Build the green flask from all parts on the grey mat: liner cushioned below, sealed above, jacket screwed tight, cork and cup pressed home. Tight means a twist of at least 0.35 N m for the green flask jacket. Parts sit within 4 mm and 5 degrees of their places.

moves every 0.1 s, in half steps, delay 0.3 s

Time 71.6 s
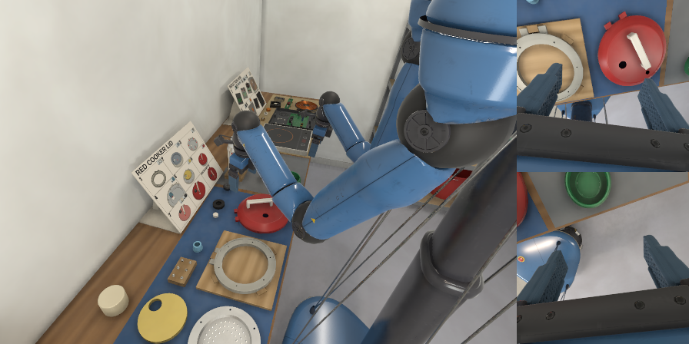C537 R567661504494599513539491591094e599628427 L492648430496599516555488583094e535619359

hold
B500499500
B500495501
B501490501
B502485502
B502481502
B502476503
B503472503
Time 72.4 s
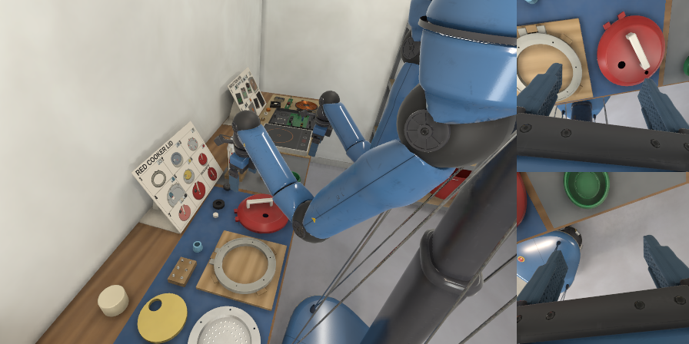C537 R567660505494599513539490591094e600628429 L492648431496599517554488583094e536619360

B503468504
B503464505
B504460505
B504457505
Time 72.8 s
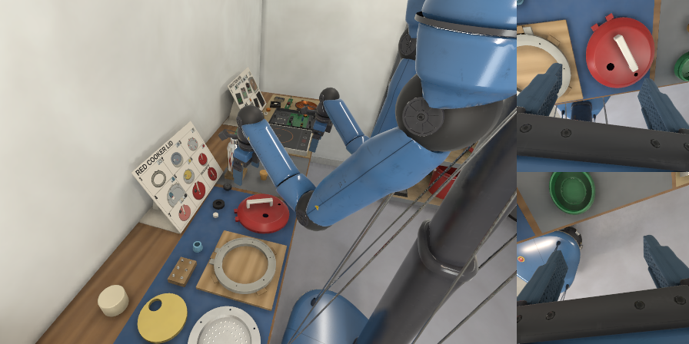C537 R569661515494599513539491592094e603628439 L495648441496599516554488584094e539619370

B504453506
B505450507
B506448506
B505446506
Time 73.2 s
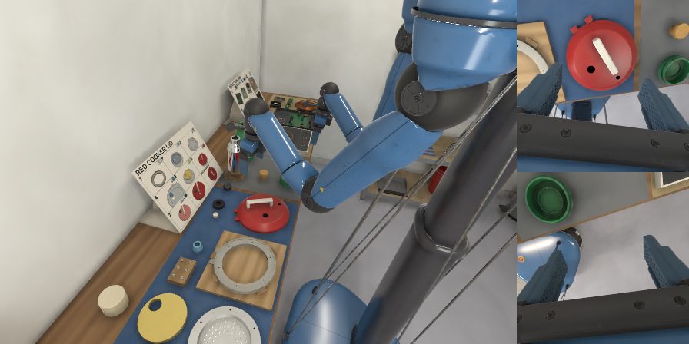C537 R572661531494599513537491592094e607628455 L499648456496599516552488584094e544619385

B505444507
B506442508
B506441507
B506440507
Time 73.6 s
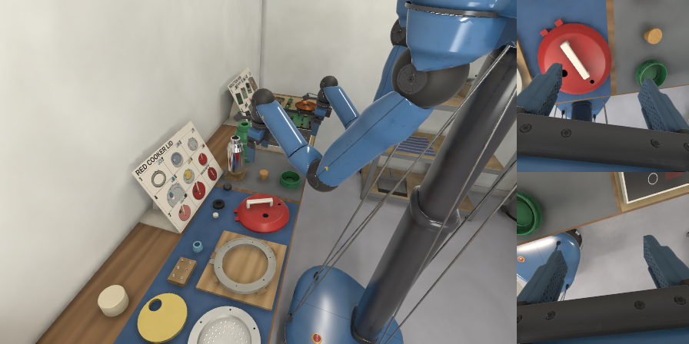C537 R576661553493599512535491593094e612628477 L505648476496599516551488585094e551619406

B506441508
R500500500 B506441508
B505441507
B505441507
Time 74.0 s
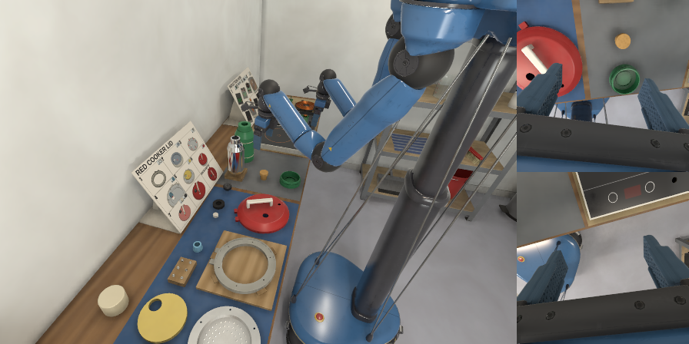C537 R580661577493599512533491594094e618628502 L510648499495599516549488586094e558619430

B506443507
B506444507
B505446507
B505449507
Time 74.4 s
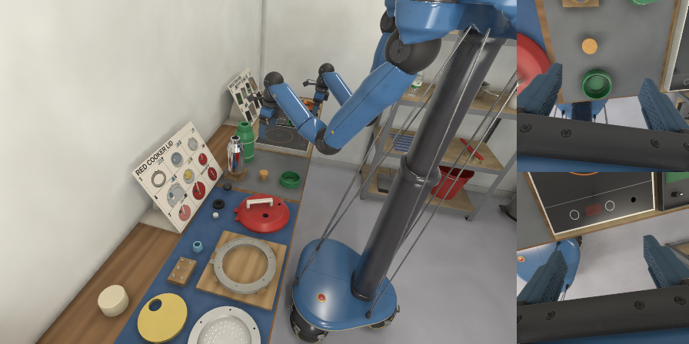C537 R583661602493599512531491595094e623628528 L515648522495599516547488588094e565619454

B505452506
B504454505
B504457505
B504461505
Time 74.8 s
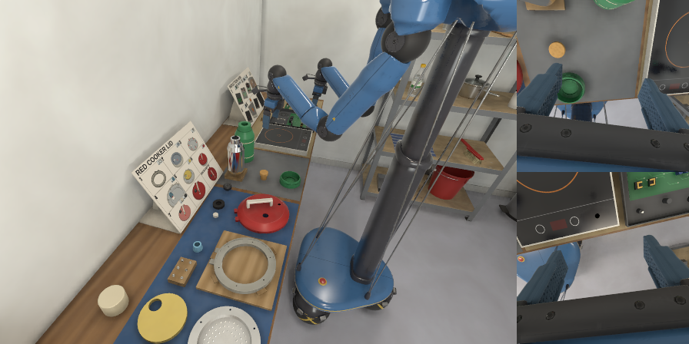C537 R586661625492599512529491595094e626628551 L519648543494599516545489589094e570619476

B503465505
B503469504
B503474503
B502478502
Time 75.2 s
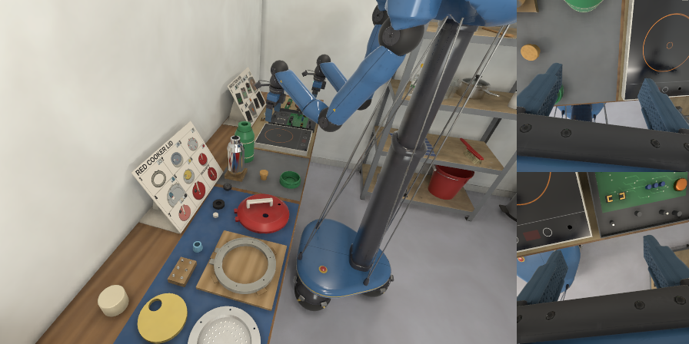C537 R587661643492599512527491596094e629628570 L522648560494599515544489589094e574619494

B501482502
B501487502
B501492501
hold
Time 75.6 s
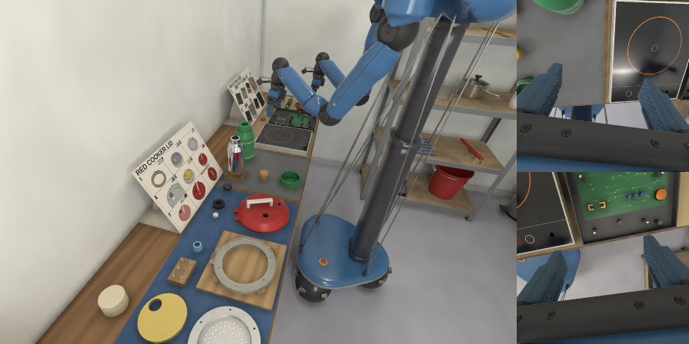C537 R588661654492599511527491596094e631628582 L524648571494599515543489590094e577619505

hold
hold
hold
hold
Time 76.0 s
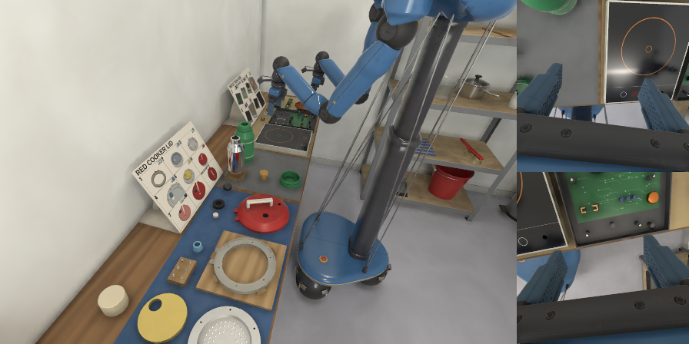C537 R589661658492599511526491596094e632628585 L525648574494599515542489590094e578619509

hold
hold
R500508500e500508500 L500506500e500508500
R499520499e500522500 L499520499e500522500
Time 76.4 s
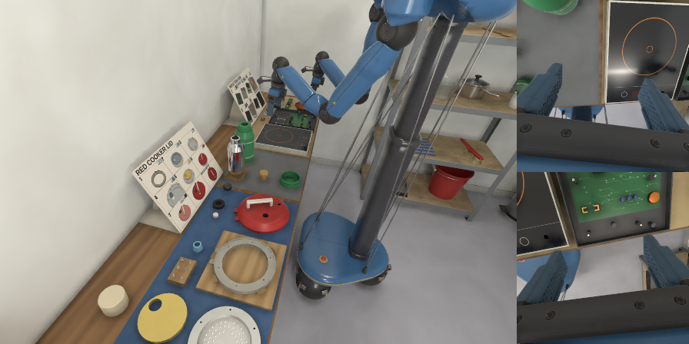C537 R588661657492599512526491596094e632628585 L525648573494599516542488590094e578619509

R500534497e500536500 L500536497e500536500
R500546500e501542499 L500546500e501542499
R500552500e503542497 L500552500e503544497
R501548501e501542499 L501550501e501542499
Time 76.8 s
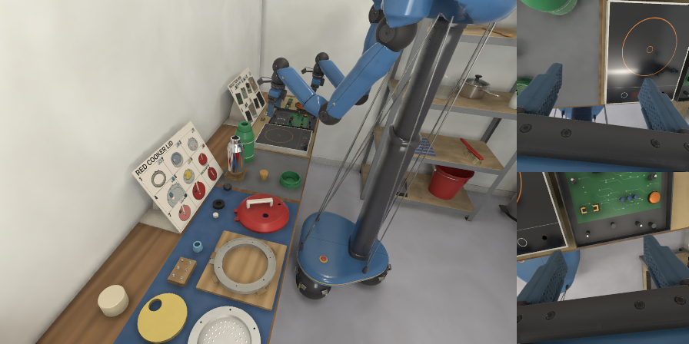C537 R588663657492599512526491596094e632631585 L525650574494599516542488590094e578621509

R501542501e500542500 L500542500e500542500
R500538500e500542500 L500538500e500542500
R499540499e500542500 L500540500e500542500
R500540500e500542500 L500540500e500542500
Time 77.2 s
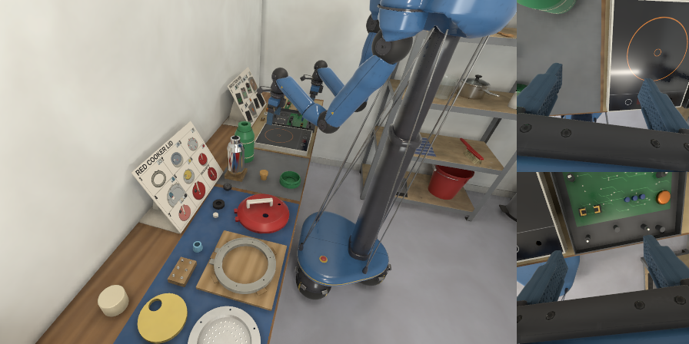C537 R588674657492599512526491596094e632640585 L525661574494599515542488590094e578631508

R500538500e500542500 L500538500e500540500
R500530500e497540503 L500528500e497538503
R500516500e497526503 L500514500e497526503
hold
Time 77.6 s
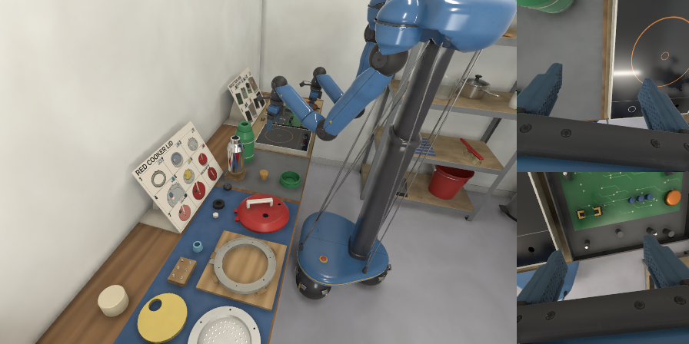C537 R588683657492599512526491596094e632649585 L525670574494599516542488590094e578640508

hold
hold
R501500499
L501500499500500500474
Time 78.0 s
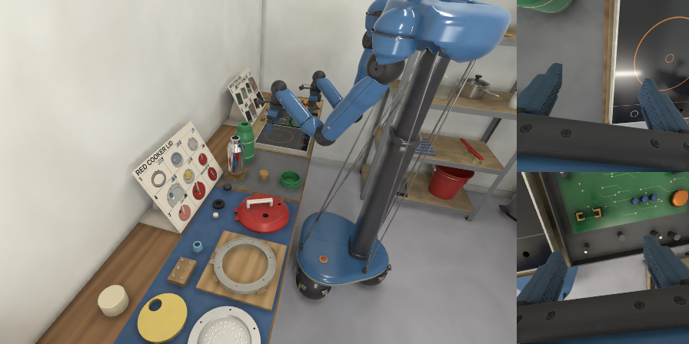C537 R588687658492599512526491596094e631655585 L524674574494599516542488590094e577645509

L496502482500496500500
L489502455499488501500
L482502425499480504500
L477504405500476506500
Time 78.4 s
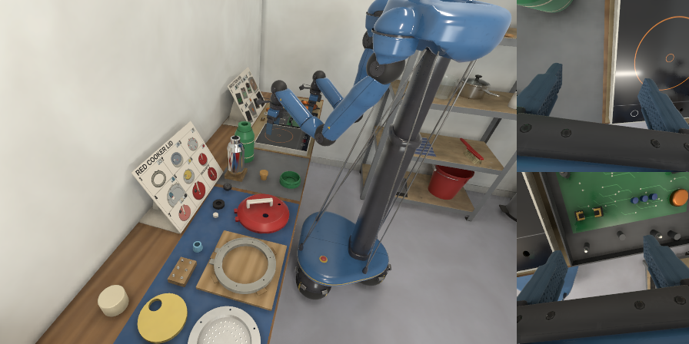C537 R588687657492599512526491596094e632655585 L525674573494599516542488590094e578645509

L474504394499472504500
L473504392497468506500
L470506392496468507500
L467506392496466507500
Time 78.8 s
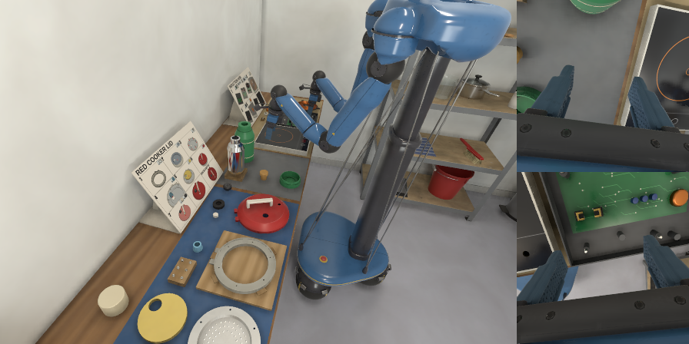C537 R588687657492599512526491596094e632655585 L520675556489598514528490596068e581649500

L466504394496464507500
L463504394496464507500
L458506395496464507500
L454506399494462508500
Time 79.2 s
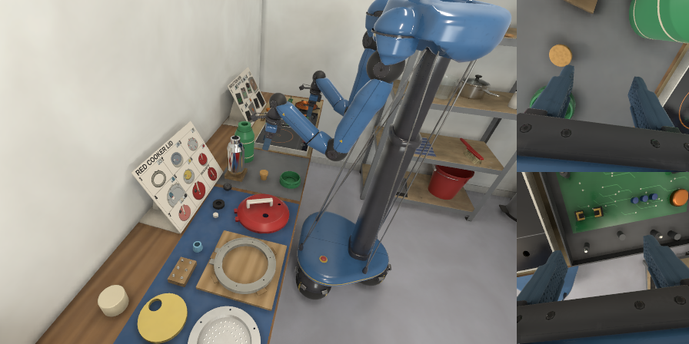C537 R588687657492599512526491596094e632655585 L514676532481598508503492600068e586652490

L449508402494464508500
L440510405494464508500
L433516409491466508500
L429522416491468508500
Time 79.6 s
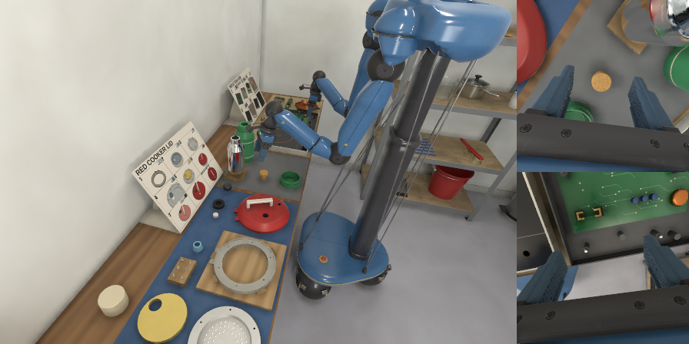C537 R588687657492599512526491596094e632655585 L504677509475597499476494597068e588653485

L423530422491470508500
L420536427491474508500
L421544434490476510500
L421548440489478508500
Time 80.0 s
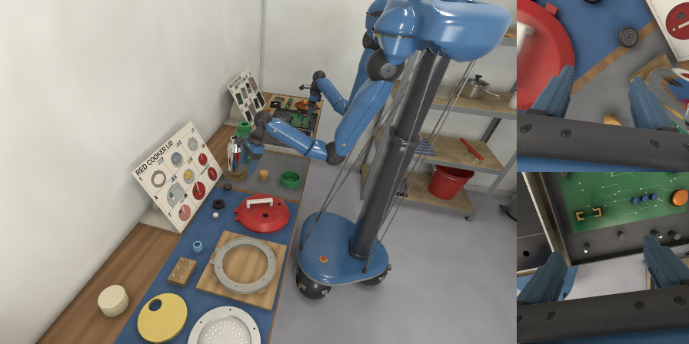C537 R588687657492599512526491596094e632655585 L490681490471595488452497588068e582652483

L433544451490482507500
L444536463493486507500
L465522478
L486506491497498503500
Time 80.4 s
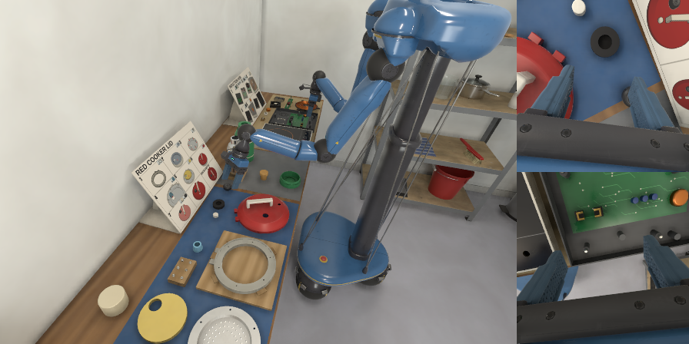C537 R588687657492599512526491596094e632655585 L473691476470592476438500578068e571648482

hold
hold
L496518499
L490536493
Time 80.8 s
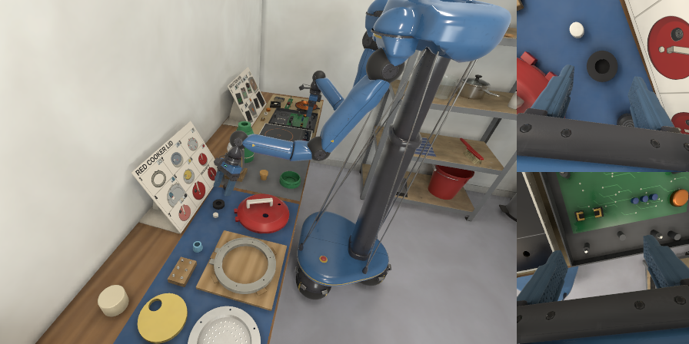C537 R588687657492599512526491596094e632655585 L467695471469591472434500575068e565646481

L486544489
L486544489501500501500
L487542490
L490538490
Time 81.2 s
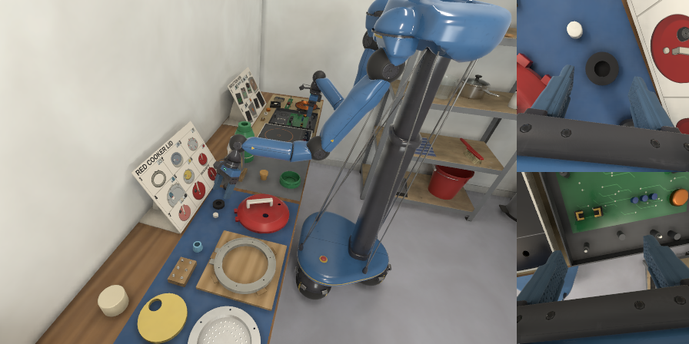C537 R589687657492599512526491596094e632655585 L466700470469591472434501575068e564645481

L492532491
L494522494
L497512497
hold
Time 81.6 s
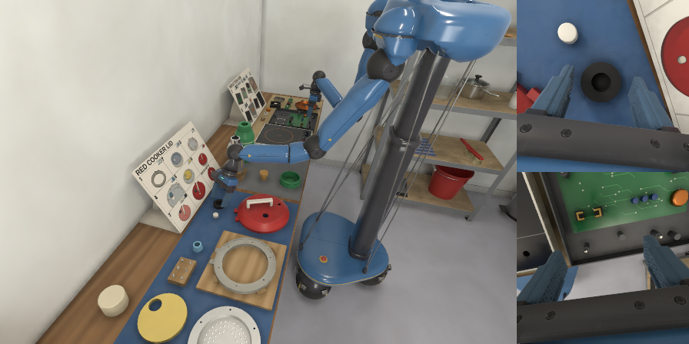C537 R588687657492599512526491596094e632655585 L463710468468591472434500575068e561644481

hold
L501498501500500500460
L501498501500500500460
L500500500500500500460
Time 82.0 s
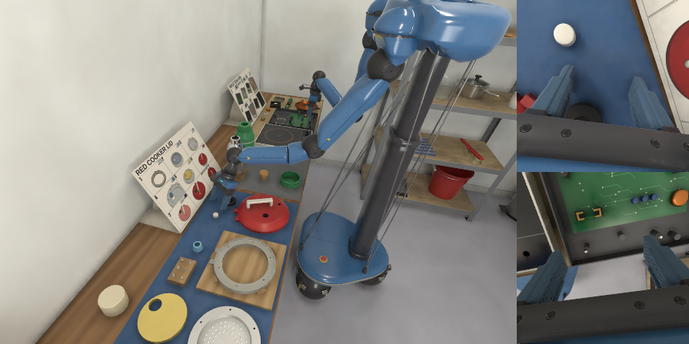C537 R588687657492599512526491596094e632655585 L462712467468591472434500575068e559643480

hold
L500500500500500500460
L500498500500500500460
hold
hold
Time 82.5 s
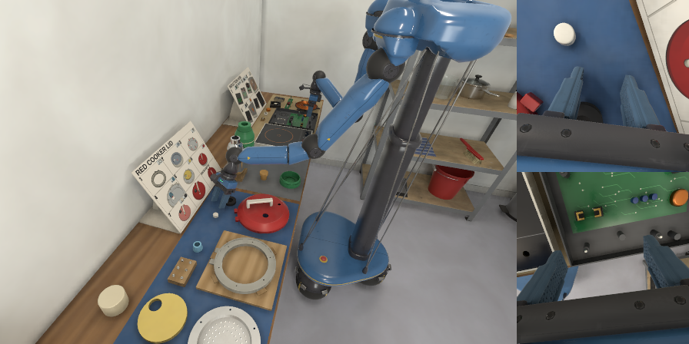C537 R588687657492599512526491596094e632655585 L462712467468591472434500575040e559643480

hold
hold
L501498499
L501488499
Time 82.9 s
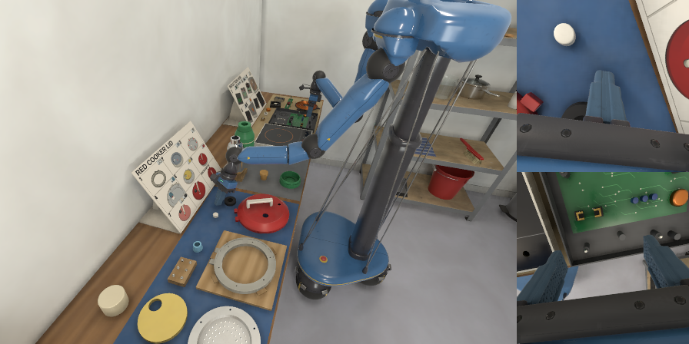C537 R588687657492599512526491596094e632655585 L462712467468591472434500575000e559643480

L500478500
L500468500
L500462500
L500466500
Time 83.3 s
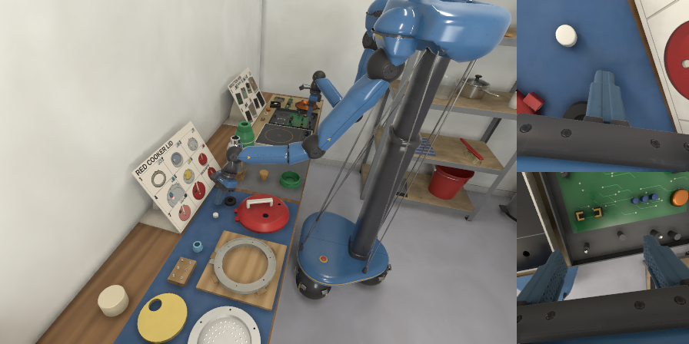C537 R588687657492599512526491596094e632655585 L462710467468591472434500575000e560643480

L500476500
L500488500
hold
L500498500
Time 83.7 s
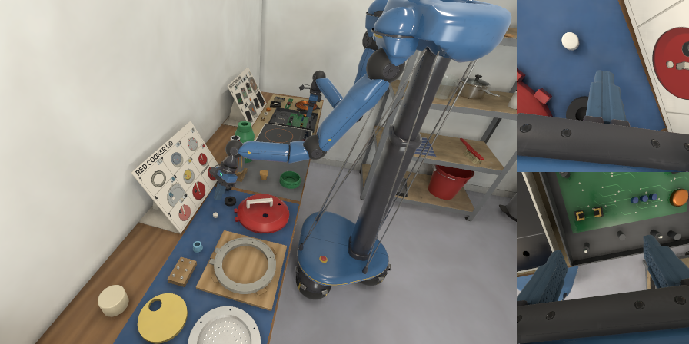C537 R588687657492599512526491596094e632655585 L463703467468591472434500575000e561644480

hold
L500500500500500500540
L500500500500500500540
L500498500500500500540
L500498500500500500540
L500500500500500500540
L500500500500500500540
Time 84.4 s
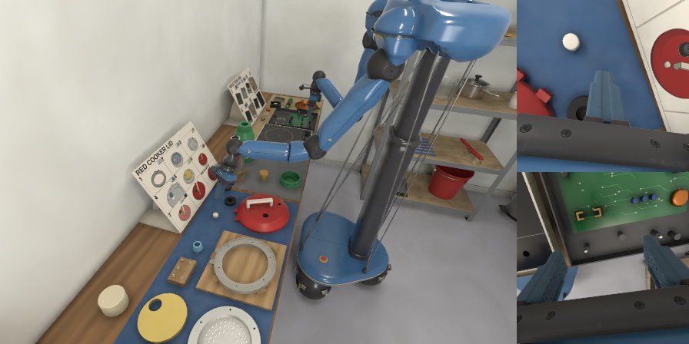C537 R588687657492599512526491596094e632655585 L462702467468591472434500575000e561644480

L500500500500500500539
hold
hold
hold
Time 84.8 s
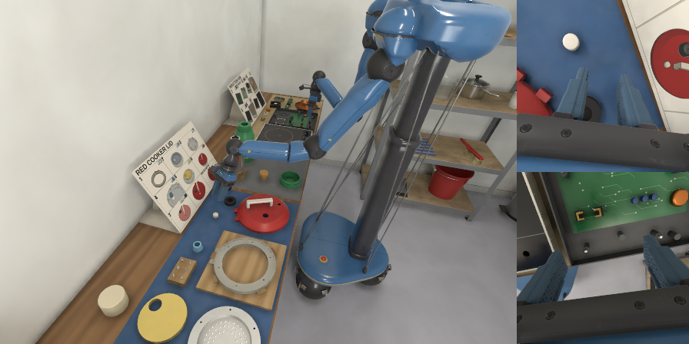C537 R588687657492599512526491596094e632655585 L462702467468591472434500575044e561644480

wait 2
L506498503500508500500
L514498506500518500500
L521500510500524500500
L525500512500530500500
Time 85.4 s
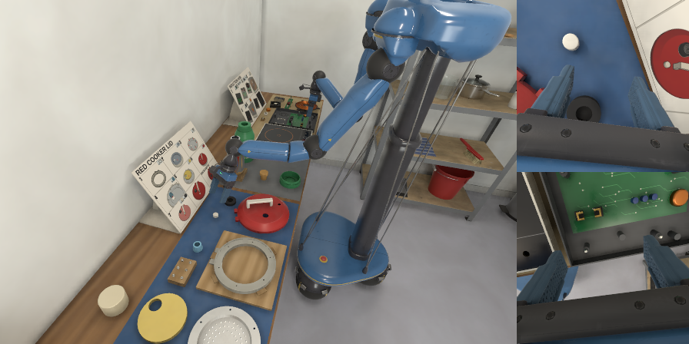C537 R588687657492599512526491596094e632655585 L462702467468591472434500575068e561644480

L525500512500532500500
L527500513500534500500
L527500513500534500500
L525500512500532500500
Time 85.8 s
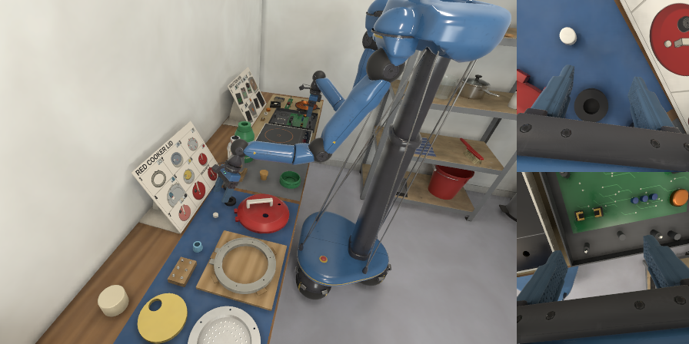C537 R588687657492599512526491596094e632655585 L466702469464591478448500586068e568647480

L521500510500526500500
L517502509500520500500
L508514506
L501530501
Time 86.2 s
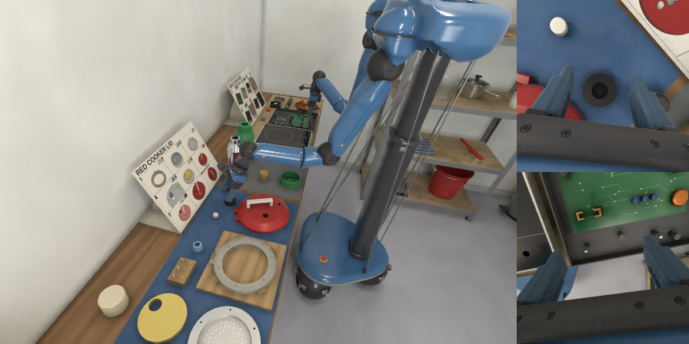C537 R588687657492599512526491596094e632655585 L472702472460591488472500596068e576650479

L500536500
L500534500
L501528499
L501518499
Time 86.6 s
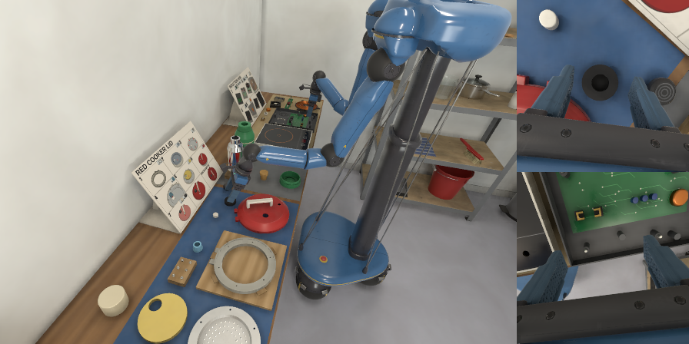C537 R589687657492599512526491596094e632655585 L474705474459591491480500598068e579651478

L500508500
hold
hold
L500500500500502500460
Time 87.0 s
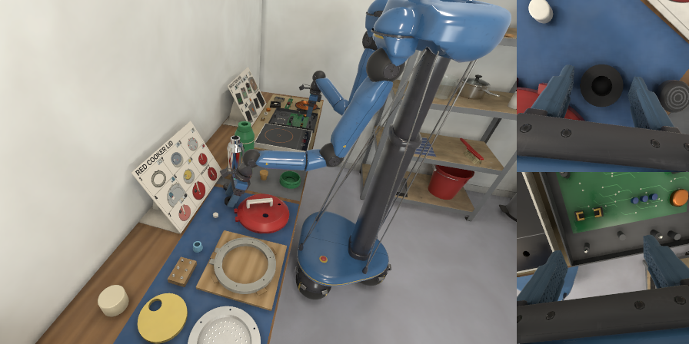C537 R588687657492599512526491596094e632655585 L474711473459591491480500598068e578651478

L500500500500502500460
L501500499500500500460
L501500499500500500460
L501500501500500500490
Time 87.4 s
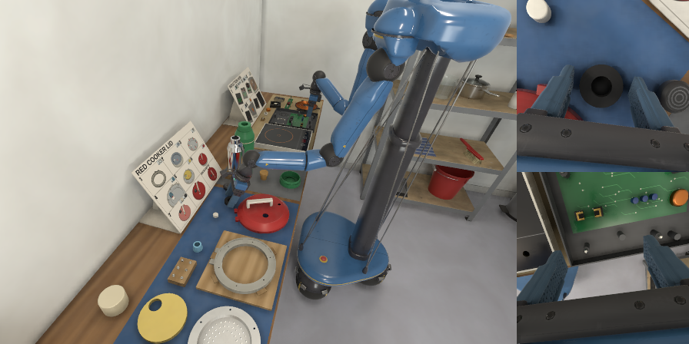C537 R588687657492599512526491596094e632655585 L474712473459591492481500598068e578651478

L500500500500500500490
L500498500500500500490
L500488500
L500476500
L500466500
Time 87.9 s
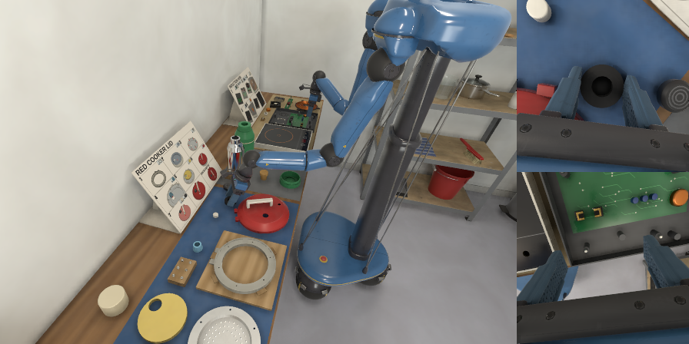C537 R588687657492599512526491596094e632655585 L474712473459591492481500598051e578651478

L500462500
L500466500
L500474500
L500486500
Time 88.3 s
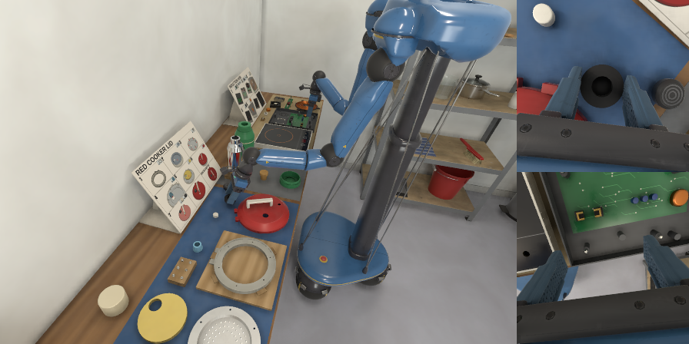C537 R588687657492599512526491596094e632655585 L474707473459591492481500598051e579651478

hold
hold
L511484514500502500500
L525468531500504500500
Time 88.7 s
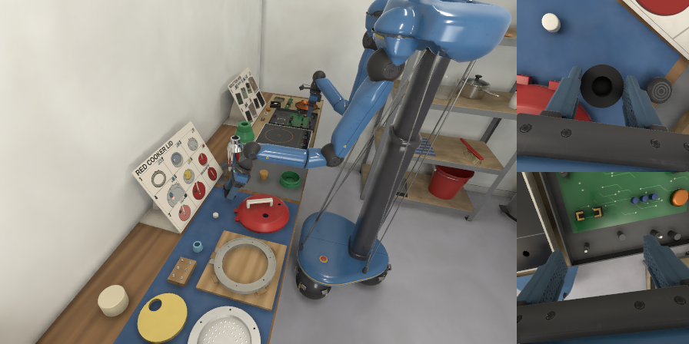C537 R588687657492599512526491596094e632655585 L474702473459591492481500598051e579651478

L539454546500508500500
L550448554500512500500
L560450558500514500500
L569456556501514499500
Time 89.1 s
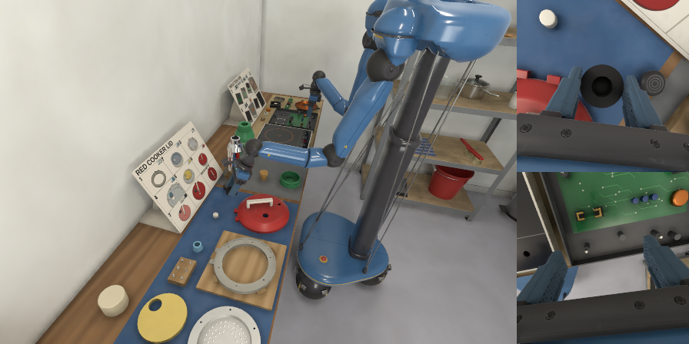C537 R588687657492599512526491596094e632655585 L477698477458591492482500598051e581652479

L579468552501514499500
L586480547500514500500
L590490543500516500500
L593496540501518499500
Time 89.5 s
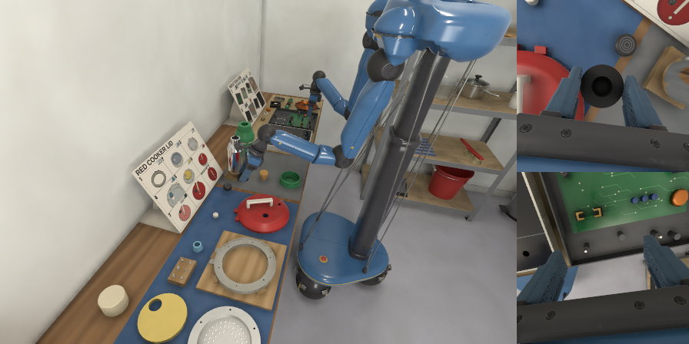C537 R588687657492599512526491596094e632655585 L490688489458590496492500600051e591654480

L596504538501518499500
L594512536500520500500
L593520535500524500500
L592528533501526499500
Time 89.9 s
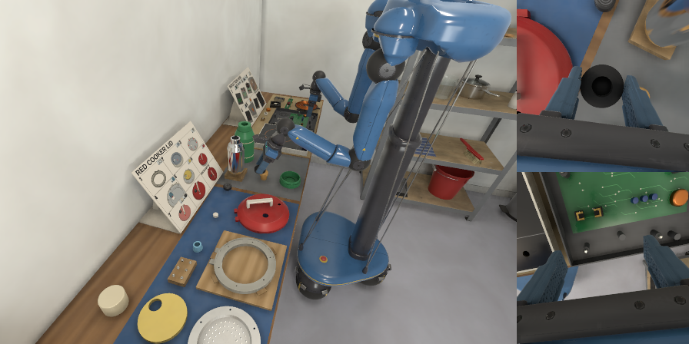C537 R588687657492599512526491596094e632655585 L509685499457590501504500600051e608655477

L587536535501526499500
L580540533501528499500
L566538527500526500500
L549532522500520500500
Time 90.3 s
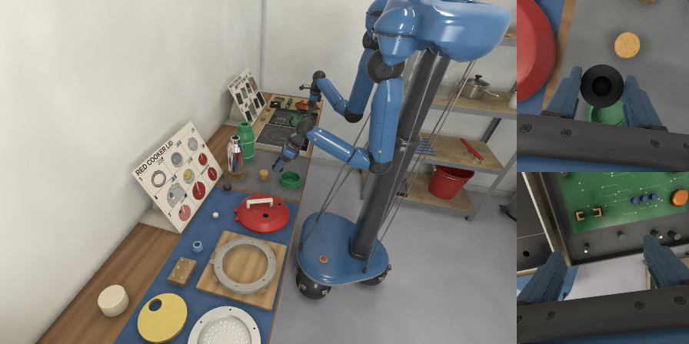C537 R588687657492599512526491596094e632655585 L530689507458590508521501598051e625652469

L527520513501510499500
hold
hold
hold
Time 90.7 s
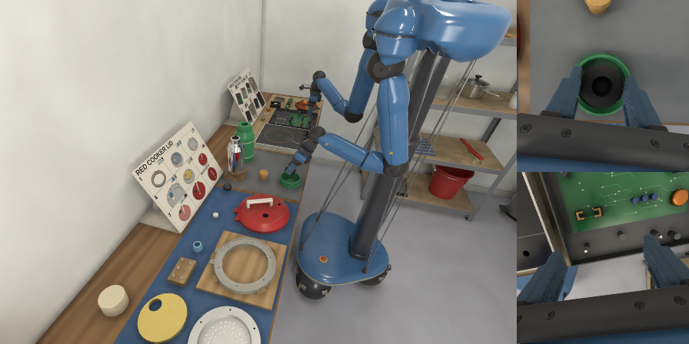C537 R589687657492599512526491596094e632655585 L544697513460591515538501592051e633648459

L499518499
L499536496
L497536497
L499530499
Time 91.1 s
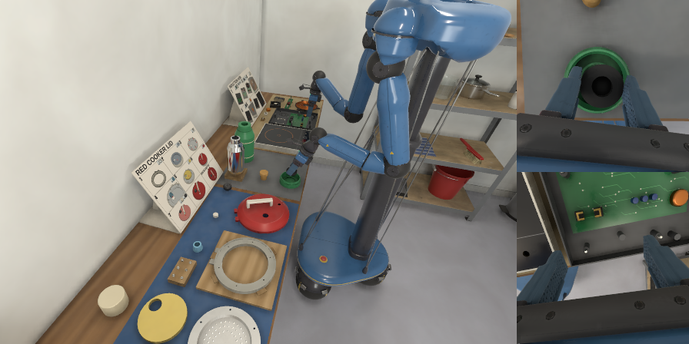C537 R588687657492599512526491596094e632655585 L545697513461591517539500592051e634648458

L500526500
L501522499
L500516500
L500514500
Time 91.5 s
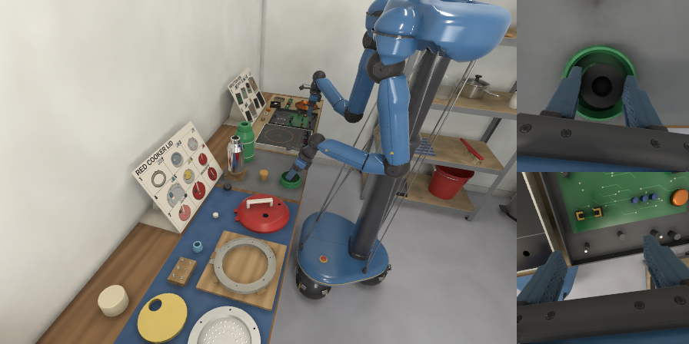C537 R588687657492599512526491596094e632655585 L545705513461591517539500592051e634648459

L500514500
L500512500
hold
hold
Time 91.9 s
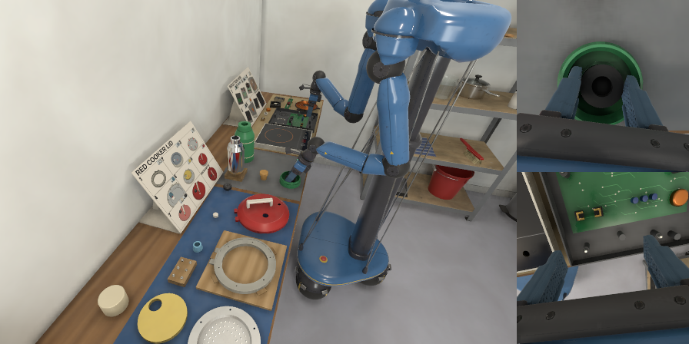C537 R588687657492599512526491596094e632655585 L545709513461591516539500592051e633648459

L501502499500500500514
L501502499500500500504
hold
hold
L501500499
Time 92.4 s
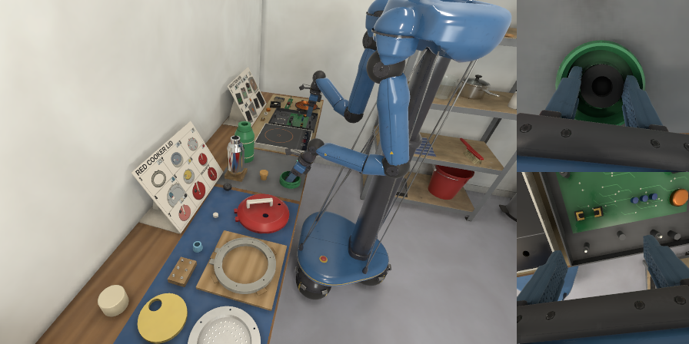C537 R588687657492599512526491596094e632655585 L545710513461590517539500592051e633648459

L504480499
L506458497
L506442497500500503500
L496436499503498509500
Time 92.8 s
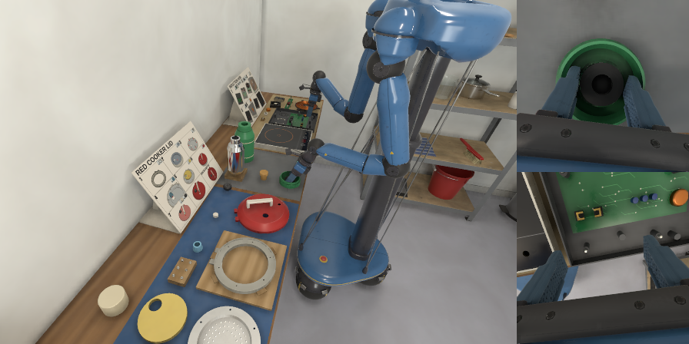C537 R589687657492599512526491596094e632655585 L545710513461591516539500592055e634648459

L465440507507494513500
L433448512508492517507
L414462515507490521500
L409476516507490521500
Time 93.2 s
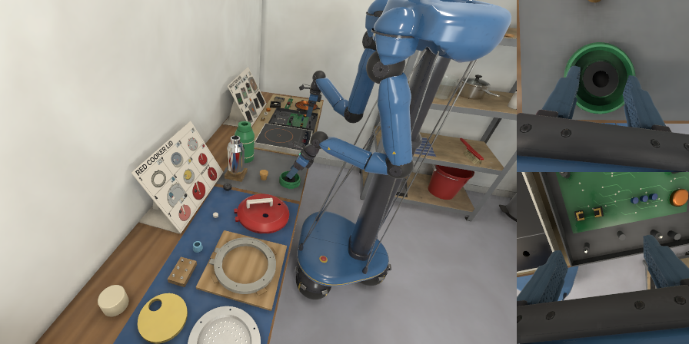C537 R588687657492599512526491596094e632655585 L545699512458589517539500592055e636646457

L422490515507492518500
L443498511506494514500
L470500504503498509500
hold
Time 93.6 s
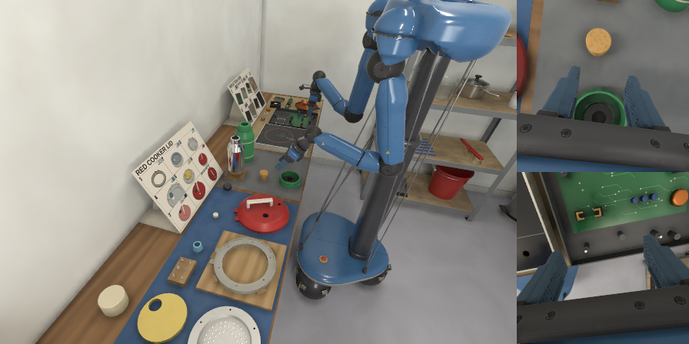C537 R588687657492599512526491596094e632655585 L528691515445581519532500595060e629650464

hold
hold
hold
hold
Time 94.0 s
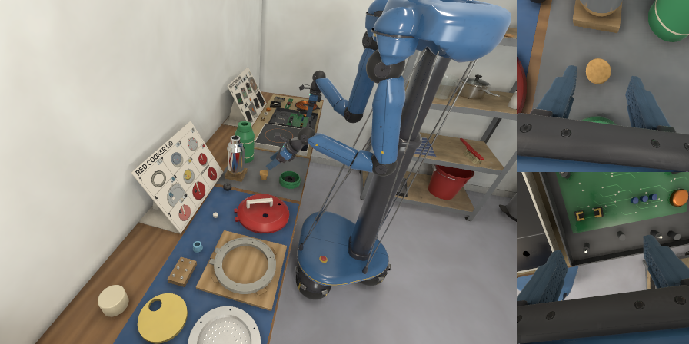C537 R588687657492599512526491596094e632655585 L520690517439577519530500595062e626651466

L490516501
L480530503
L475538503
L473538504
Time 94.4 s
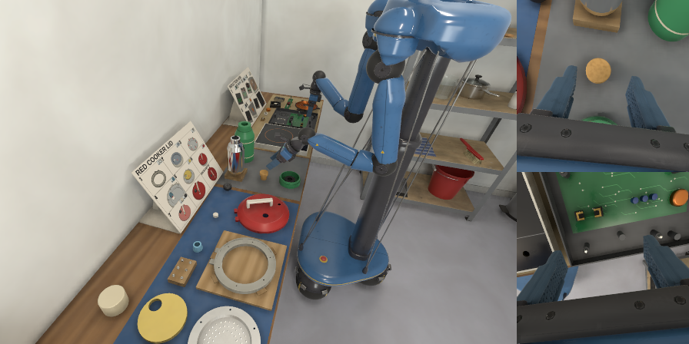C537 R588687657492599512526491596094e632655585 L520691517439577519530500595062e626651466

L474538505
L477534505
L484528504
L487520504
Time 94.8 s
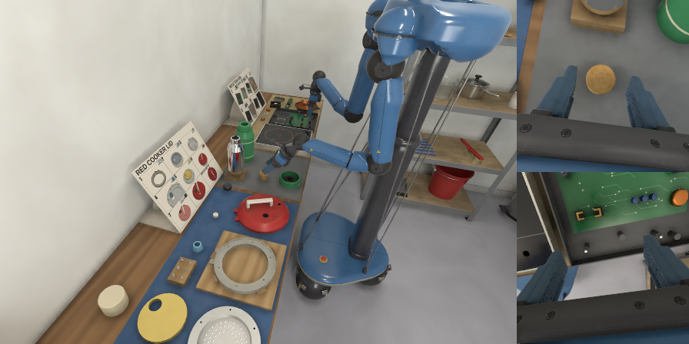C537 R588687657492599512526491596094e632655585 L515699518439577519530500595062e622653469

L493510501
hold
hold
L501500501500500500460
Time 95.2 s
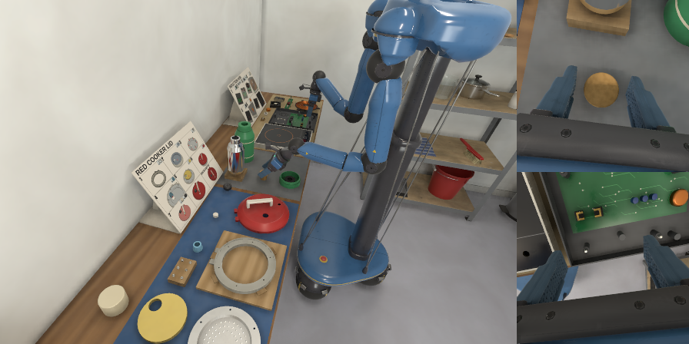C537 R588687657492599512526491596094e632655585 L511705519439577519530500595062e618653471

L501500501500500500460
L500500500500500500460
hold
L500500500500500500460
L500498500500500500490
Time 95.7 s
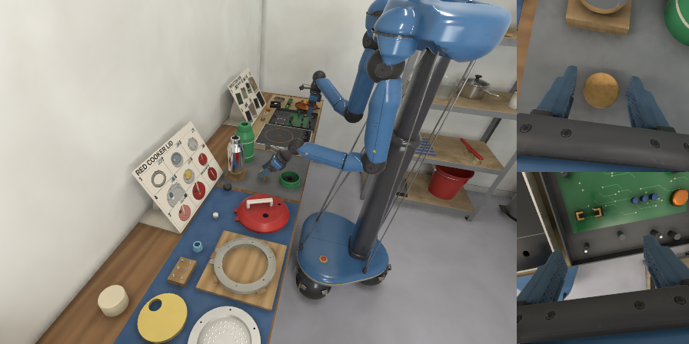C537 R588687657492599512526491596094e632655585 L511705519439577519530500595058e618653471

L500496500500500500490
L500488500500500500490
L500478500
L500468500
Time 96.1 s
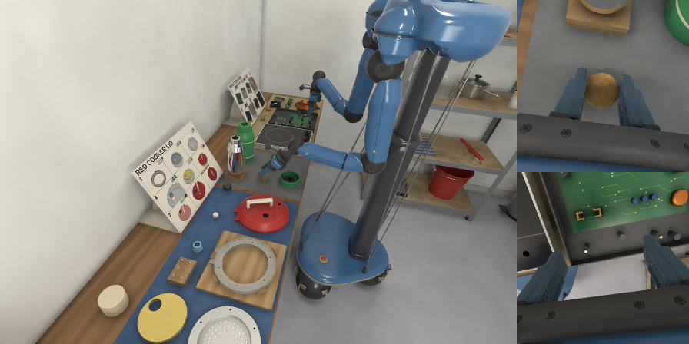C537 R588687657492599512526491596094e632655585 L511705519439577519530500595040e618653472

L500462500
L500466500
L500474500
L500486500
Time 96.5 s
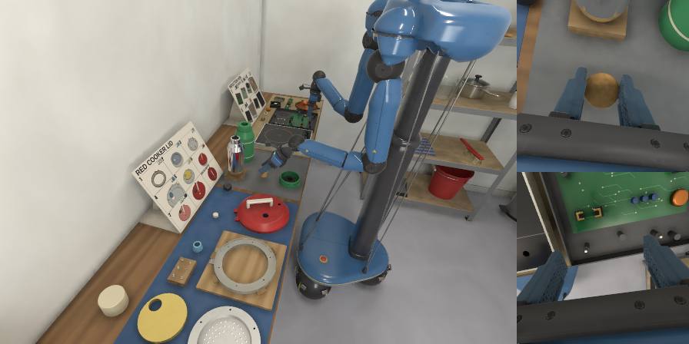C537 R588687657492599512526491596094e632655585 L511699519439577519530500595040e618653471

hold
hold
R482492479501494504476
R459484456501486510500
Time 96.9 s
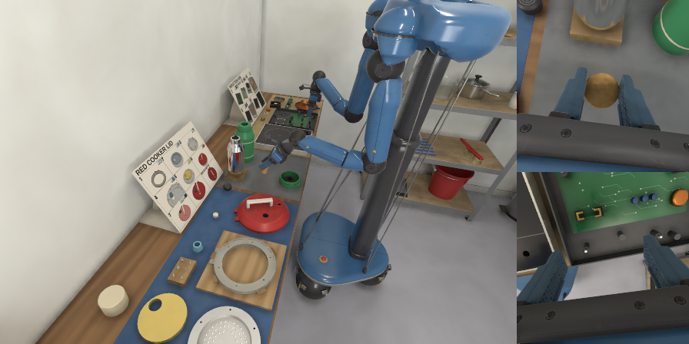C537 R588687657492599512526491596094e632655585 L511695519439577519530500595040e618653471

R443480436501480516500
R431474422501476518500
R426472416498472518500
R424472415498472518500
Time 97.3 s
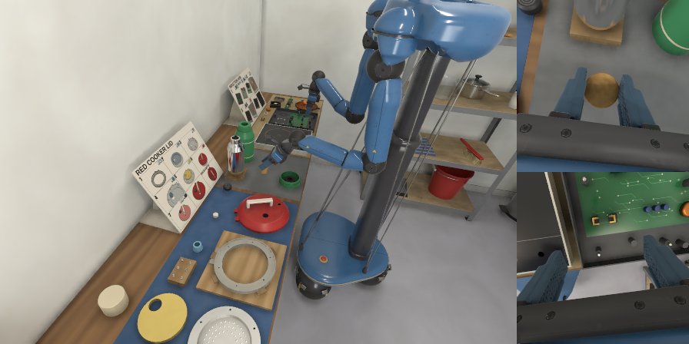C537 R583685651486598512520491598094e633655583 L511695519439577519530500595040e618653471

R424472415497472520500
R426472413496472518500
R426470413494472517500
R427468412494472517500
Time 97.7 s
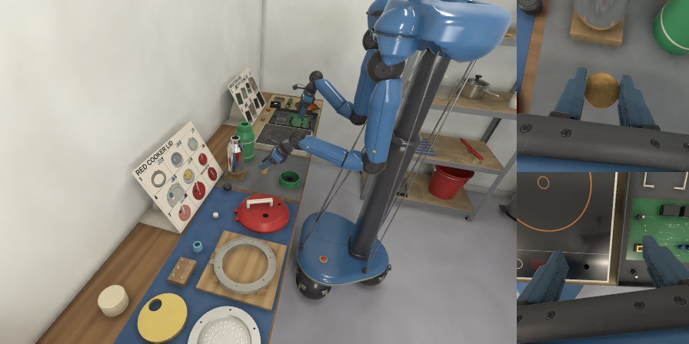C537 R567679632472596508501492600085e637655579 L511695519439577519530500595040e618653471

R427468412494474517500
R427470412494474514500
R427468412493476513500
R427468412493478513500
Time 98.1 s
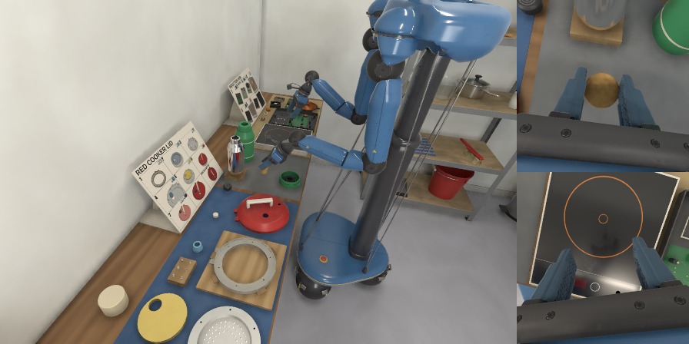C537 R551672613460592498481494598070e637655580 L511695519439577519530500595040e618653471

R427468412493480513500
R427470412493482513500
R429470410491484511500
R430472412493486510500
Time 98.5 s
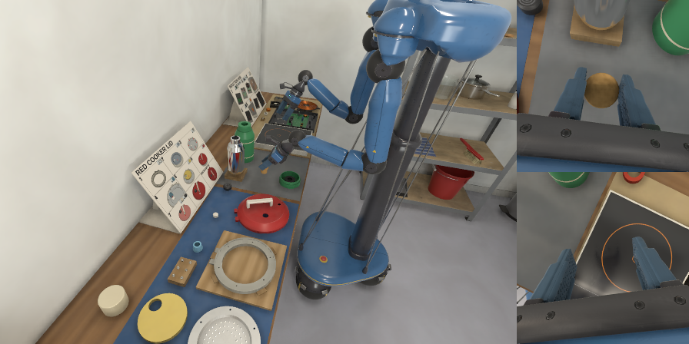C537 R535666594453587486465496594070e631655583 L511695519439577519530500595040e618653471

R429472413493488510500
R427474412493488510500
R429474410493490507500
R429476410493492507500
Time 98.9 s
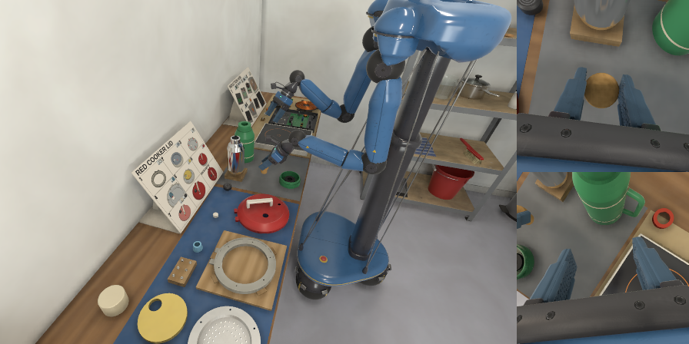C537 R520660574449583477455497589070e619654583 L511695519439577519530500595040e618653471

R427478412493492507500
R429480413496492507500
R429480413496494507500
R431482416494496506500
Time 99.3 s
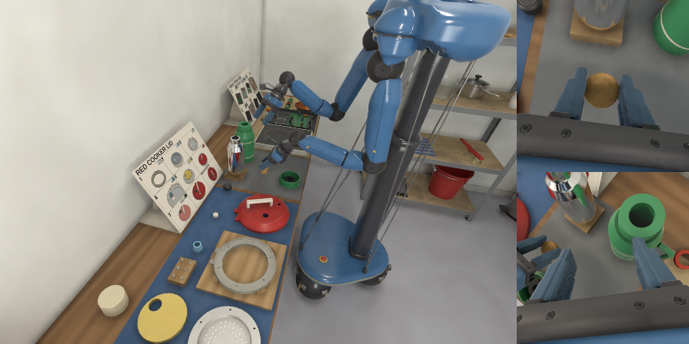C537 R504655554447579469448499586070e606650580 L511695519439577519530500595040e618653471

R441484429496498504500
R455486446497498503500
R475492469
R492496491
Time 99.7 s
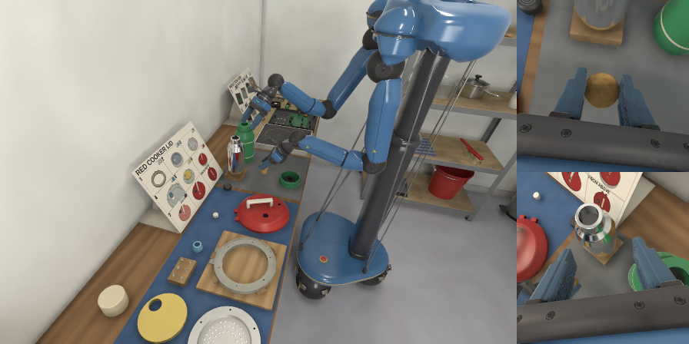C537 R490651535445575464445500583070e592645573 L511695519439577519530500595040e618653471

hold
hold
R489514491
R479530481
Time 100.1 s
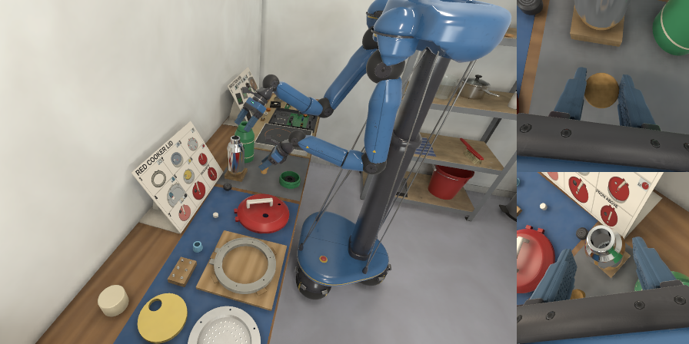C537 R485650530445575463444500583070e587641570 L511695519439577519530500595040e618653471

R476536476
R476536479
R478536483
R482534487
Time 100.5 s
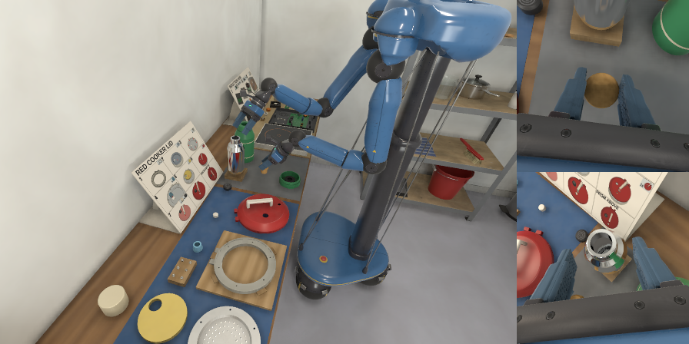C537 R482654527445575463444500583070e586640569 L511695519439577519530500595040e618653471

R485526490
R489520491
hold
R499502499
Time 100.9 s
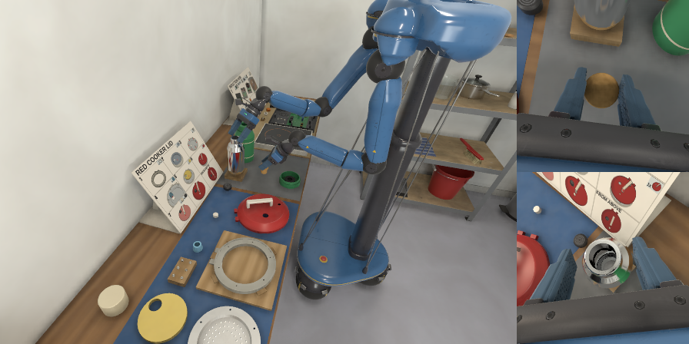C537 R477662524445575463444500583070e584639567 L511695519439577519530500595040e618653471

hold
R501500501499500501460
R501498501499500501460
R501500501500500500460
R500500500500500500460
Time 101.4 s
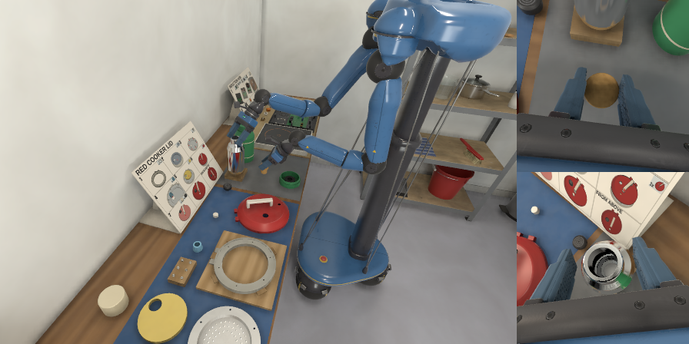C537 R476664523445575463444500583070e583638567 L511695519439577519530500595040e618653471

R500500500500500500460
R500498500500500500490
R500496500500500500490
R500484500500500500490
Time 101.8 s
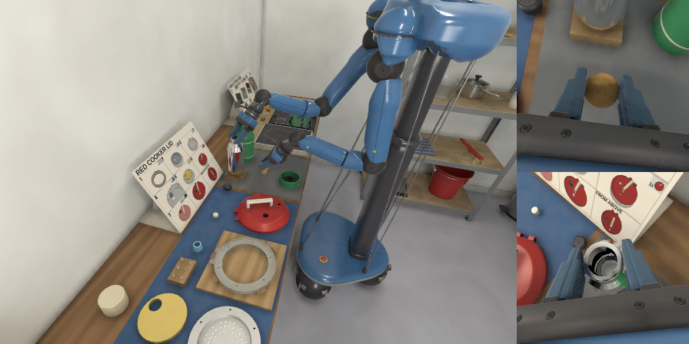C537 R476664523444574462444500583044e584638567 L511695519439577519530500595040e618653471

R500470500
R500458500
R501452499
R501456499
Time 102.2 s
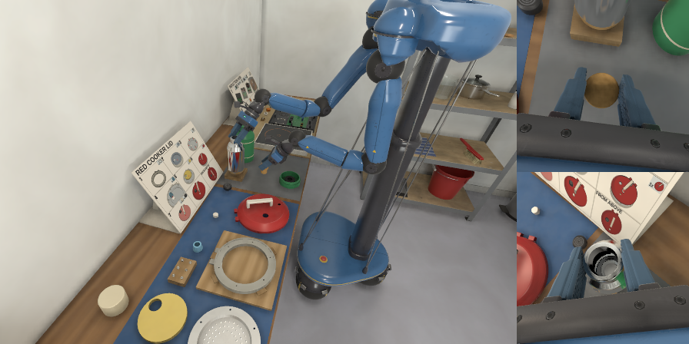C537 R476663523445574463444500583044e583638567 L511695519439577519530500595040e618653471

R500468500
R500482500
hold
hold
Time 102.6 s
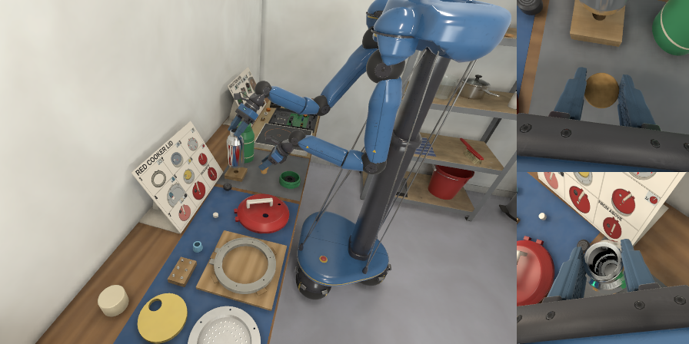C537 R476654523445574463444500583044e581637566 L511695519439577519530500595040e618653471

L497484480500494500500
L495466460500486500500
L492450443500480500500
R506496500 L491442431499478501500
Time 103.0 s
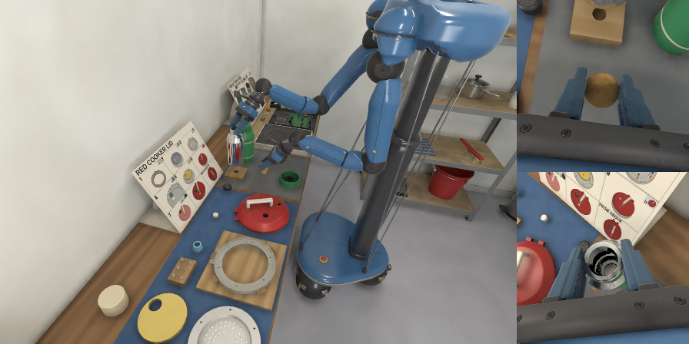C537 R476652523444574462444500583044e581636566 L511695519439577519530500595040e618653471

R521486499500494500500 L489438424499476501500
R542474498500486500500 L488434422500474500500
R564464499500480500500 L488432422500472500500
R581460502500476500500 L488434422497472500500
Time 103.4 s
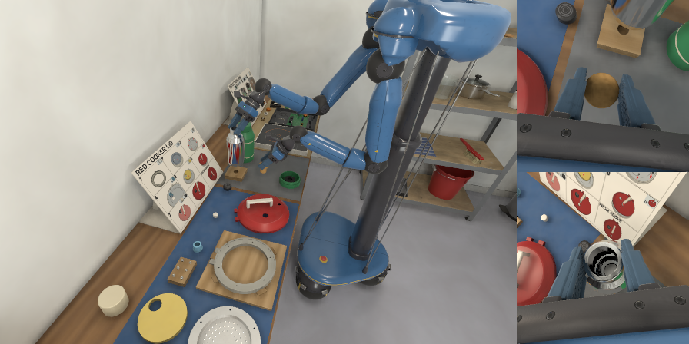C537 R477652523444574462444500583044e581636566 L509685507437577511517500598040e620653472

R590464512500474500500 L488434422497472500500
R593472521499474501500 L488432422500474500500
R592482530499476501500 L489434424500474500500
R592492539500478500500 L489438426497474500500
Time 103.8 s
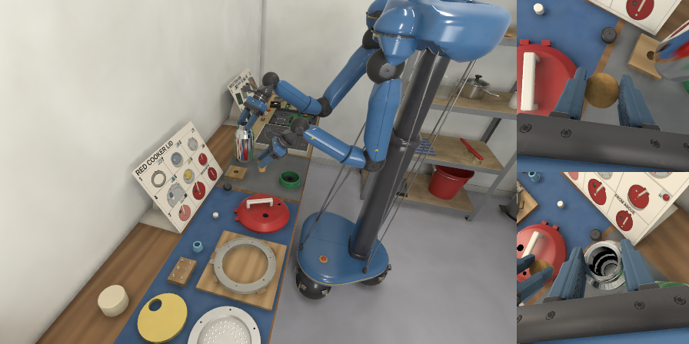C537 R489645523450574456433500575044e586640568 L507671490436577499497500600040e618654476

R590500546500478500500 L492448438497478500500
R587506549500480500500 L493460453500484500500
R584510552500482500500 L496476473500492500500
R577514553501484499500
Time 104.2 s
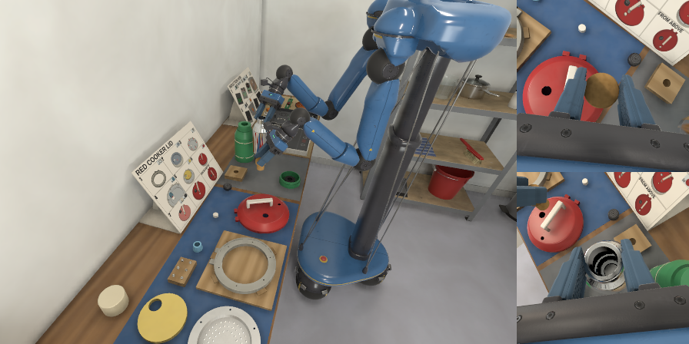C537 R510641529458574447421500562044e596646574 L504657473437577486478500598040e609655478

R565514546500488497500
R548510534499490499500
R525506520
hold
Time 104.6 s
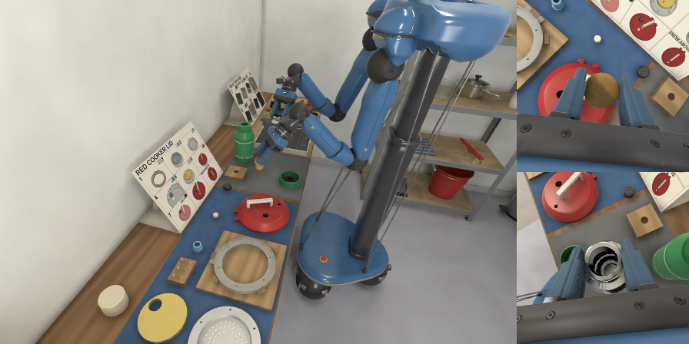C537 R528643540466574442414499550044e608651580 L504651466438577482471500596040e604655478

hold
hold
R507498476
R517500452
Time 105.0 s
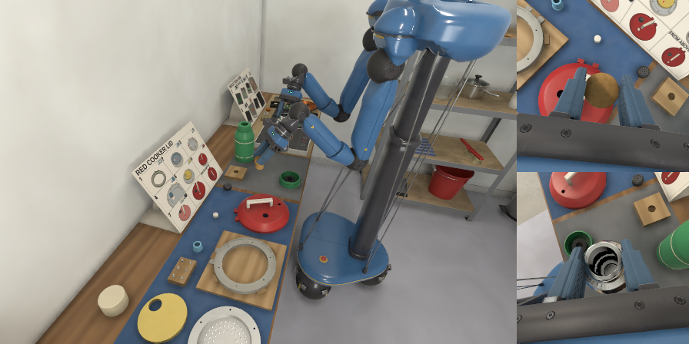C537 R534644545469574441412500547044e613653582 L504651467438577482471500596040e604655478

R523500432
R525502422
R523506418
R525510420
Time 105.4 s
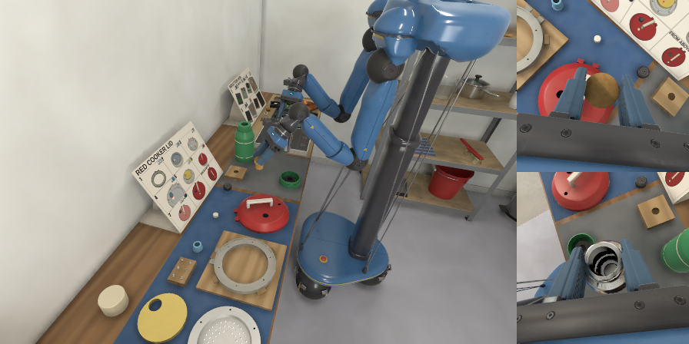C537 R535645540469574441412500547044e615653580 L504652467438577482471500596040e604655478

R525518422
R523526427
R517536446
R513542468
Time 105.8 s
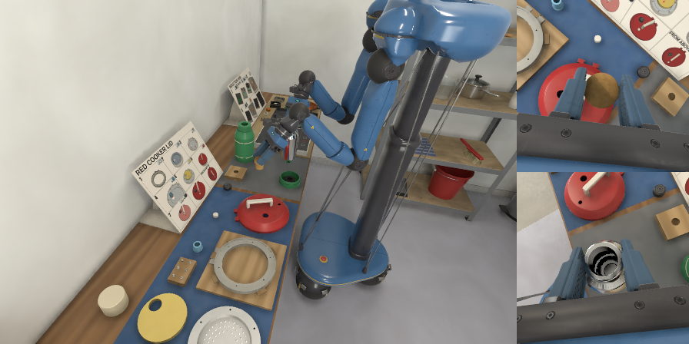C537 R541646522469574441412500547044e618653577 L504652467438577482471500596040e604655478

R506538486500500500500
R500530497
R500524503
R501520501
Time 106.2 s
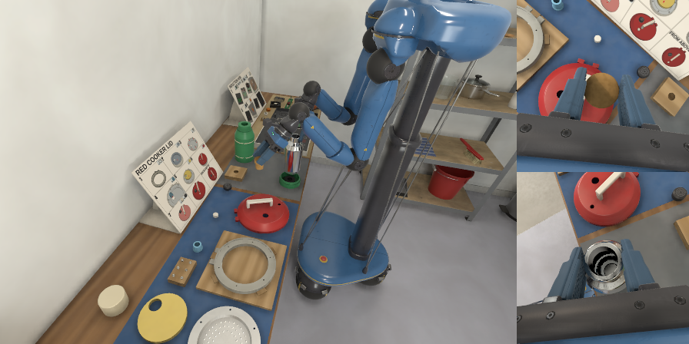C537 R545654510469574441412500547044e622654576 L504651467438577482471500596040e604655478

R501516501
R500512500
R500510500
R500510500
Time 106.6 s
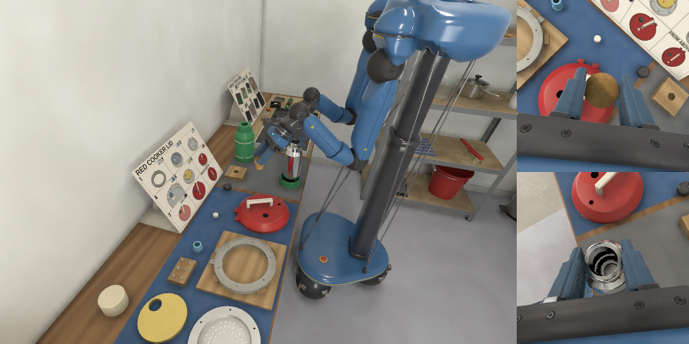C537 R545660510469574441412500547044e625654578 L504651467438577482471500596040e604655478

hold
hold
R500508500
hold
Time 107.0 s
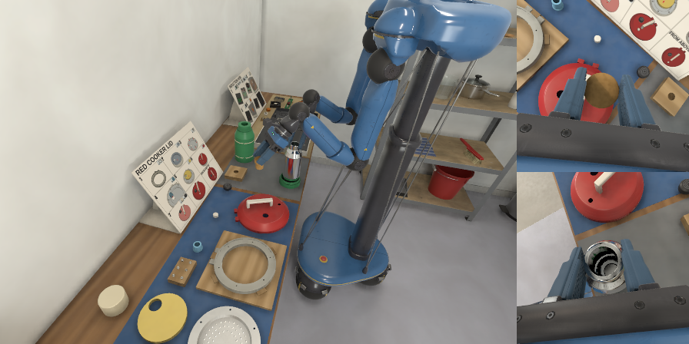C537 R545662510469574441412500547044e626654578 L504651467438577482471500596040e604655478

hold
R500502500
R500496500
R499496499
R496496496
R497500497
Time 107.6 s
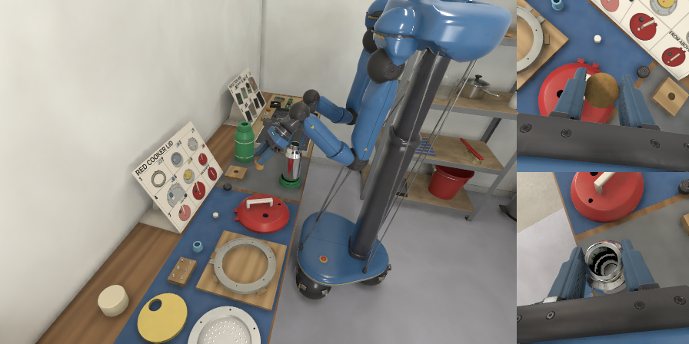C537 R545662510469574440412500547044e626654578 L504651467438577482471500596040e604655478

R500502500
R501504501
R501508501
hold
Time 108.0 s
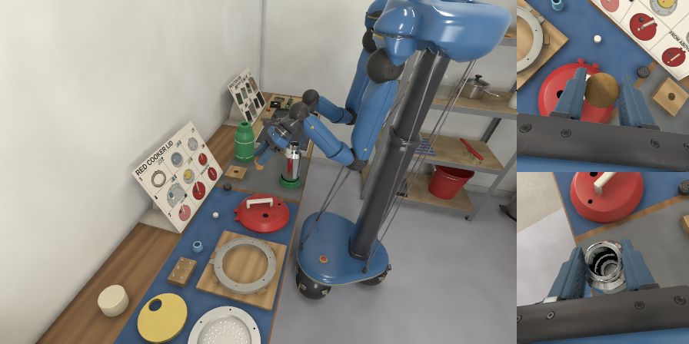C537 R544662509469574441412500547044e625654578 L504651467438577482471500596040e604655478

hold
hold
R500502500
R500496500
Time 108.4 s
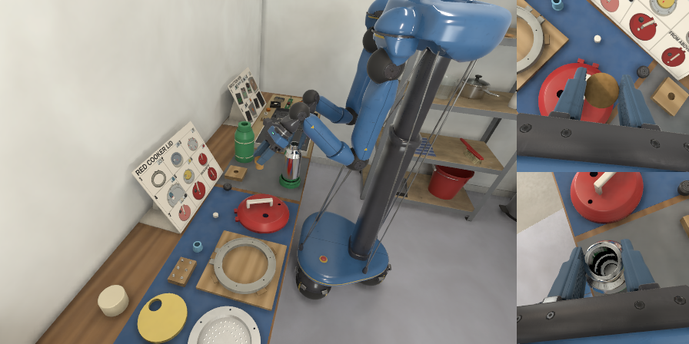C537 R544662509468574440412500547044e626654578 L504651467438576482471500596040e604655478

R504496504
R507496507
R506500506
R503502503
R500504500
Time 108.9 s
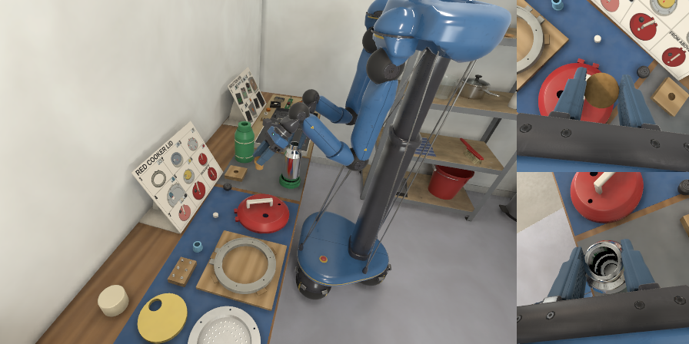C537 R544662510469574441412500547044e626654578 L504652467438577482471500596040e604655478

R500508500
hold
hold
R500502500
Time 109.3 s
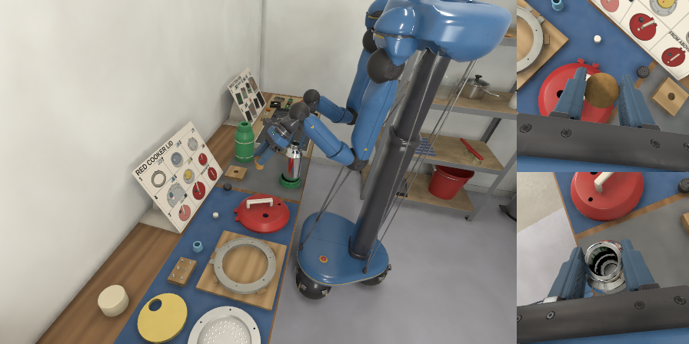C537 R545662510469574441412500547044e627654579 L504651467438577482471500596040e604655478

R499496499
R497496494
R496496490
R497500494
R500502497
R500506500
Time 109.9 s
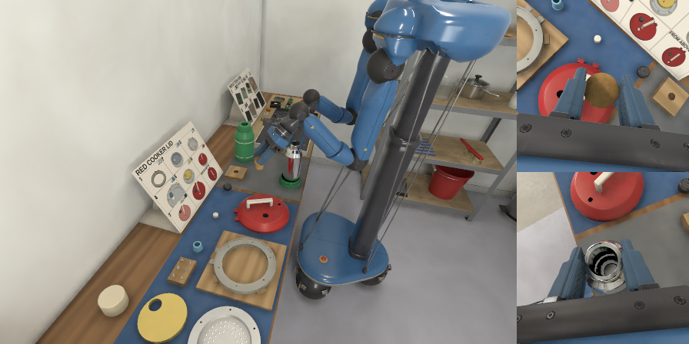C537 R545662510469574441412500547044e626654578 L504652467438577482471500596040e604655478

R500508500
hold
hold
R500502500
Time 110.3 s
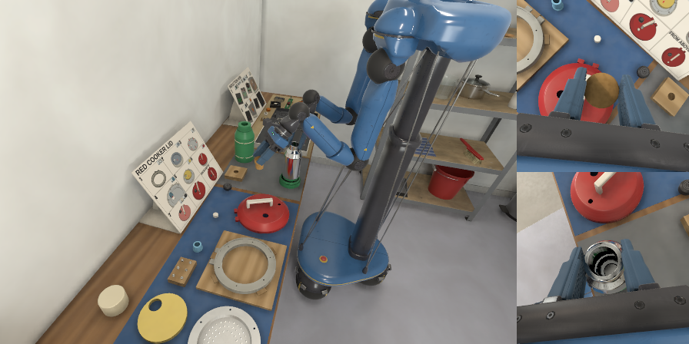C537 R544662509469574441412500547044e625654578 L504651467438577482471500596040e604655478

R501496499
R504496501
R507496501
R507500501
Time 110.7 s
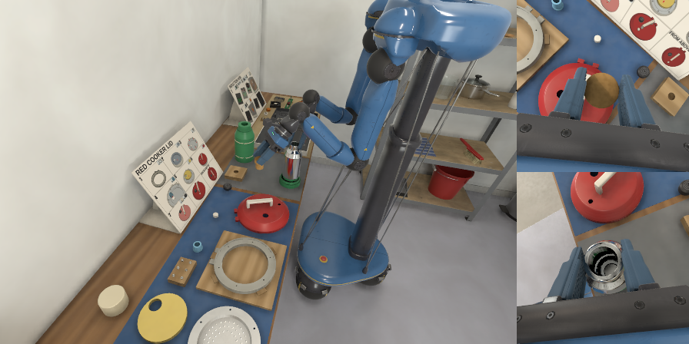C537 R544662509469574441412500547044e626654578 L504652467438577482471500596040e604655478

R504502501
R501504501
R500508500
hold
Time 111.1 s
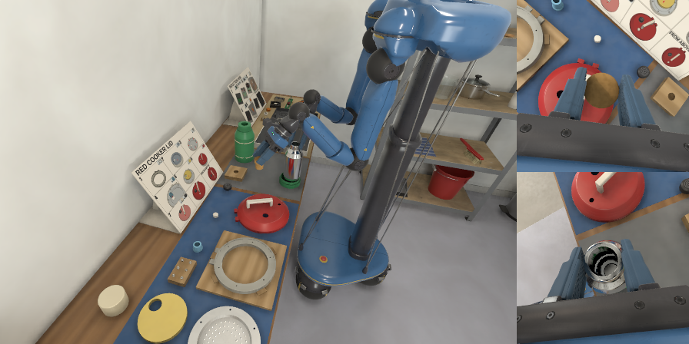C537 R545662509469574441412500547044e626654578 L504651467438577482471500596040e604655478

hold
R500502500
R499496501
R494496503
R490496504
R494500503
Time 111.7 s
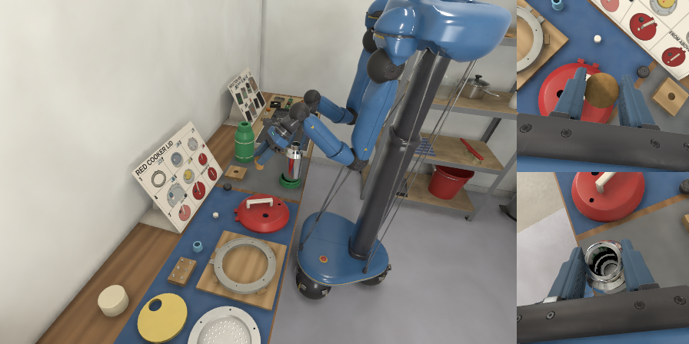C537 R545662509469574440412500547044e627654579 L504652467438577482471500596040e604655478

R499504501
R501506501
R500504500
R500502500
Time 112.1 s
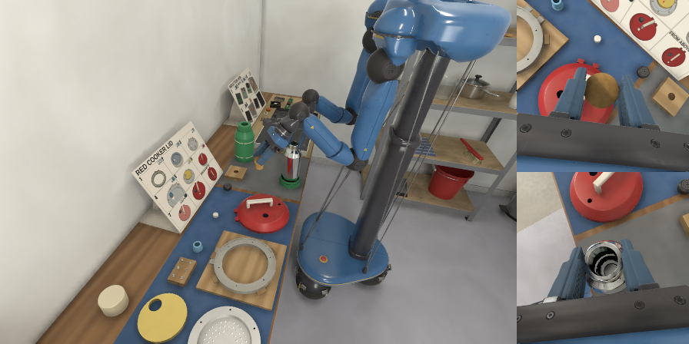C537 R544662510469574441412500547044e626654578 L504651467438577482471500596040e604655478

hold
hold
hold
R501502501
R500508500500500500518
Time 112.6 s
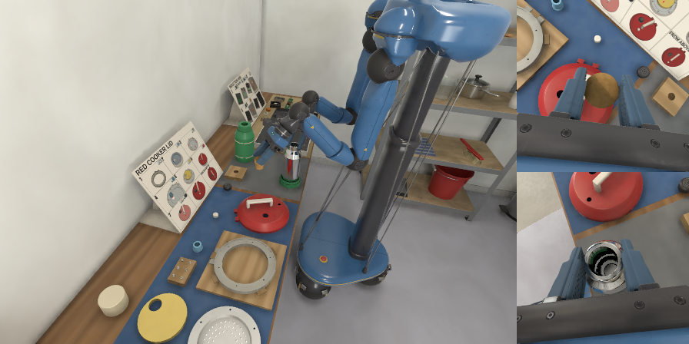C537 R544663510469574441412500547044e626654578 L504651467438577482471500596040e604655478

hold
hold
hold
hold
hold
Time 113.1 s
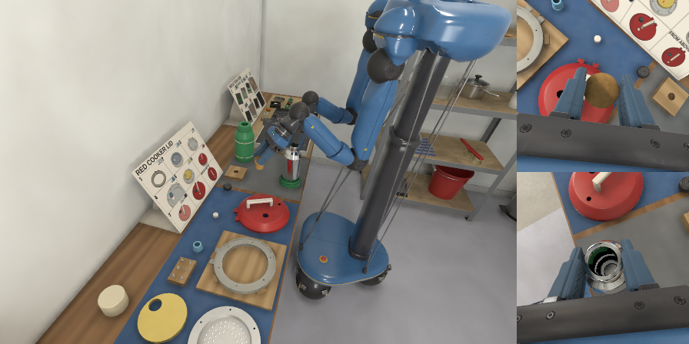C537 R544664510469574441412500547044e626654579 L504651467438577482471500596040e604655478

hold
hold
R503496503
R507476510
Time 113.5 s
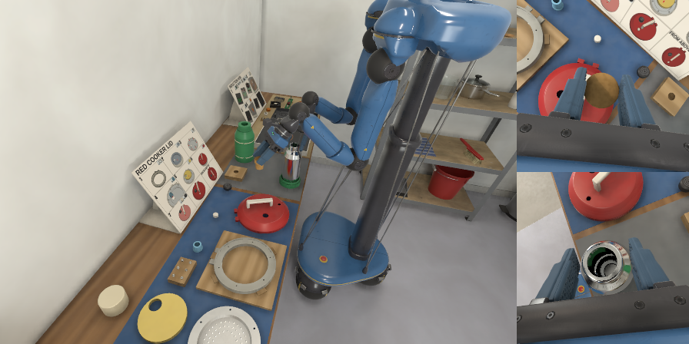C537 R544664510469574441412500547062e626654579 L504652467438577482471500596040e604655478

R510456521
R507448538500502500500
R501454555500506500500
R484476578500514500500
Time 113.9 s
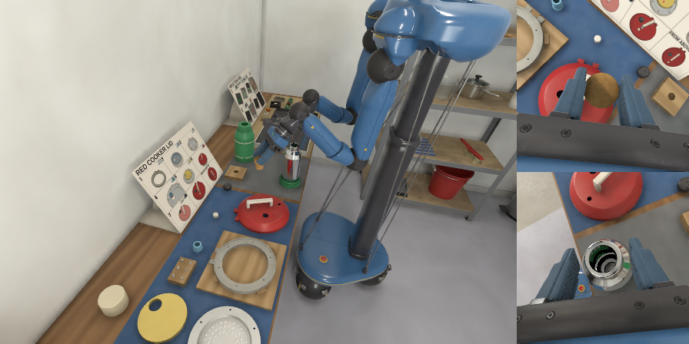C537 R545661512469574441412500547062e626654579 L504651467438577482471500596040e604655478

R468500596500520500510
R460516604500522500500
R458526606501524499500
R457532604501526499500
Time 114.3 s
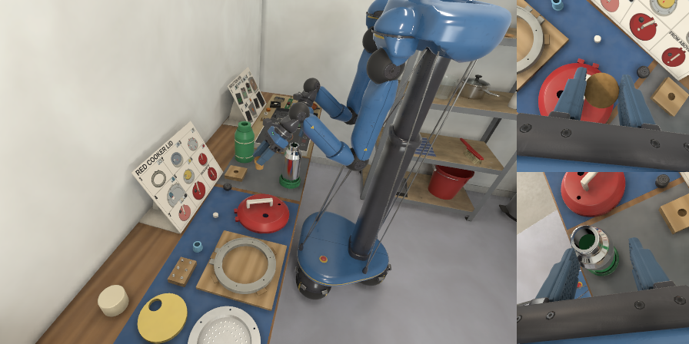C537 R543653526464574443415500553062e627654580 L504651467438577482471500596040e604655478

R455534600500526500500
R455536600501526501500
R455540600501524501500
R455542600501524499500
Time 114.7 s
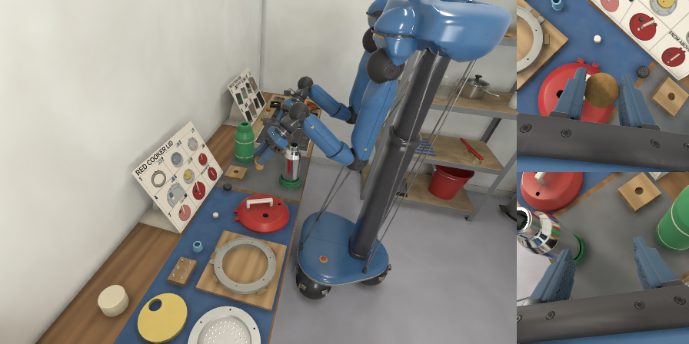C537 R534659549455574450426501567072e629655582 L504651467438577482471500596040e604655478

R455542600501524499500
R454544599501524501500
R454546596501524501500
R451548593501522501500
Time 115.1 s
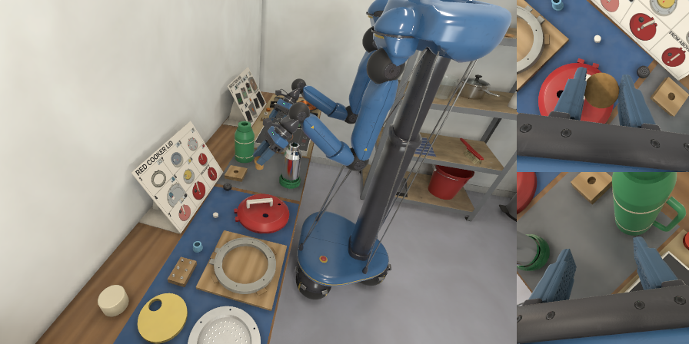C537 R524667570447574459439501579072e628655583 L504651467438577482471500596040e604655478

R448552590501520501500
R444556586501518499500
R440558579501516499500
R430560563501512501500
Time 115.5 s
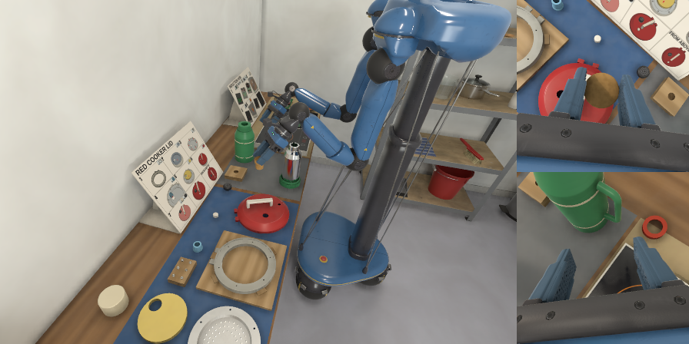C537 R513678591441574468453500588072e623654585 L504651467438577482471500596040e604655478

R426560545501508501500
R432550525
R445538509
R469522503
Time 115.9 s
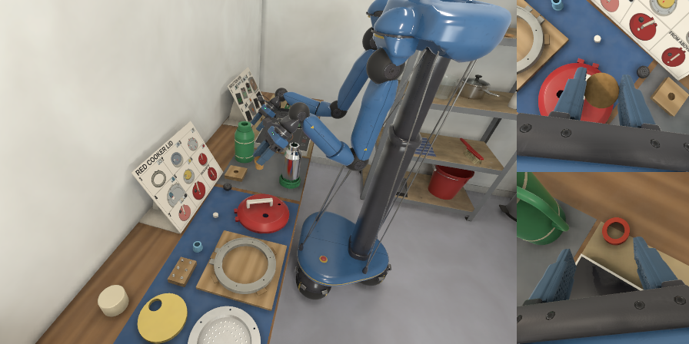C537 R499690606438574474462500592072e612652591 L504651467438577482471500596040e604655478

hold
hold
hold
R499500499
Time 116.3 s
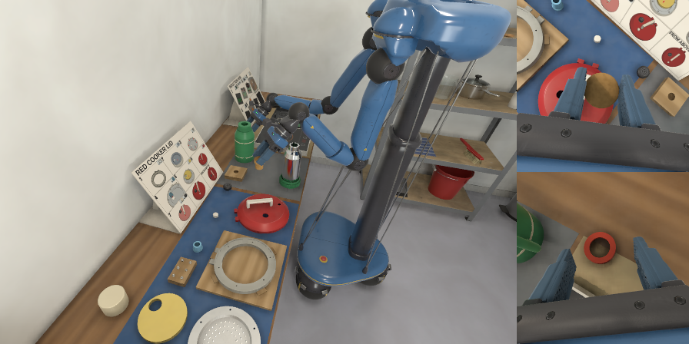C537 R489697609438574475463500593072e601648595 L503652467438577482471500596040e604655478

hold
R496508496
R494522489
R489534483
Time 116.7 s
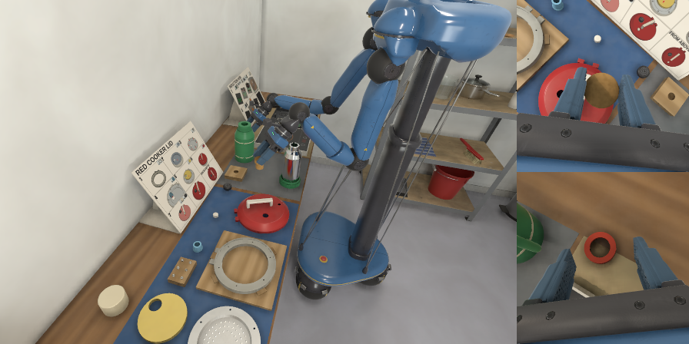C537 R489697609437574475463500593072e601648595 L504651467438577482471500596040e604655478

R485538481
R482536484
R480536489
R480530494
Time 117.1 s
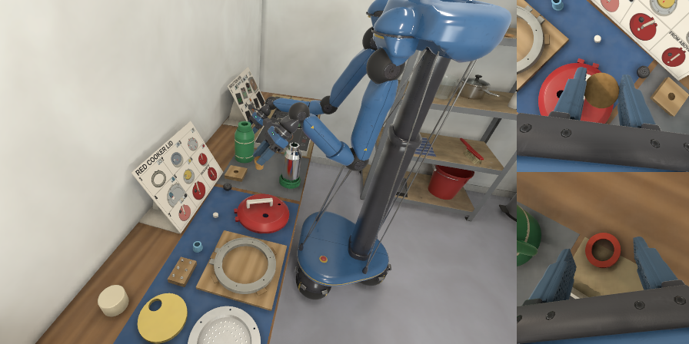C537 R487703606438574475463500593072e599647594 L504651467438577482471500596040e604655478

R486524494
R490514496
hold
hold
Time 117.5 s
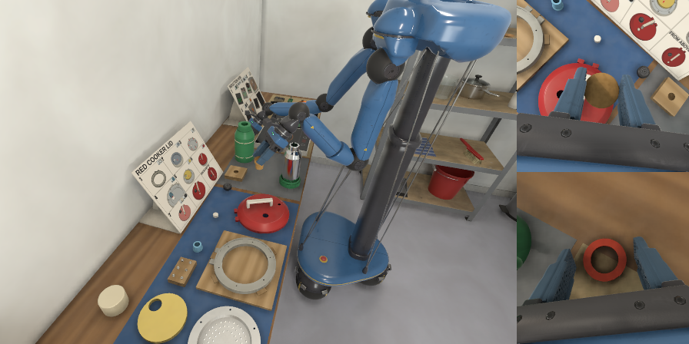C537 R483710604438574475463500593072e594645595 L504651467438577482471500596040e604655478

R501498499500500500460
R500500500500500500460
R500500500500500500460
hold
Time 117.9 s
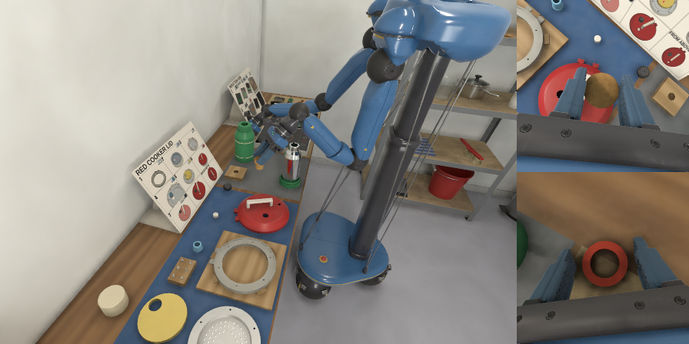C537 R482712603438574475463500593072e592644595 L504651467438577482471500596040e604655478

hold
hold
hold
R500500500500500500460
R500500500500500500490
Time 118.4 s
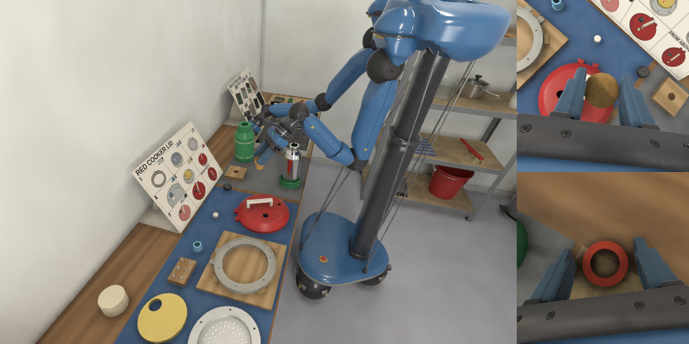C537 R482712603438574475463500593070e592644595 L504651467438577482471500596040e604655478

R500500500500500500490
R500498500500500500490
R500488500
R500476500
R501468501
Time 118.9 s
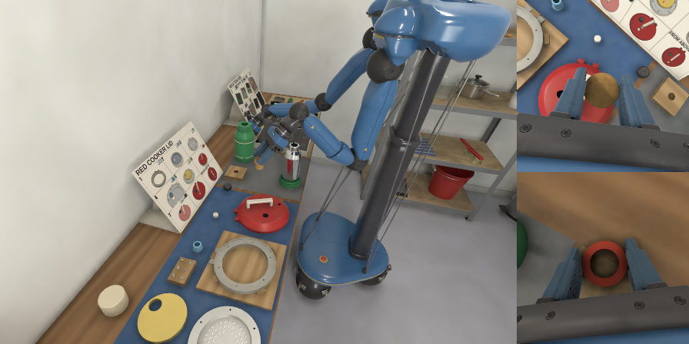C537 R482712603438574475463500593053e592644595 L504651467438577482471500596040e604655478

R500462500
R500466500
R501476499
R500488500
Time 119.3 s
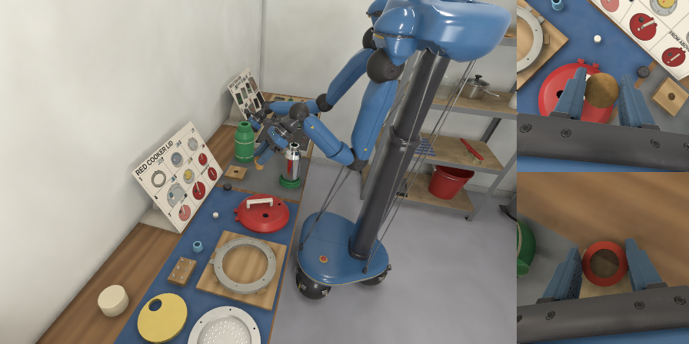C537 R482706603437574475463500593053e593644595 L504651467438577482471500596040e604655478

hold
R500498500
hold
R501496501
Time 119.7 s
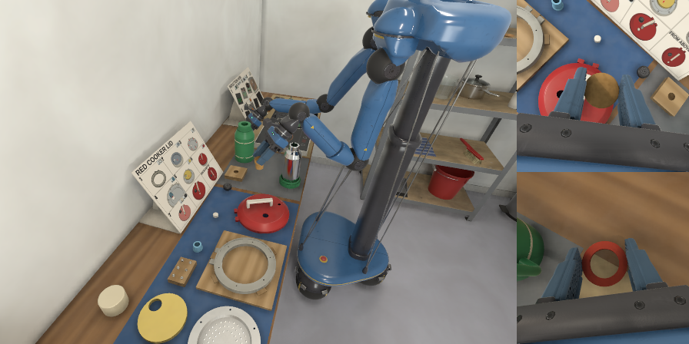C537 R482702603438574475463500593053e594645594 L504651467438577482471500596040e604655478

R510478513500502500500
R520456523
R532434524500502500500
R545418517
R551416489500498500500
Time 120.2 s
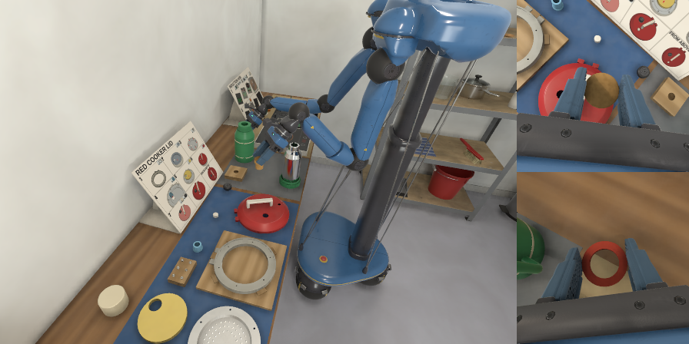C537 R484698605437574476464500593053e595646594 L504652467438577482471500596040e604655478

R553420462500492500500
R550430440500488500500
R549438424499484499500
R547446414499482499500
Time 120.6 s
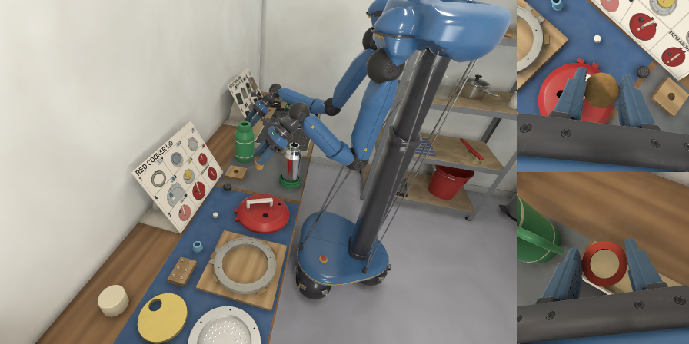C537 R494681606437574476464499593053e604649593 L504651467438577482471500596040e604655478

R546452410499480499500
R547456408500480500500
R547458406500480500500
R547462403499480499500
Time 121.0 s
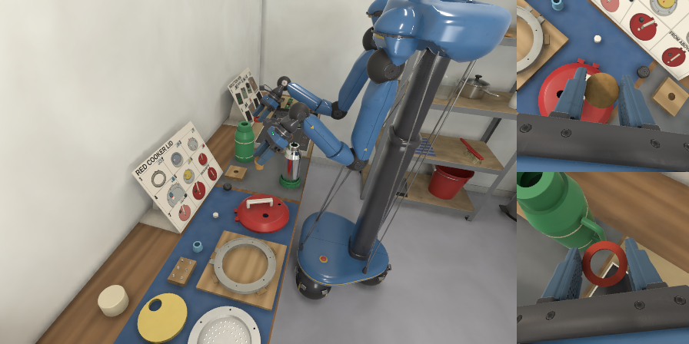C537 R504668589441574469453499588053e611652589 L504652467438577482471500596040e604655478

R545466403499478499500
R546470401497478500500
R546470401499478501500
R548474400500478500500
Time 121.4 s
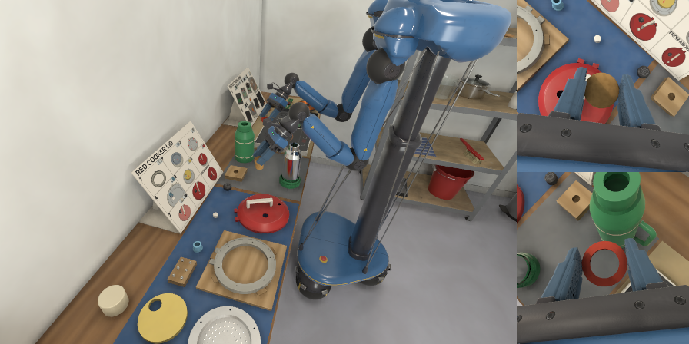C537 R515659569446574461441499581053e616653584 L504651467438577482471500596040e604655478

R548476400499478499500
R548478400499478499500
R546480399499478499500
R546484399500480500500
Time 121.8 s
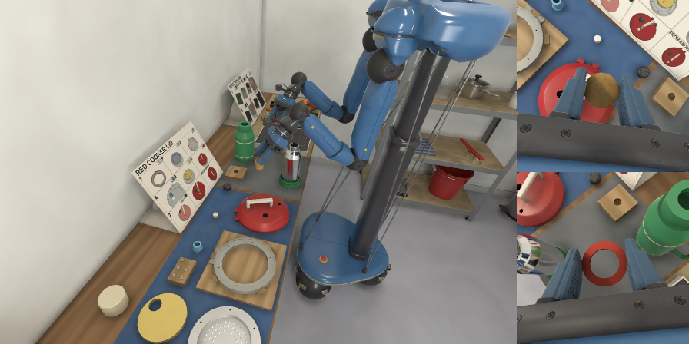C537 R525653548452574453429499571053e619654581 L504651467438577482471500596040e604655478

R548490400499480501500
R547500403497482500500
R545512411499484499500
R530530439
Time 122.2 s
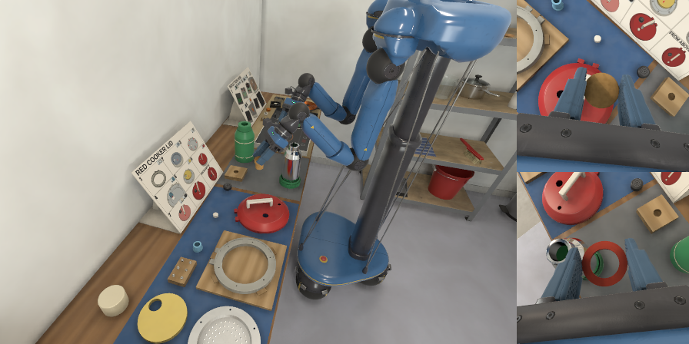C537 R535649526460575447419499559053e619654578 L504651467438577482471500596040e604655478

R514540472500496500500
R503528492
R500510500
hold
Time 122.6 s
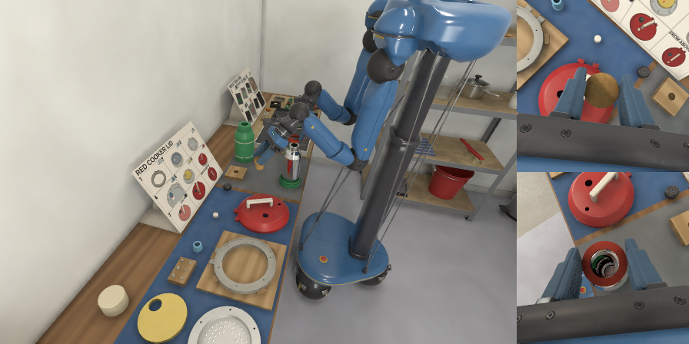C537 R543654510465575443414500552053e621654576 L504651466438577482471500596040e604655478

hold
hold
hold
R501498499
R500498497
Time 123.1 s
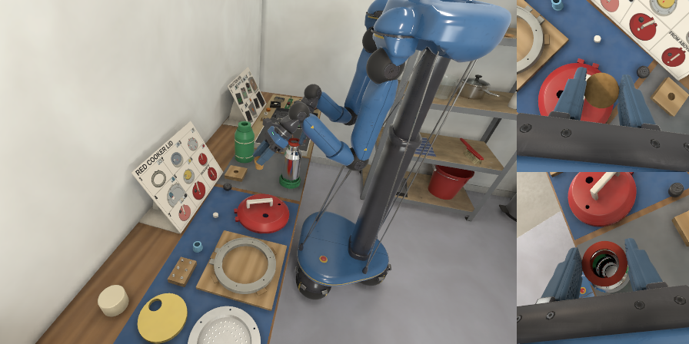C537 R543656510466574443414500551053e623654577 L504651467438577482471500596040e604655478

hold
R500500500
hold
hold
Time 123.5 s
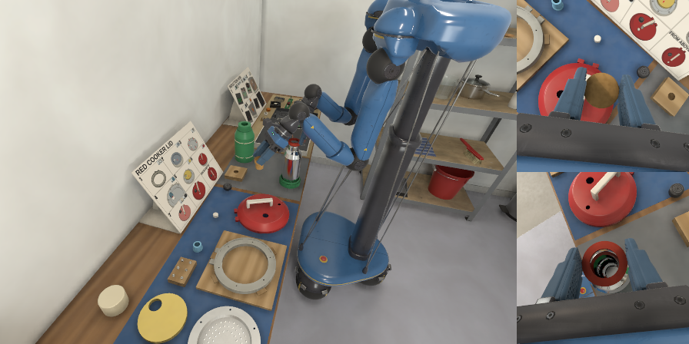C537 R543656509466574443414500551053e623654577 L504651467438577482471500596040e604655478

R504500504486500508500
R508502509474500514500
R507506510480500511500
R503508503
R499508496
R496506493
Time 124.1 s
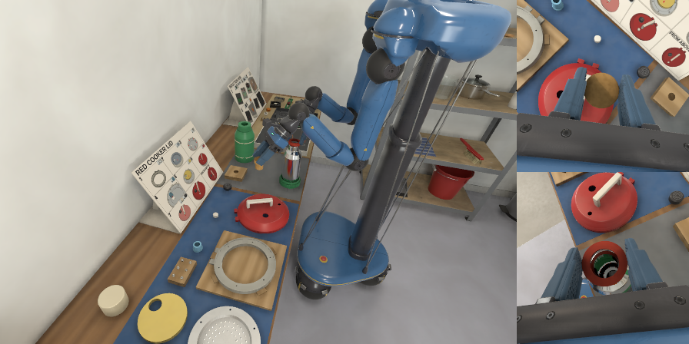C537 R544656510462567436414500551053e629655580 L503652466438577482471500596040e604655478

R496506493501500499500
R497508497506500497500
R500510500514500492500
R501512501521500487500
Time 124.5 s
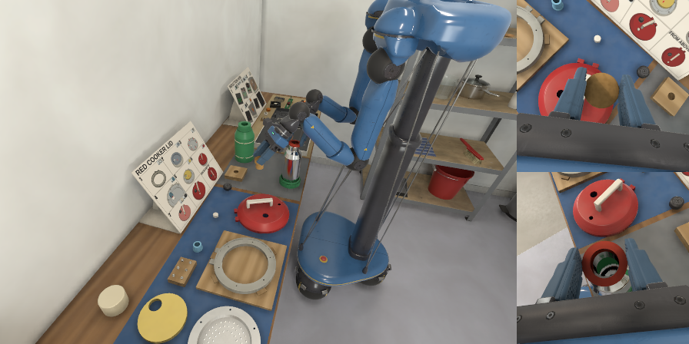C537 R544658510461564434414500551053e632655581 L504651467438577482471500596040e604655478

R501508501516500490500
hold
R500502500
hold
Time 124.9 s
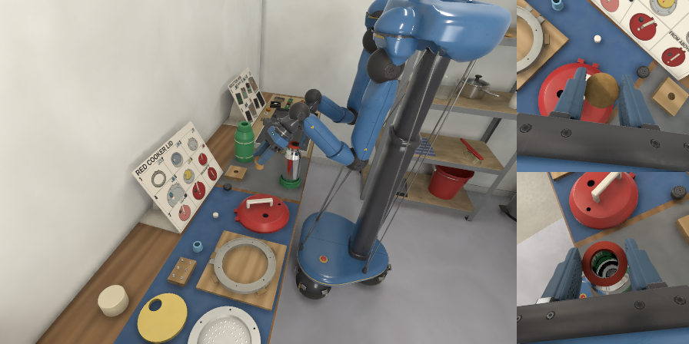C537 R544660510464572440414500551053e627654579 L504651467438577482471500596040e604655478

R500502500500500500517
hold
hold
hold
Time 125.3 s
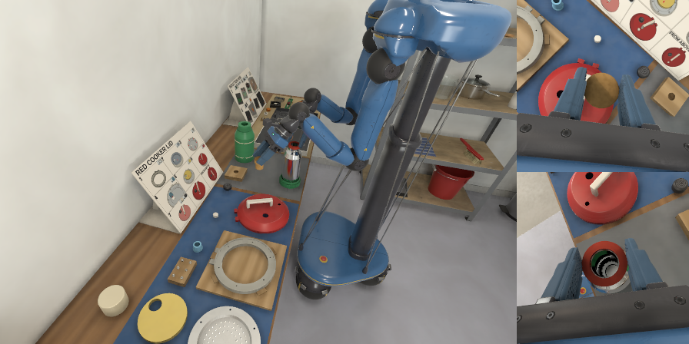C537 R544660510466574442414500551053e626654578 L504651467438577482471500596040e604655478

hold
hold
R503496503
R507476510
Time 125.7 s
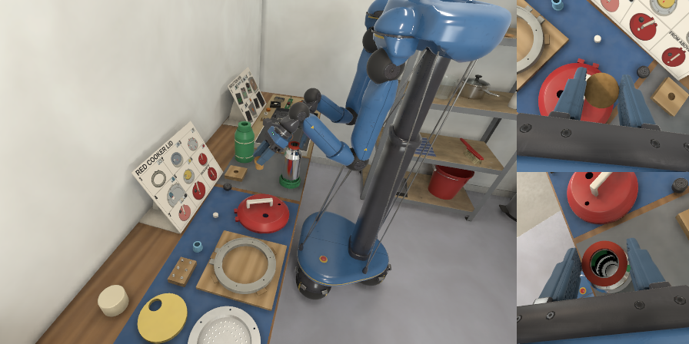C537 R544660510466574442414500551064e626654578 L504651467438577482471500596040e604655478

R508456520500502500500
R494450540500510500500
R474454559500520500500
R450468572500528500500
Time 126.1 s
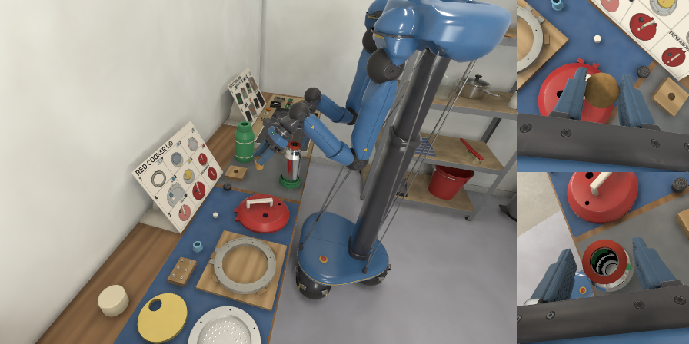C537 R545659511466574442414500551070e626654578 L504651467438577482471500596040e604655478

R431482579503532500520
R423494581503534500500
R422500580501534499500
R423504581500534500500
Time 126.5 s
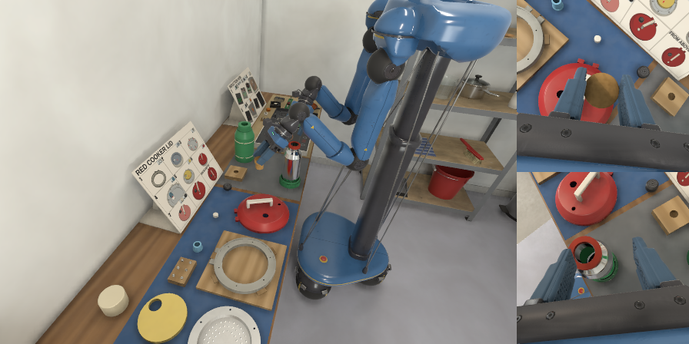C537 R539649523458574447422500562070e623654578 L504651467438577482471500596040e604655478

R423506581501532501500
R424510580503530500500
R423510581501530499500
R424512580500530500500
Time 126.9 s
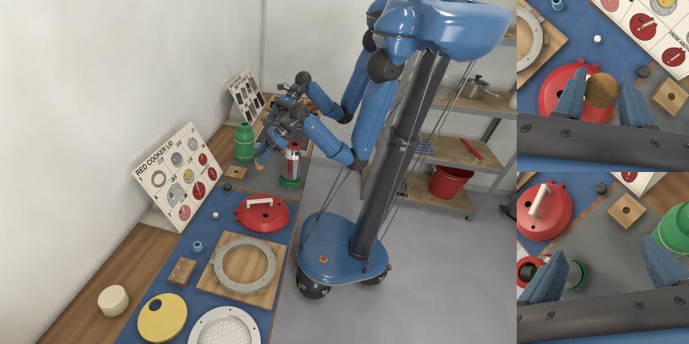C537 R522649540447575460440500580090e616653578 L504651467438577482471500596040e604655478

R427512574501526501500
R439510563503520500500
R453506549500516500500
R474502525500510500500
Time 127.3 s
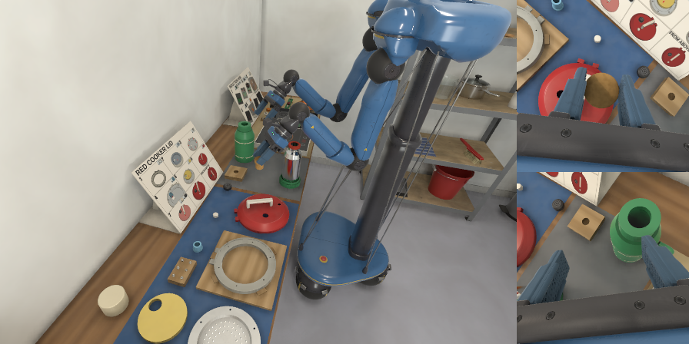C537 R505651558440575473459501591090e607651580 L504651467438577482471500596040e604655478

R493500507
hold
hold
R490514490
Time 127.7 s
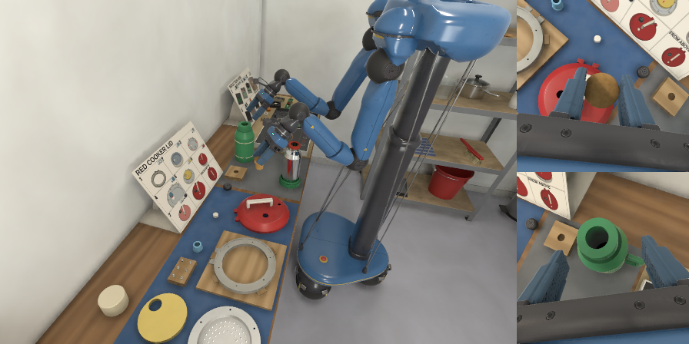C537 R495653569438576480470501595090e601649582 L504652467438577482471500596040e604655478

R478530480
R470536479
R472538480
R475538486
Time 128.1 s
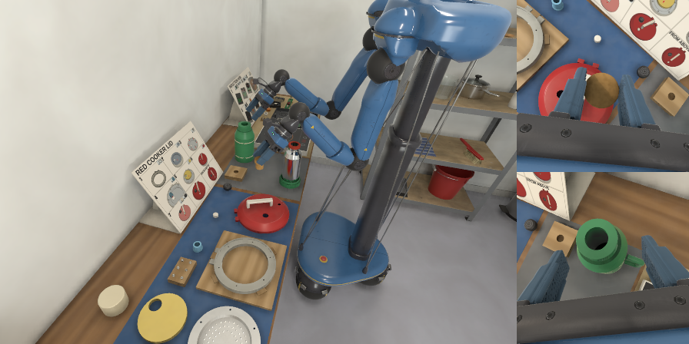C537 R494654568438576480470500595090e601649581 L504651467438577482471500596040e604655478

R477534491
R483526494
R489518497
R494510497
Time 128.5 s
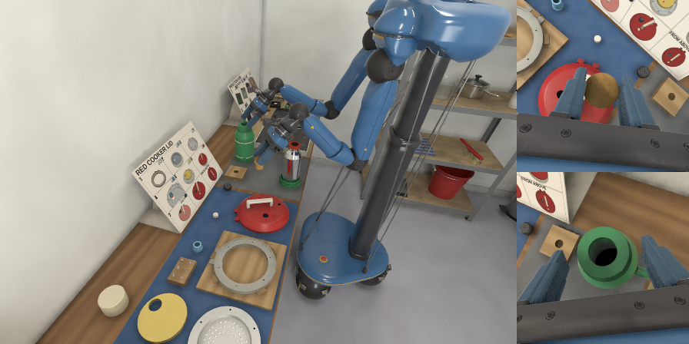C537 R488662564438576481470500596090e599648580 L504652467438577482471500596040e604655478

hold
hold
R501498501501500501460
R501498501500500500460
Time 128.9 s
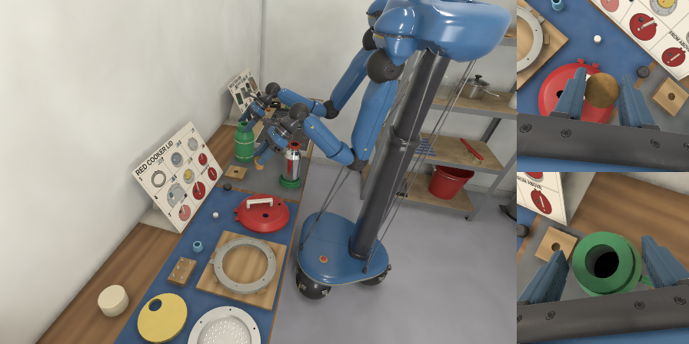C537 R485667563438576480470500596090e598647580 L504651467438577482471500596040e604655478

R500500500500500500460
R500500500500500500460
R500500500500500500460
R500500500500500500490
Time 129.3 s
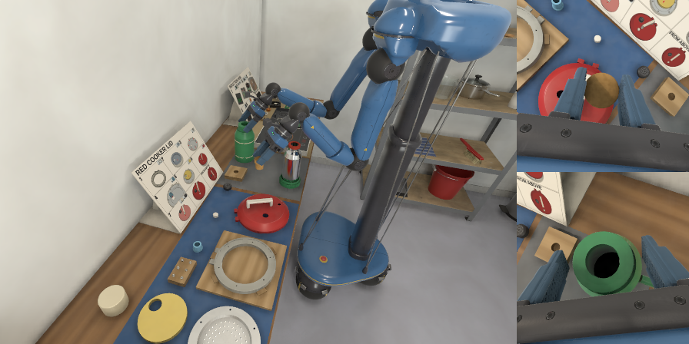C537 R485667563437576481470500595087e598647580 L504651467438577482471500596040e604655478

R500498500500500500490
R500488500500500500490
R500474500
R500464500
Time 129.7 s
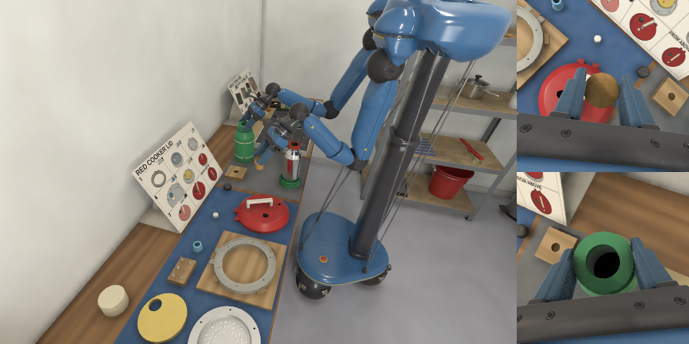C537 R485667563437575481470500595066e598647580 L504651467438577482471500596040e604655478

R500460500
R500464500
R500472500
hold
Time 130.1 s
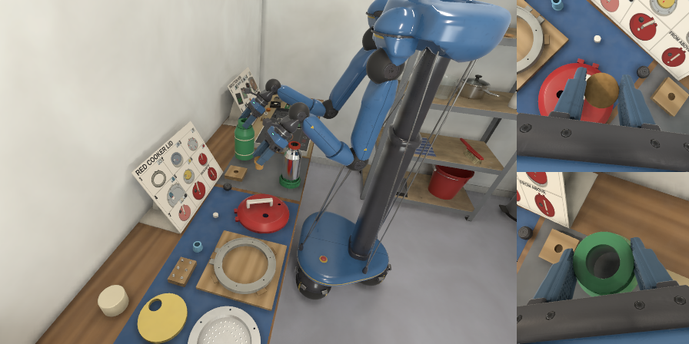C537 R485661563437576481470500595066e596647579 L504652467438577482471500596040e604655478

R501494501
hold
hold
R504482521500504500500
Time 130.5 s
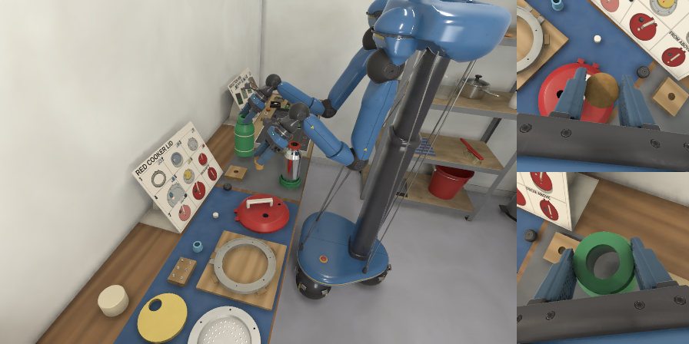C537 R485657563437576481470500595066e594646579 L504651467438577482471500596040e604655478

R508464545500506500500
R511448568500508500500
R512440584500510500500
R512432589499512501500
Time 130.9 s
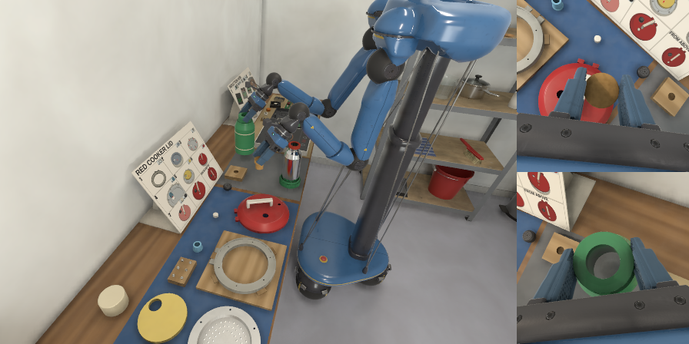C537 R486654566437576482472500596066e594646580 L504652467438577482471500596040e604655478

R512432589500514500500
R515432589501514501500
R512430589501512501500
R512432589500512500500
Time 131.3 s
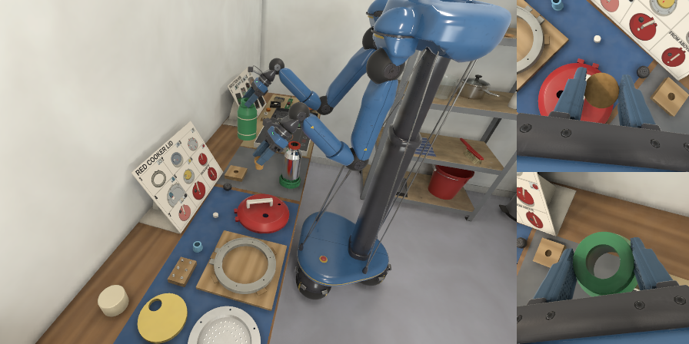C537 R488641584436575486480501598066e591644585 L504651467438577482471500596040e604655478

R513432591500514500500
R515432589501514501500
R513434585501512501500
R512446572500510500500
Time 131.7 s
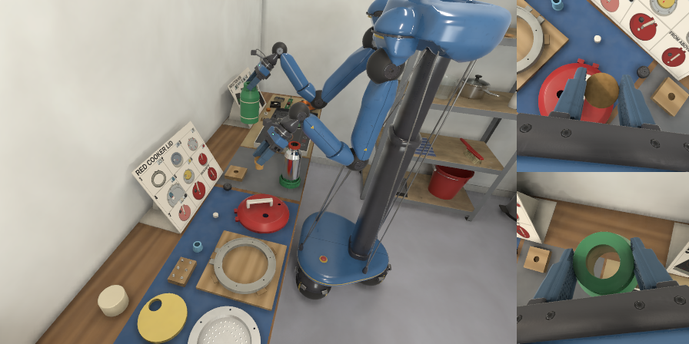C537 R491626604435575493489500599066e585640593 L504651467438577482471500596040e604655478

R509458555500508500500
R504476530
R500490508
hold
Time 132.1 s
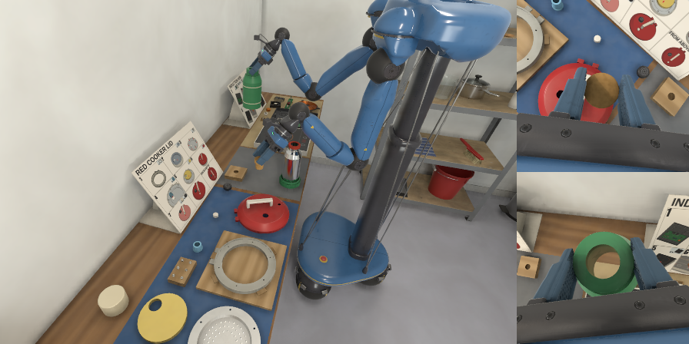C537 R494614621434575499498500600066e578633603 L504651467438577482471500596040e604655478

R501498499
hold
R503488500e500490500 L500488500e500490500
R500472500e500472500 L500472500e500474500
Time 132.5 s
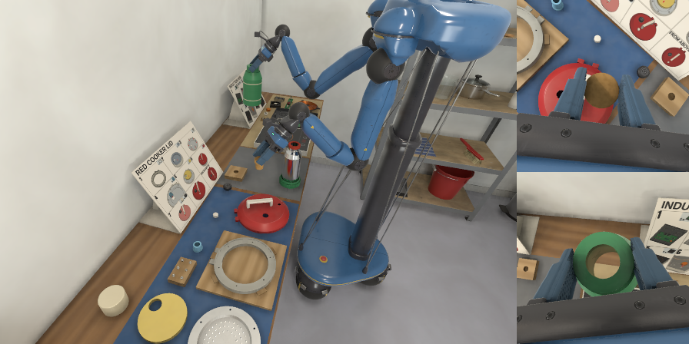C537 R494612624434575499499500600066e577631605 L504652467438577482471500596040e604655478

R500460500e500460500 L501462499e503460500
R501460499e500462500 L501462499e503460500
R504470499e500472500 L503472500e503472500
Le500488500
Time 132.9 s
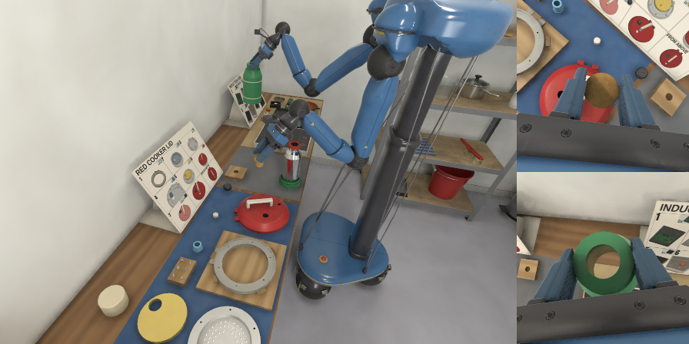C537 R494608624434575499499500600066e577629605 L503647467438577482471500596040e603652478

R500498500 L500498500
hold
hold
hold
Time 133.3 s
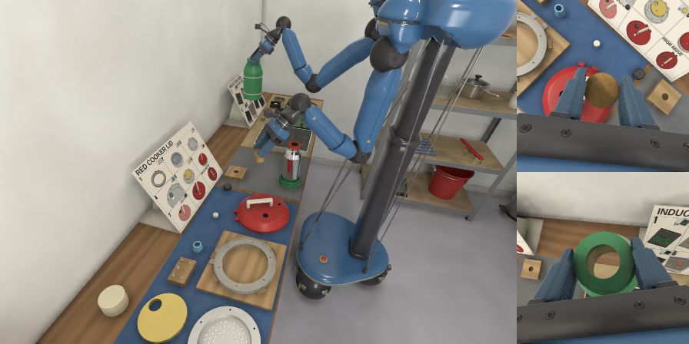C537 R494603623434575499499500600066e577623605 L504643467438577482471500596040e604646478

hold
B499502499
B498506498
B496509497
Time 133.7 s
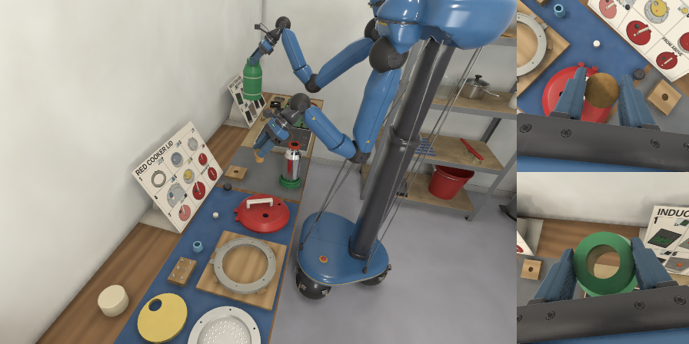C537 R494603623434575499499500600066e577623605 L503643467438577482471500596040e604646478

B494513496
B492516494
B491520492
B490523491
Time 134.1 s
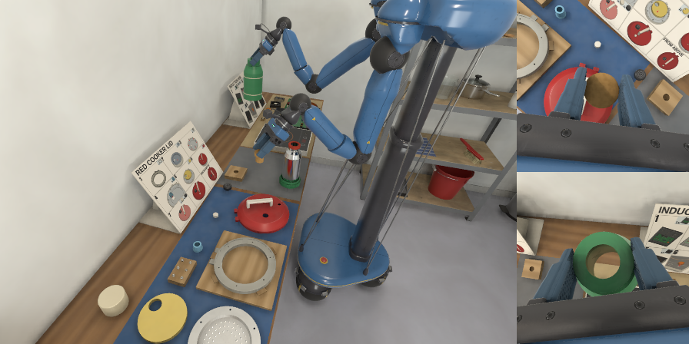C537 R495603622434575500500500600066e578623603 L503643465438577482472500596040e604646476

B488526491
B487529490
B486532488
B485535486
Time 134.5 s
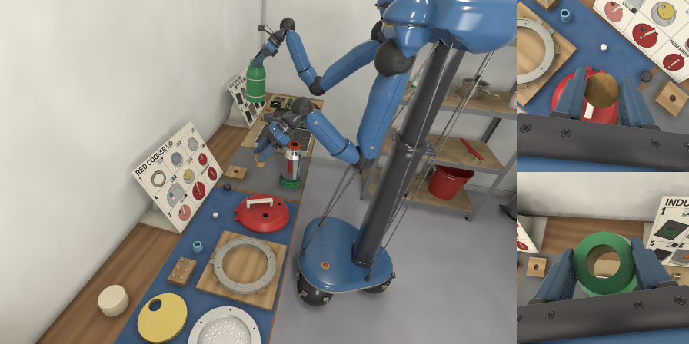C537 R499603615434575501502500600066e581623595 L504643458438577484474500597040e604646468

B483537486
B482539486
B482542485
B481544483
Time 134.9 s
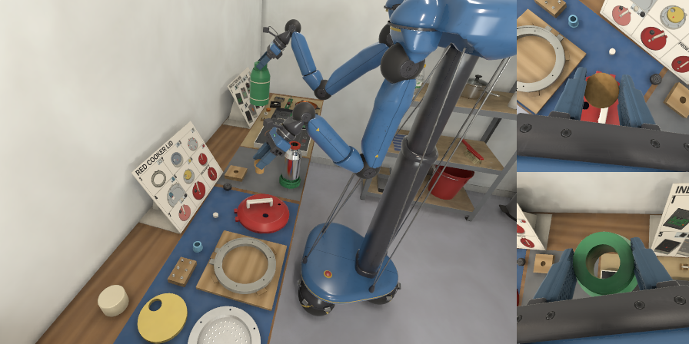C537 R504603605434575504506500600066e586623582 L503643447437577486478500598040e604646454

B480546483
B479547483
B479548482
B478549481
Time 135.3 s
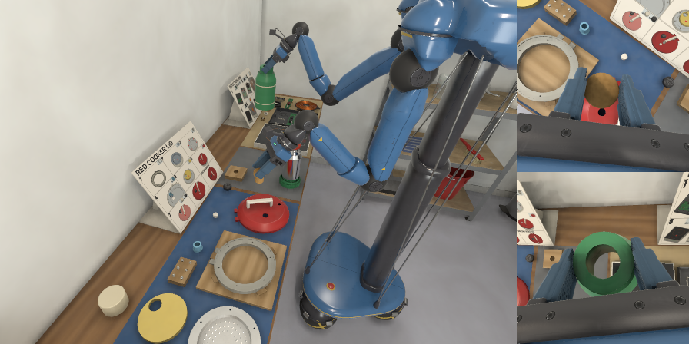C537 R511603591434575507511500599066e591623565 L503643434437577489483500599040e603646436

B478550481
B478551481
B478551481
B478551481
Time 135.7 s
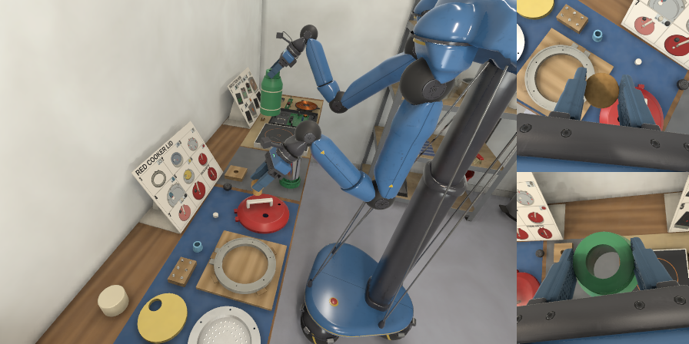C537 R518603574435575511516500599066e597623545 L501643418436577493488500599040e602646415

B478550482
B478550482
B478549482
B479548482
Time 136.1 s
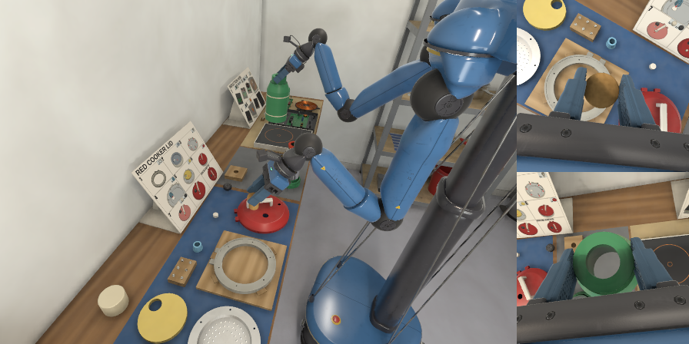C537 R524603557436575515522500598066e601623523 L498643402436577496494500600040e598646393

B479547482
B480546483
B481544484
B482541485
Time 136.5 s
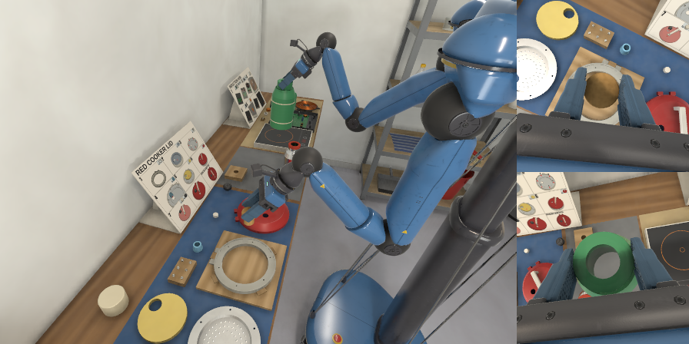C537 R530603539437575518527500596066e604623501 L495643386436577500500500600040e594646372

B482539485
L501498501 B483537486
B485535487
B486531488
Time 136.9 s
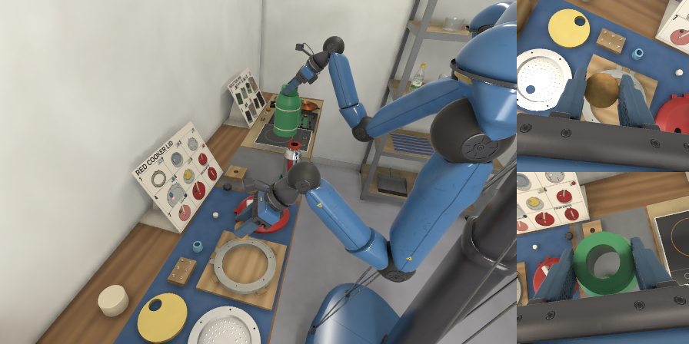C537 R533603524438575521532500595066e606623482 L490643373436577503505500600040e589646353

B487528489
B489526491
B490523492
B491519493
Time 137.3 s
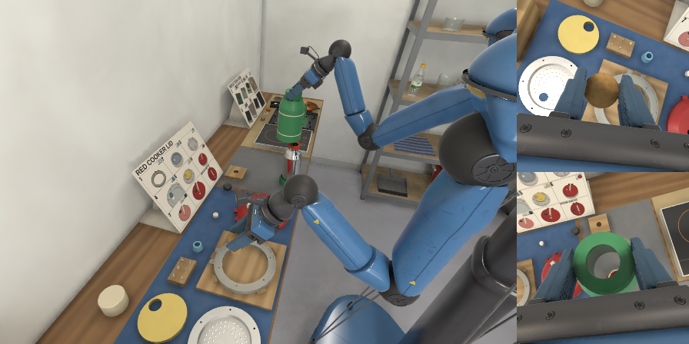C537 R536603512438575524536500593066e606623466 L487643362436577506509500600040e585646338

R501498501 B493515494
B495512495
B496509497
B497505498
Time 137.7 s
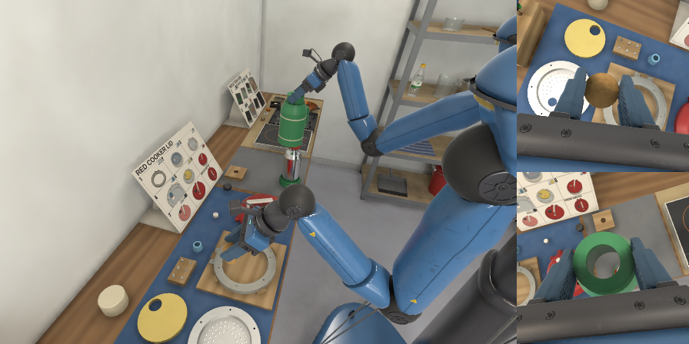C537 R537603504439575525538500593066e606623456 L485643356436577507511500599040e582646329

hold
hold
R520508523500506500500
R536516543500512500500
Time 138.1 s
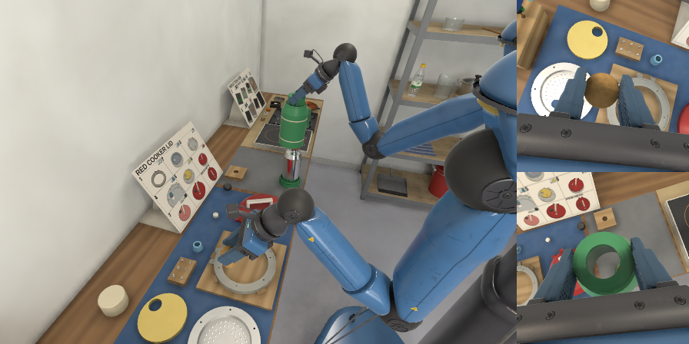C537 R537603502439575526539500592066e606623452 L484643354436577508512500599040e580646325

R541522547500514500500
R538522544500514500500
R524512527500510500500
R507504507
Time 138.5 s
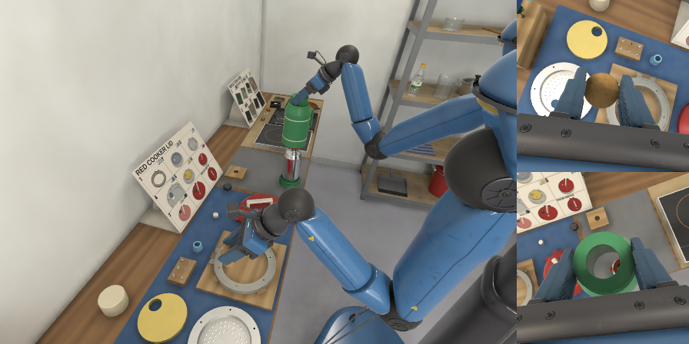C537 R542606508441575529544500590066e609624453 L484643354436577508512500599040e580646325

hold
hold
R489506503
R482518507
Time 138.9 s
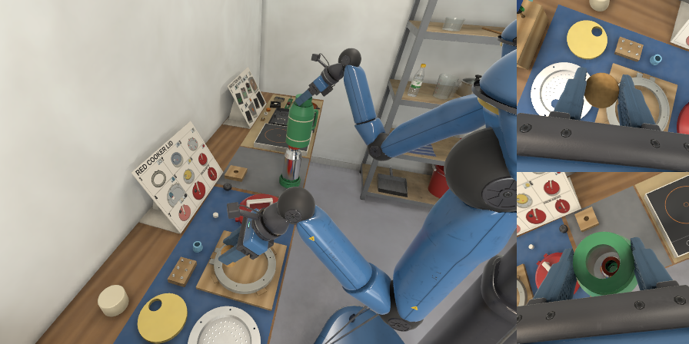C537 R546608513443575532549500587066e612625454 L484643354436577508512500599040e580646325

R486528506
R496538501
R500552497
R501566499
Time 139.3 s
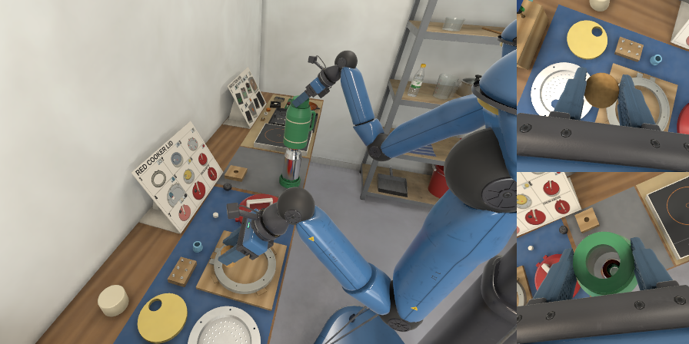C537 R543611514443575532549500587066e612625453 L484643354436577508512500599040e580646325

R501578499
R501586499
R501586499
R501580499
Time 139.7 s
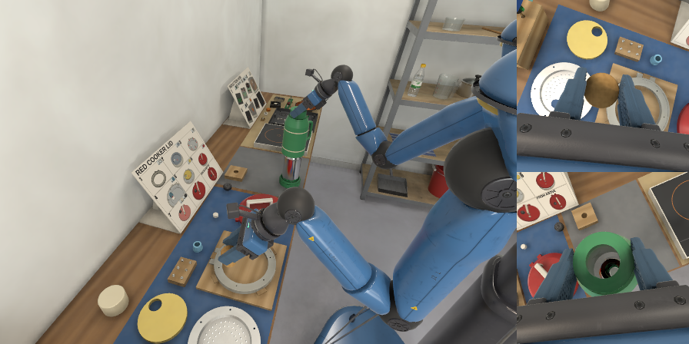C537 R543624514442575532549500587066e616630448 L484643354436577508512500599040e580646325

R501566499
R501550499
R501532499
R501520499
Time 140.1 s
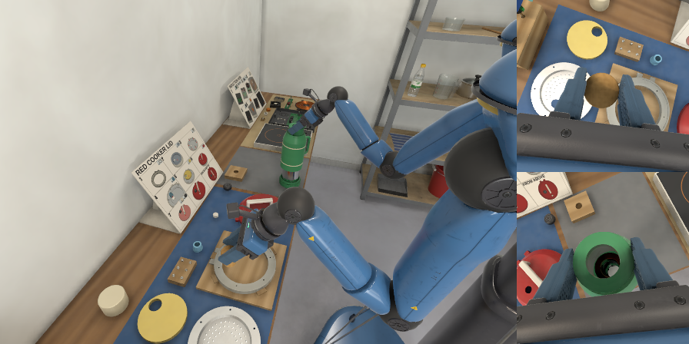C537 R543643514443575532549500587066e622636441 L484643354436577508512500599040e580646325

R501510499
hold
hold
R503506500
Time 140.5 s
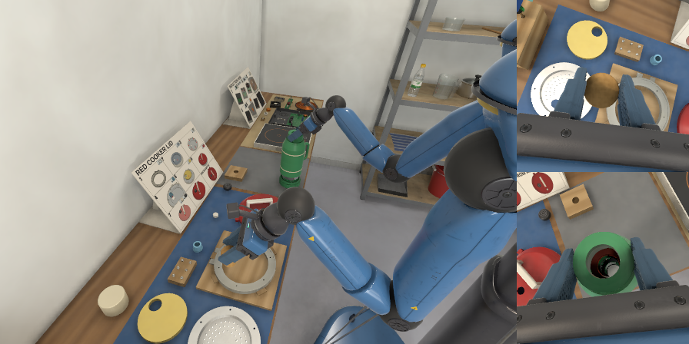C537 R543650514443575532549500587066e624637439 L484643354436577508512500599040e580646325

R504516501501500499500
R503520500
R500518500
R500516500
R501514499
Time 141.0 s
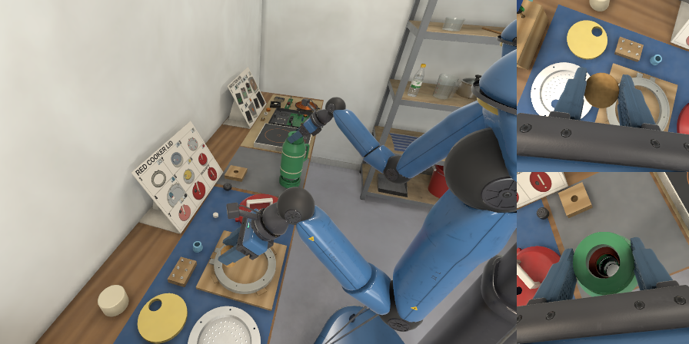C537 R543652514443575533549500587066e624638438 L484643354436577508512500599040e580646325

R501510499
R501510499
R500512500
R500512500
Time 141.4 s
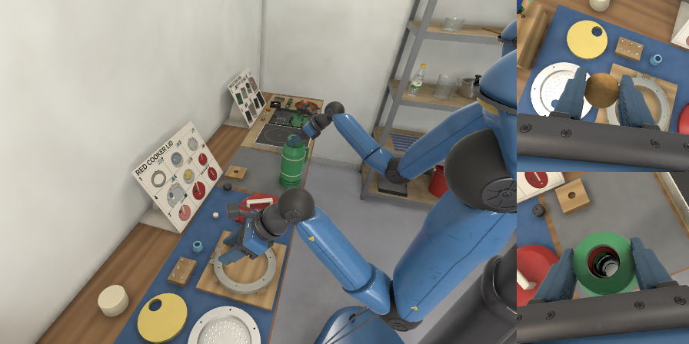C537 R543656514443575533549499587066e625638437 L484643354436577508512500599040e580646325

R501508499
hold
hold
hold
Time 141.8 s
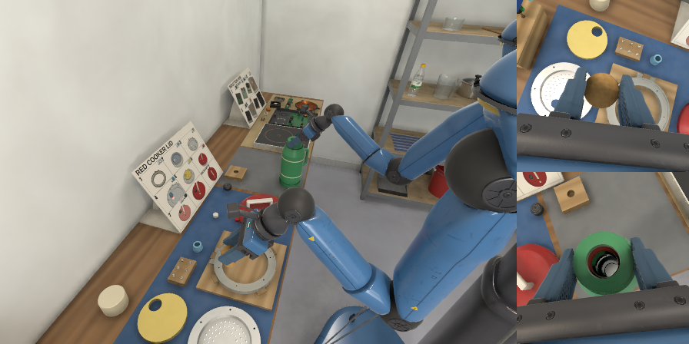C537 R543658514443575533549499587066e626638437 L484643354436577508512500599040e580646325

R499496501
R500490500
R500488500
R499490499
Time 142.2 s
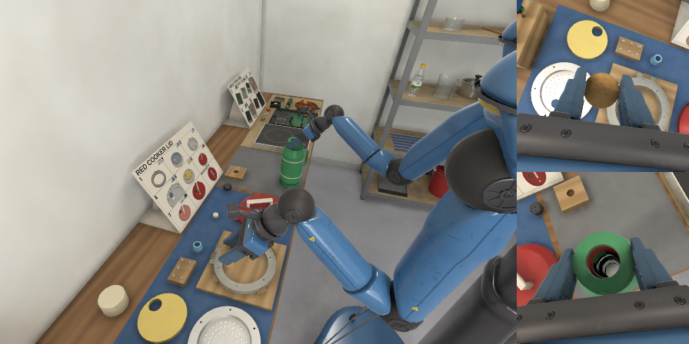C537 R543659514443575533549499587066e626639436 L484643354436577508512500599040e580646325

R500496497
R501500496
R501506499
R500508500
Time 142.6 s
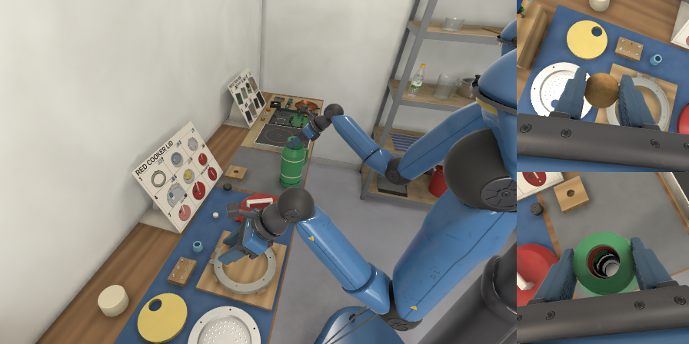C537 R543658514443576533549499587066e625638437 L484643354436577508512500599040e580646325

R500506500
hold
hold
R500498500
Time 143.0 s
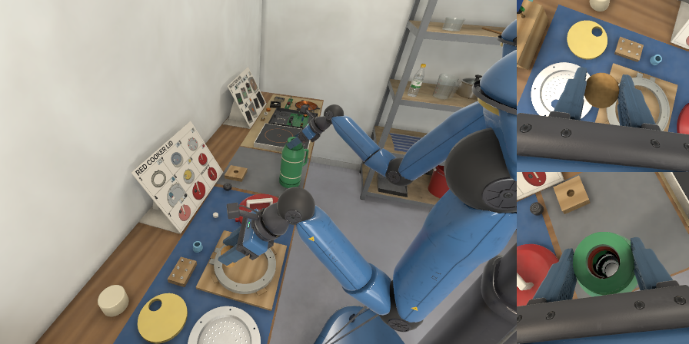C537 R543659514443575533549499587066e626639436 L484643354436577508512500599040e580646325

hold
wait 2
R500500500500500500516
hold
hold
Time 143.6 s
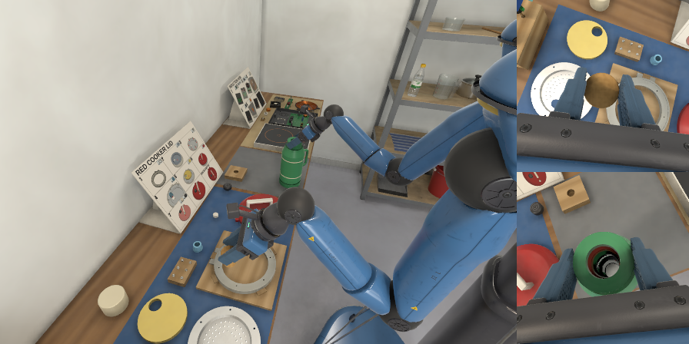C537 R543659514443576533549499587066e626639436 L484643354436577508512500599040e580646325

hold
hold
hold
R501500499499500499500
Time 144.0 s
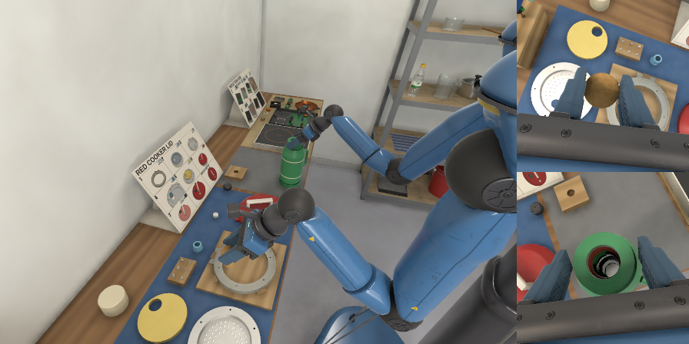C537 R543659514443576533549499587082e625638436 L484643354436577508512500599040e580646325

R503500497493500490500
R504502499489502480500
R503502500486502474500
R503502500483504472500
R503500497480504469500
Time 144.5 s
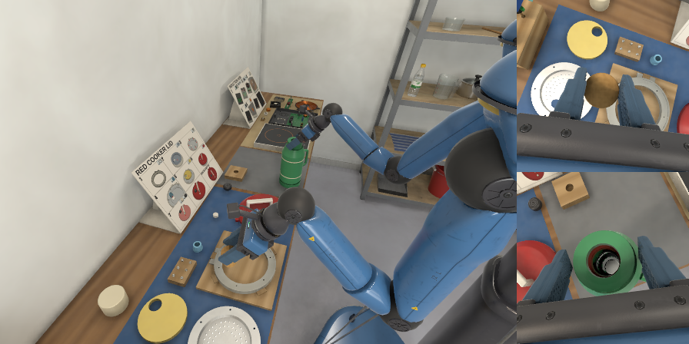C537 R543659514447579530549500587082e624638437 L484643354436577508512500599040e580646325

R504500496480504469500
R506500497480504469500
R506502497480504469500
R504502496480502469500
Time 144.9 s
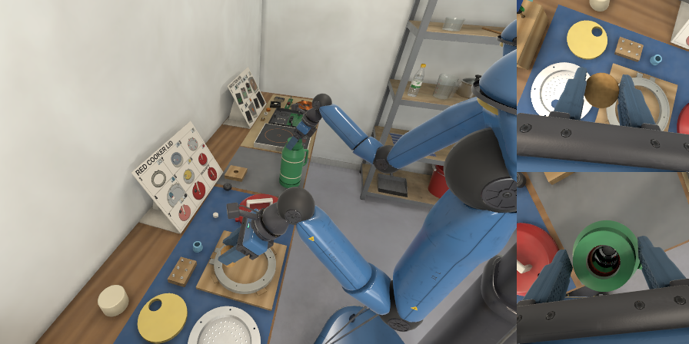C537 R544660513467592520551500586082e616632445 L484643354436577508512500599040e580646325

R504502496483502472500
R504502499486502477500
R504502499489486483500
R501500499494446491500
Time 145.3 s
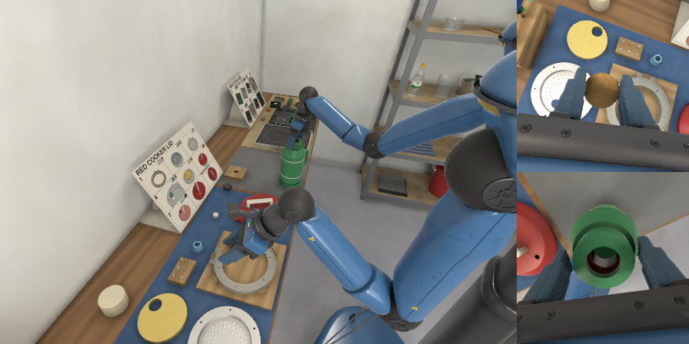C537 R545661513490599506553500585082e606622452 L484643354436577508512500599040e580646325

R501500499499412499500
R500498500500398500500
R500498500500398500500
R500500500500398500500
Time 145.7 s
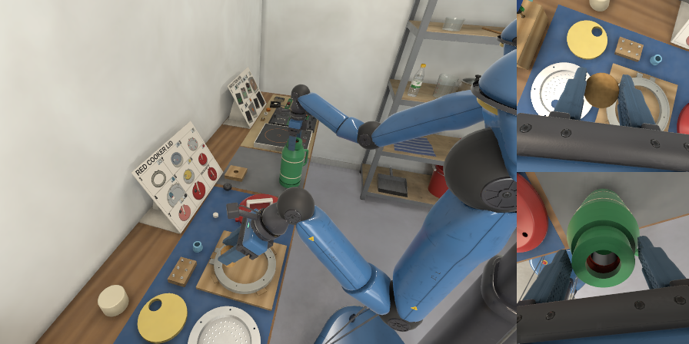C537 R546661513500600500529500596082e601616457 L484643354436577508512500599040e580646325

R500500500499398501500
R500500500499398501500
R500500500500396500500
R500500500500396500500
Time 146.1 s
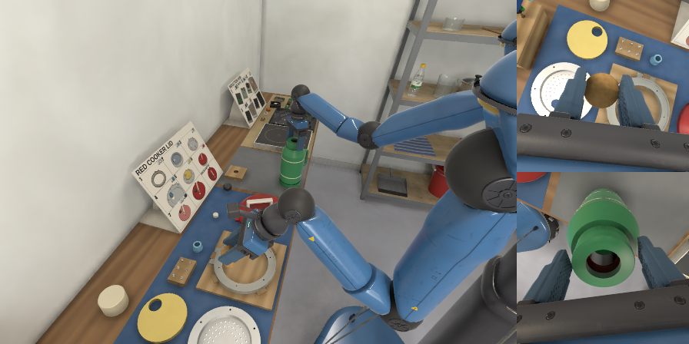C537 R546661513501600500453500588082e601616457 L484643354436577508512500599040e580646325

R500498500500398500500
R500498500500398500500
R501500499500398500500
R501500499500398500500
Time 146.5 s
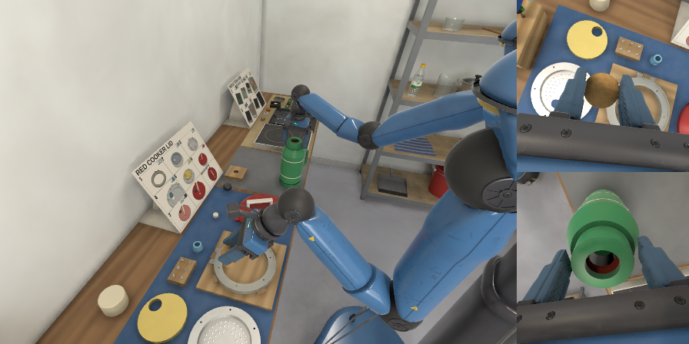C537 R545661513500600500404500529082e601616457 L484643354436577508512500599040e580646325

R500500500499398499500
R500498500499398499500
R500498500500398500500
R500500500499398501500
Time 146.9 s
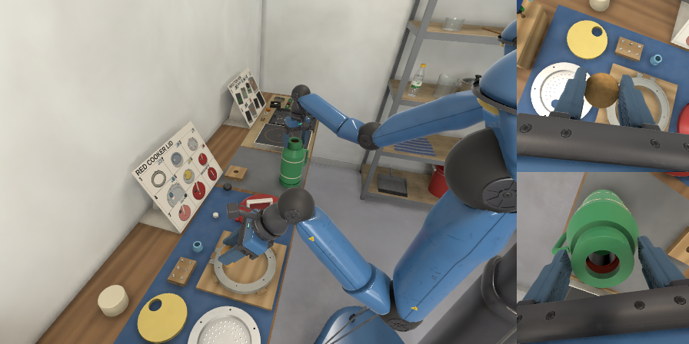C537 R546661513500600501411500454082e601616456 L484643354436577508512500599040e580646325

R500500500500398500500
R500498500500398500500
R501500499500396500500
R501500499500396500500
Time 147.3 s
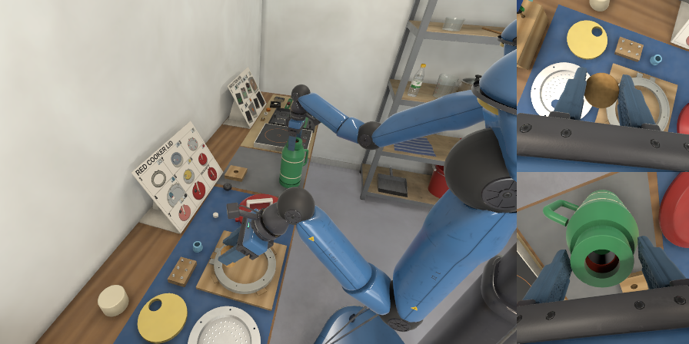C537 R545661513500600500469500405082e601616457 L484643354436577508512500599040e580646325

R500500500500398500500
R500498500500398500500
R500498500500398500500
R500500500499398499500
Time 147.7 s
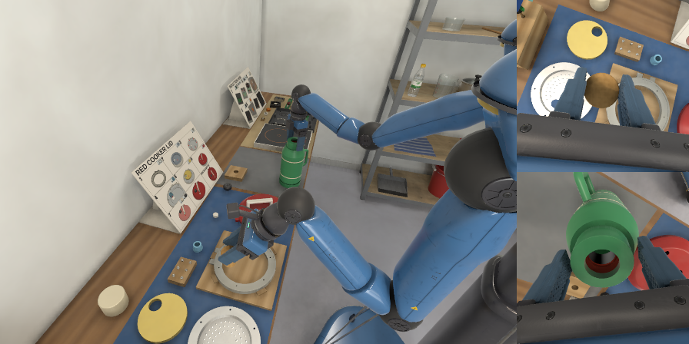C537 R546661512500600500546500411082e601616456 L484643354436577508512500599040e580646325

R500500500500398500500
R500498500500398500500
R501500499500398500500
R501500499500398500500
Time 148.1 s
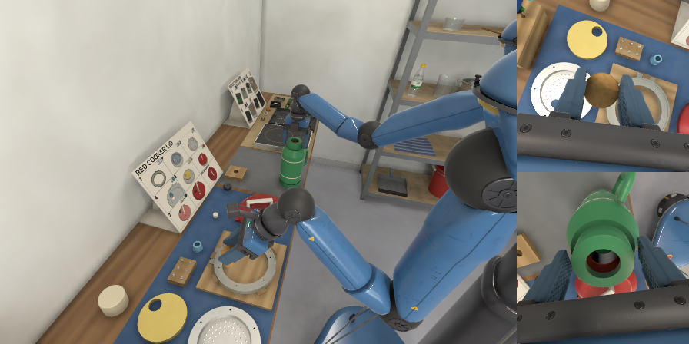C537 R545661513500600500595500469082e601616457 L484643354436577508512500599040e580646325

R500500500500414500500
R500498500500454500500
R500498500500486500500
hold
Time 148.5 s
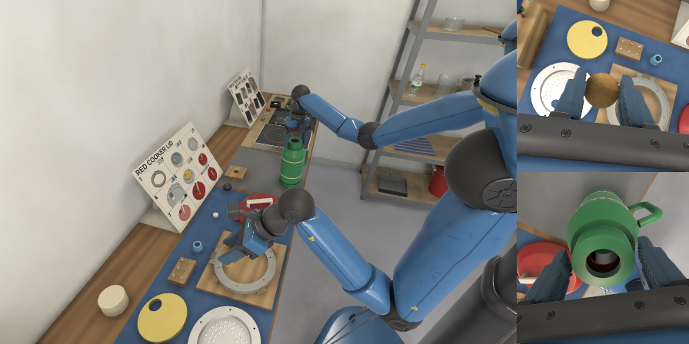C537 R546661512500600500590500543082e601616456 L484643354436577508512500599040e580646325

R500500500500502500460
R500500500500502500460
R500500500500500500460
hold
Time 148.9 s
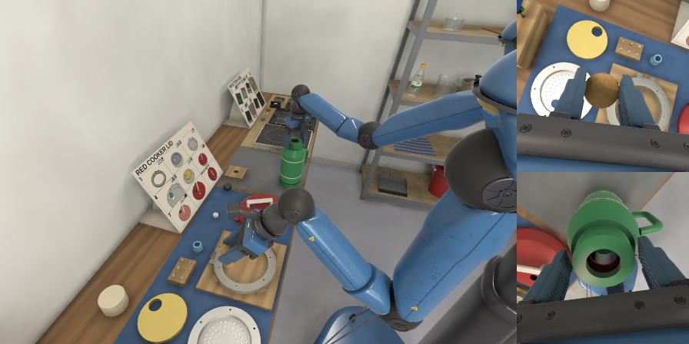C537 R545661513500600500584500555082e601616456 L484643354436577508512500599040e580646325

R501498499500500500460
R501498499500500500490
R500500500500500500490
R500506500500500500490
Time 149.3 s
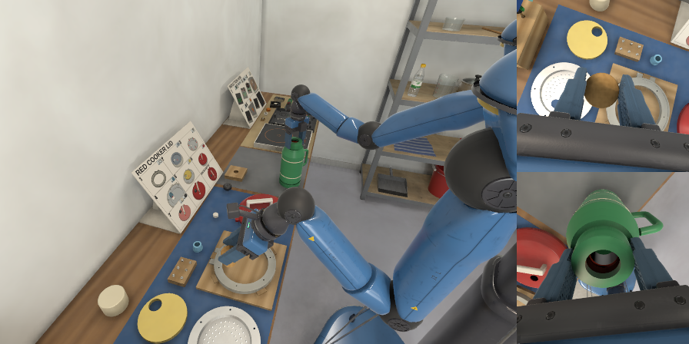C537 R545661513500600500584500554066e601616456 L484643354436577508512500599040e580646325

R500510500
hold
hold
R500510500
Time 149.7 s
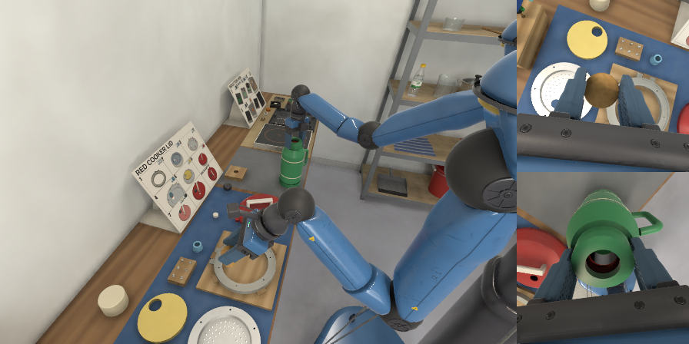C537 R546661513500600500584500555066e601616457 L484643354436577508512500599040e580646325

hold
hold
hold
R500510500500544500500
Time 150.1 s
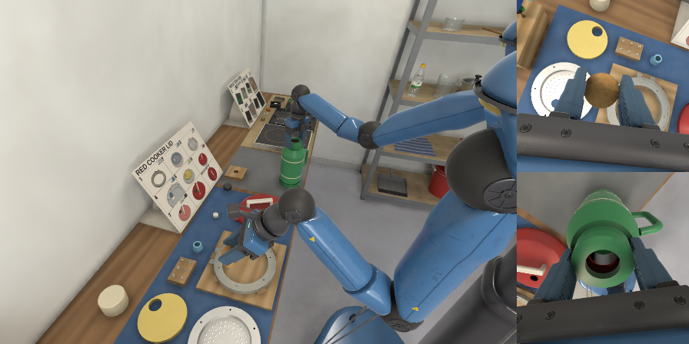C537 R546661513500600500584500555066e601616457 L484643354436577508512500599040e580646325

R500510500500588500500
R500510500500602500500
R500510500500602500500
R500510500500604500500
R500510500500604500500
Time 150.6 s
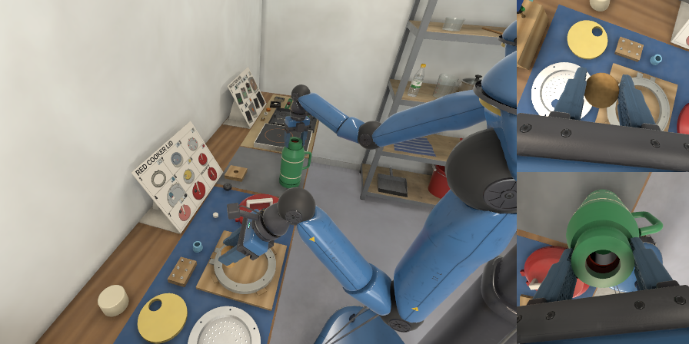C537 R546661513500600500599500516066e601615457 L484643354436577508512500599040e580646325

R500510500500604500500
R500510500501604499500
R500510500501604499500
R501510499501604499500
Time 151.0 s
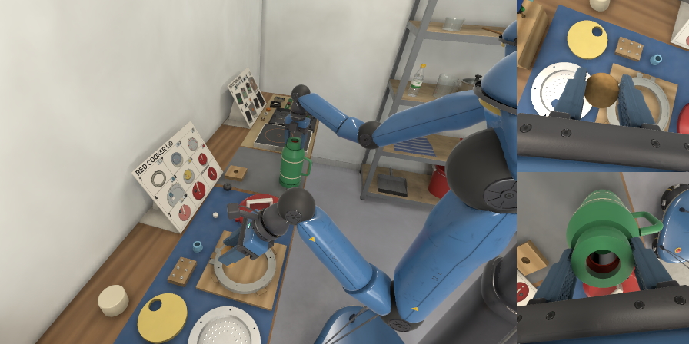C537 R546661513500600500581500442066e601615457 L484643354436577508512500599040e580646325

R501510499501604499500
R500510500501604499500
R500512500501604499500
R500512500501604499500
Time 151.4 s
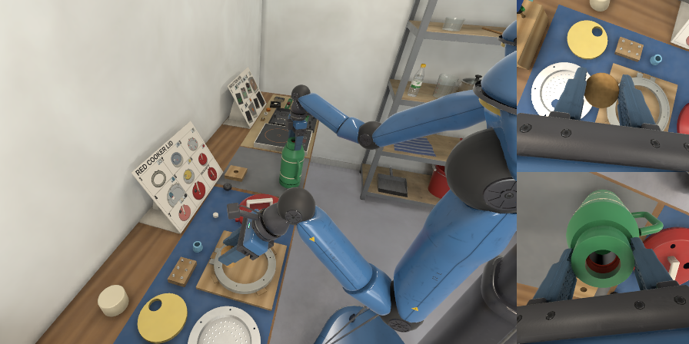C537 R546662513500600500517500401066e601616457 L484643354436577508512500599040e580646325

R500512500501604499500
R500512500501604499500
R501512499501602499500
R501512499501602499500
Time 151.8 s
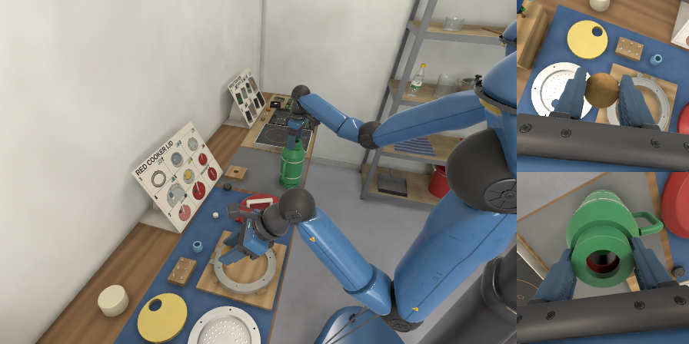C537 R545662513500600500442500418066e601616457 L484643354436576508512500599040e580646325

R500512500499604499500
R500512500499604499500
R501512499501604499500
R501512499499604499500
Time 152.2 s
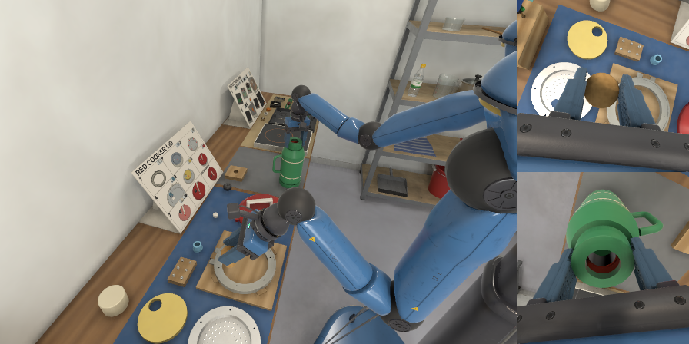C537 R545662513499600500402500482066e601616456 L484643354436577508512500599040e580646325

R500512500499604499500
R501512499499604499500
R501512499500604500500
R501512499499604499500
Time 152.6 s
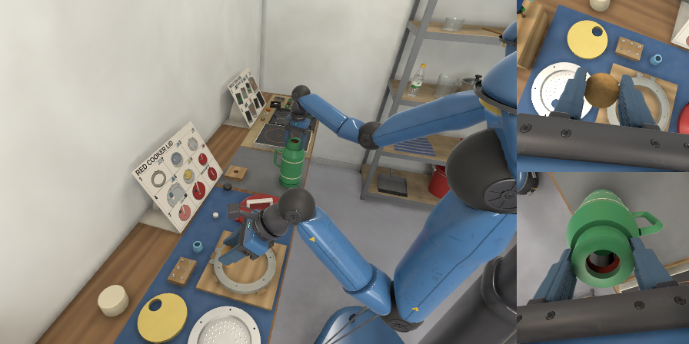C537 R545662513500600500418499557066e601616457 L484643354436577508512500599040e580646325

R500512500499604499500
R500512500500604500500
R501512499500604500500
R500510500500596500500
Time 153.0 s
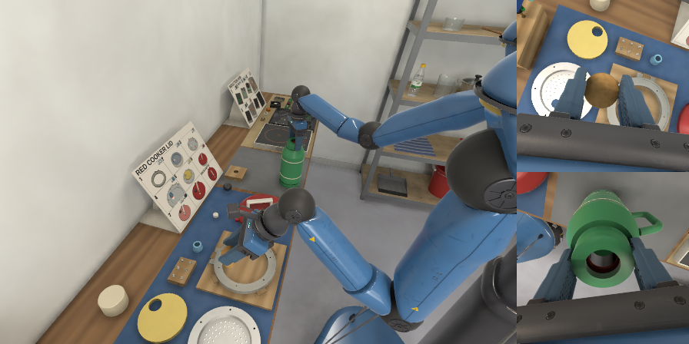C537 R546662513500600500482500598066e601616457 L484643354436577508512500599040e580646325

R500506500500560500500
R500500500500522500514
R500498500500504500512
hold
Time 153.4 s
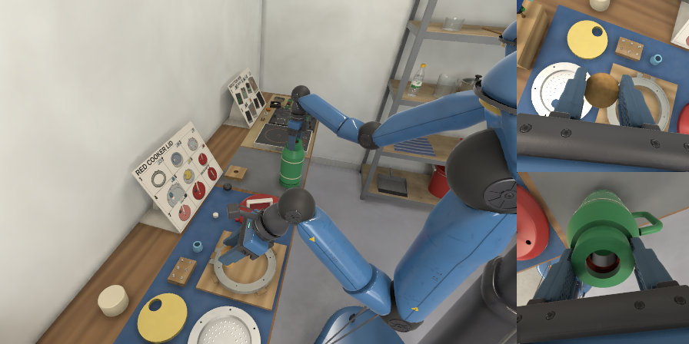C537 R546662513500600500551500586066e601616457 L484643354436577508512500599040e580646325

hold
hold
R501500499
hold
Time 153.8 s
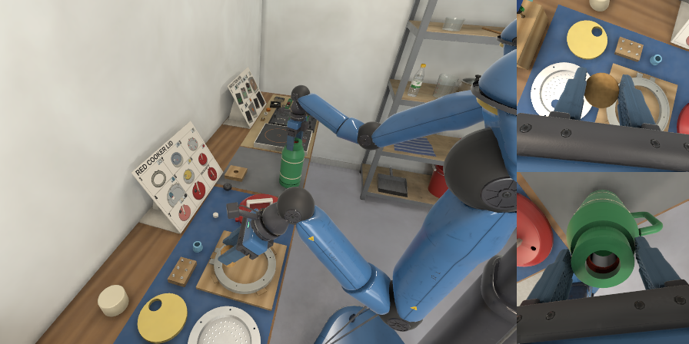C537 R545662513500600500554500584080e601616456 L484643354436577508512500599040e580646325

hold
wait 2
R500500500500458500500
R500500500500414500500
R500498500500398500500
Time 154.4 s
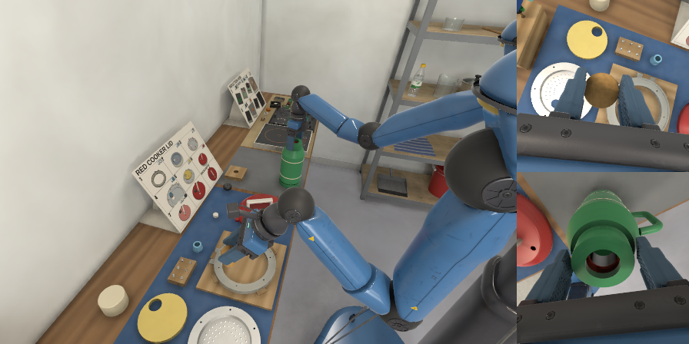C537 R546662513500600500554500584078e601616456 L484643354436577508512500599040e580646325

R500498500499398499500
R500500500499398499500
R500500500499398501500
R501500499499396501500
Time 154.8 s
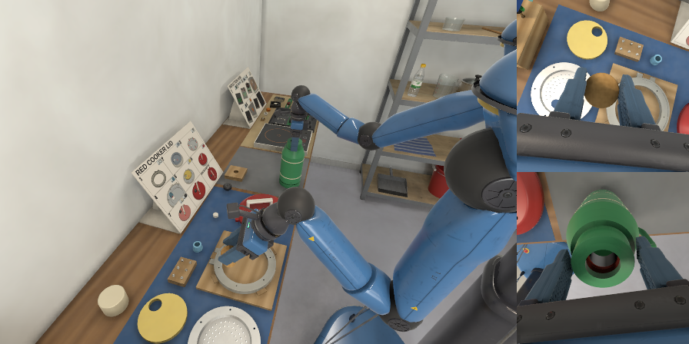C537 R546662513500600501506499600078e601616456 L484643354436577508512500599040e580646325

R501500499500396500500
R500500500500398500500
R500498500500398500500
R500498500500398500500
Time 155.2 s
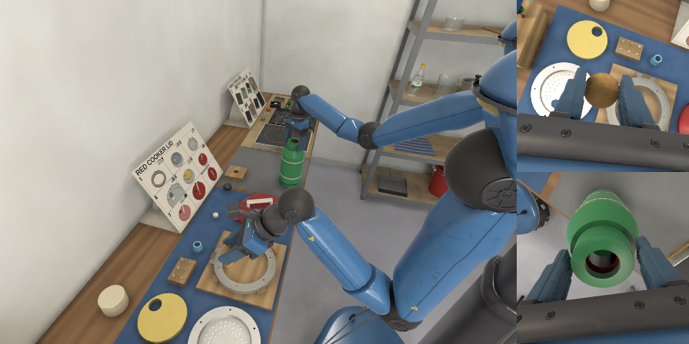C537 R546662513500600500434500575078e601616456 L484643354436577508512500599040e580646325

R500500500500398500500
R500500500499398499500
R501500499499398499500
R500498500500398500500
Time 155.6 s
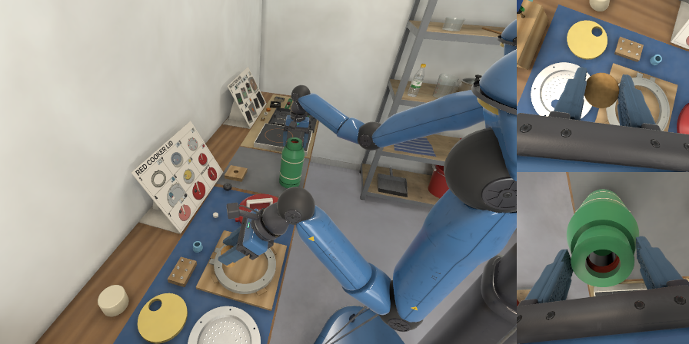C537 R546662513500600500400500507078e601616456 L484643354436577508512500599040e580646325

R500500500500398500500
R500500500500398500500
R500500500500398500500
R501498499500398500500
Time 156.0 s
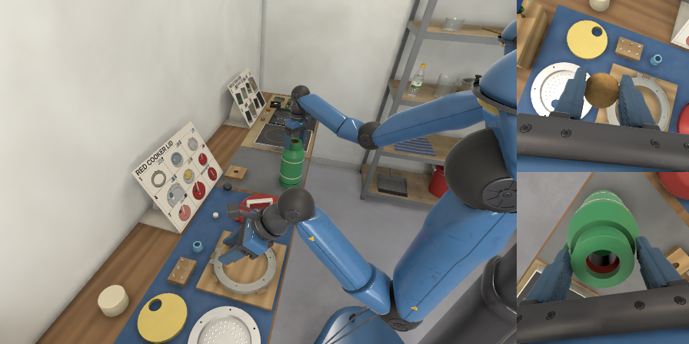C537 R546662513500600500424500434078e601616456 L484643354436577508512500599040e580646325

R501498499499398499500
R500500500499396499500
R500500500500396500500
R500500500499398501500
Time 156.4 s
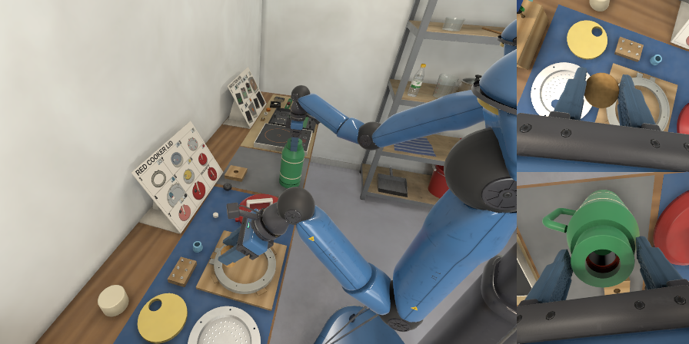C537 R546662513500600500492500400078e601616456 L484643354436577508512500599040e580646325

R500500500500398500500
R500498500500398500500
R501498499500398500500
R500498500500398500500
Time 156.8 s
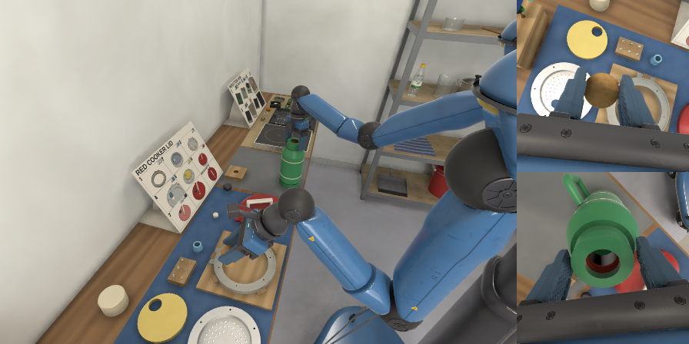C537 R546662512500600500565500424078e601616457 L484643354436577508512500599040e580646325

R500500500500398500500
R500500500500398500500
R500500500500404500500
R500500500500440500500
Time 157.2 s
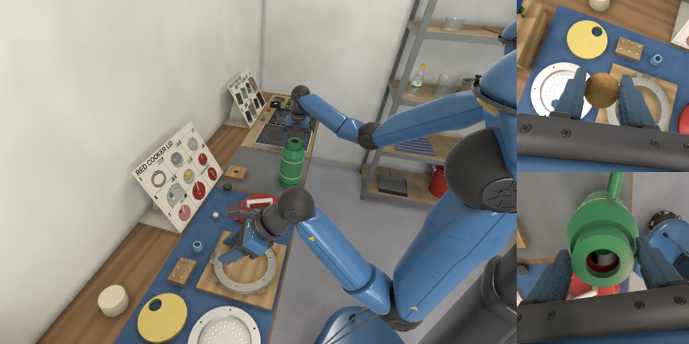C537 R546662513500600500600500492078e601616456 L484643354436577508512500599040e580646325

hold
hold
R501498499500500500460
R501498499500500500460
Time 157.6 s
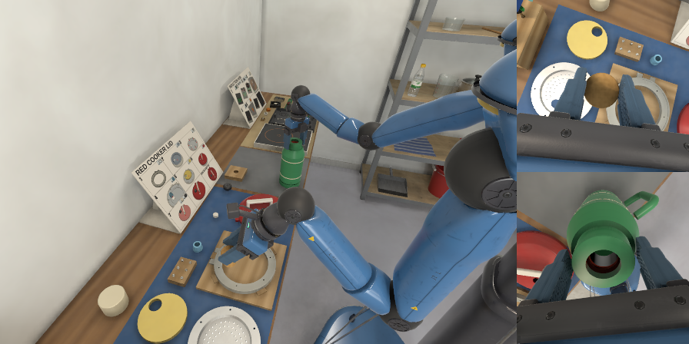C537 R545662513500600501584500554078e601616456 L484643354436577508512500599040e580646325

R500500500500500500460
hold
R500500500500500500460
R500500500500500500490
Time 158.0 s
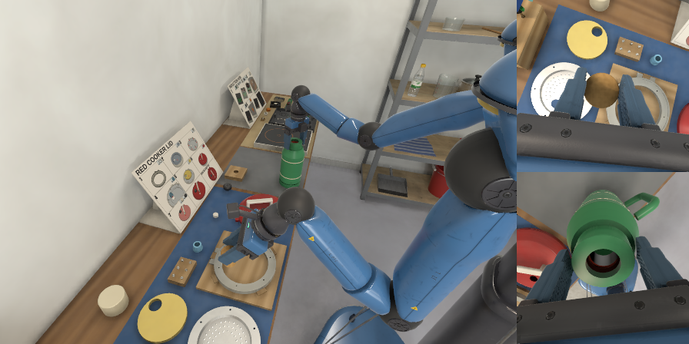C537 R546662512500600501584500555078e601616456 L484643354436577508512500599040e580646325

R500500500500500500490
R500506500500500500490
R500510500
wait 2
R500512500
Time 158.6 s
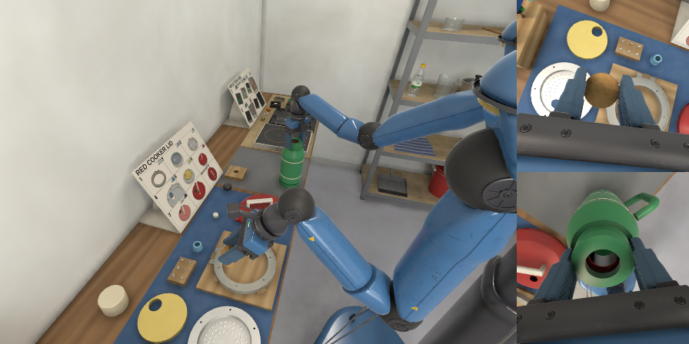C537 R546662513500600501584500555066e601616456 L484643354436577508512500599040e580646325

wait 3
R500512500500544500500
R500512500500588500500
R500512500500602500500
R500512500500604500500
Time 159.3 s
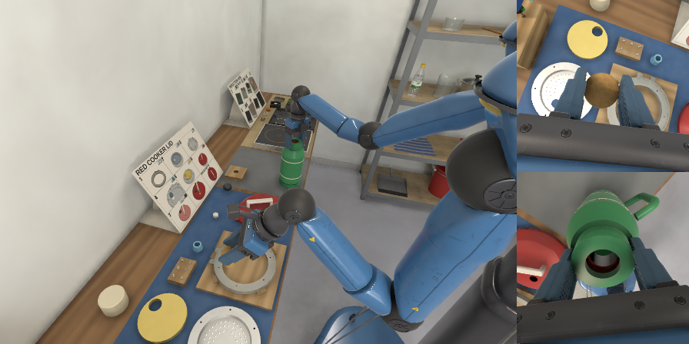C537 R546662512500600501584500555066e601616456 L484643354436577508512500599040e580646325

R500512500500604500500
R500512500500604500500
R500512500500604500500
R500512500500604500500
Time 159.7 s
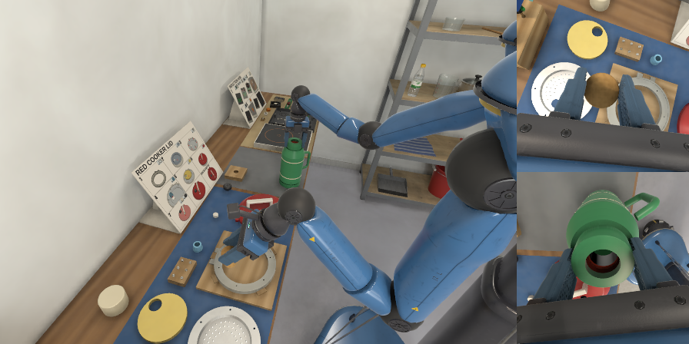C537 R546662512500600500599500487066e601616457 L484643354436577508512500599040e580646325

R500512500500604500500
R500512500500604500500
R500512500500604500500
R500512500501604499500
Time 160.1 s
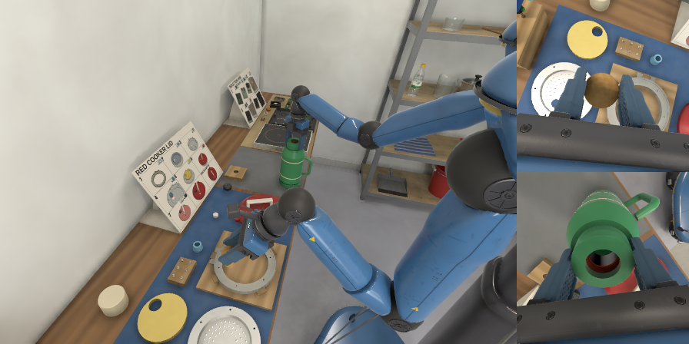C537 R545662512500600500561500421066e601616457 L484643354436577508512500599040e580646325

R500512500501604499500
R503512500501602499500
R503512500501604499500
R500512500501604499500
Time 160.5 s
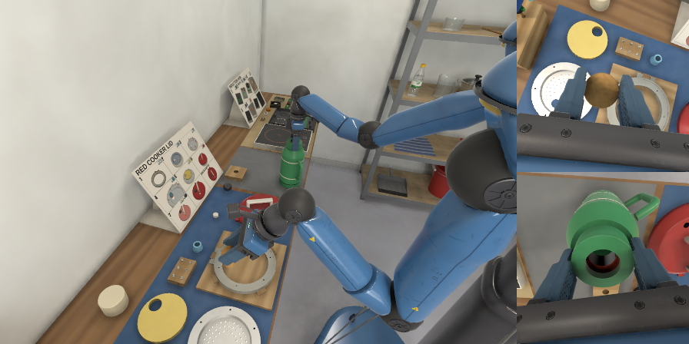C537 R545662512500600500487500401066e601615457 L484643354436577508512500599040e580646325

R500512500501604499500
R503512500501604499500
R503512500501604499500
R500512500500604497500
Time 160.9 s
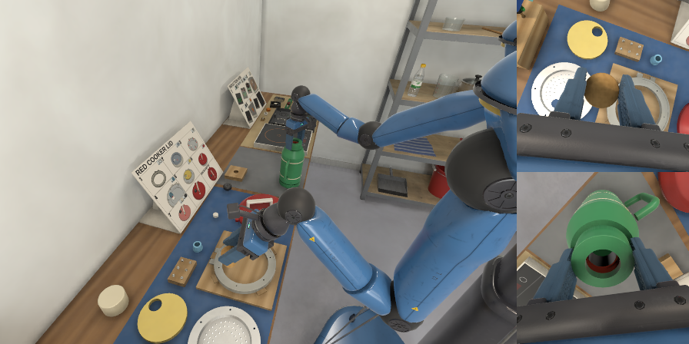C537 R545662513500600500421500438066e601616457 L484643354436577508512500599040e580646325

R500512500500604497500
R501512499500604497500
R501512499500604497500
R501512499499604499500
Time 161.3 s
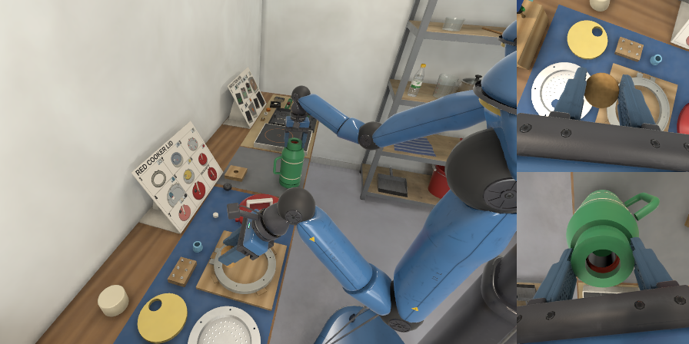C537 R545662513499600500401499512066e601616457 L484643354436577508512500599040e580646325

R501512499499604499500
R501512499499604499500
R500512500499602499500
R500512500499602499500
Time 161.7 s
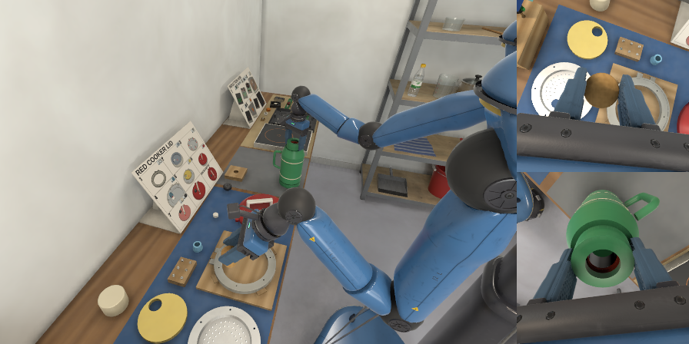C537 R545663513499600500438499579066e601616456 L484643354436577508512500599040e580646325

R501512499499604499500
R501512499499598499500
R500506500499560499500
R500500500499522499514
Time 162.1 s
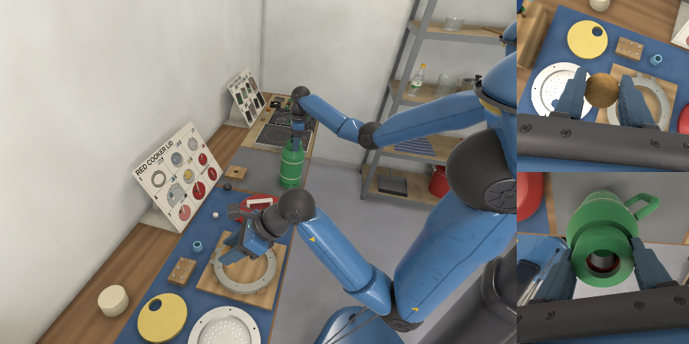C537 R545663513500600501511499599066e601616456 L484643354436577508512500599040e580646325

R500500500500504500513
hold
hold
hold
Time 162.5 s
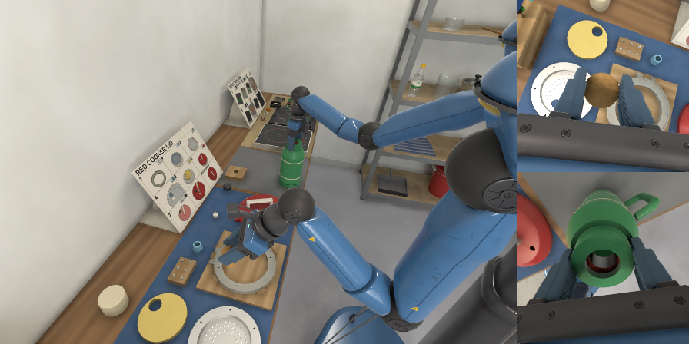C537 R545663513500600500554500584066e601616456 L484643354436577508512500599040e580646325

hold
hold
hold
R501498499499458499500
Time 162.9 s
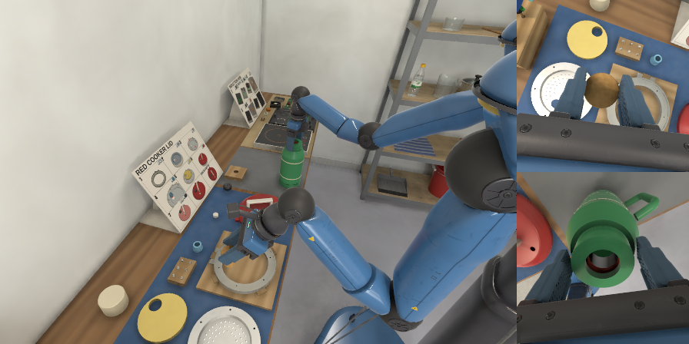C537 R545663513500600501554500584079e601616456 L484643354436577508512500599040e580646325

R501498499499414499500
R500500500500398500500
R500500500499398501500
R500500500499398501500
R500500500500398500500
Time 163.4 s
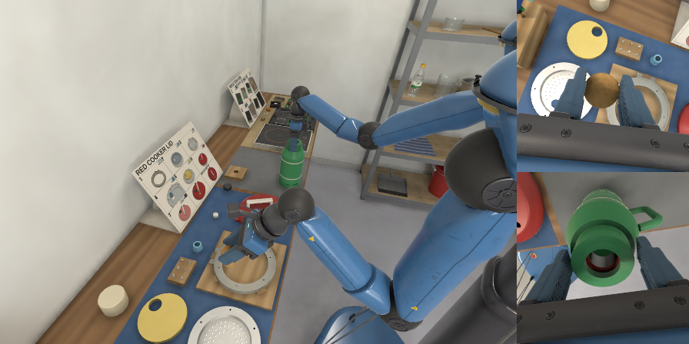C537 R546663513501600500516500599079e601616456 L484643354436577508512500599040e580646325

R501500499500398500500
R501498499500398500500
R500500500500398500500
R500500500499396499500
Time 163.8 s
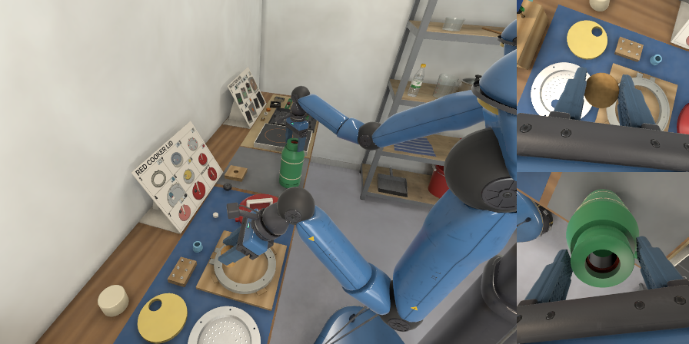C537 R545663513500600500442500581079e601616456 L484643354436577508512500599040e580646325

R500500500499398499500
R500500500500398500500
R500500500500398500500
R500498500500398500500
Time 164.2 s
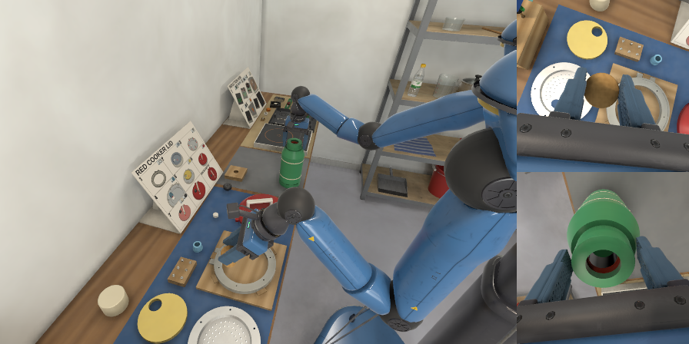C537 R546663513500600500401500516079e601616456 L484643354436577508512500599040e580646325

R500498500500398500500
R501500499499398499500
R501500499499398499500
R500498500499398501500
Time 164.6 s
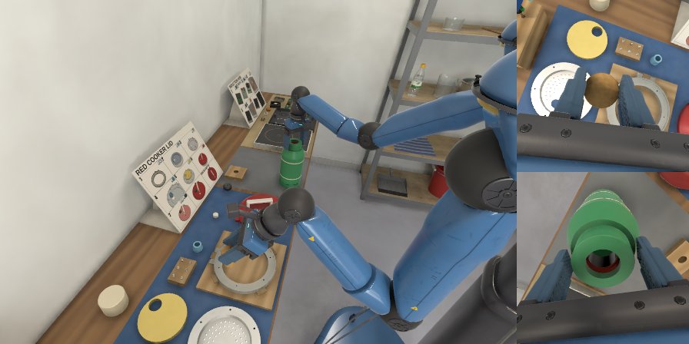C537 R545663513500600501418500442079e601616456 L484643354436577508512500599040e580646325

R500500500499396501500
R500500500500396500500
R500498500500398500500
R500498500500398500500
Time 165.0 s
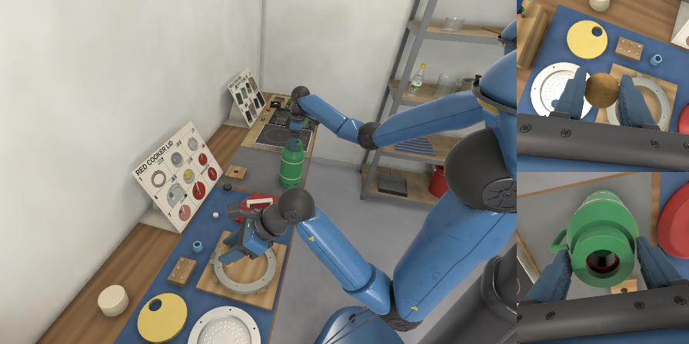C537 R545663513500600500483500402079e601616456 L484643354436577508512500599040e580646325

R500500500500398500500
R500500500500398500500
R501500499500398500500
R501500499500398500500
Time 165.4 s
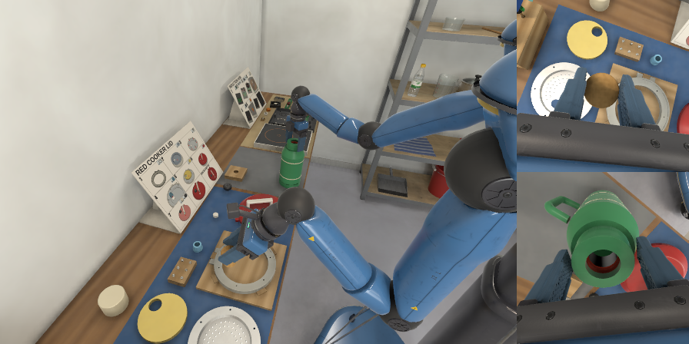C537 R545663513500600500558500418079e601616456 L484643354436577508512500599040e580646325

R500500500500398500500
R500498500500398500500
R500498500500398500500
R500500500500404500500
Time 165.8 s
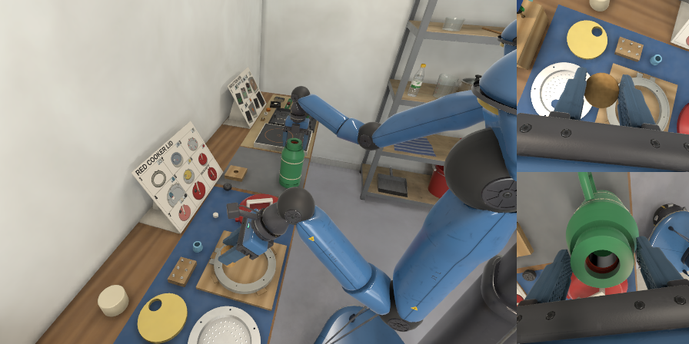C537 R546663512500600500598500482079e601616456 L484643354436577508512500599040e580646325

R500500500500440500500
hold
hold
R501500499500500500460
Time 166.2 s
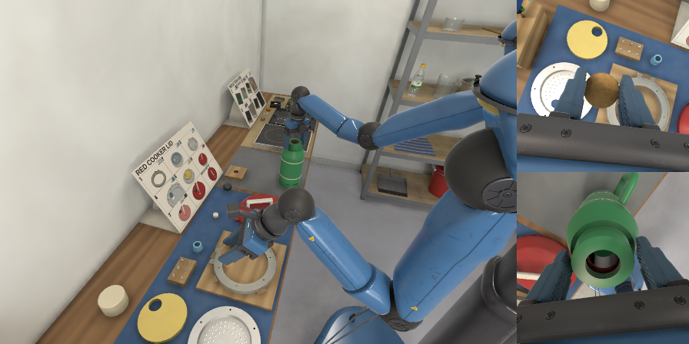C537 R545663513500600500586500551079e601616456 L484643354436577508512500599040e580646325

R501500499500500500460
R500498500500500500460
hold
R500500500500500500460
R500500500500500500490
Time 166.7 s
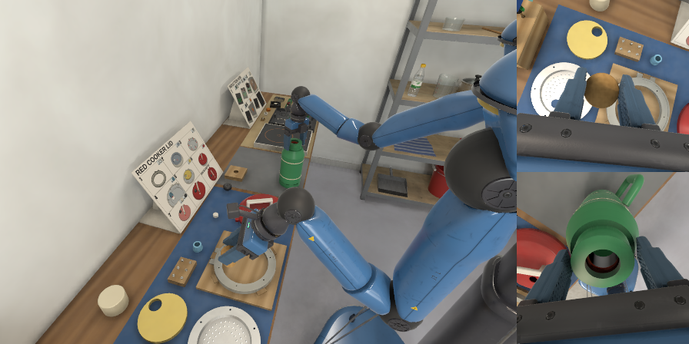C537 R546663512500600500584500554077e601616456 L484643354436577508512500599040e580646325

R500500500500500500490
R501506501500500500490
R501510501
R501512499
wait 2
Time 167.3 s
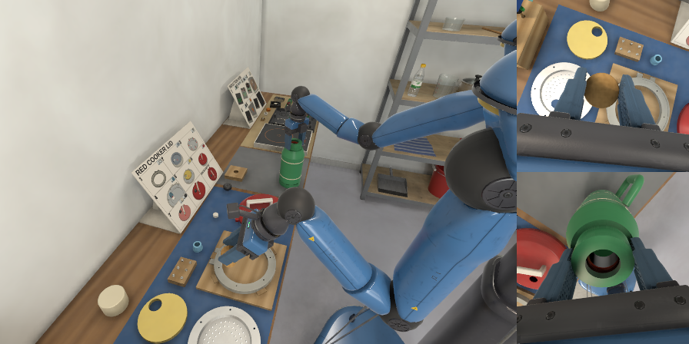C537 R545663513500600500584500555066e601616456 L484643354436577508512500599040e580646325

R501512501
hold
hold
R500512500500544500500
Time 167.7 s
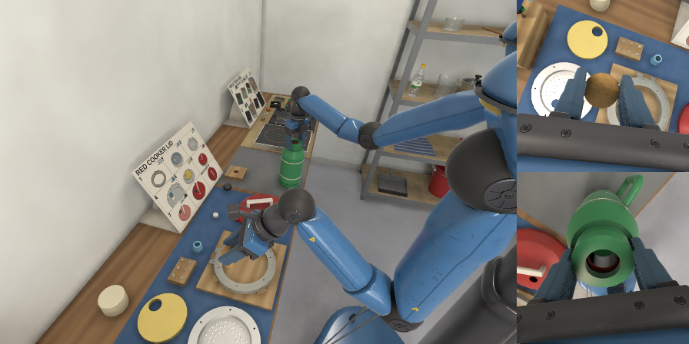C537 R545663512500600501584500555066e601616456 L484643354436577508512500599040e580646325

R500512500500588500500
R501512501500602500500
R501512501500602500500
R500512500500604500500
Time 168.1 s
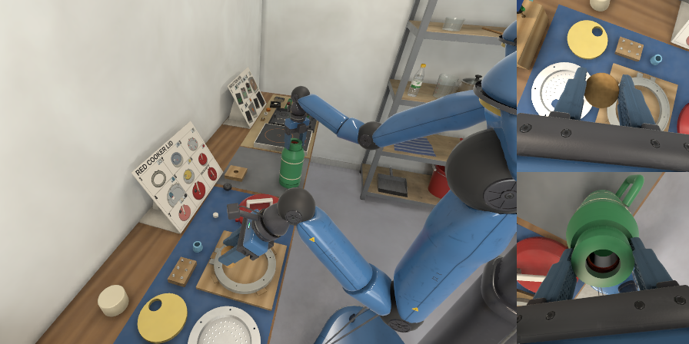C537 R545663512500600500594500534066e601616456 L484643354436577508512500599040e580646325

R500512500500604500500
R501512501500604500500
R501512501500604500500
R501512501501604499500
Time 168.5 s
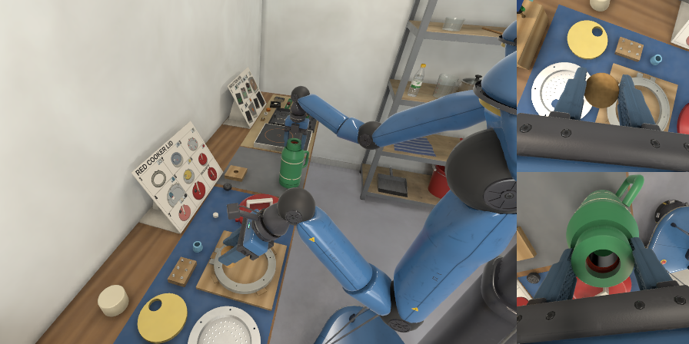C537 R545663512500600500591500459066e601616457 L484643354436577508512500599040e580646325

R501512501501604499500
R501512501501604499500
R501512501501604499500
R503512500501604499500
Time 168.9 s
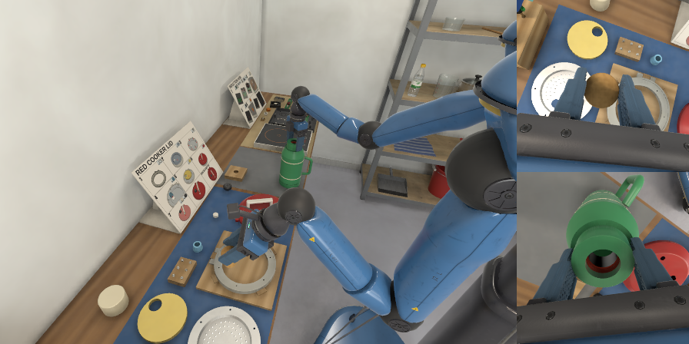C537 R545663512500600500536500407066e601616457 L484643354436577508512500599040e580646325

R503512500501604499500
R501512501501604499500
R501512501501604499500
R503512500501604499500
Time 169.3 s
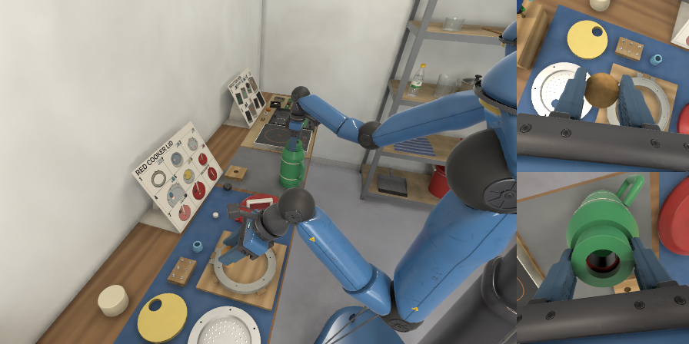C537 R545663512500600500459499409066e601616457 L484643354436577508512500599040e580646325

R503512500501604499500
R501512501500604497500
R501512501500604497500
R503512500500604497500
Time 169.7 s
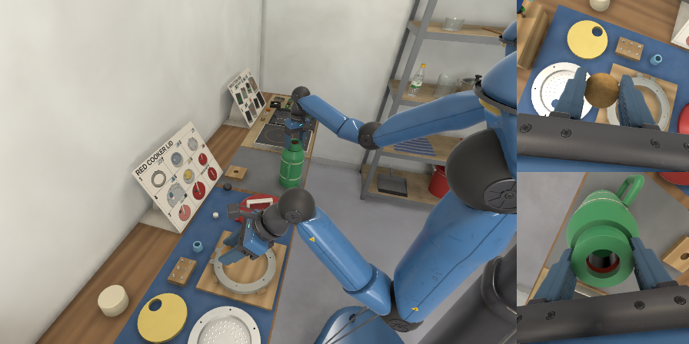C537 R545663512499600500407499464066e601616457 L484643354436577508512500599040e580646325

R503512500500604497500
R503512500500604497500
R501512499500604497500
R501512499500604497500
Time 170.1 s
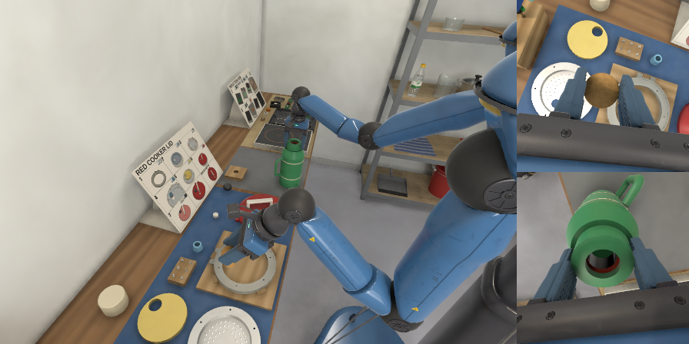C537 R545663513499600500408499540066e601616456 L484643354436577508512500599040e580646325

R503512500499604499500
R503512500499604499500
R501512499499604499500
R500512500499604499500
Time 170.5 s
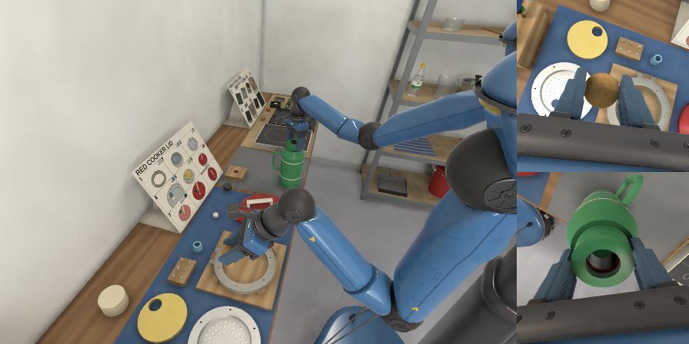C537 R545663513499600501463499593066e601616456 L484643354436577508512500599040e580646325

R500512500499596499500
R501506499500560500500
R501502499500522500514
R500500500499504499513
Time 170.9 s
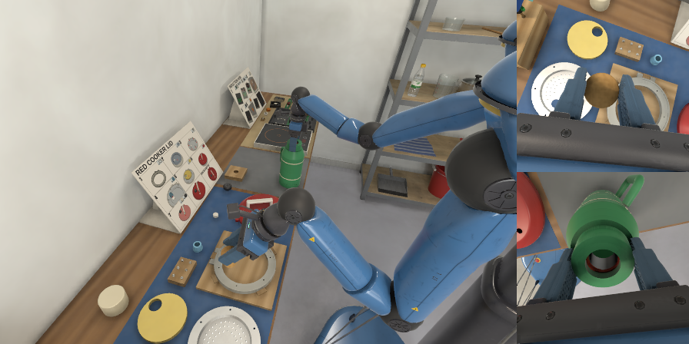C537 R545663513500600501539500592066e601616456 L484643354436577508512500599040e580646325

hold
hold
R501498499500494500500
R500498500500456500500
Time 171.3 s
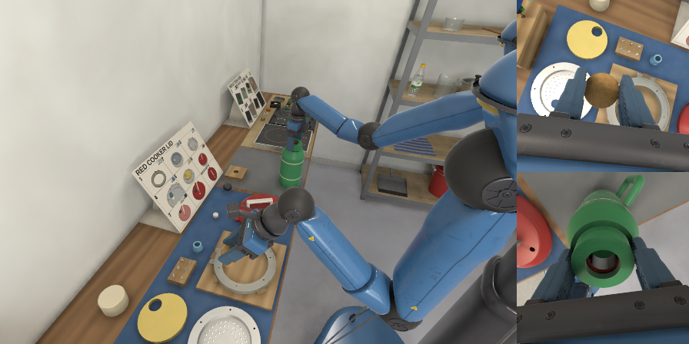C537 R545663513500600500554500584077e601616456 L484643354436577508512500599040e580646325

R501500501499416501500
R500500500499398501500
R500500500500396500500
R500500500500396500500
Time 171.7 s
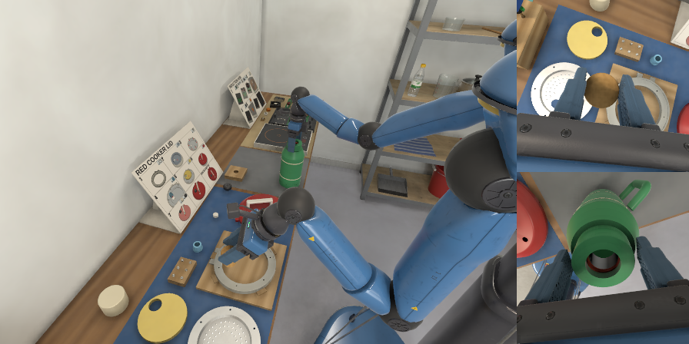C537 R545663512500600500534500594079e601616456 L484643354436577508512500599040e580646325

R500500500500396500500
R501500499500396500500
R501500499500396500500
R500500500500396500500
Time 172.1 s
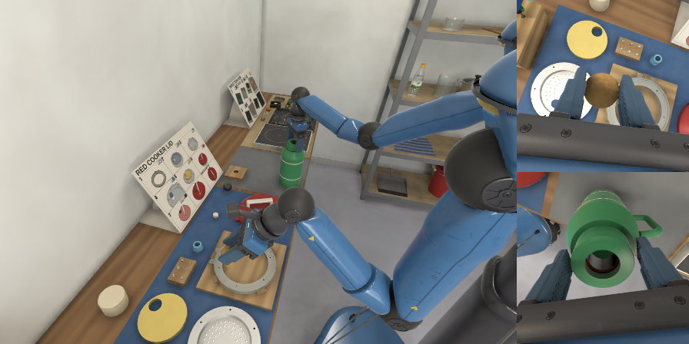C537 R545663513500600500457500590079e601616456 L484643354436577508512500599040e580646325

R500500500499404499500
R500500500499440499500
R500498500500478500500
hold
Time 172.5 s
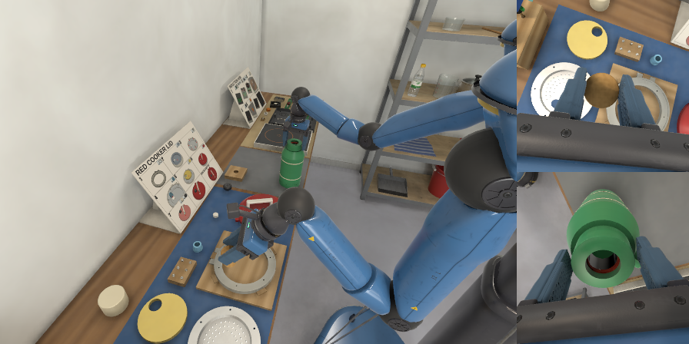C537 R546664513500600501406500533079e601616456 L484643354436577508512500599040e580646325

R501500499500500500460
R500500500500502500460
R500500500500502500460
hold
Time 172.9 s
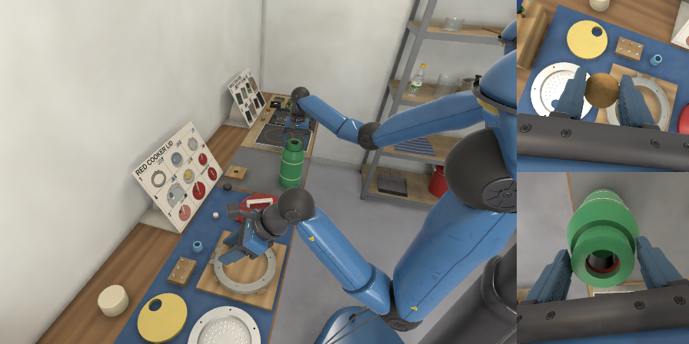C537 R545663513500600500401500515079e601616456 L484643354436577508512500599040e580646325

R500498500500500500460
R500498500500500500460
R500500500500500500490
R500510500500500500490
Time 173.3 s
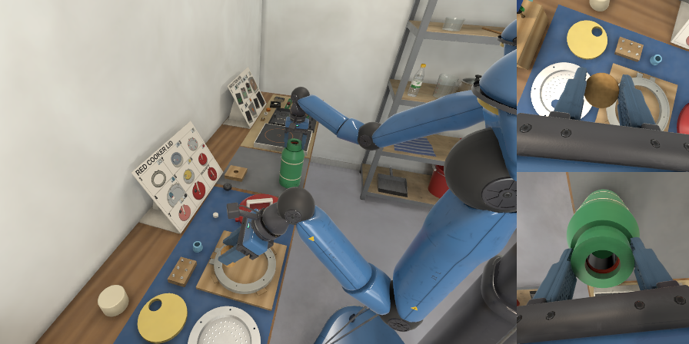C537 R545664513500600500401500516066e601616456 L484643354436577508512500599040e580646325

R501520499500500500490
R501530499
R501540501
R501542501
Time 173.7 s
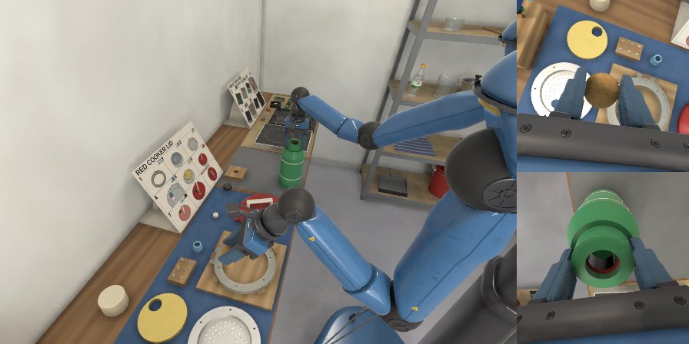C537 R545664512500600500401500516066e601616456 L484643354436576508512500599040e580646325

hold
hold
hold
hold
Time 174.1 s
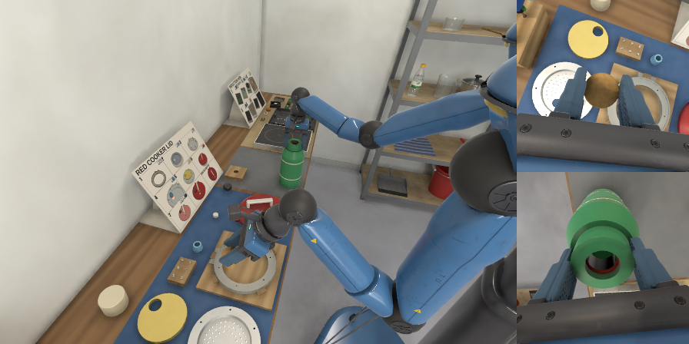C537 R545664513500600501401500516066e601615457 L485642353436576508512499599040e581646325

hold
R501540499496538499500
R501540499497574500500
R503540500497588500500
R501538501497590500500
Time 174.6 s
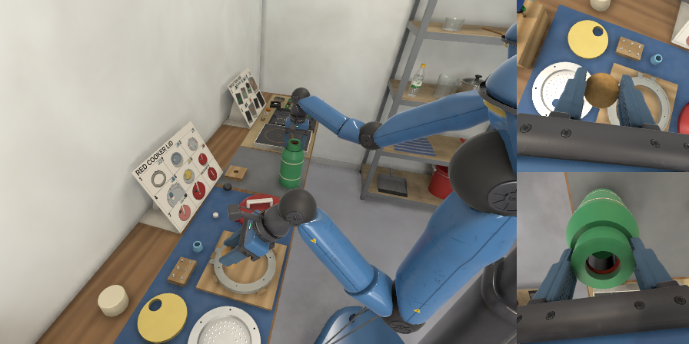C537 R545664513500600502402499520066e601616456 L485642353436576508512499599040e580646325

R501538499497590500500
R501538499499590501500
R501538501499592501500
R501538501497588500500
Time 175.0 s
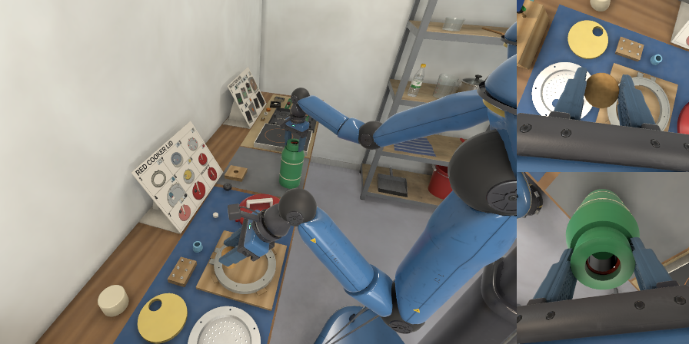C537 R545664513500600501434499575066e601615457 L485642353436576508512499599040e580646325

R501538499500576500500
R501538499500564500500
R501538501497560500500
R501538501499556499500
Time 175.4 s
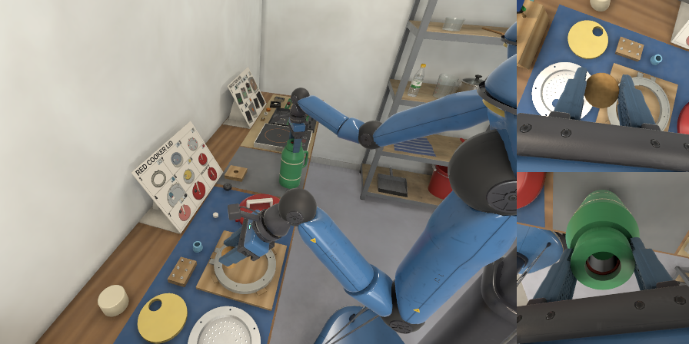C537 R545664513500600501494499600066e601615457 L485642353436576508512499599040e580646325

R503538500499544499500
R504538499499530499500
R504538499499522499500
R504538499499522499500
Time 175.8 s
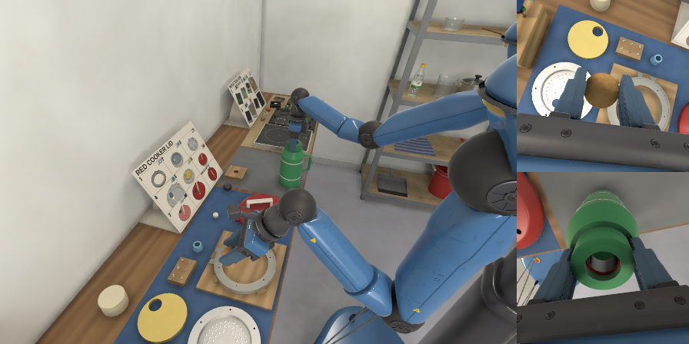C537 R545664513500600501533499594066e601615457 L484642353436576508512499599040e580646325

R503538500499524499500
R503538500499522499500
hold
hold
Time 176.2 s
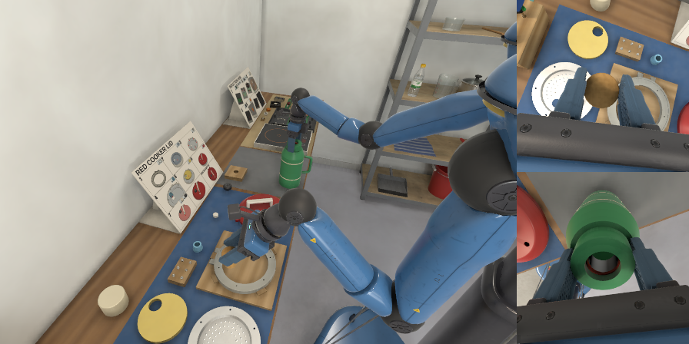C537 R545664512500600501548499588066e601615457 L485642353436576508512499599040e580646325

R503516500
R503498500499506499516
R503494500499504499500
hold
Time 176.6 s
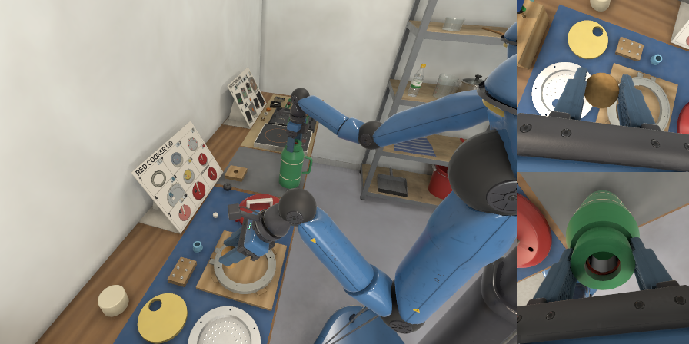C537 R545664512500600501553499585066e601615457 L484642353436576508512500599040e580646325

R503494497
hold
hold
R499498501 L501500504
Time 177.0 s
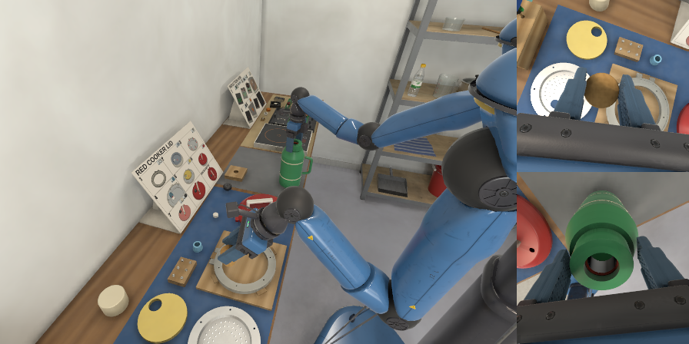C537 R545664513500600500554500584082e601616456 L484643354436577508512500599040e580646325

R499480501 L510494527500508500500
R499458501 L521484553500514500500
R501444501503498506500 L532476575500520500500
R509442497506498511500 L539472591500526500500
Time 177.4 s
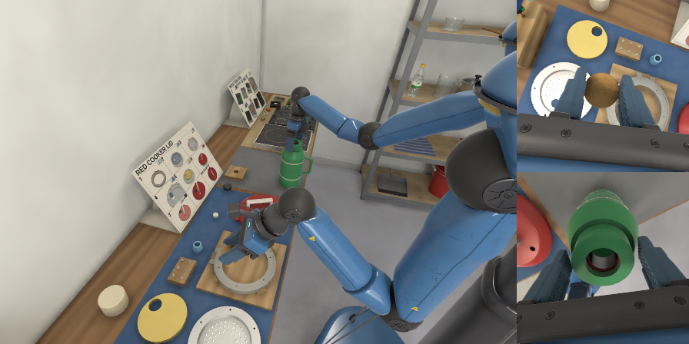C537 R546663512500600500555500584082e601616456 L485642355436577508512500599040e580646325

R526450489511498517500 L542468599501528499500
R544464482515498524500 L544466602501528499500
R560486475517498528500 L544468602500528500500
R568506469517498528500 L544468602500528500500
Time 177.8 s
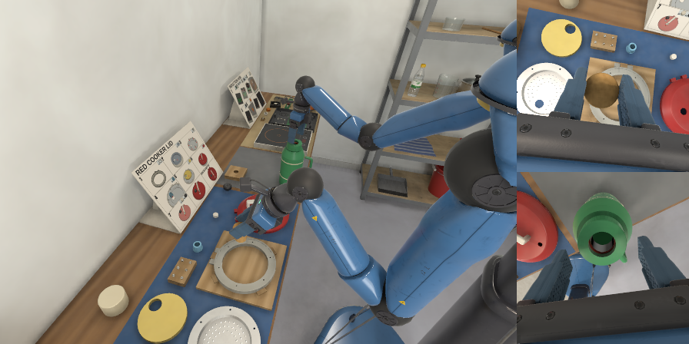C537 R546651512494600504554500584082e602617456 L491637372438576518529500596040e577646327

R570520468517500528500 L544466602501526499500
R568530467517500528500 L544466602501524499500
R564538465518498527500 L543468601501524499500
R561542468517498526500 L543468601501524499500
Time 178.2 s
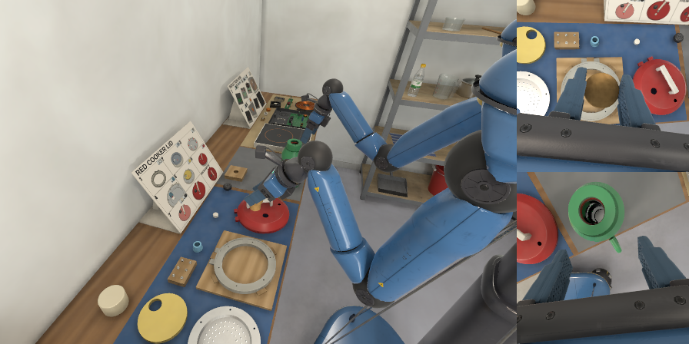C537 R560648507473595517552500585082e617632446 L501630395443577530547501588040e571645336

R551538475513498521500 L543468601500522500500
R540528481510498516500 L543468601500520500500
R521516487506500509500 L543468601501518499500
L542468599503518500500
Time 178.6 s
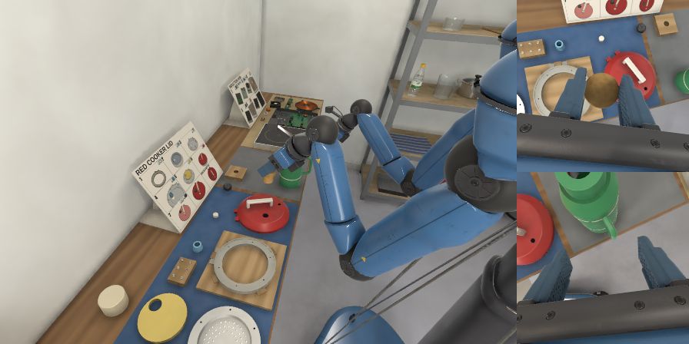C537 R573656500455585528552500586082e637643427 L510623417450577540562500578040e565641350

R499502501 L542468599501516501500
R499500501500500500500 L543468598500516500500
R500500500 L543468598501514499500
L543468598501512499500
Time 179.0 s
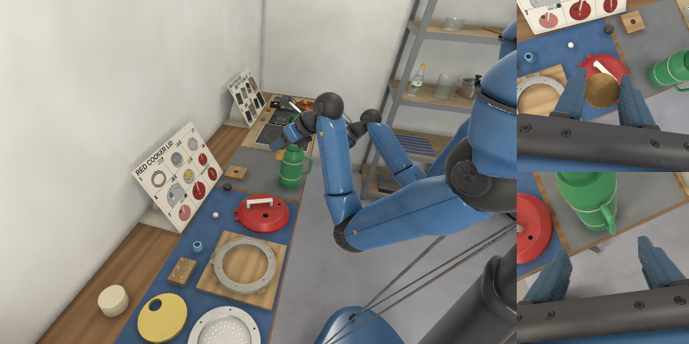C537 R577659497450581530551500586082e644645417 L520616439455577546572500569040e564635365

L543466598501512501500
L542466597501512501500
L542468597501510499500
L540468592501510499500
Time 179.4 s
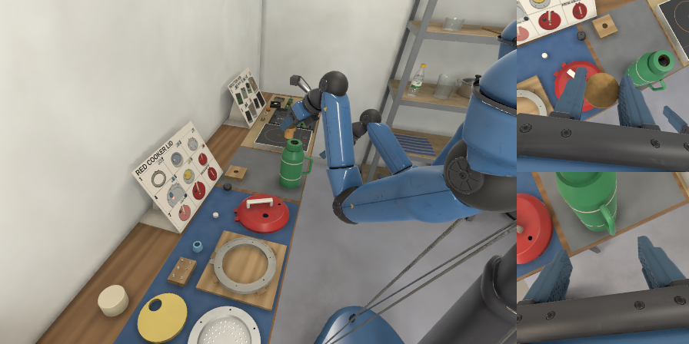C537 R577659498450581530551500586082e644646418 L529609461461577550579500562040e566626380

L533472579501508501500
L525480560501506501500
L514490531
L503496509
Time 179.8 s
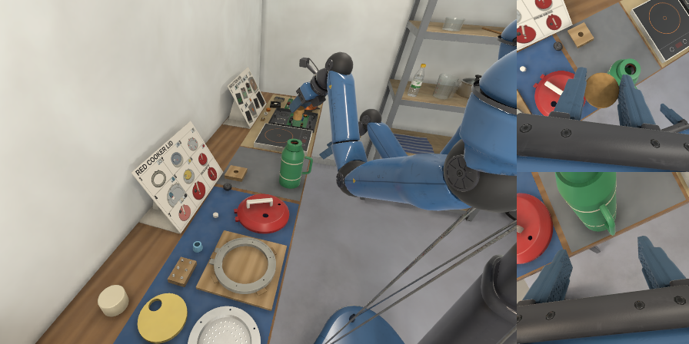C537 R577659498450581530552500586082e644645417 L538602482465577553583500555040e569614393

hold
hold
hold
hold
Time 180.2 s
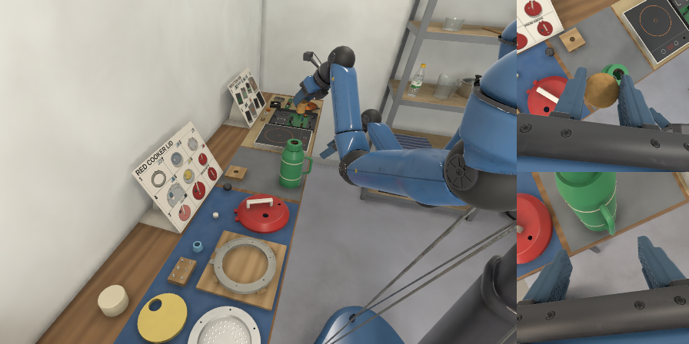C537 R577659498450581530551500586082e644646418 L541600488465577554584500554040e570608398

R501500501
hold
hold
hold
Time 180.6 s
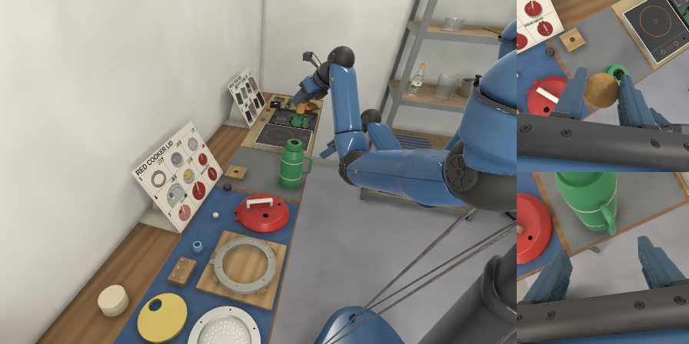C537 R577659498450581530551500586082e644645418 L541600488465577554584500554040e570608398

R500502500 L499502499
R500510500e500510500 L500510500e500510500
R501522499e500524500 L500520500e499522501
R501532499e500534500 L500532500e499534501
R500540500e501540499 L500540500e499540499
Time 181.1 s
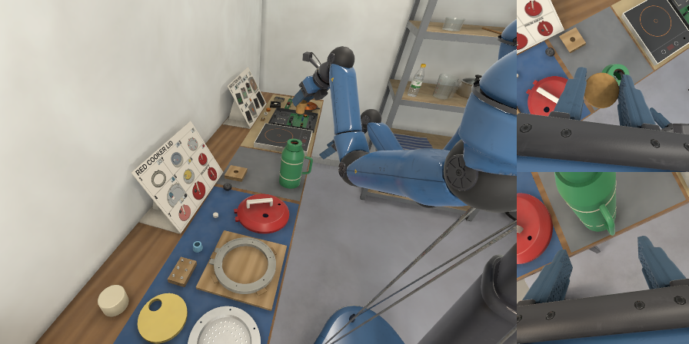C537 R577660498450581530551500586082e644645418 L541600488465577554584500554040e570609398

R500550500e503542497 L500550500e500546497
R500552500e503542497 L500552500e500548497
R500544500e501542499 L501544499e500544497
R500540500e500540500 L501540499e500540500
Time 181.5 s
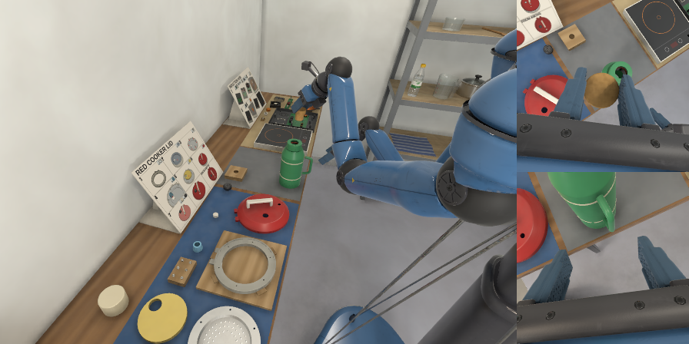C537 R577668498450581530551500586082e644652417 L541609488465577554584500554040e570615397

R500540500e500540500 L500540500e500540500
R500538500e500540500 L500538500e499540501
R501538499e500540500 L500538500e499540501
R500540500e500540500 L500540500e500540500
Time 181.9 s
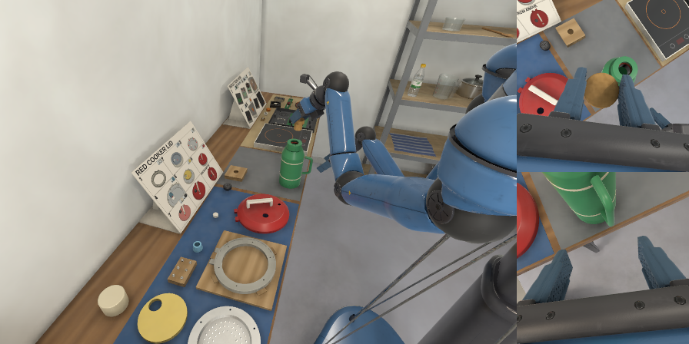C537 R577678498450581530551500586082e644661417 L541619488465577554584500554040e570625397

R500538500e500540500 L501538499e500540500
R500538500e500540500 L500538497e500540500
R501538499e500540500 L500538500e499540501
R501540499e501542499 L500540500e500540500
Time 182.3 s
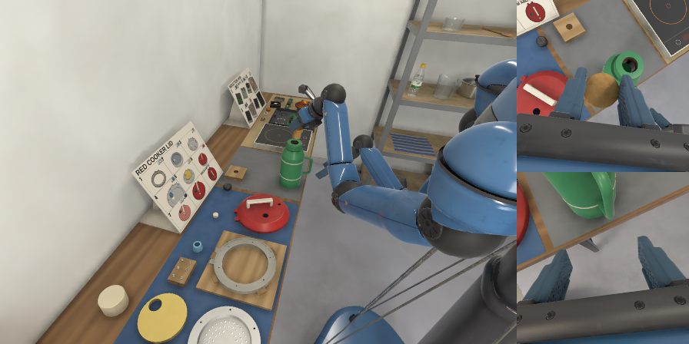C537 R577687498450581530551500586082e644670417 L541628488465577554584500554040e570634397

R500540500e500542500 L500540500e500542500
R500540500e500542500 L500538500e500540500
R500540500e500540500 L500538500e500540500
R500538500e500540500 L501538499e500540500
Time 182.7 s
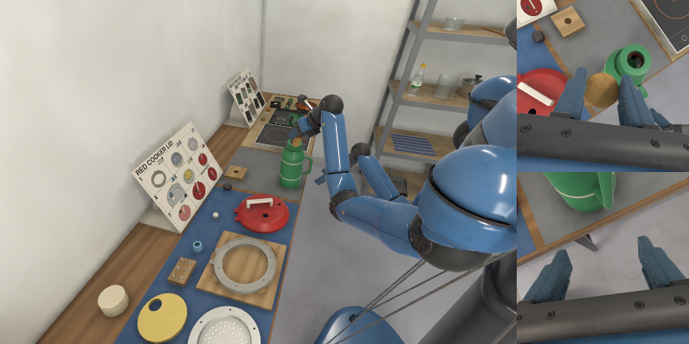C537 R578696498450581530551500586082e644679417 L541637488465577554584500554040e570643397

R500532500e499540501 L501534499e499538501
R500522500e497534506 L500522500e499528504
Re499518504 L500508500e499514504
hold
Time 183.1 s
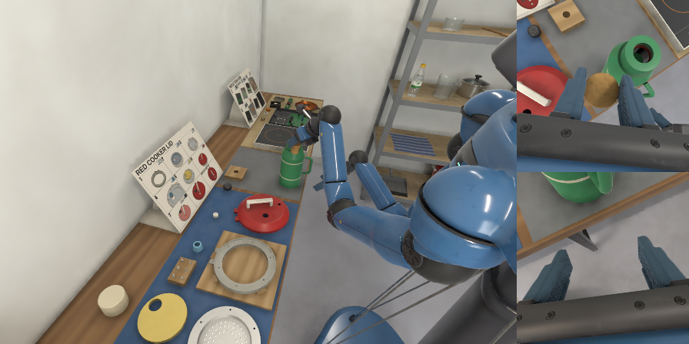C537 R577705498450581530551500586082e644688417 L541645488465577554584500554040e570652397

hold
hold
hold
L506496517500506500500
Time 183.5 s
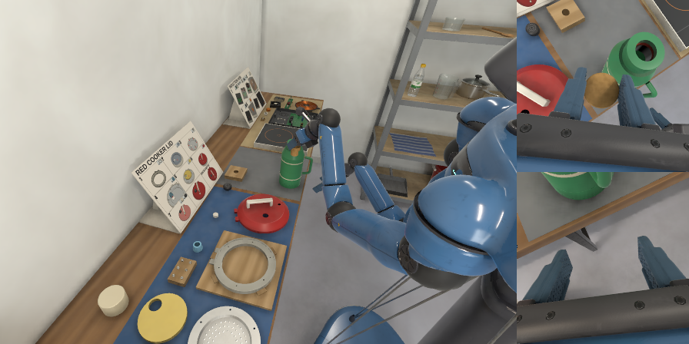C537 R577706498450581530551500586082e644693418 L541647488465577554584500554040e570656398

L511488534500510500500
L517482548500514500500
L519478557501518499500
L518484552501516499500
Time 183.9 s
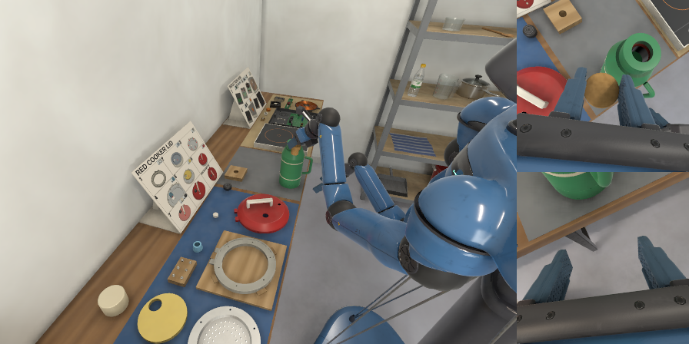C537 R577706498450581530551500586082e644693418 L541646491467577555586500552040e570655398

L514490543500512500500
L507496524500508500500
hold
hold
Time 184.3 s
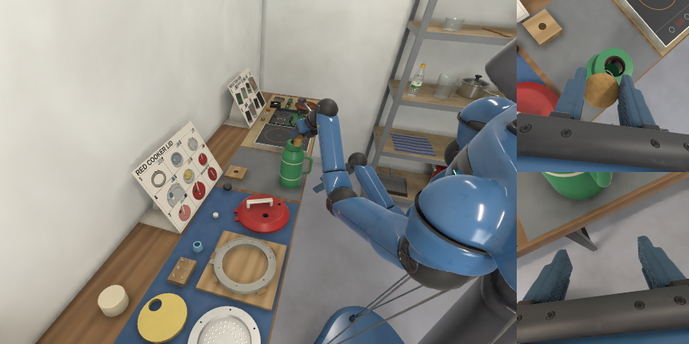C537 R577706498450581530551500586082e644693418 L545643502473577558591500542040e570646404

hold
L498500521
L497504545
L495512549
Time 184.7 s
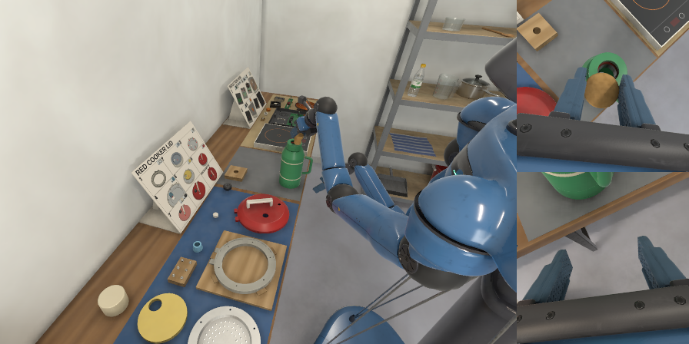C537 R577706498450581530551500586082e644693418 L545643504475577559592500539040e570644405

L497518542
L498520524
L499518507
R500500497 L499518499
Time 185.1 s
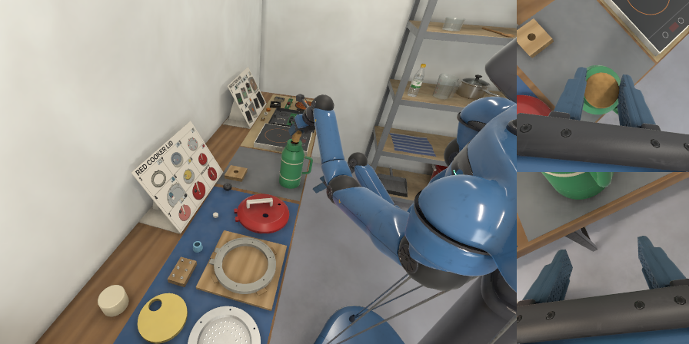C537 R577706498450581530551500586082e644693418 L545645513475577558592500539040e569637408

L501516499
L500514500
L500514500
L500514500
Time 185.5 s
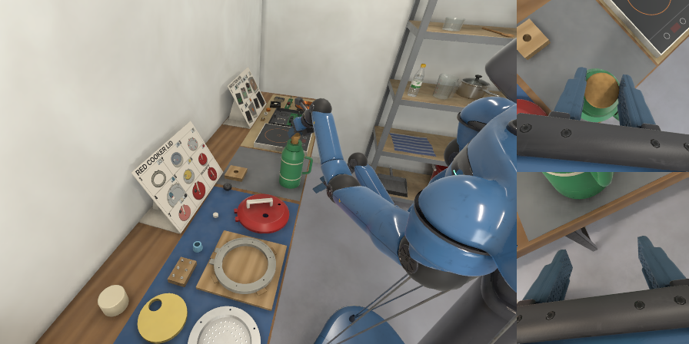C537 R577707498450581530551500586082e644693418 L544649515475577559592500539040e569637408

L501514499
hold
L500502500
hold
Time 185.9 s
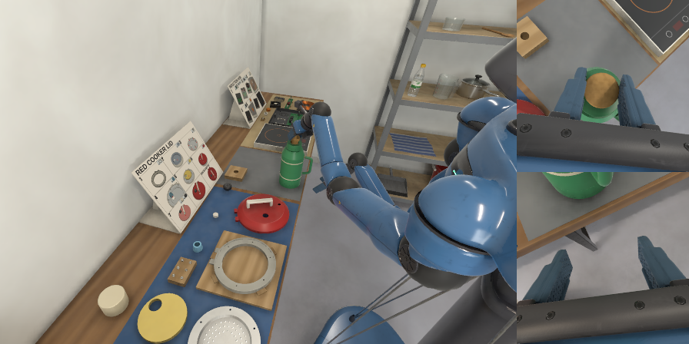C537 R577707498450581530551500586082e644693417 L544652515475577559592500539040e569638408

hold
L500506500
L500512500
L501516499
L501516499
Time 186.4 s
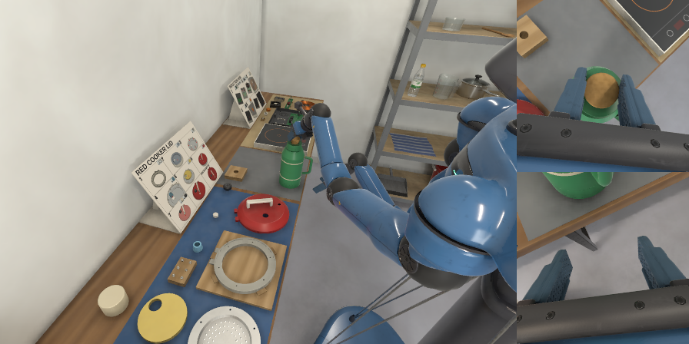C537 R577707498450581530551500586082e644693417 L544653515475577559592500539040e570639407

L501512499
L500512500
hold
hold
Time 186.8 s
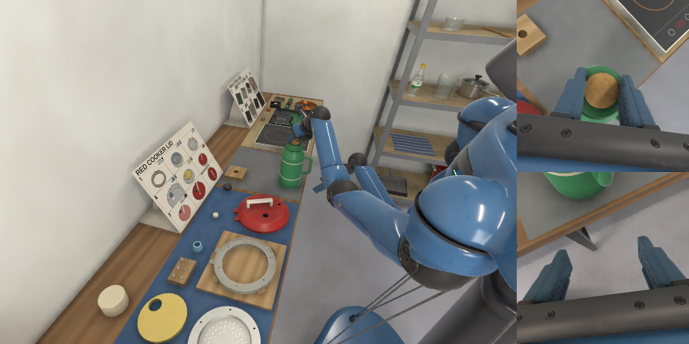C537 R577706498450581530551500586082e644693417 L544655515475576559592500539040e570640407

L500506500
L500502500499500499518
L500500500
hold
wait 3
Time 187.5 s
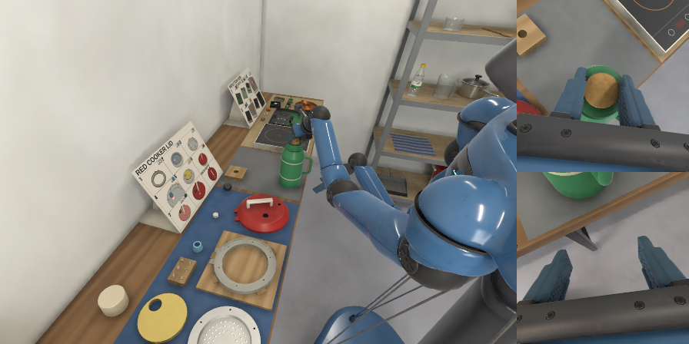C537 R577707498450581530551500586082e644693417 L544655515475577559592500539040e570640407

L500496497
L504476490
L506454477
L490448456501496501500
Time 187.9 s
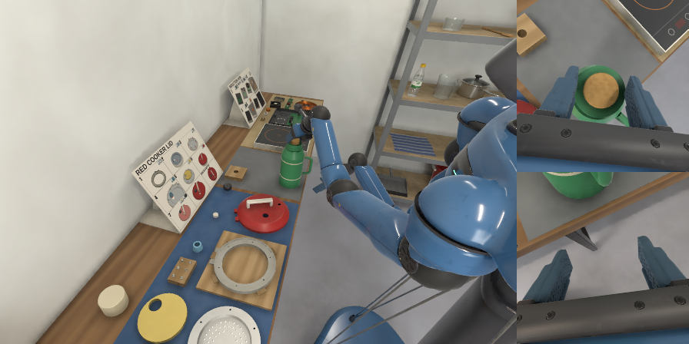C537 R577707498450581530551500586082e644693417 L544655515475577559592500539058e570640407

L468456436501492501500
L447470423500488500500
L433484415500484500536
L424494412500484500500
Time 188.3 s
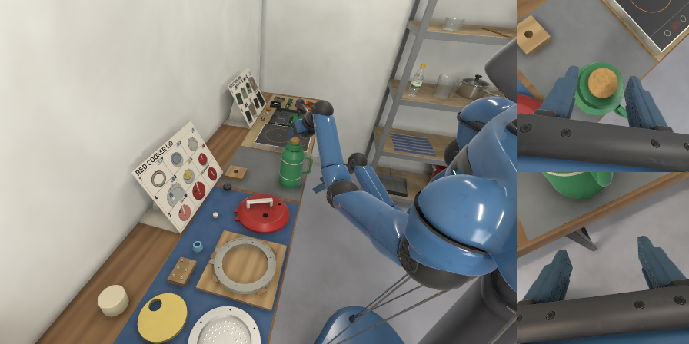C537 R578707498450581530551500586082e644693417 L544647510474576559591500540058e569642406

L423498413500482500500
L423502413500482500500
L423506413500482503500
L420510413500480503500
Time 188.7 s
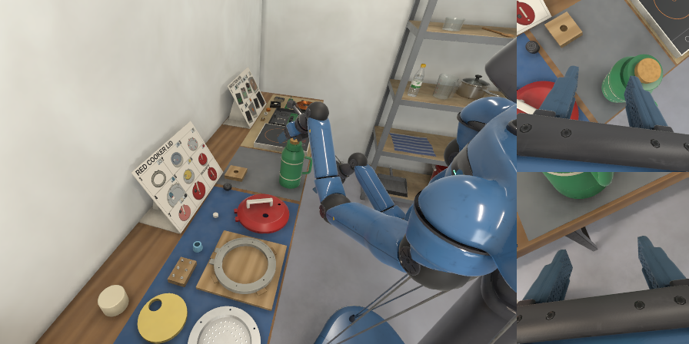C537 R577707498450581530551500586082e644693417 L531643491468576557587499550060e564651400

L420514413500480500500
L420516416500480500500
L420520416501478501500
L423524416501478501500
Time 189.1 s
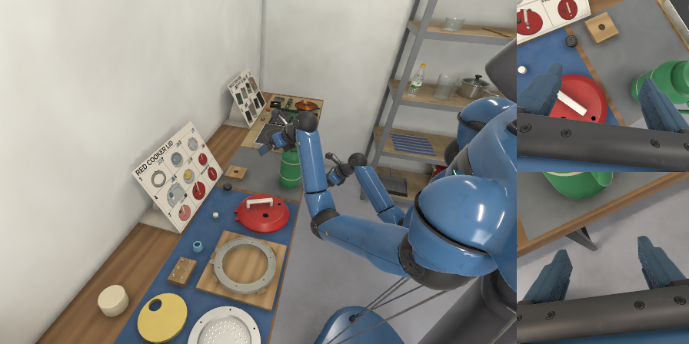C537 R577707498450581530551500586082e644693417 L514644473460575553579500561094e557659392

L424528417499480501500
L424532420499480501500
L424536423501480501500
L426540422501480501500
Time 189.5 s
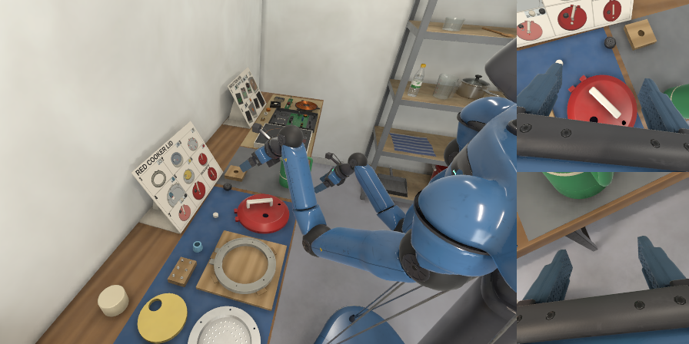C537 R577707498450581530551500586082e644693417 L497648454452574547569499573094e550666382

L426540422500480503500
L427542423500480503500
L429542424501480501500
L427542423501480501500
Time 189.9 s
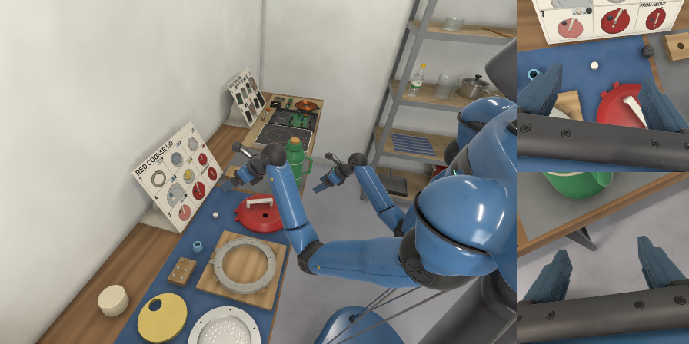C537 R577707498450581530551500586082e644693417 L481656436445574539557499582094e546672371

L426542422499480501500
L426540422499480501500
L427538423500480503500
L426534422500482503500
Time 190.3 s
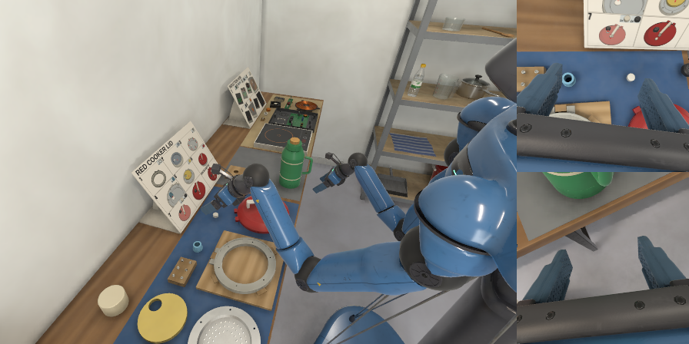C537 R577707498450581530551500586082e644693417 L464665419439573531544499590094e543677361

L427534420500482503500
L427534420501482501500
L427534420501482501500
L427532420500484503500
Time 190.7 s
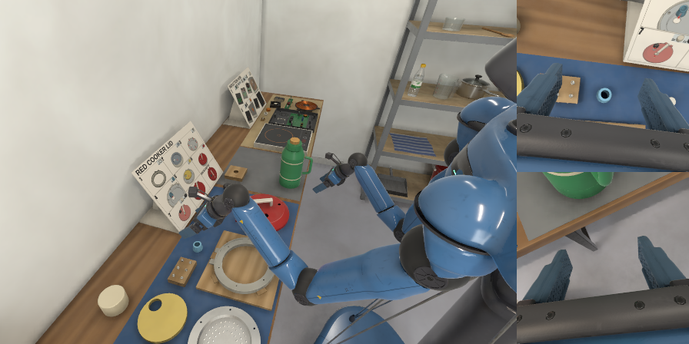C537 R577707498450581530551500586082e644693417 L448674402434572521531500595094e540679353

L427532420500484503500
L426532422500484503500
L426530422500486503500
L429530422500488503500
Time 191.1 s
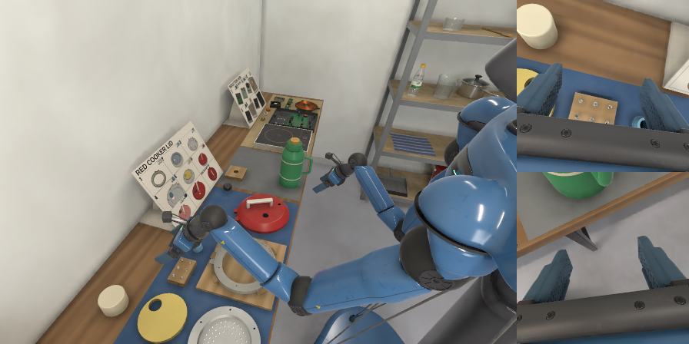C537 R577707498450581530551500586082e644693417 L432682384431571513518500598094e536678346

L430528426500488503500
L441524437500490503500
L455516452500492503500
L476508473
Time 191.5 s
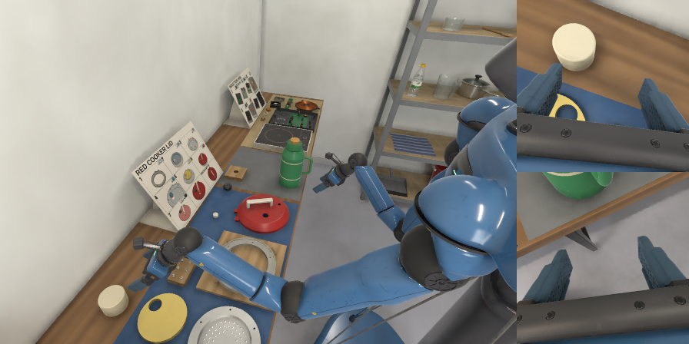C537 R577707498450581530551500586082e644693417 L415689366429570505508500600094e529675341

L493500493500498500500
hold
hold
hold
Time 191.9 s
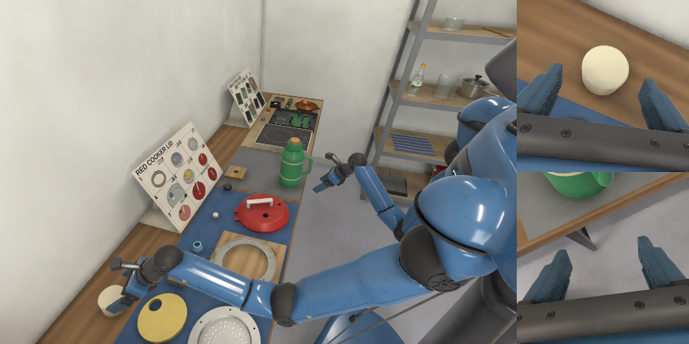C537 R577707498450581530551500586082e644693417 L405693356428569501502500600094e524672338

L500500500
L494508503
L483520506
L474530508
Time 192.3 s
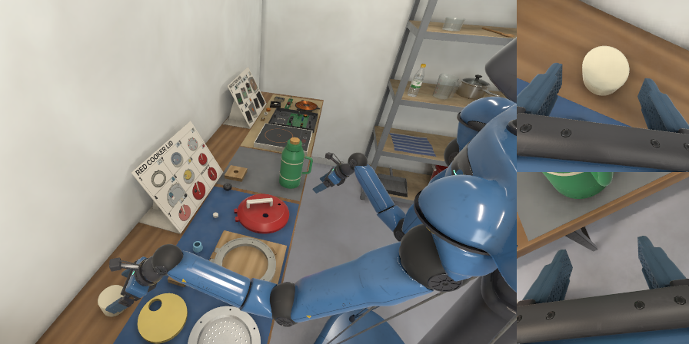C537 R577707498450581530551500586082e644693417 L405693356428570501501500600094e523671338

L472534508
L472534505
L472532503
L476528501
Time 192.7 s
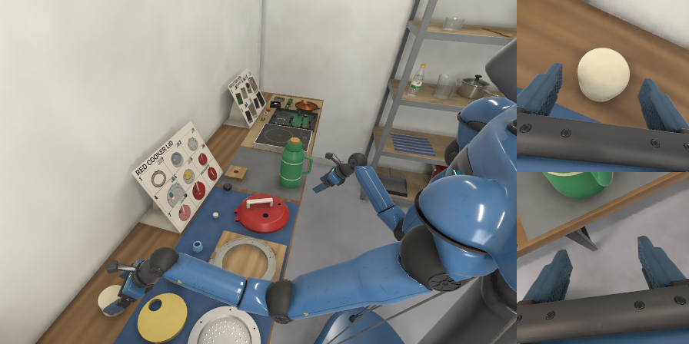C537 R577707498450581530551500586082e644693417 L401698357428570501501500600094e521669339

L483522500
L489514500
hold
hold
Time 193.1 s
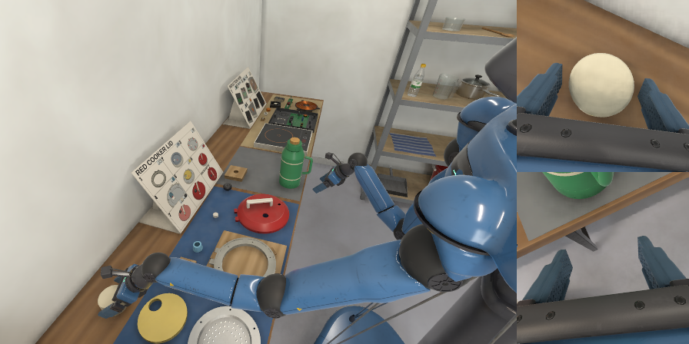C537 R577707498450581530551500586082e644693417 L395705358428570501501500600094e516664339

hold
L501498499500500500460
L500500500500500500460
L500500500500500500460
hold
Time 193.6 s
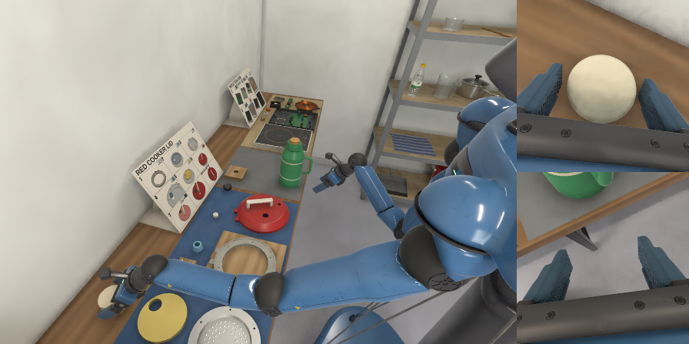C537 R577707498450581530551500586082e644693417 L394707358428570501501500600094e515663340

L500498500500500500460
L500500500500500500490
L500492500500500500490
L501482499500500500490
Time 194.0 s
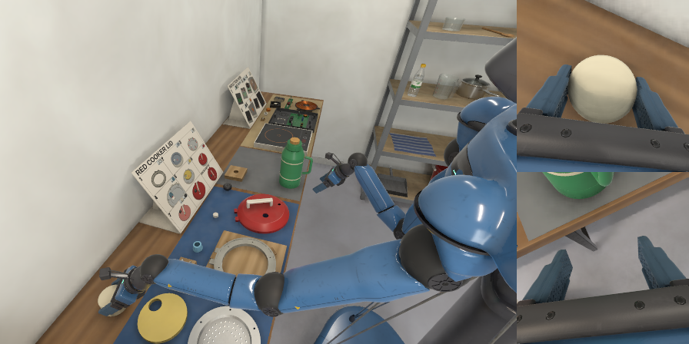C537 R577707498450581530551500586082e644693417 L394707358428570501501500600074e515663340

L500470500
L500460500
L500458500
L500468500
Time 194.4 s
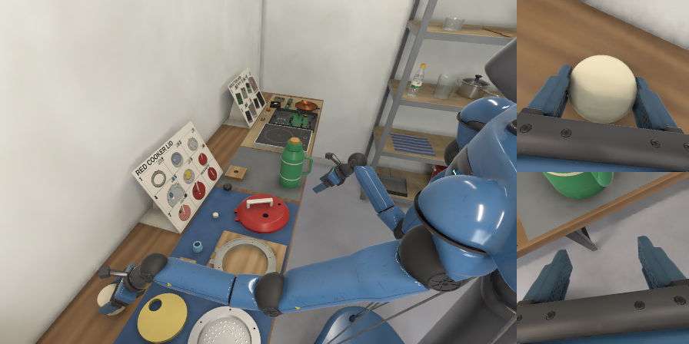C537 R577707498450581530551500586082e644693417 L394704357428570501501500600073e515663340

L500480500
hold
hold
hold
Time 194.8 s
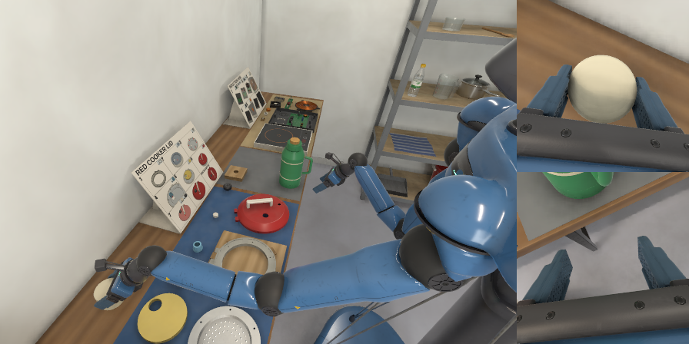C537 R577707498450581530551500586082e644693417 L394697358428570501501500600073e514663340

L520484514500502500500
L541468530500504500500
L558456547500508500500
L572448559500510500500
L579450566500510500500
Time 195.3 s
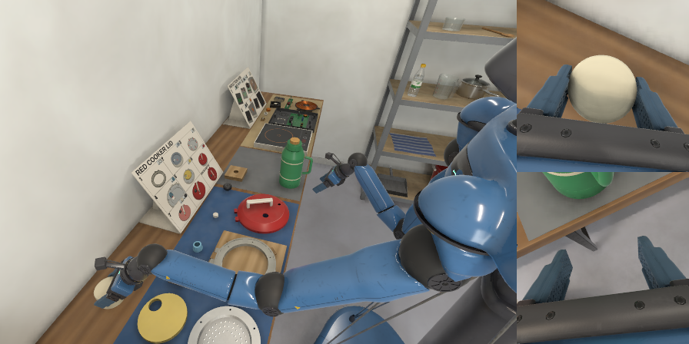C537 R577707498450581530551500586082e644693417 L396695359428570502502500600073e516664340

L580454567500510500500
L581460569499512499500
L583464570499514499500
L583466573500516500500
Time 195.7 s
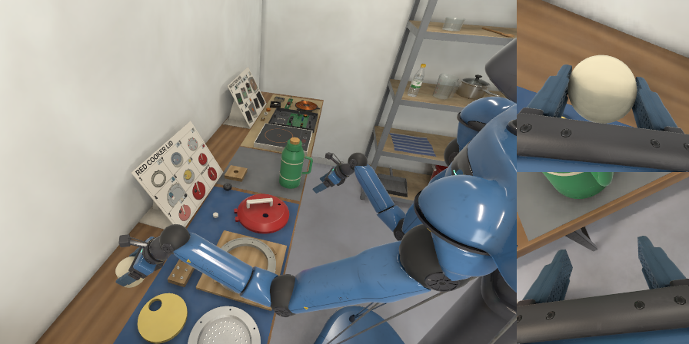C537 R577707498450581530551500586082e644693417 L411685371428569506508500600073e524671343

L583468573500516500500
L584470574500516500500
L584472574500516500500
L586474576501518499500
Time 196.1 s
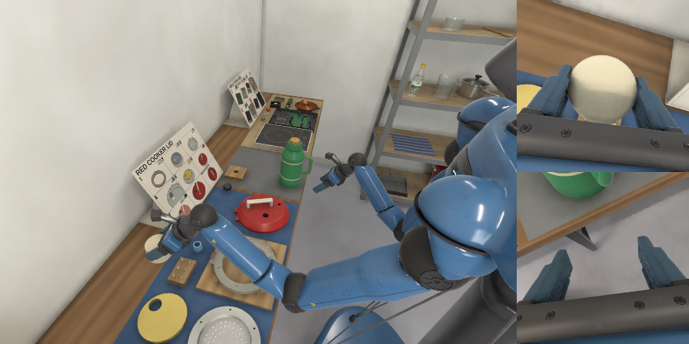C537 R577707498450581530551500586082e644693417 L428676386429569513518500598073e533676348

L586474576501520499500
L586474576499520499500
L586476576499520499500
L587476577500520500500
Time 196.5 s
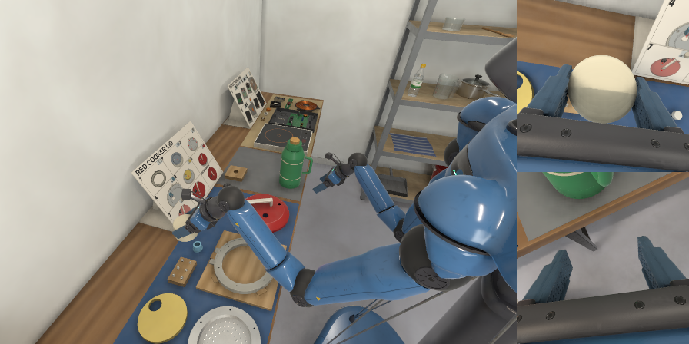C537 R577707498450581530551500586082e644693417 L447670402431569522530500595073e540678353

L587476574500520500500
L587476574500522500500
L586476576501522499500
L586474576501522499500
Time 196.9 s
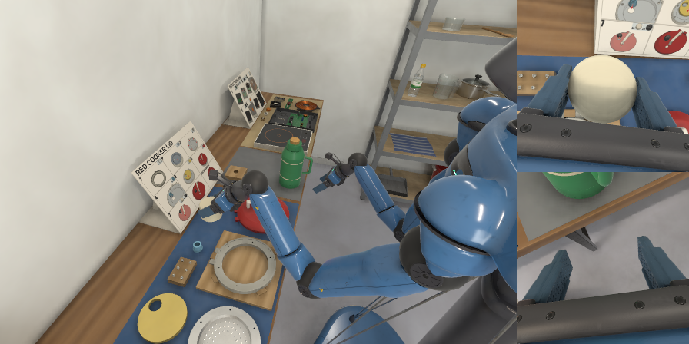C537 R577707498450581530551500586082e644693417 L466665419435569532544500590073e545679359

L586474573500522500500
L586476573500522500500
L587476574500522500500
L587476574500522500500
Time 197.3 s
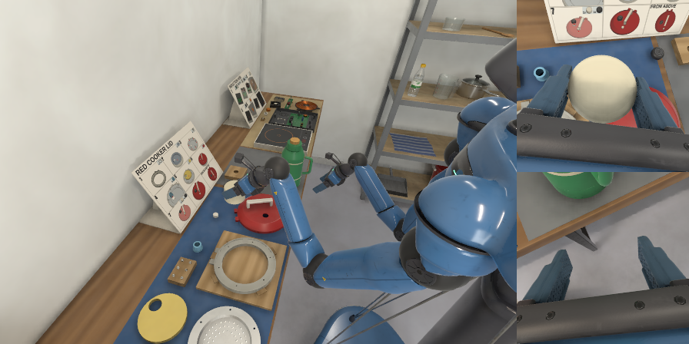C537 R577707498450581530551500586082e644693417 L485660435441570542558500581073e551677367

L586476573501520499500
L586474573501520499500
L587474571500522500500
L587474571500522500500
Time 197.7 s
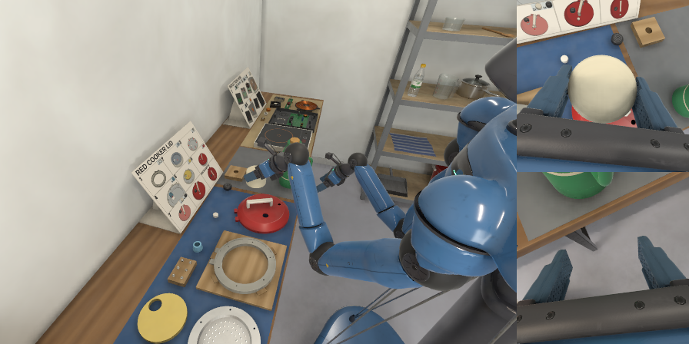C537 R577707498450581530551500586082e644693417 L503655452449570550571501571073e557674375

L587474571501520499500
L587476571501518499500
L587476571500518500500
L586474570500520500500
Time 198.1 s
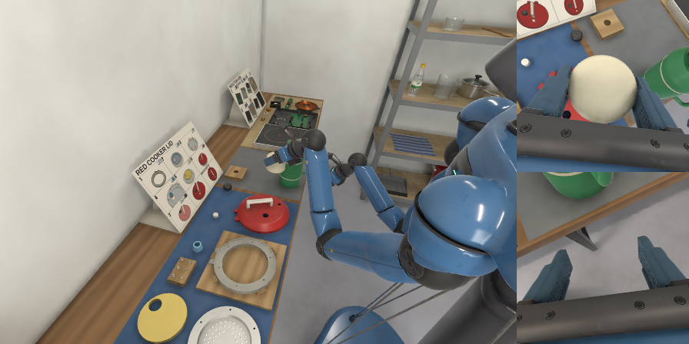C537 R577707498450581530551500586082e644693417 L522649468457570558581500559073e563669384

L583474567500518500500
L570478557501514499500
L553484543501512499500
L528492523
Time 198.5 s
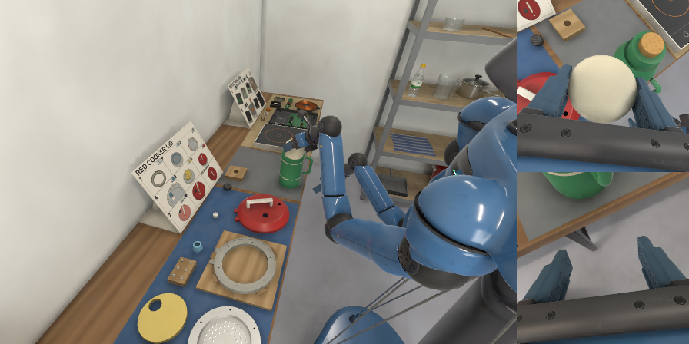C537 R577707498450581530552500586082e644693417 L542644484466570563588500547073e570661393

L507496507
hold
hold
hold
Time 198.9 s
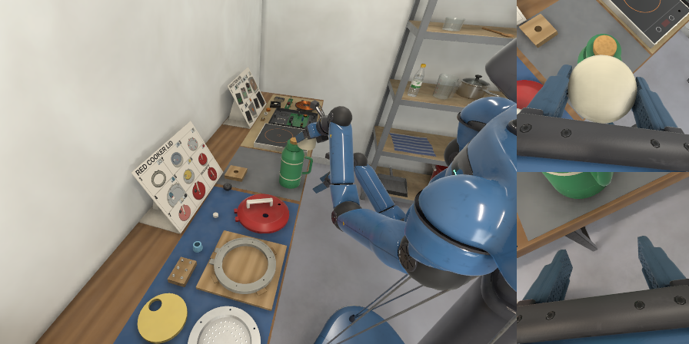C537 R578707498450581530551500586082e644693417 L553640494472570566592500540073e575655399

L490500524503500503500
L478500552507500504500
L470506569511500506500
L467516575513500504500
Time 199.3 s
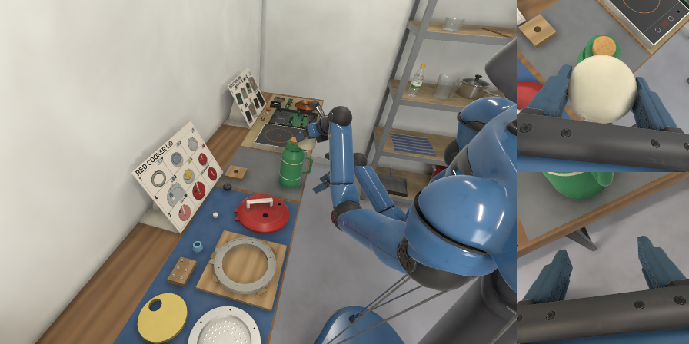C537 R577707498450581530551500586082e644693417 L553640494472570566592500539073e575655398

L473530561511500503500
L483536537508500503500
L491530517
L497516506
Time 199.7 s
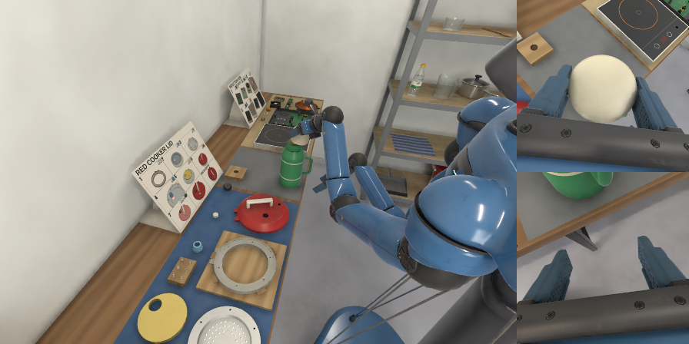C537 R577707498450581530551500586082e644693417 L547642508470565570592500540073e573650402

L499506504
L499504504
L499506504499500499500
L497508503496500499500
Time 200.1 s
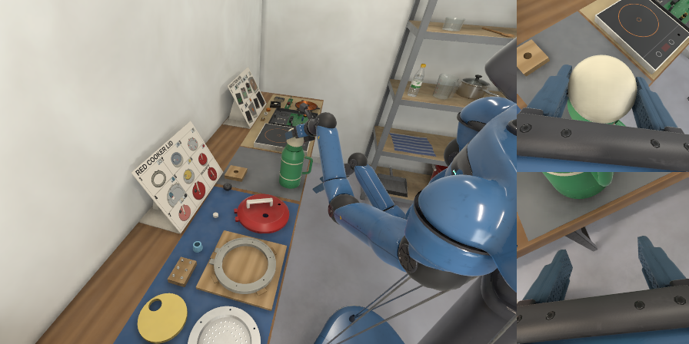C537 R577707498450581530551500586082e644693417 L545648513469562572592500540073e572651401

L499510501489500497500
L500510500483500494500
L500506500489500494500
hold
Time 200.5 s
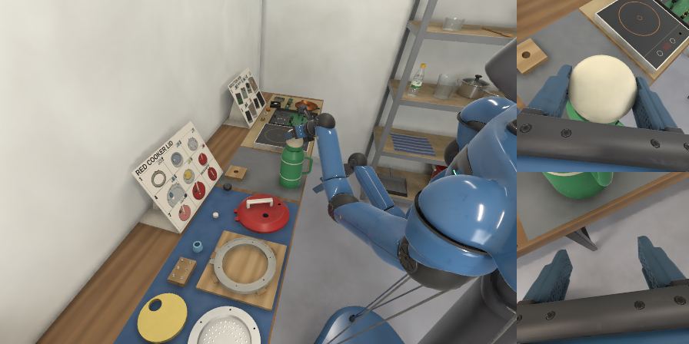C537 R577707498450581530551500586082e644693417 L544650514469563571592500540073e571650402

hold
hold
hold
L500506500
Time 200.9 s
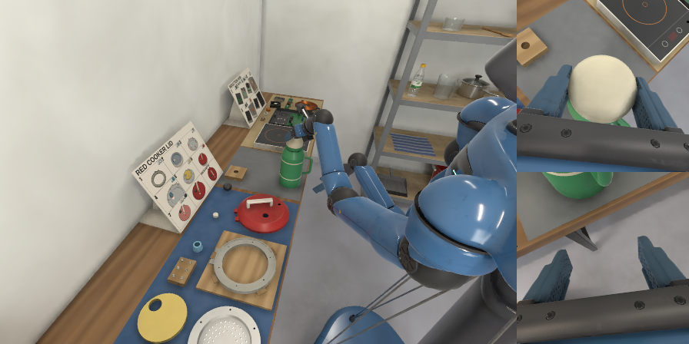C537 R577707498450581530551500586082e644693417 L544652514472569566592500540073e571646404

L500512500
L500516500
L500516500
L501516499
L501516499
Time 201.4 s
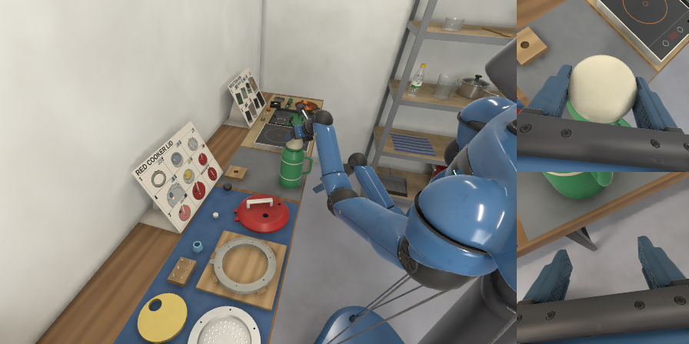C537 R577707498450581530551500586082e644693417 L544653514471569566592500540073e571647404

L500516500
L499520499
L499522499
hold
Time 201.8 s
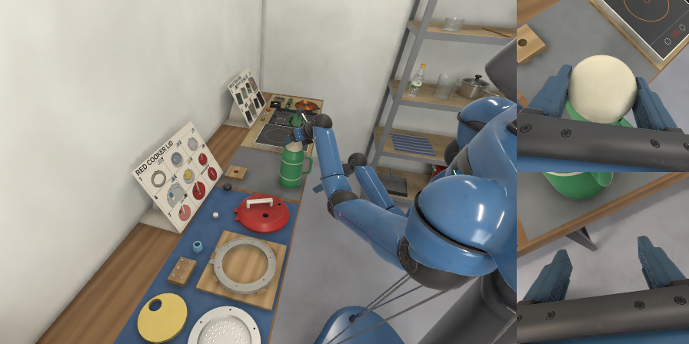C537 R577707498450581530551500586082e644693417 L544656514471569567592500540073e571648403

hold
L499510501
L499502499497500500519
L499500499
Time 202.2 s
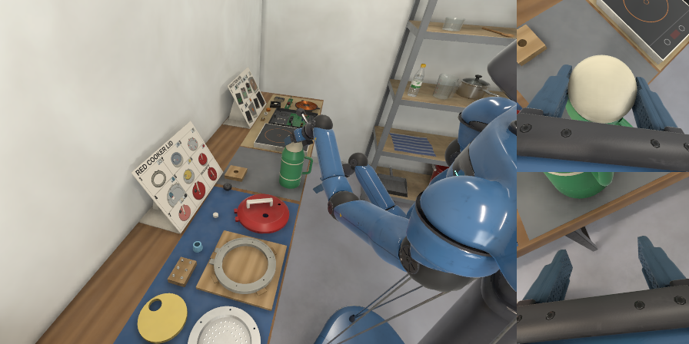C537 R578706497450581531551500586082e644693417 L545656514471568567592500540073e571648403

hold
hold
R500498500
hold
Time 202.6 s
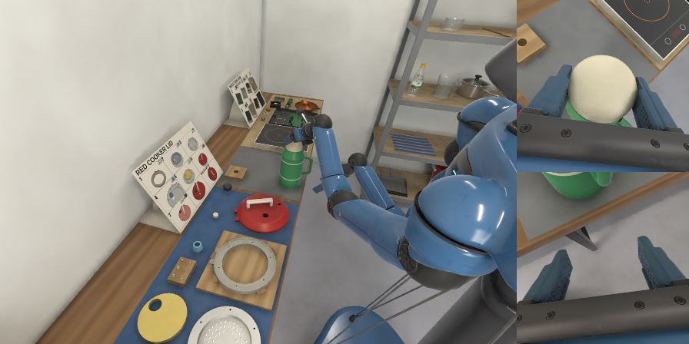C537 R577707498450581530551500586082e644693417 L544657514472569566592500540074e571648403

L501496499
L504480490
L509460480
L513448473
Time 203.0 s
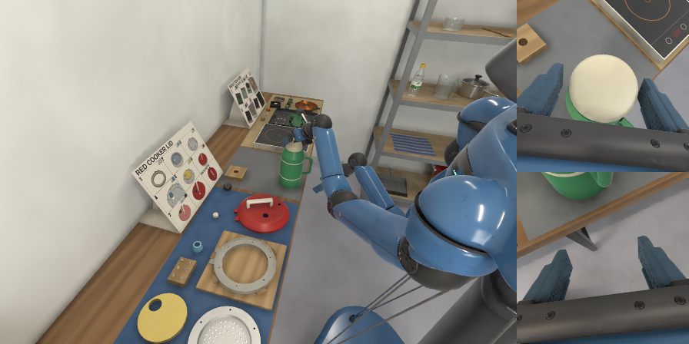C537 R577706498450581530551500586082e644693418 L544657514471569566592500540092e571648403

L513442470
L514434466
L516430462
L516438465
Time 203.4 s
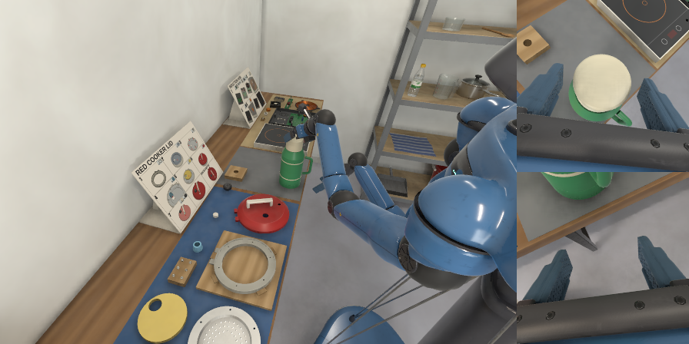C537 R577707498450581530551500586082e644693418 L546649511471569566592500540092e571648403

L513450473
L507470485
hold
L500500500
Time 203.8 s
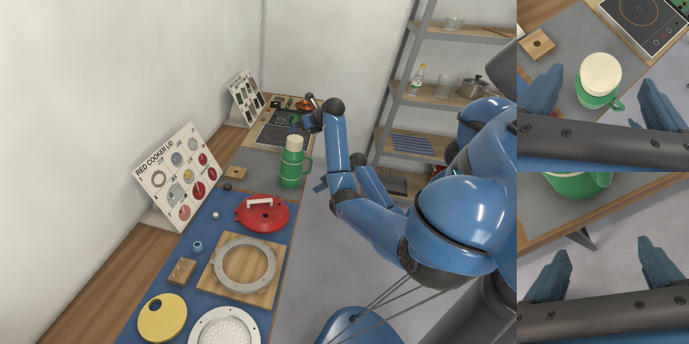C537 R577707498450581530551500586082e644693418 L549635503471569566592500540092e573647404

hold
hold
hold
hold
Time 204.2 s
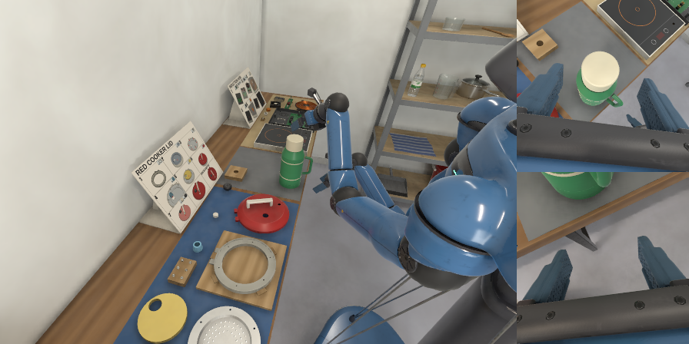C537 R577707498450581530551500586082e644693418 L550632501471569566592500540092e573646404

hold
hold
hold
hold
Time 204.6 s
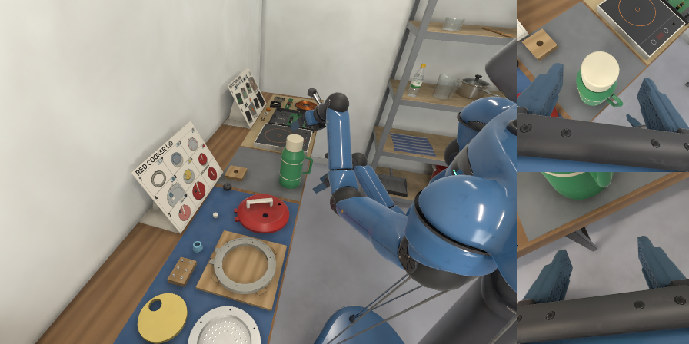C537 R577707498450581530551500586082e644693418 L550631501471569566592500540092e573646404

hold
hold
hold
hold
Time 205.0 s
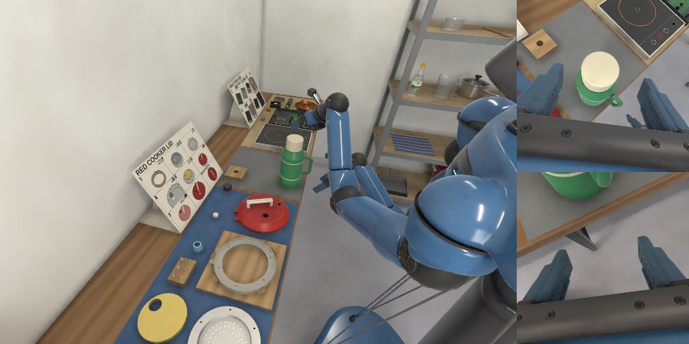C537 R577707498450581530551500586082e644693418 L550632501471569566592500540092e573646404

done
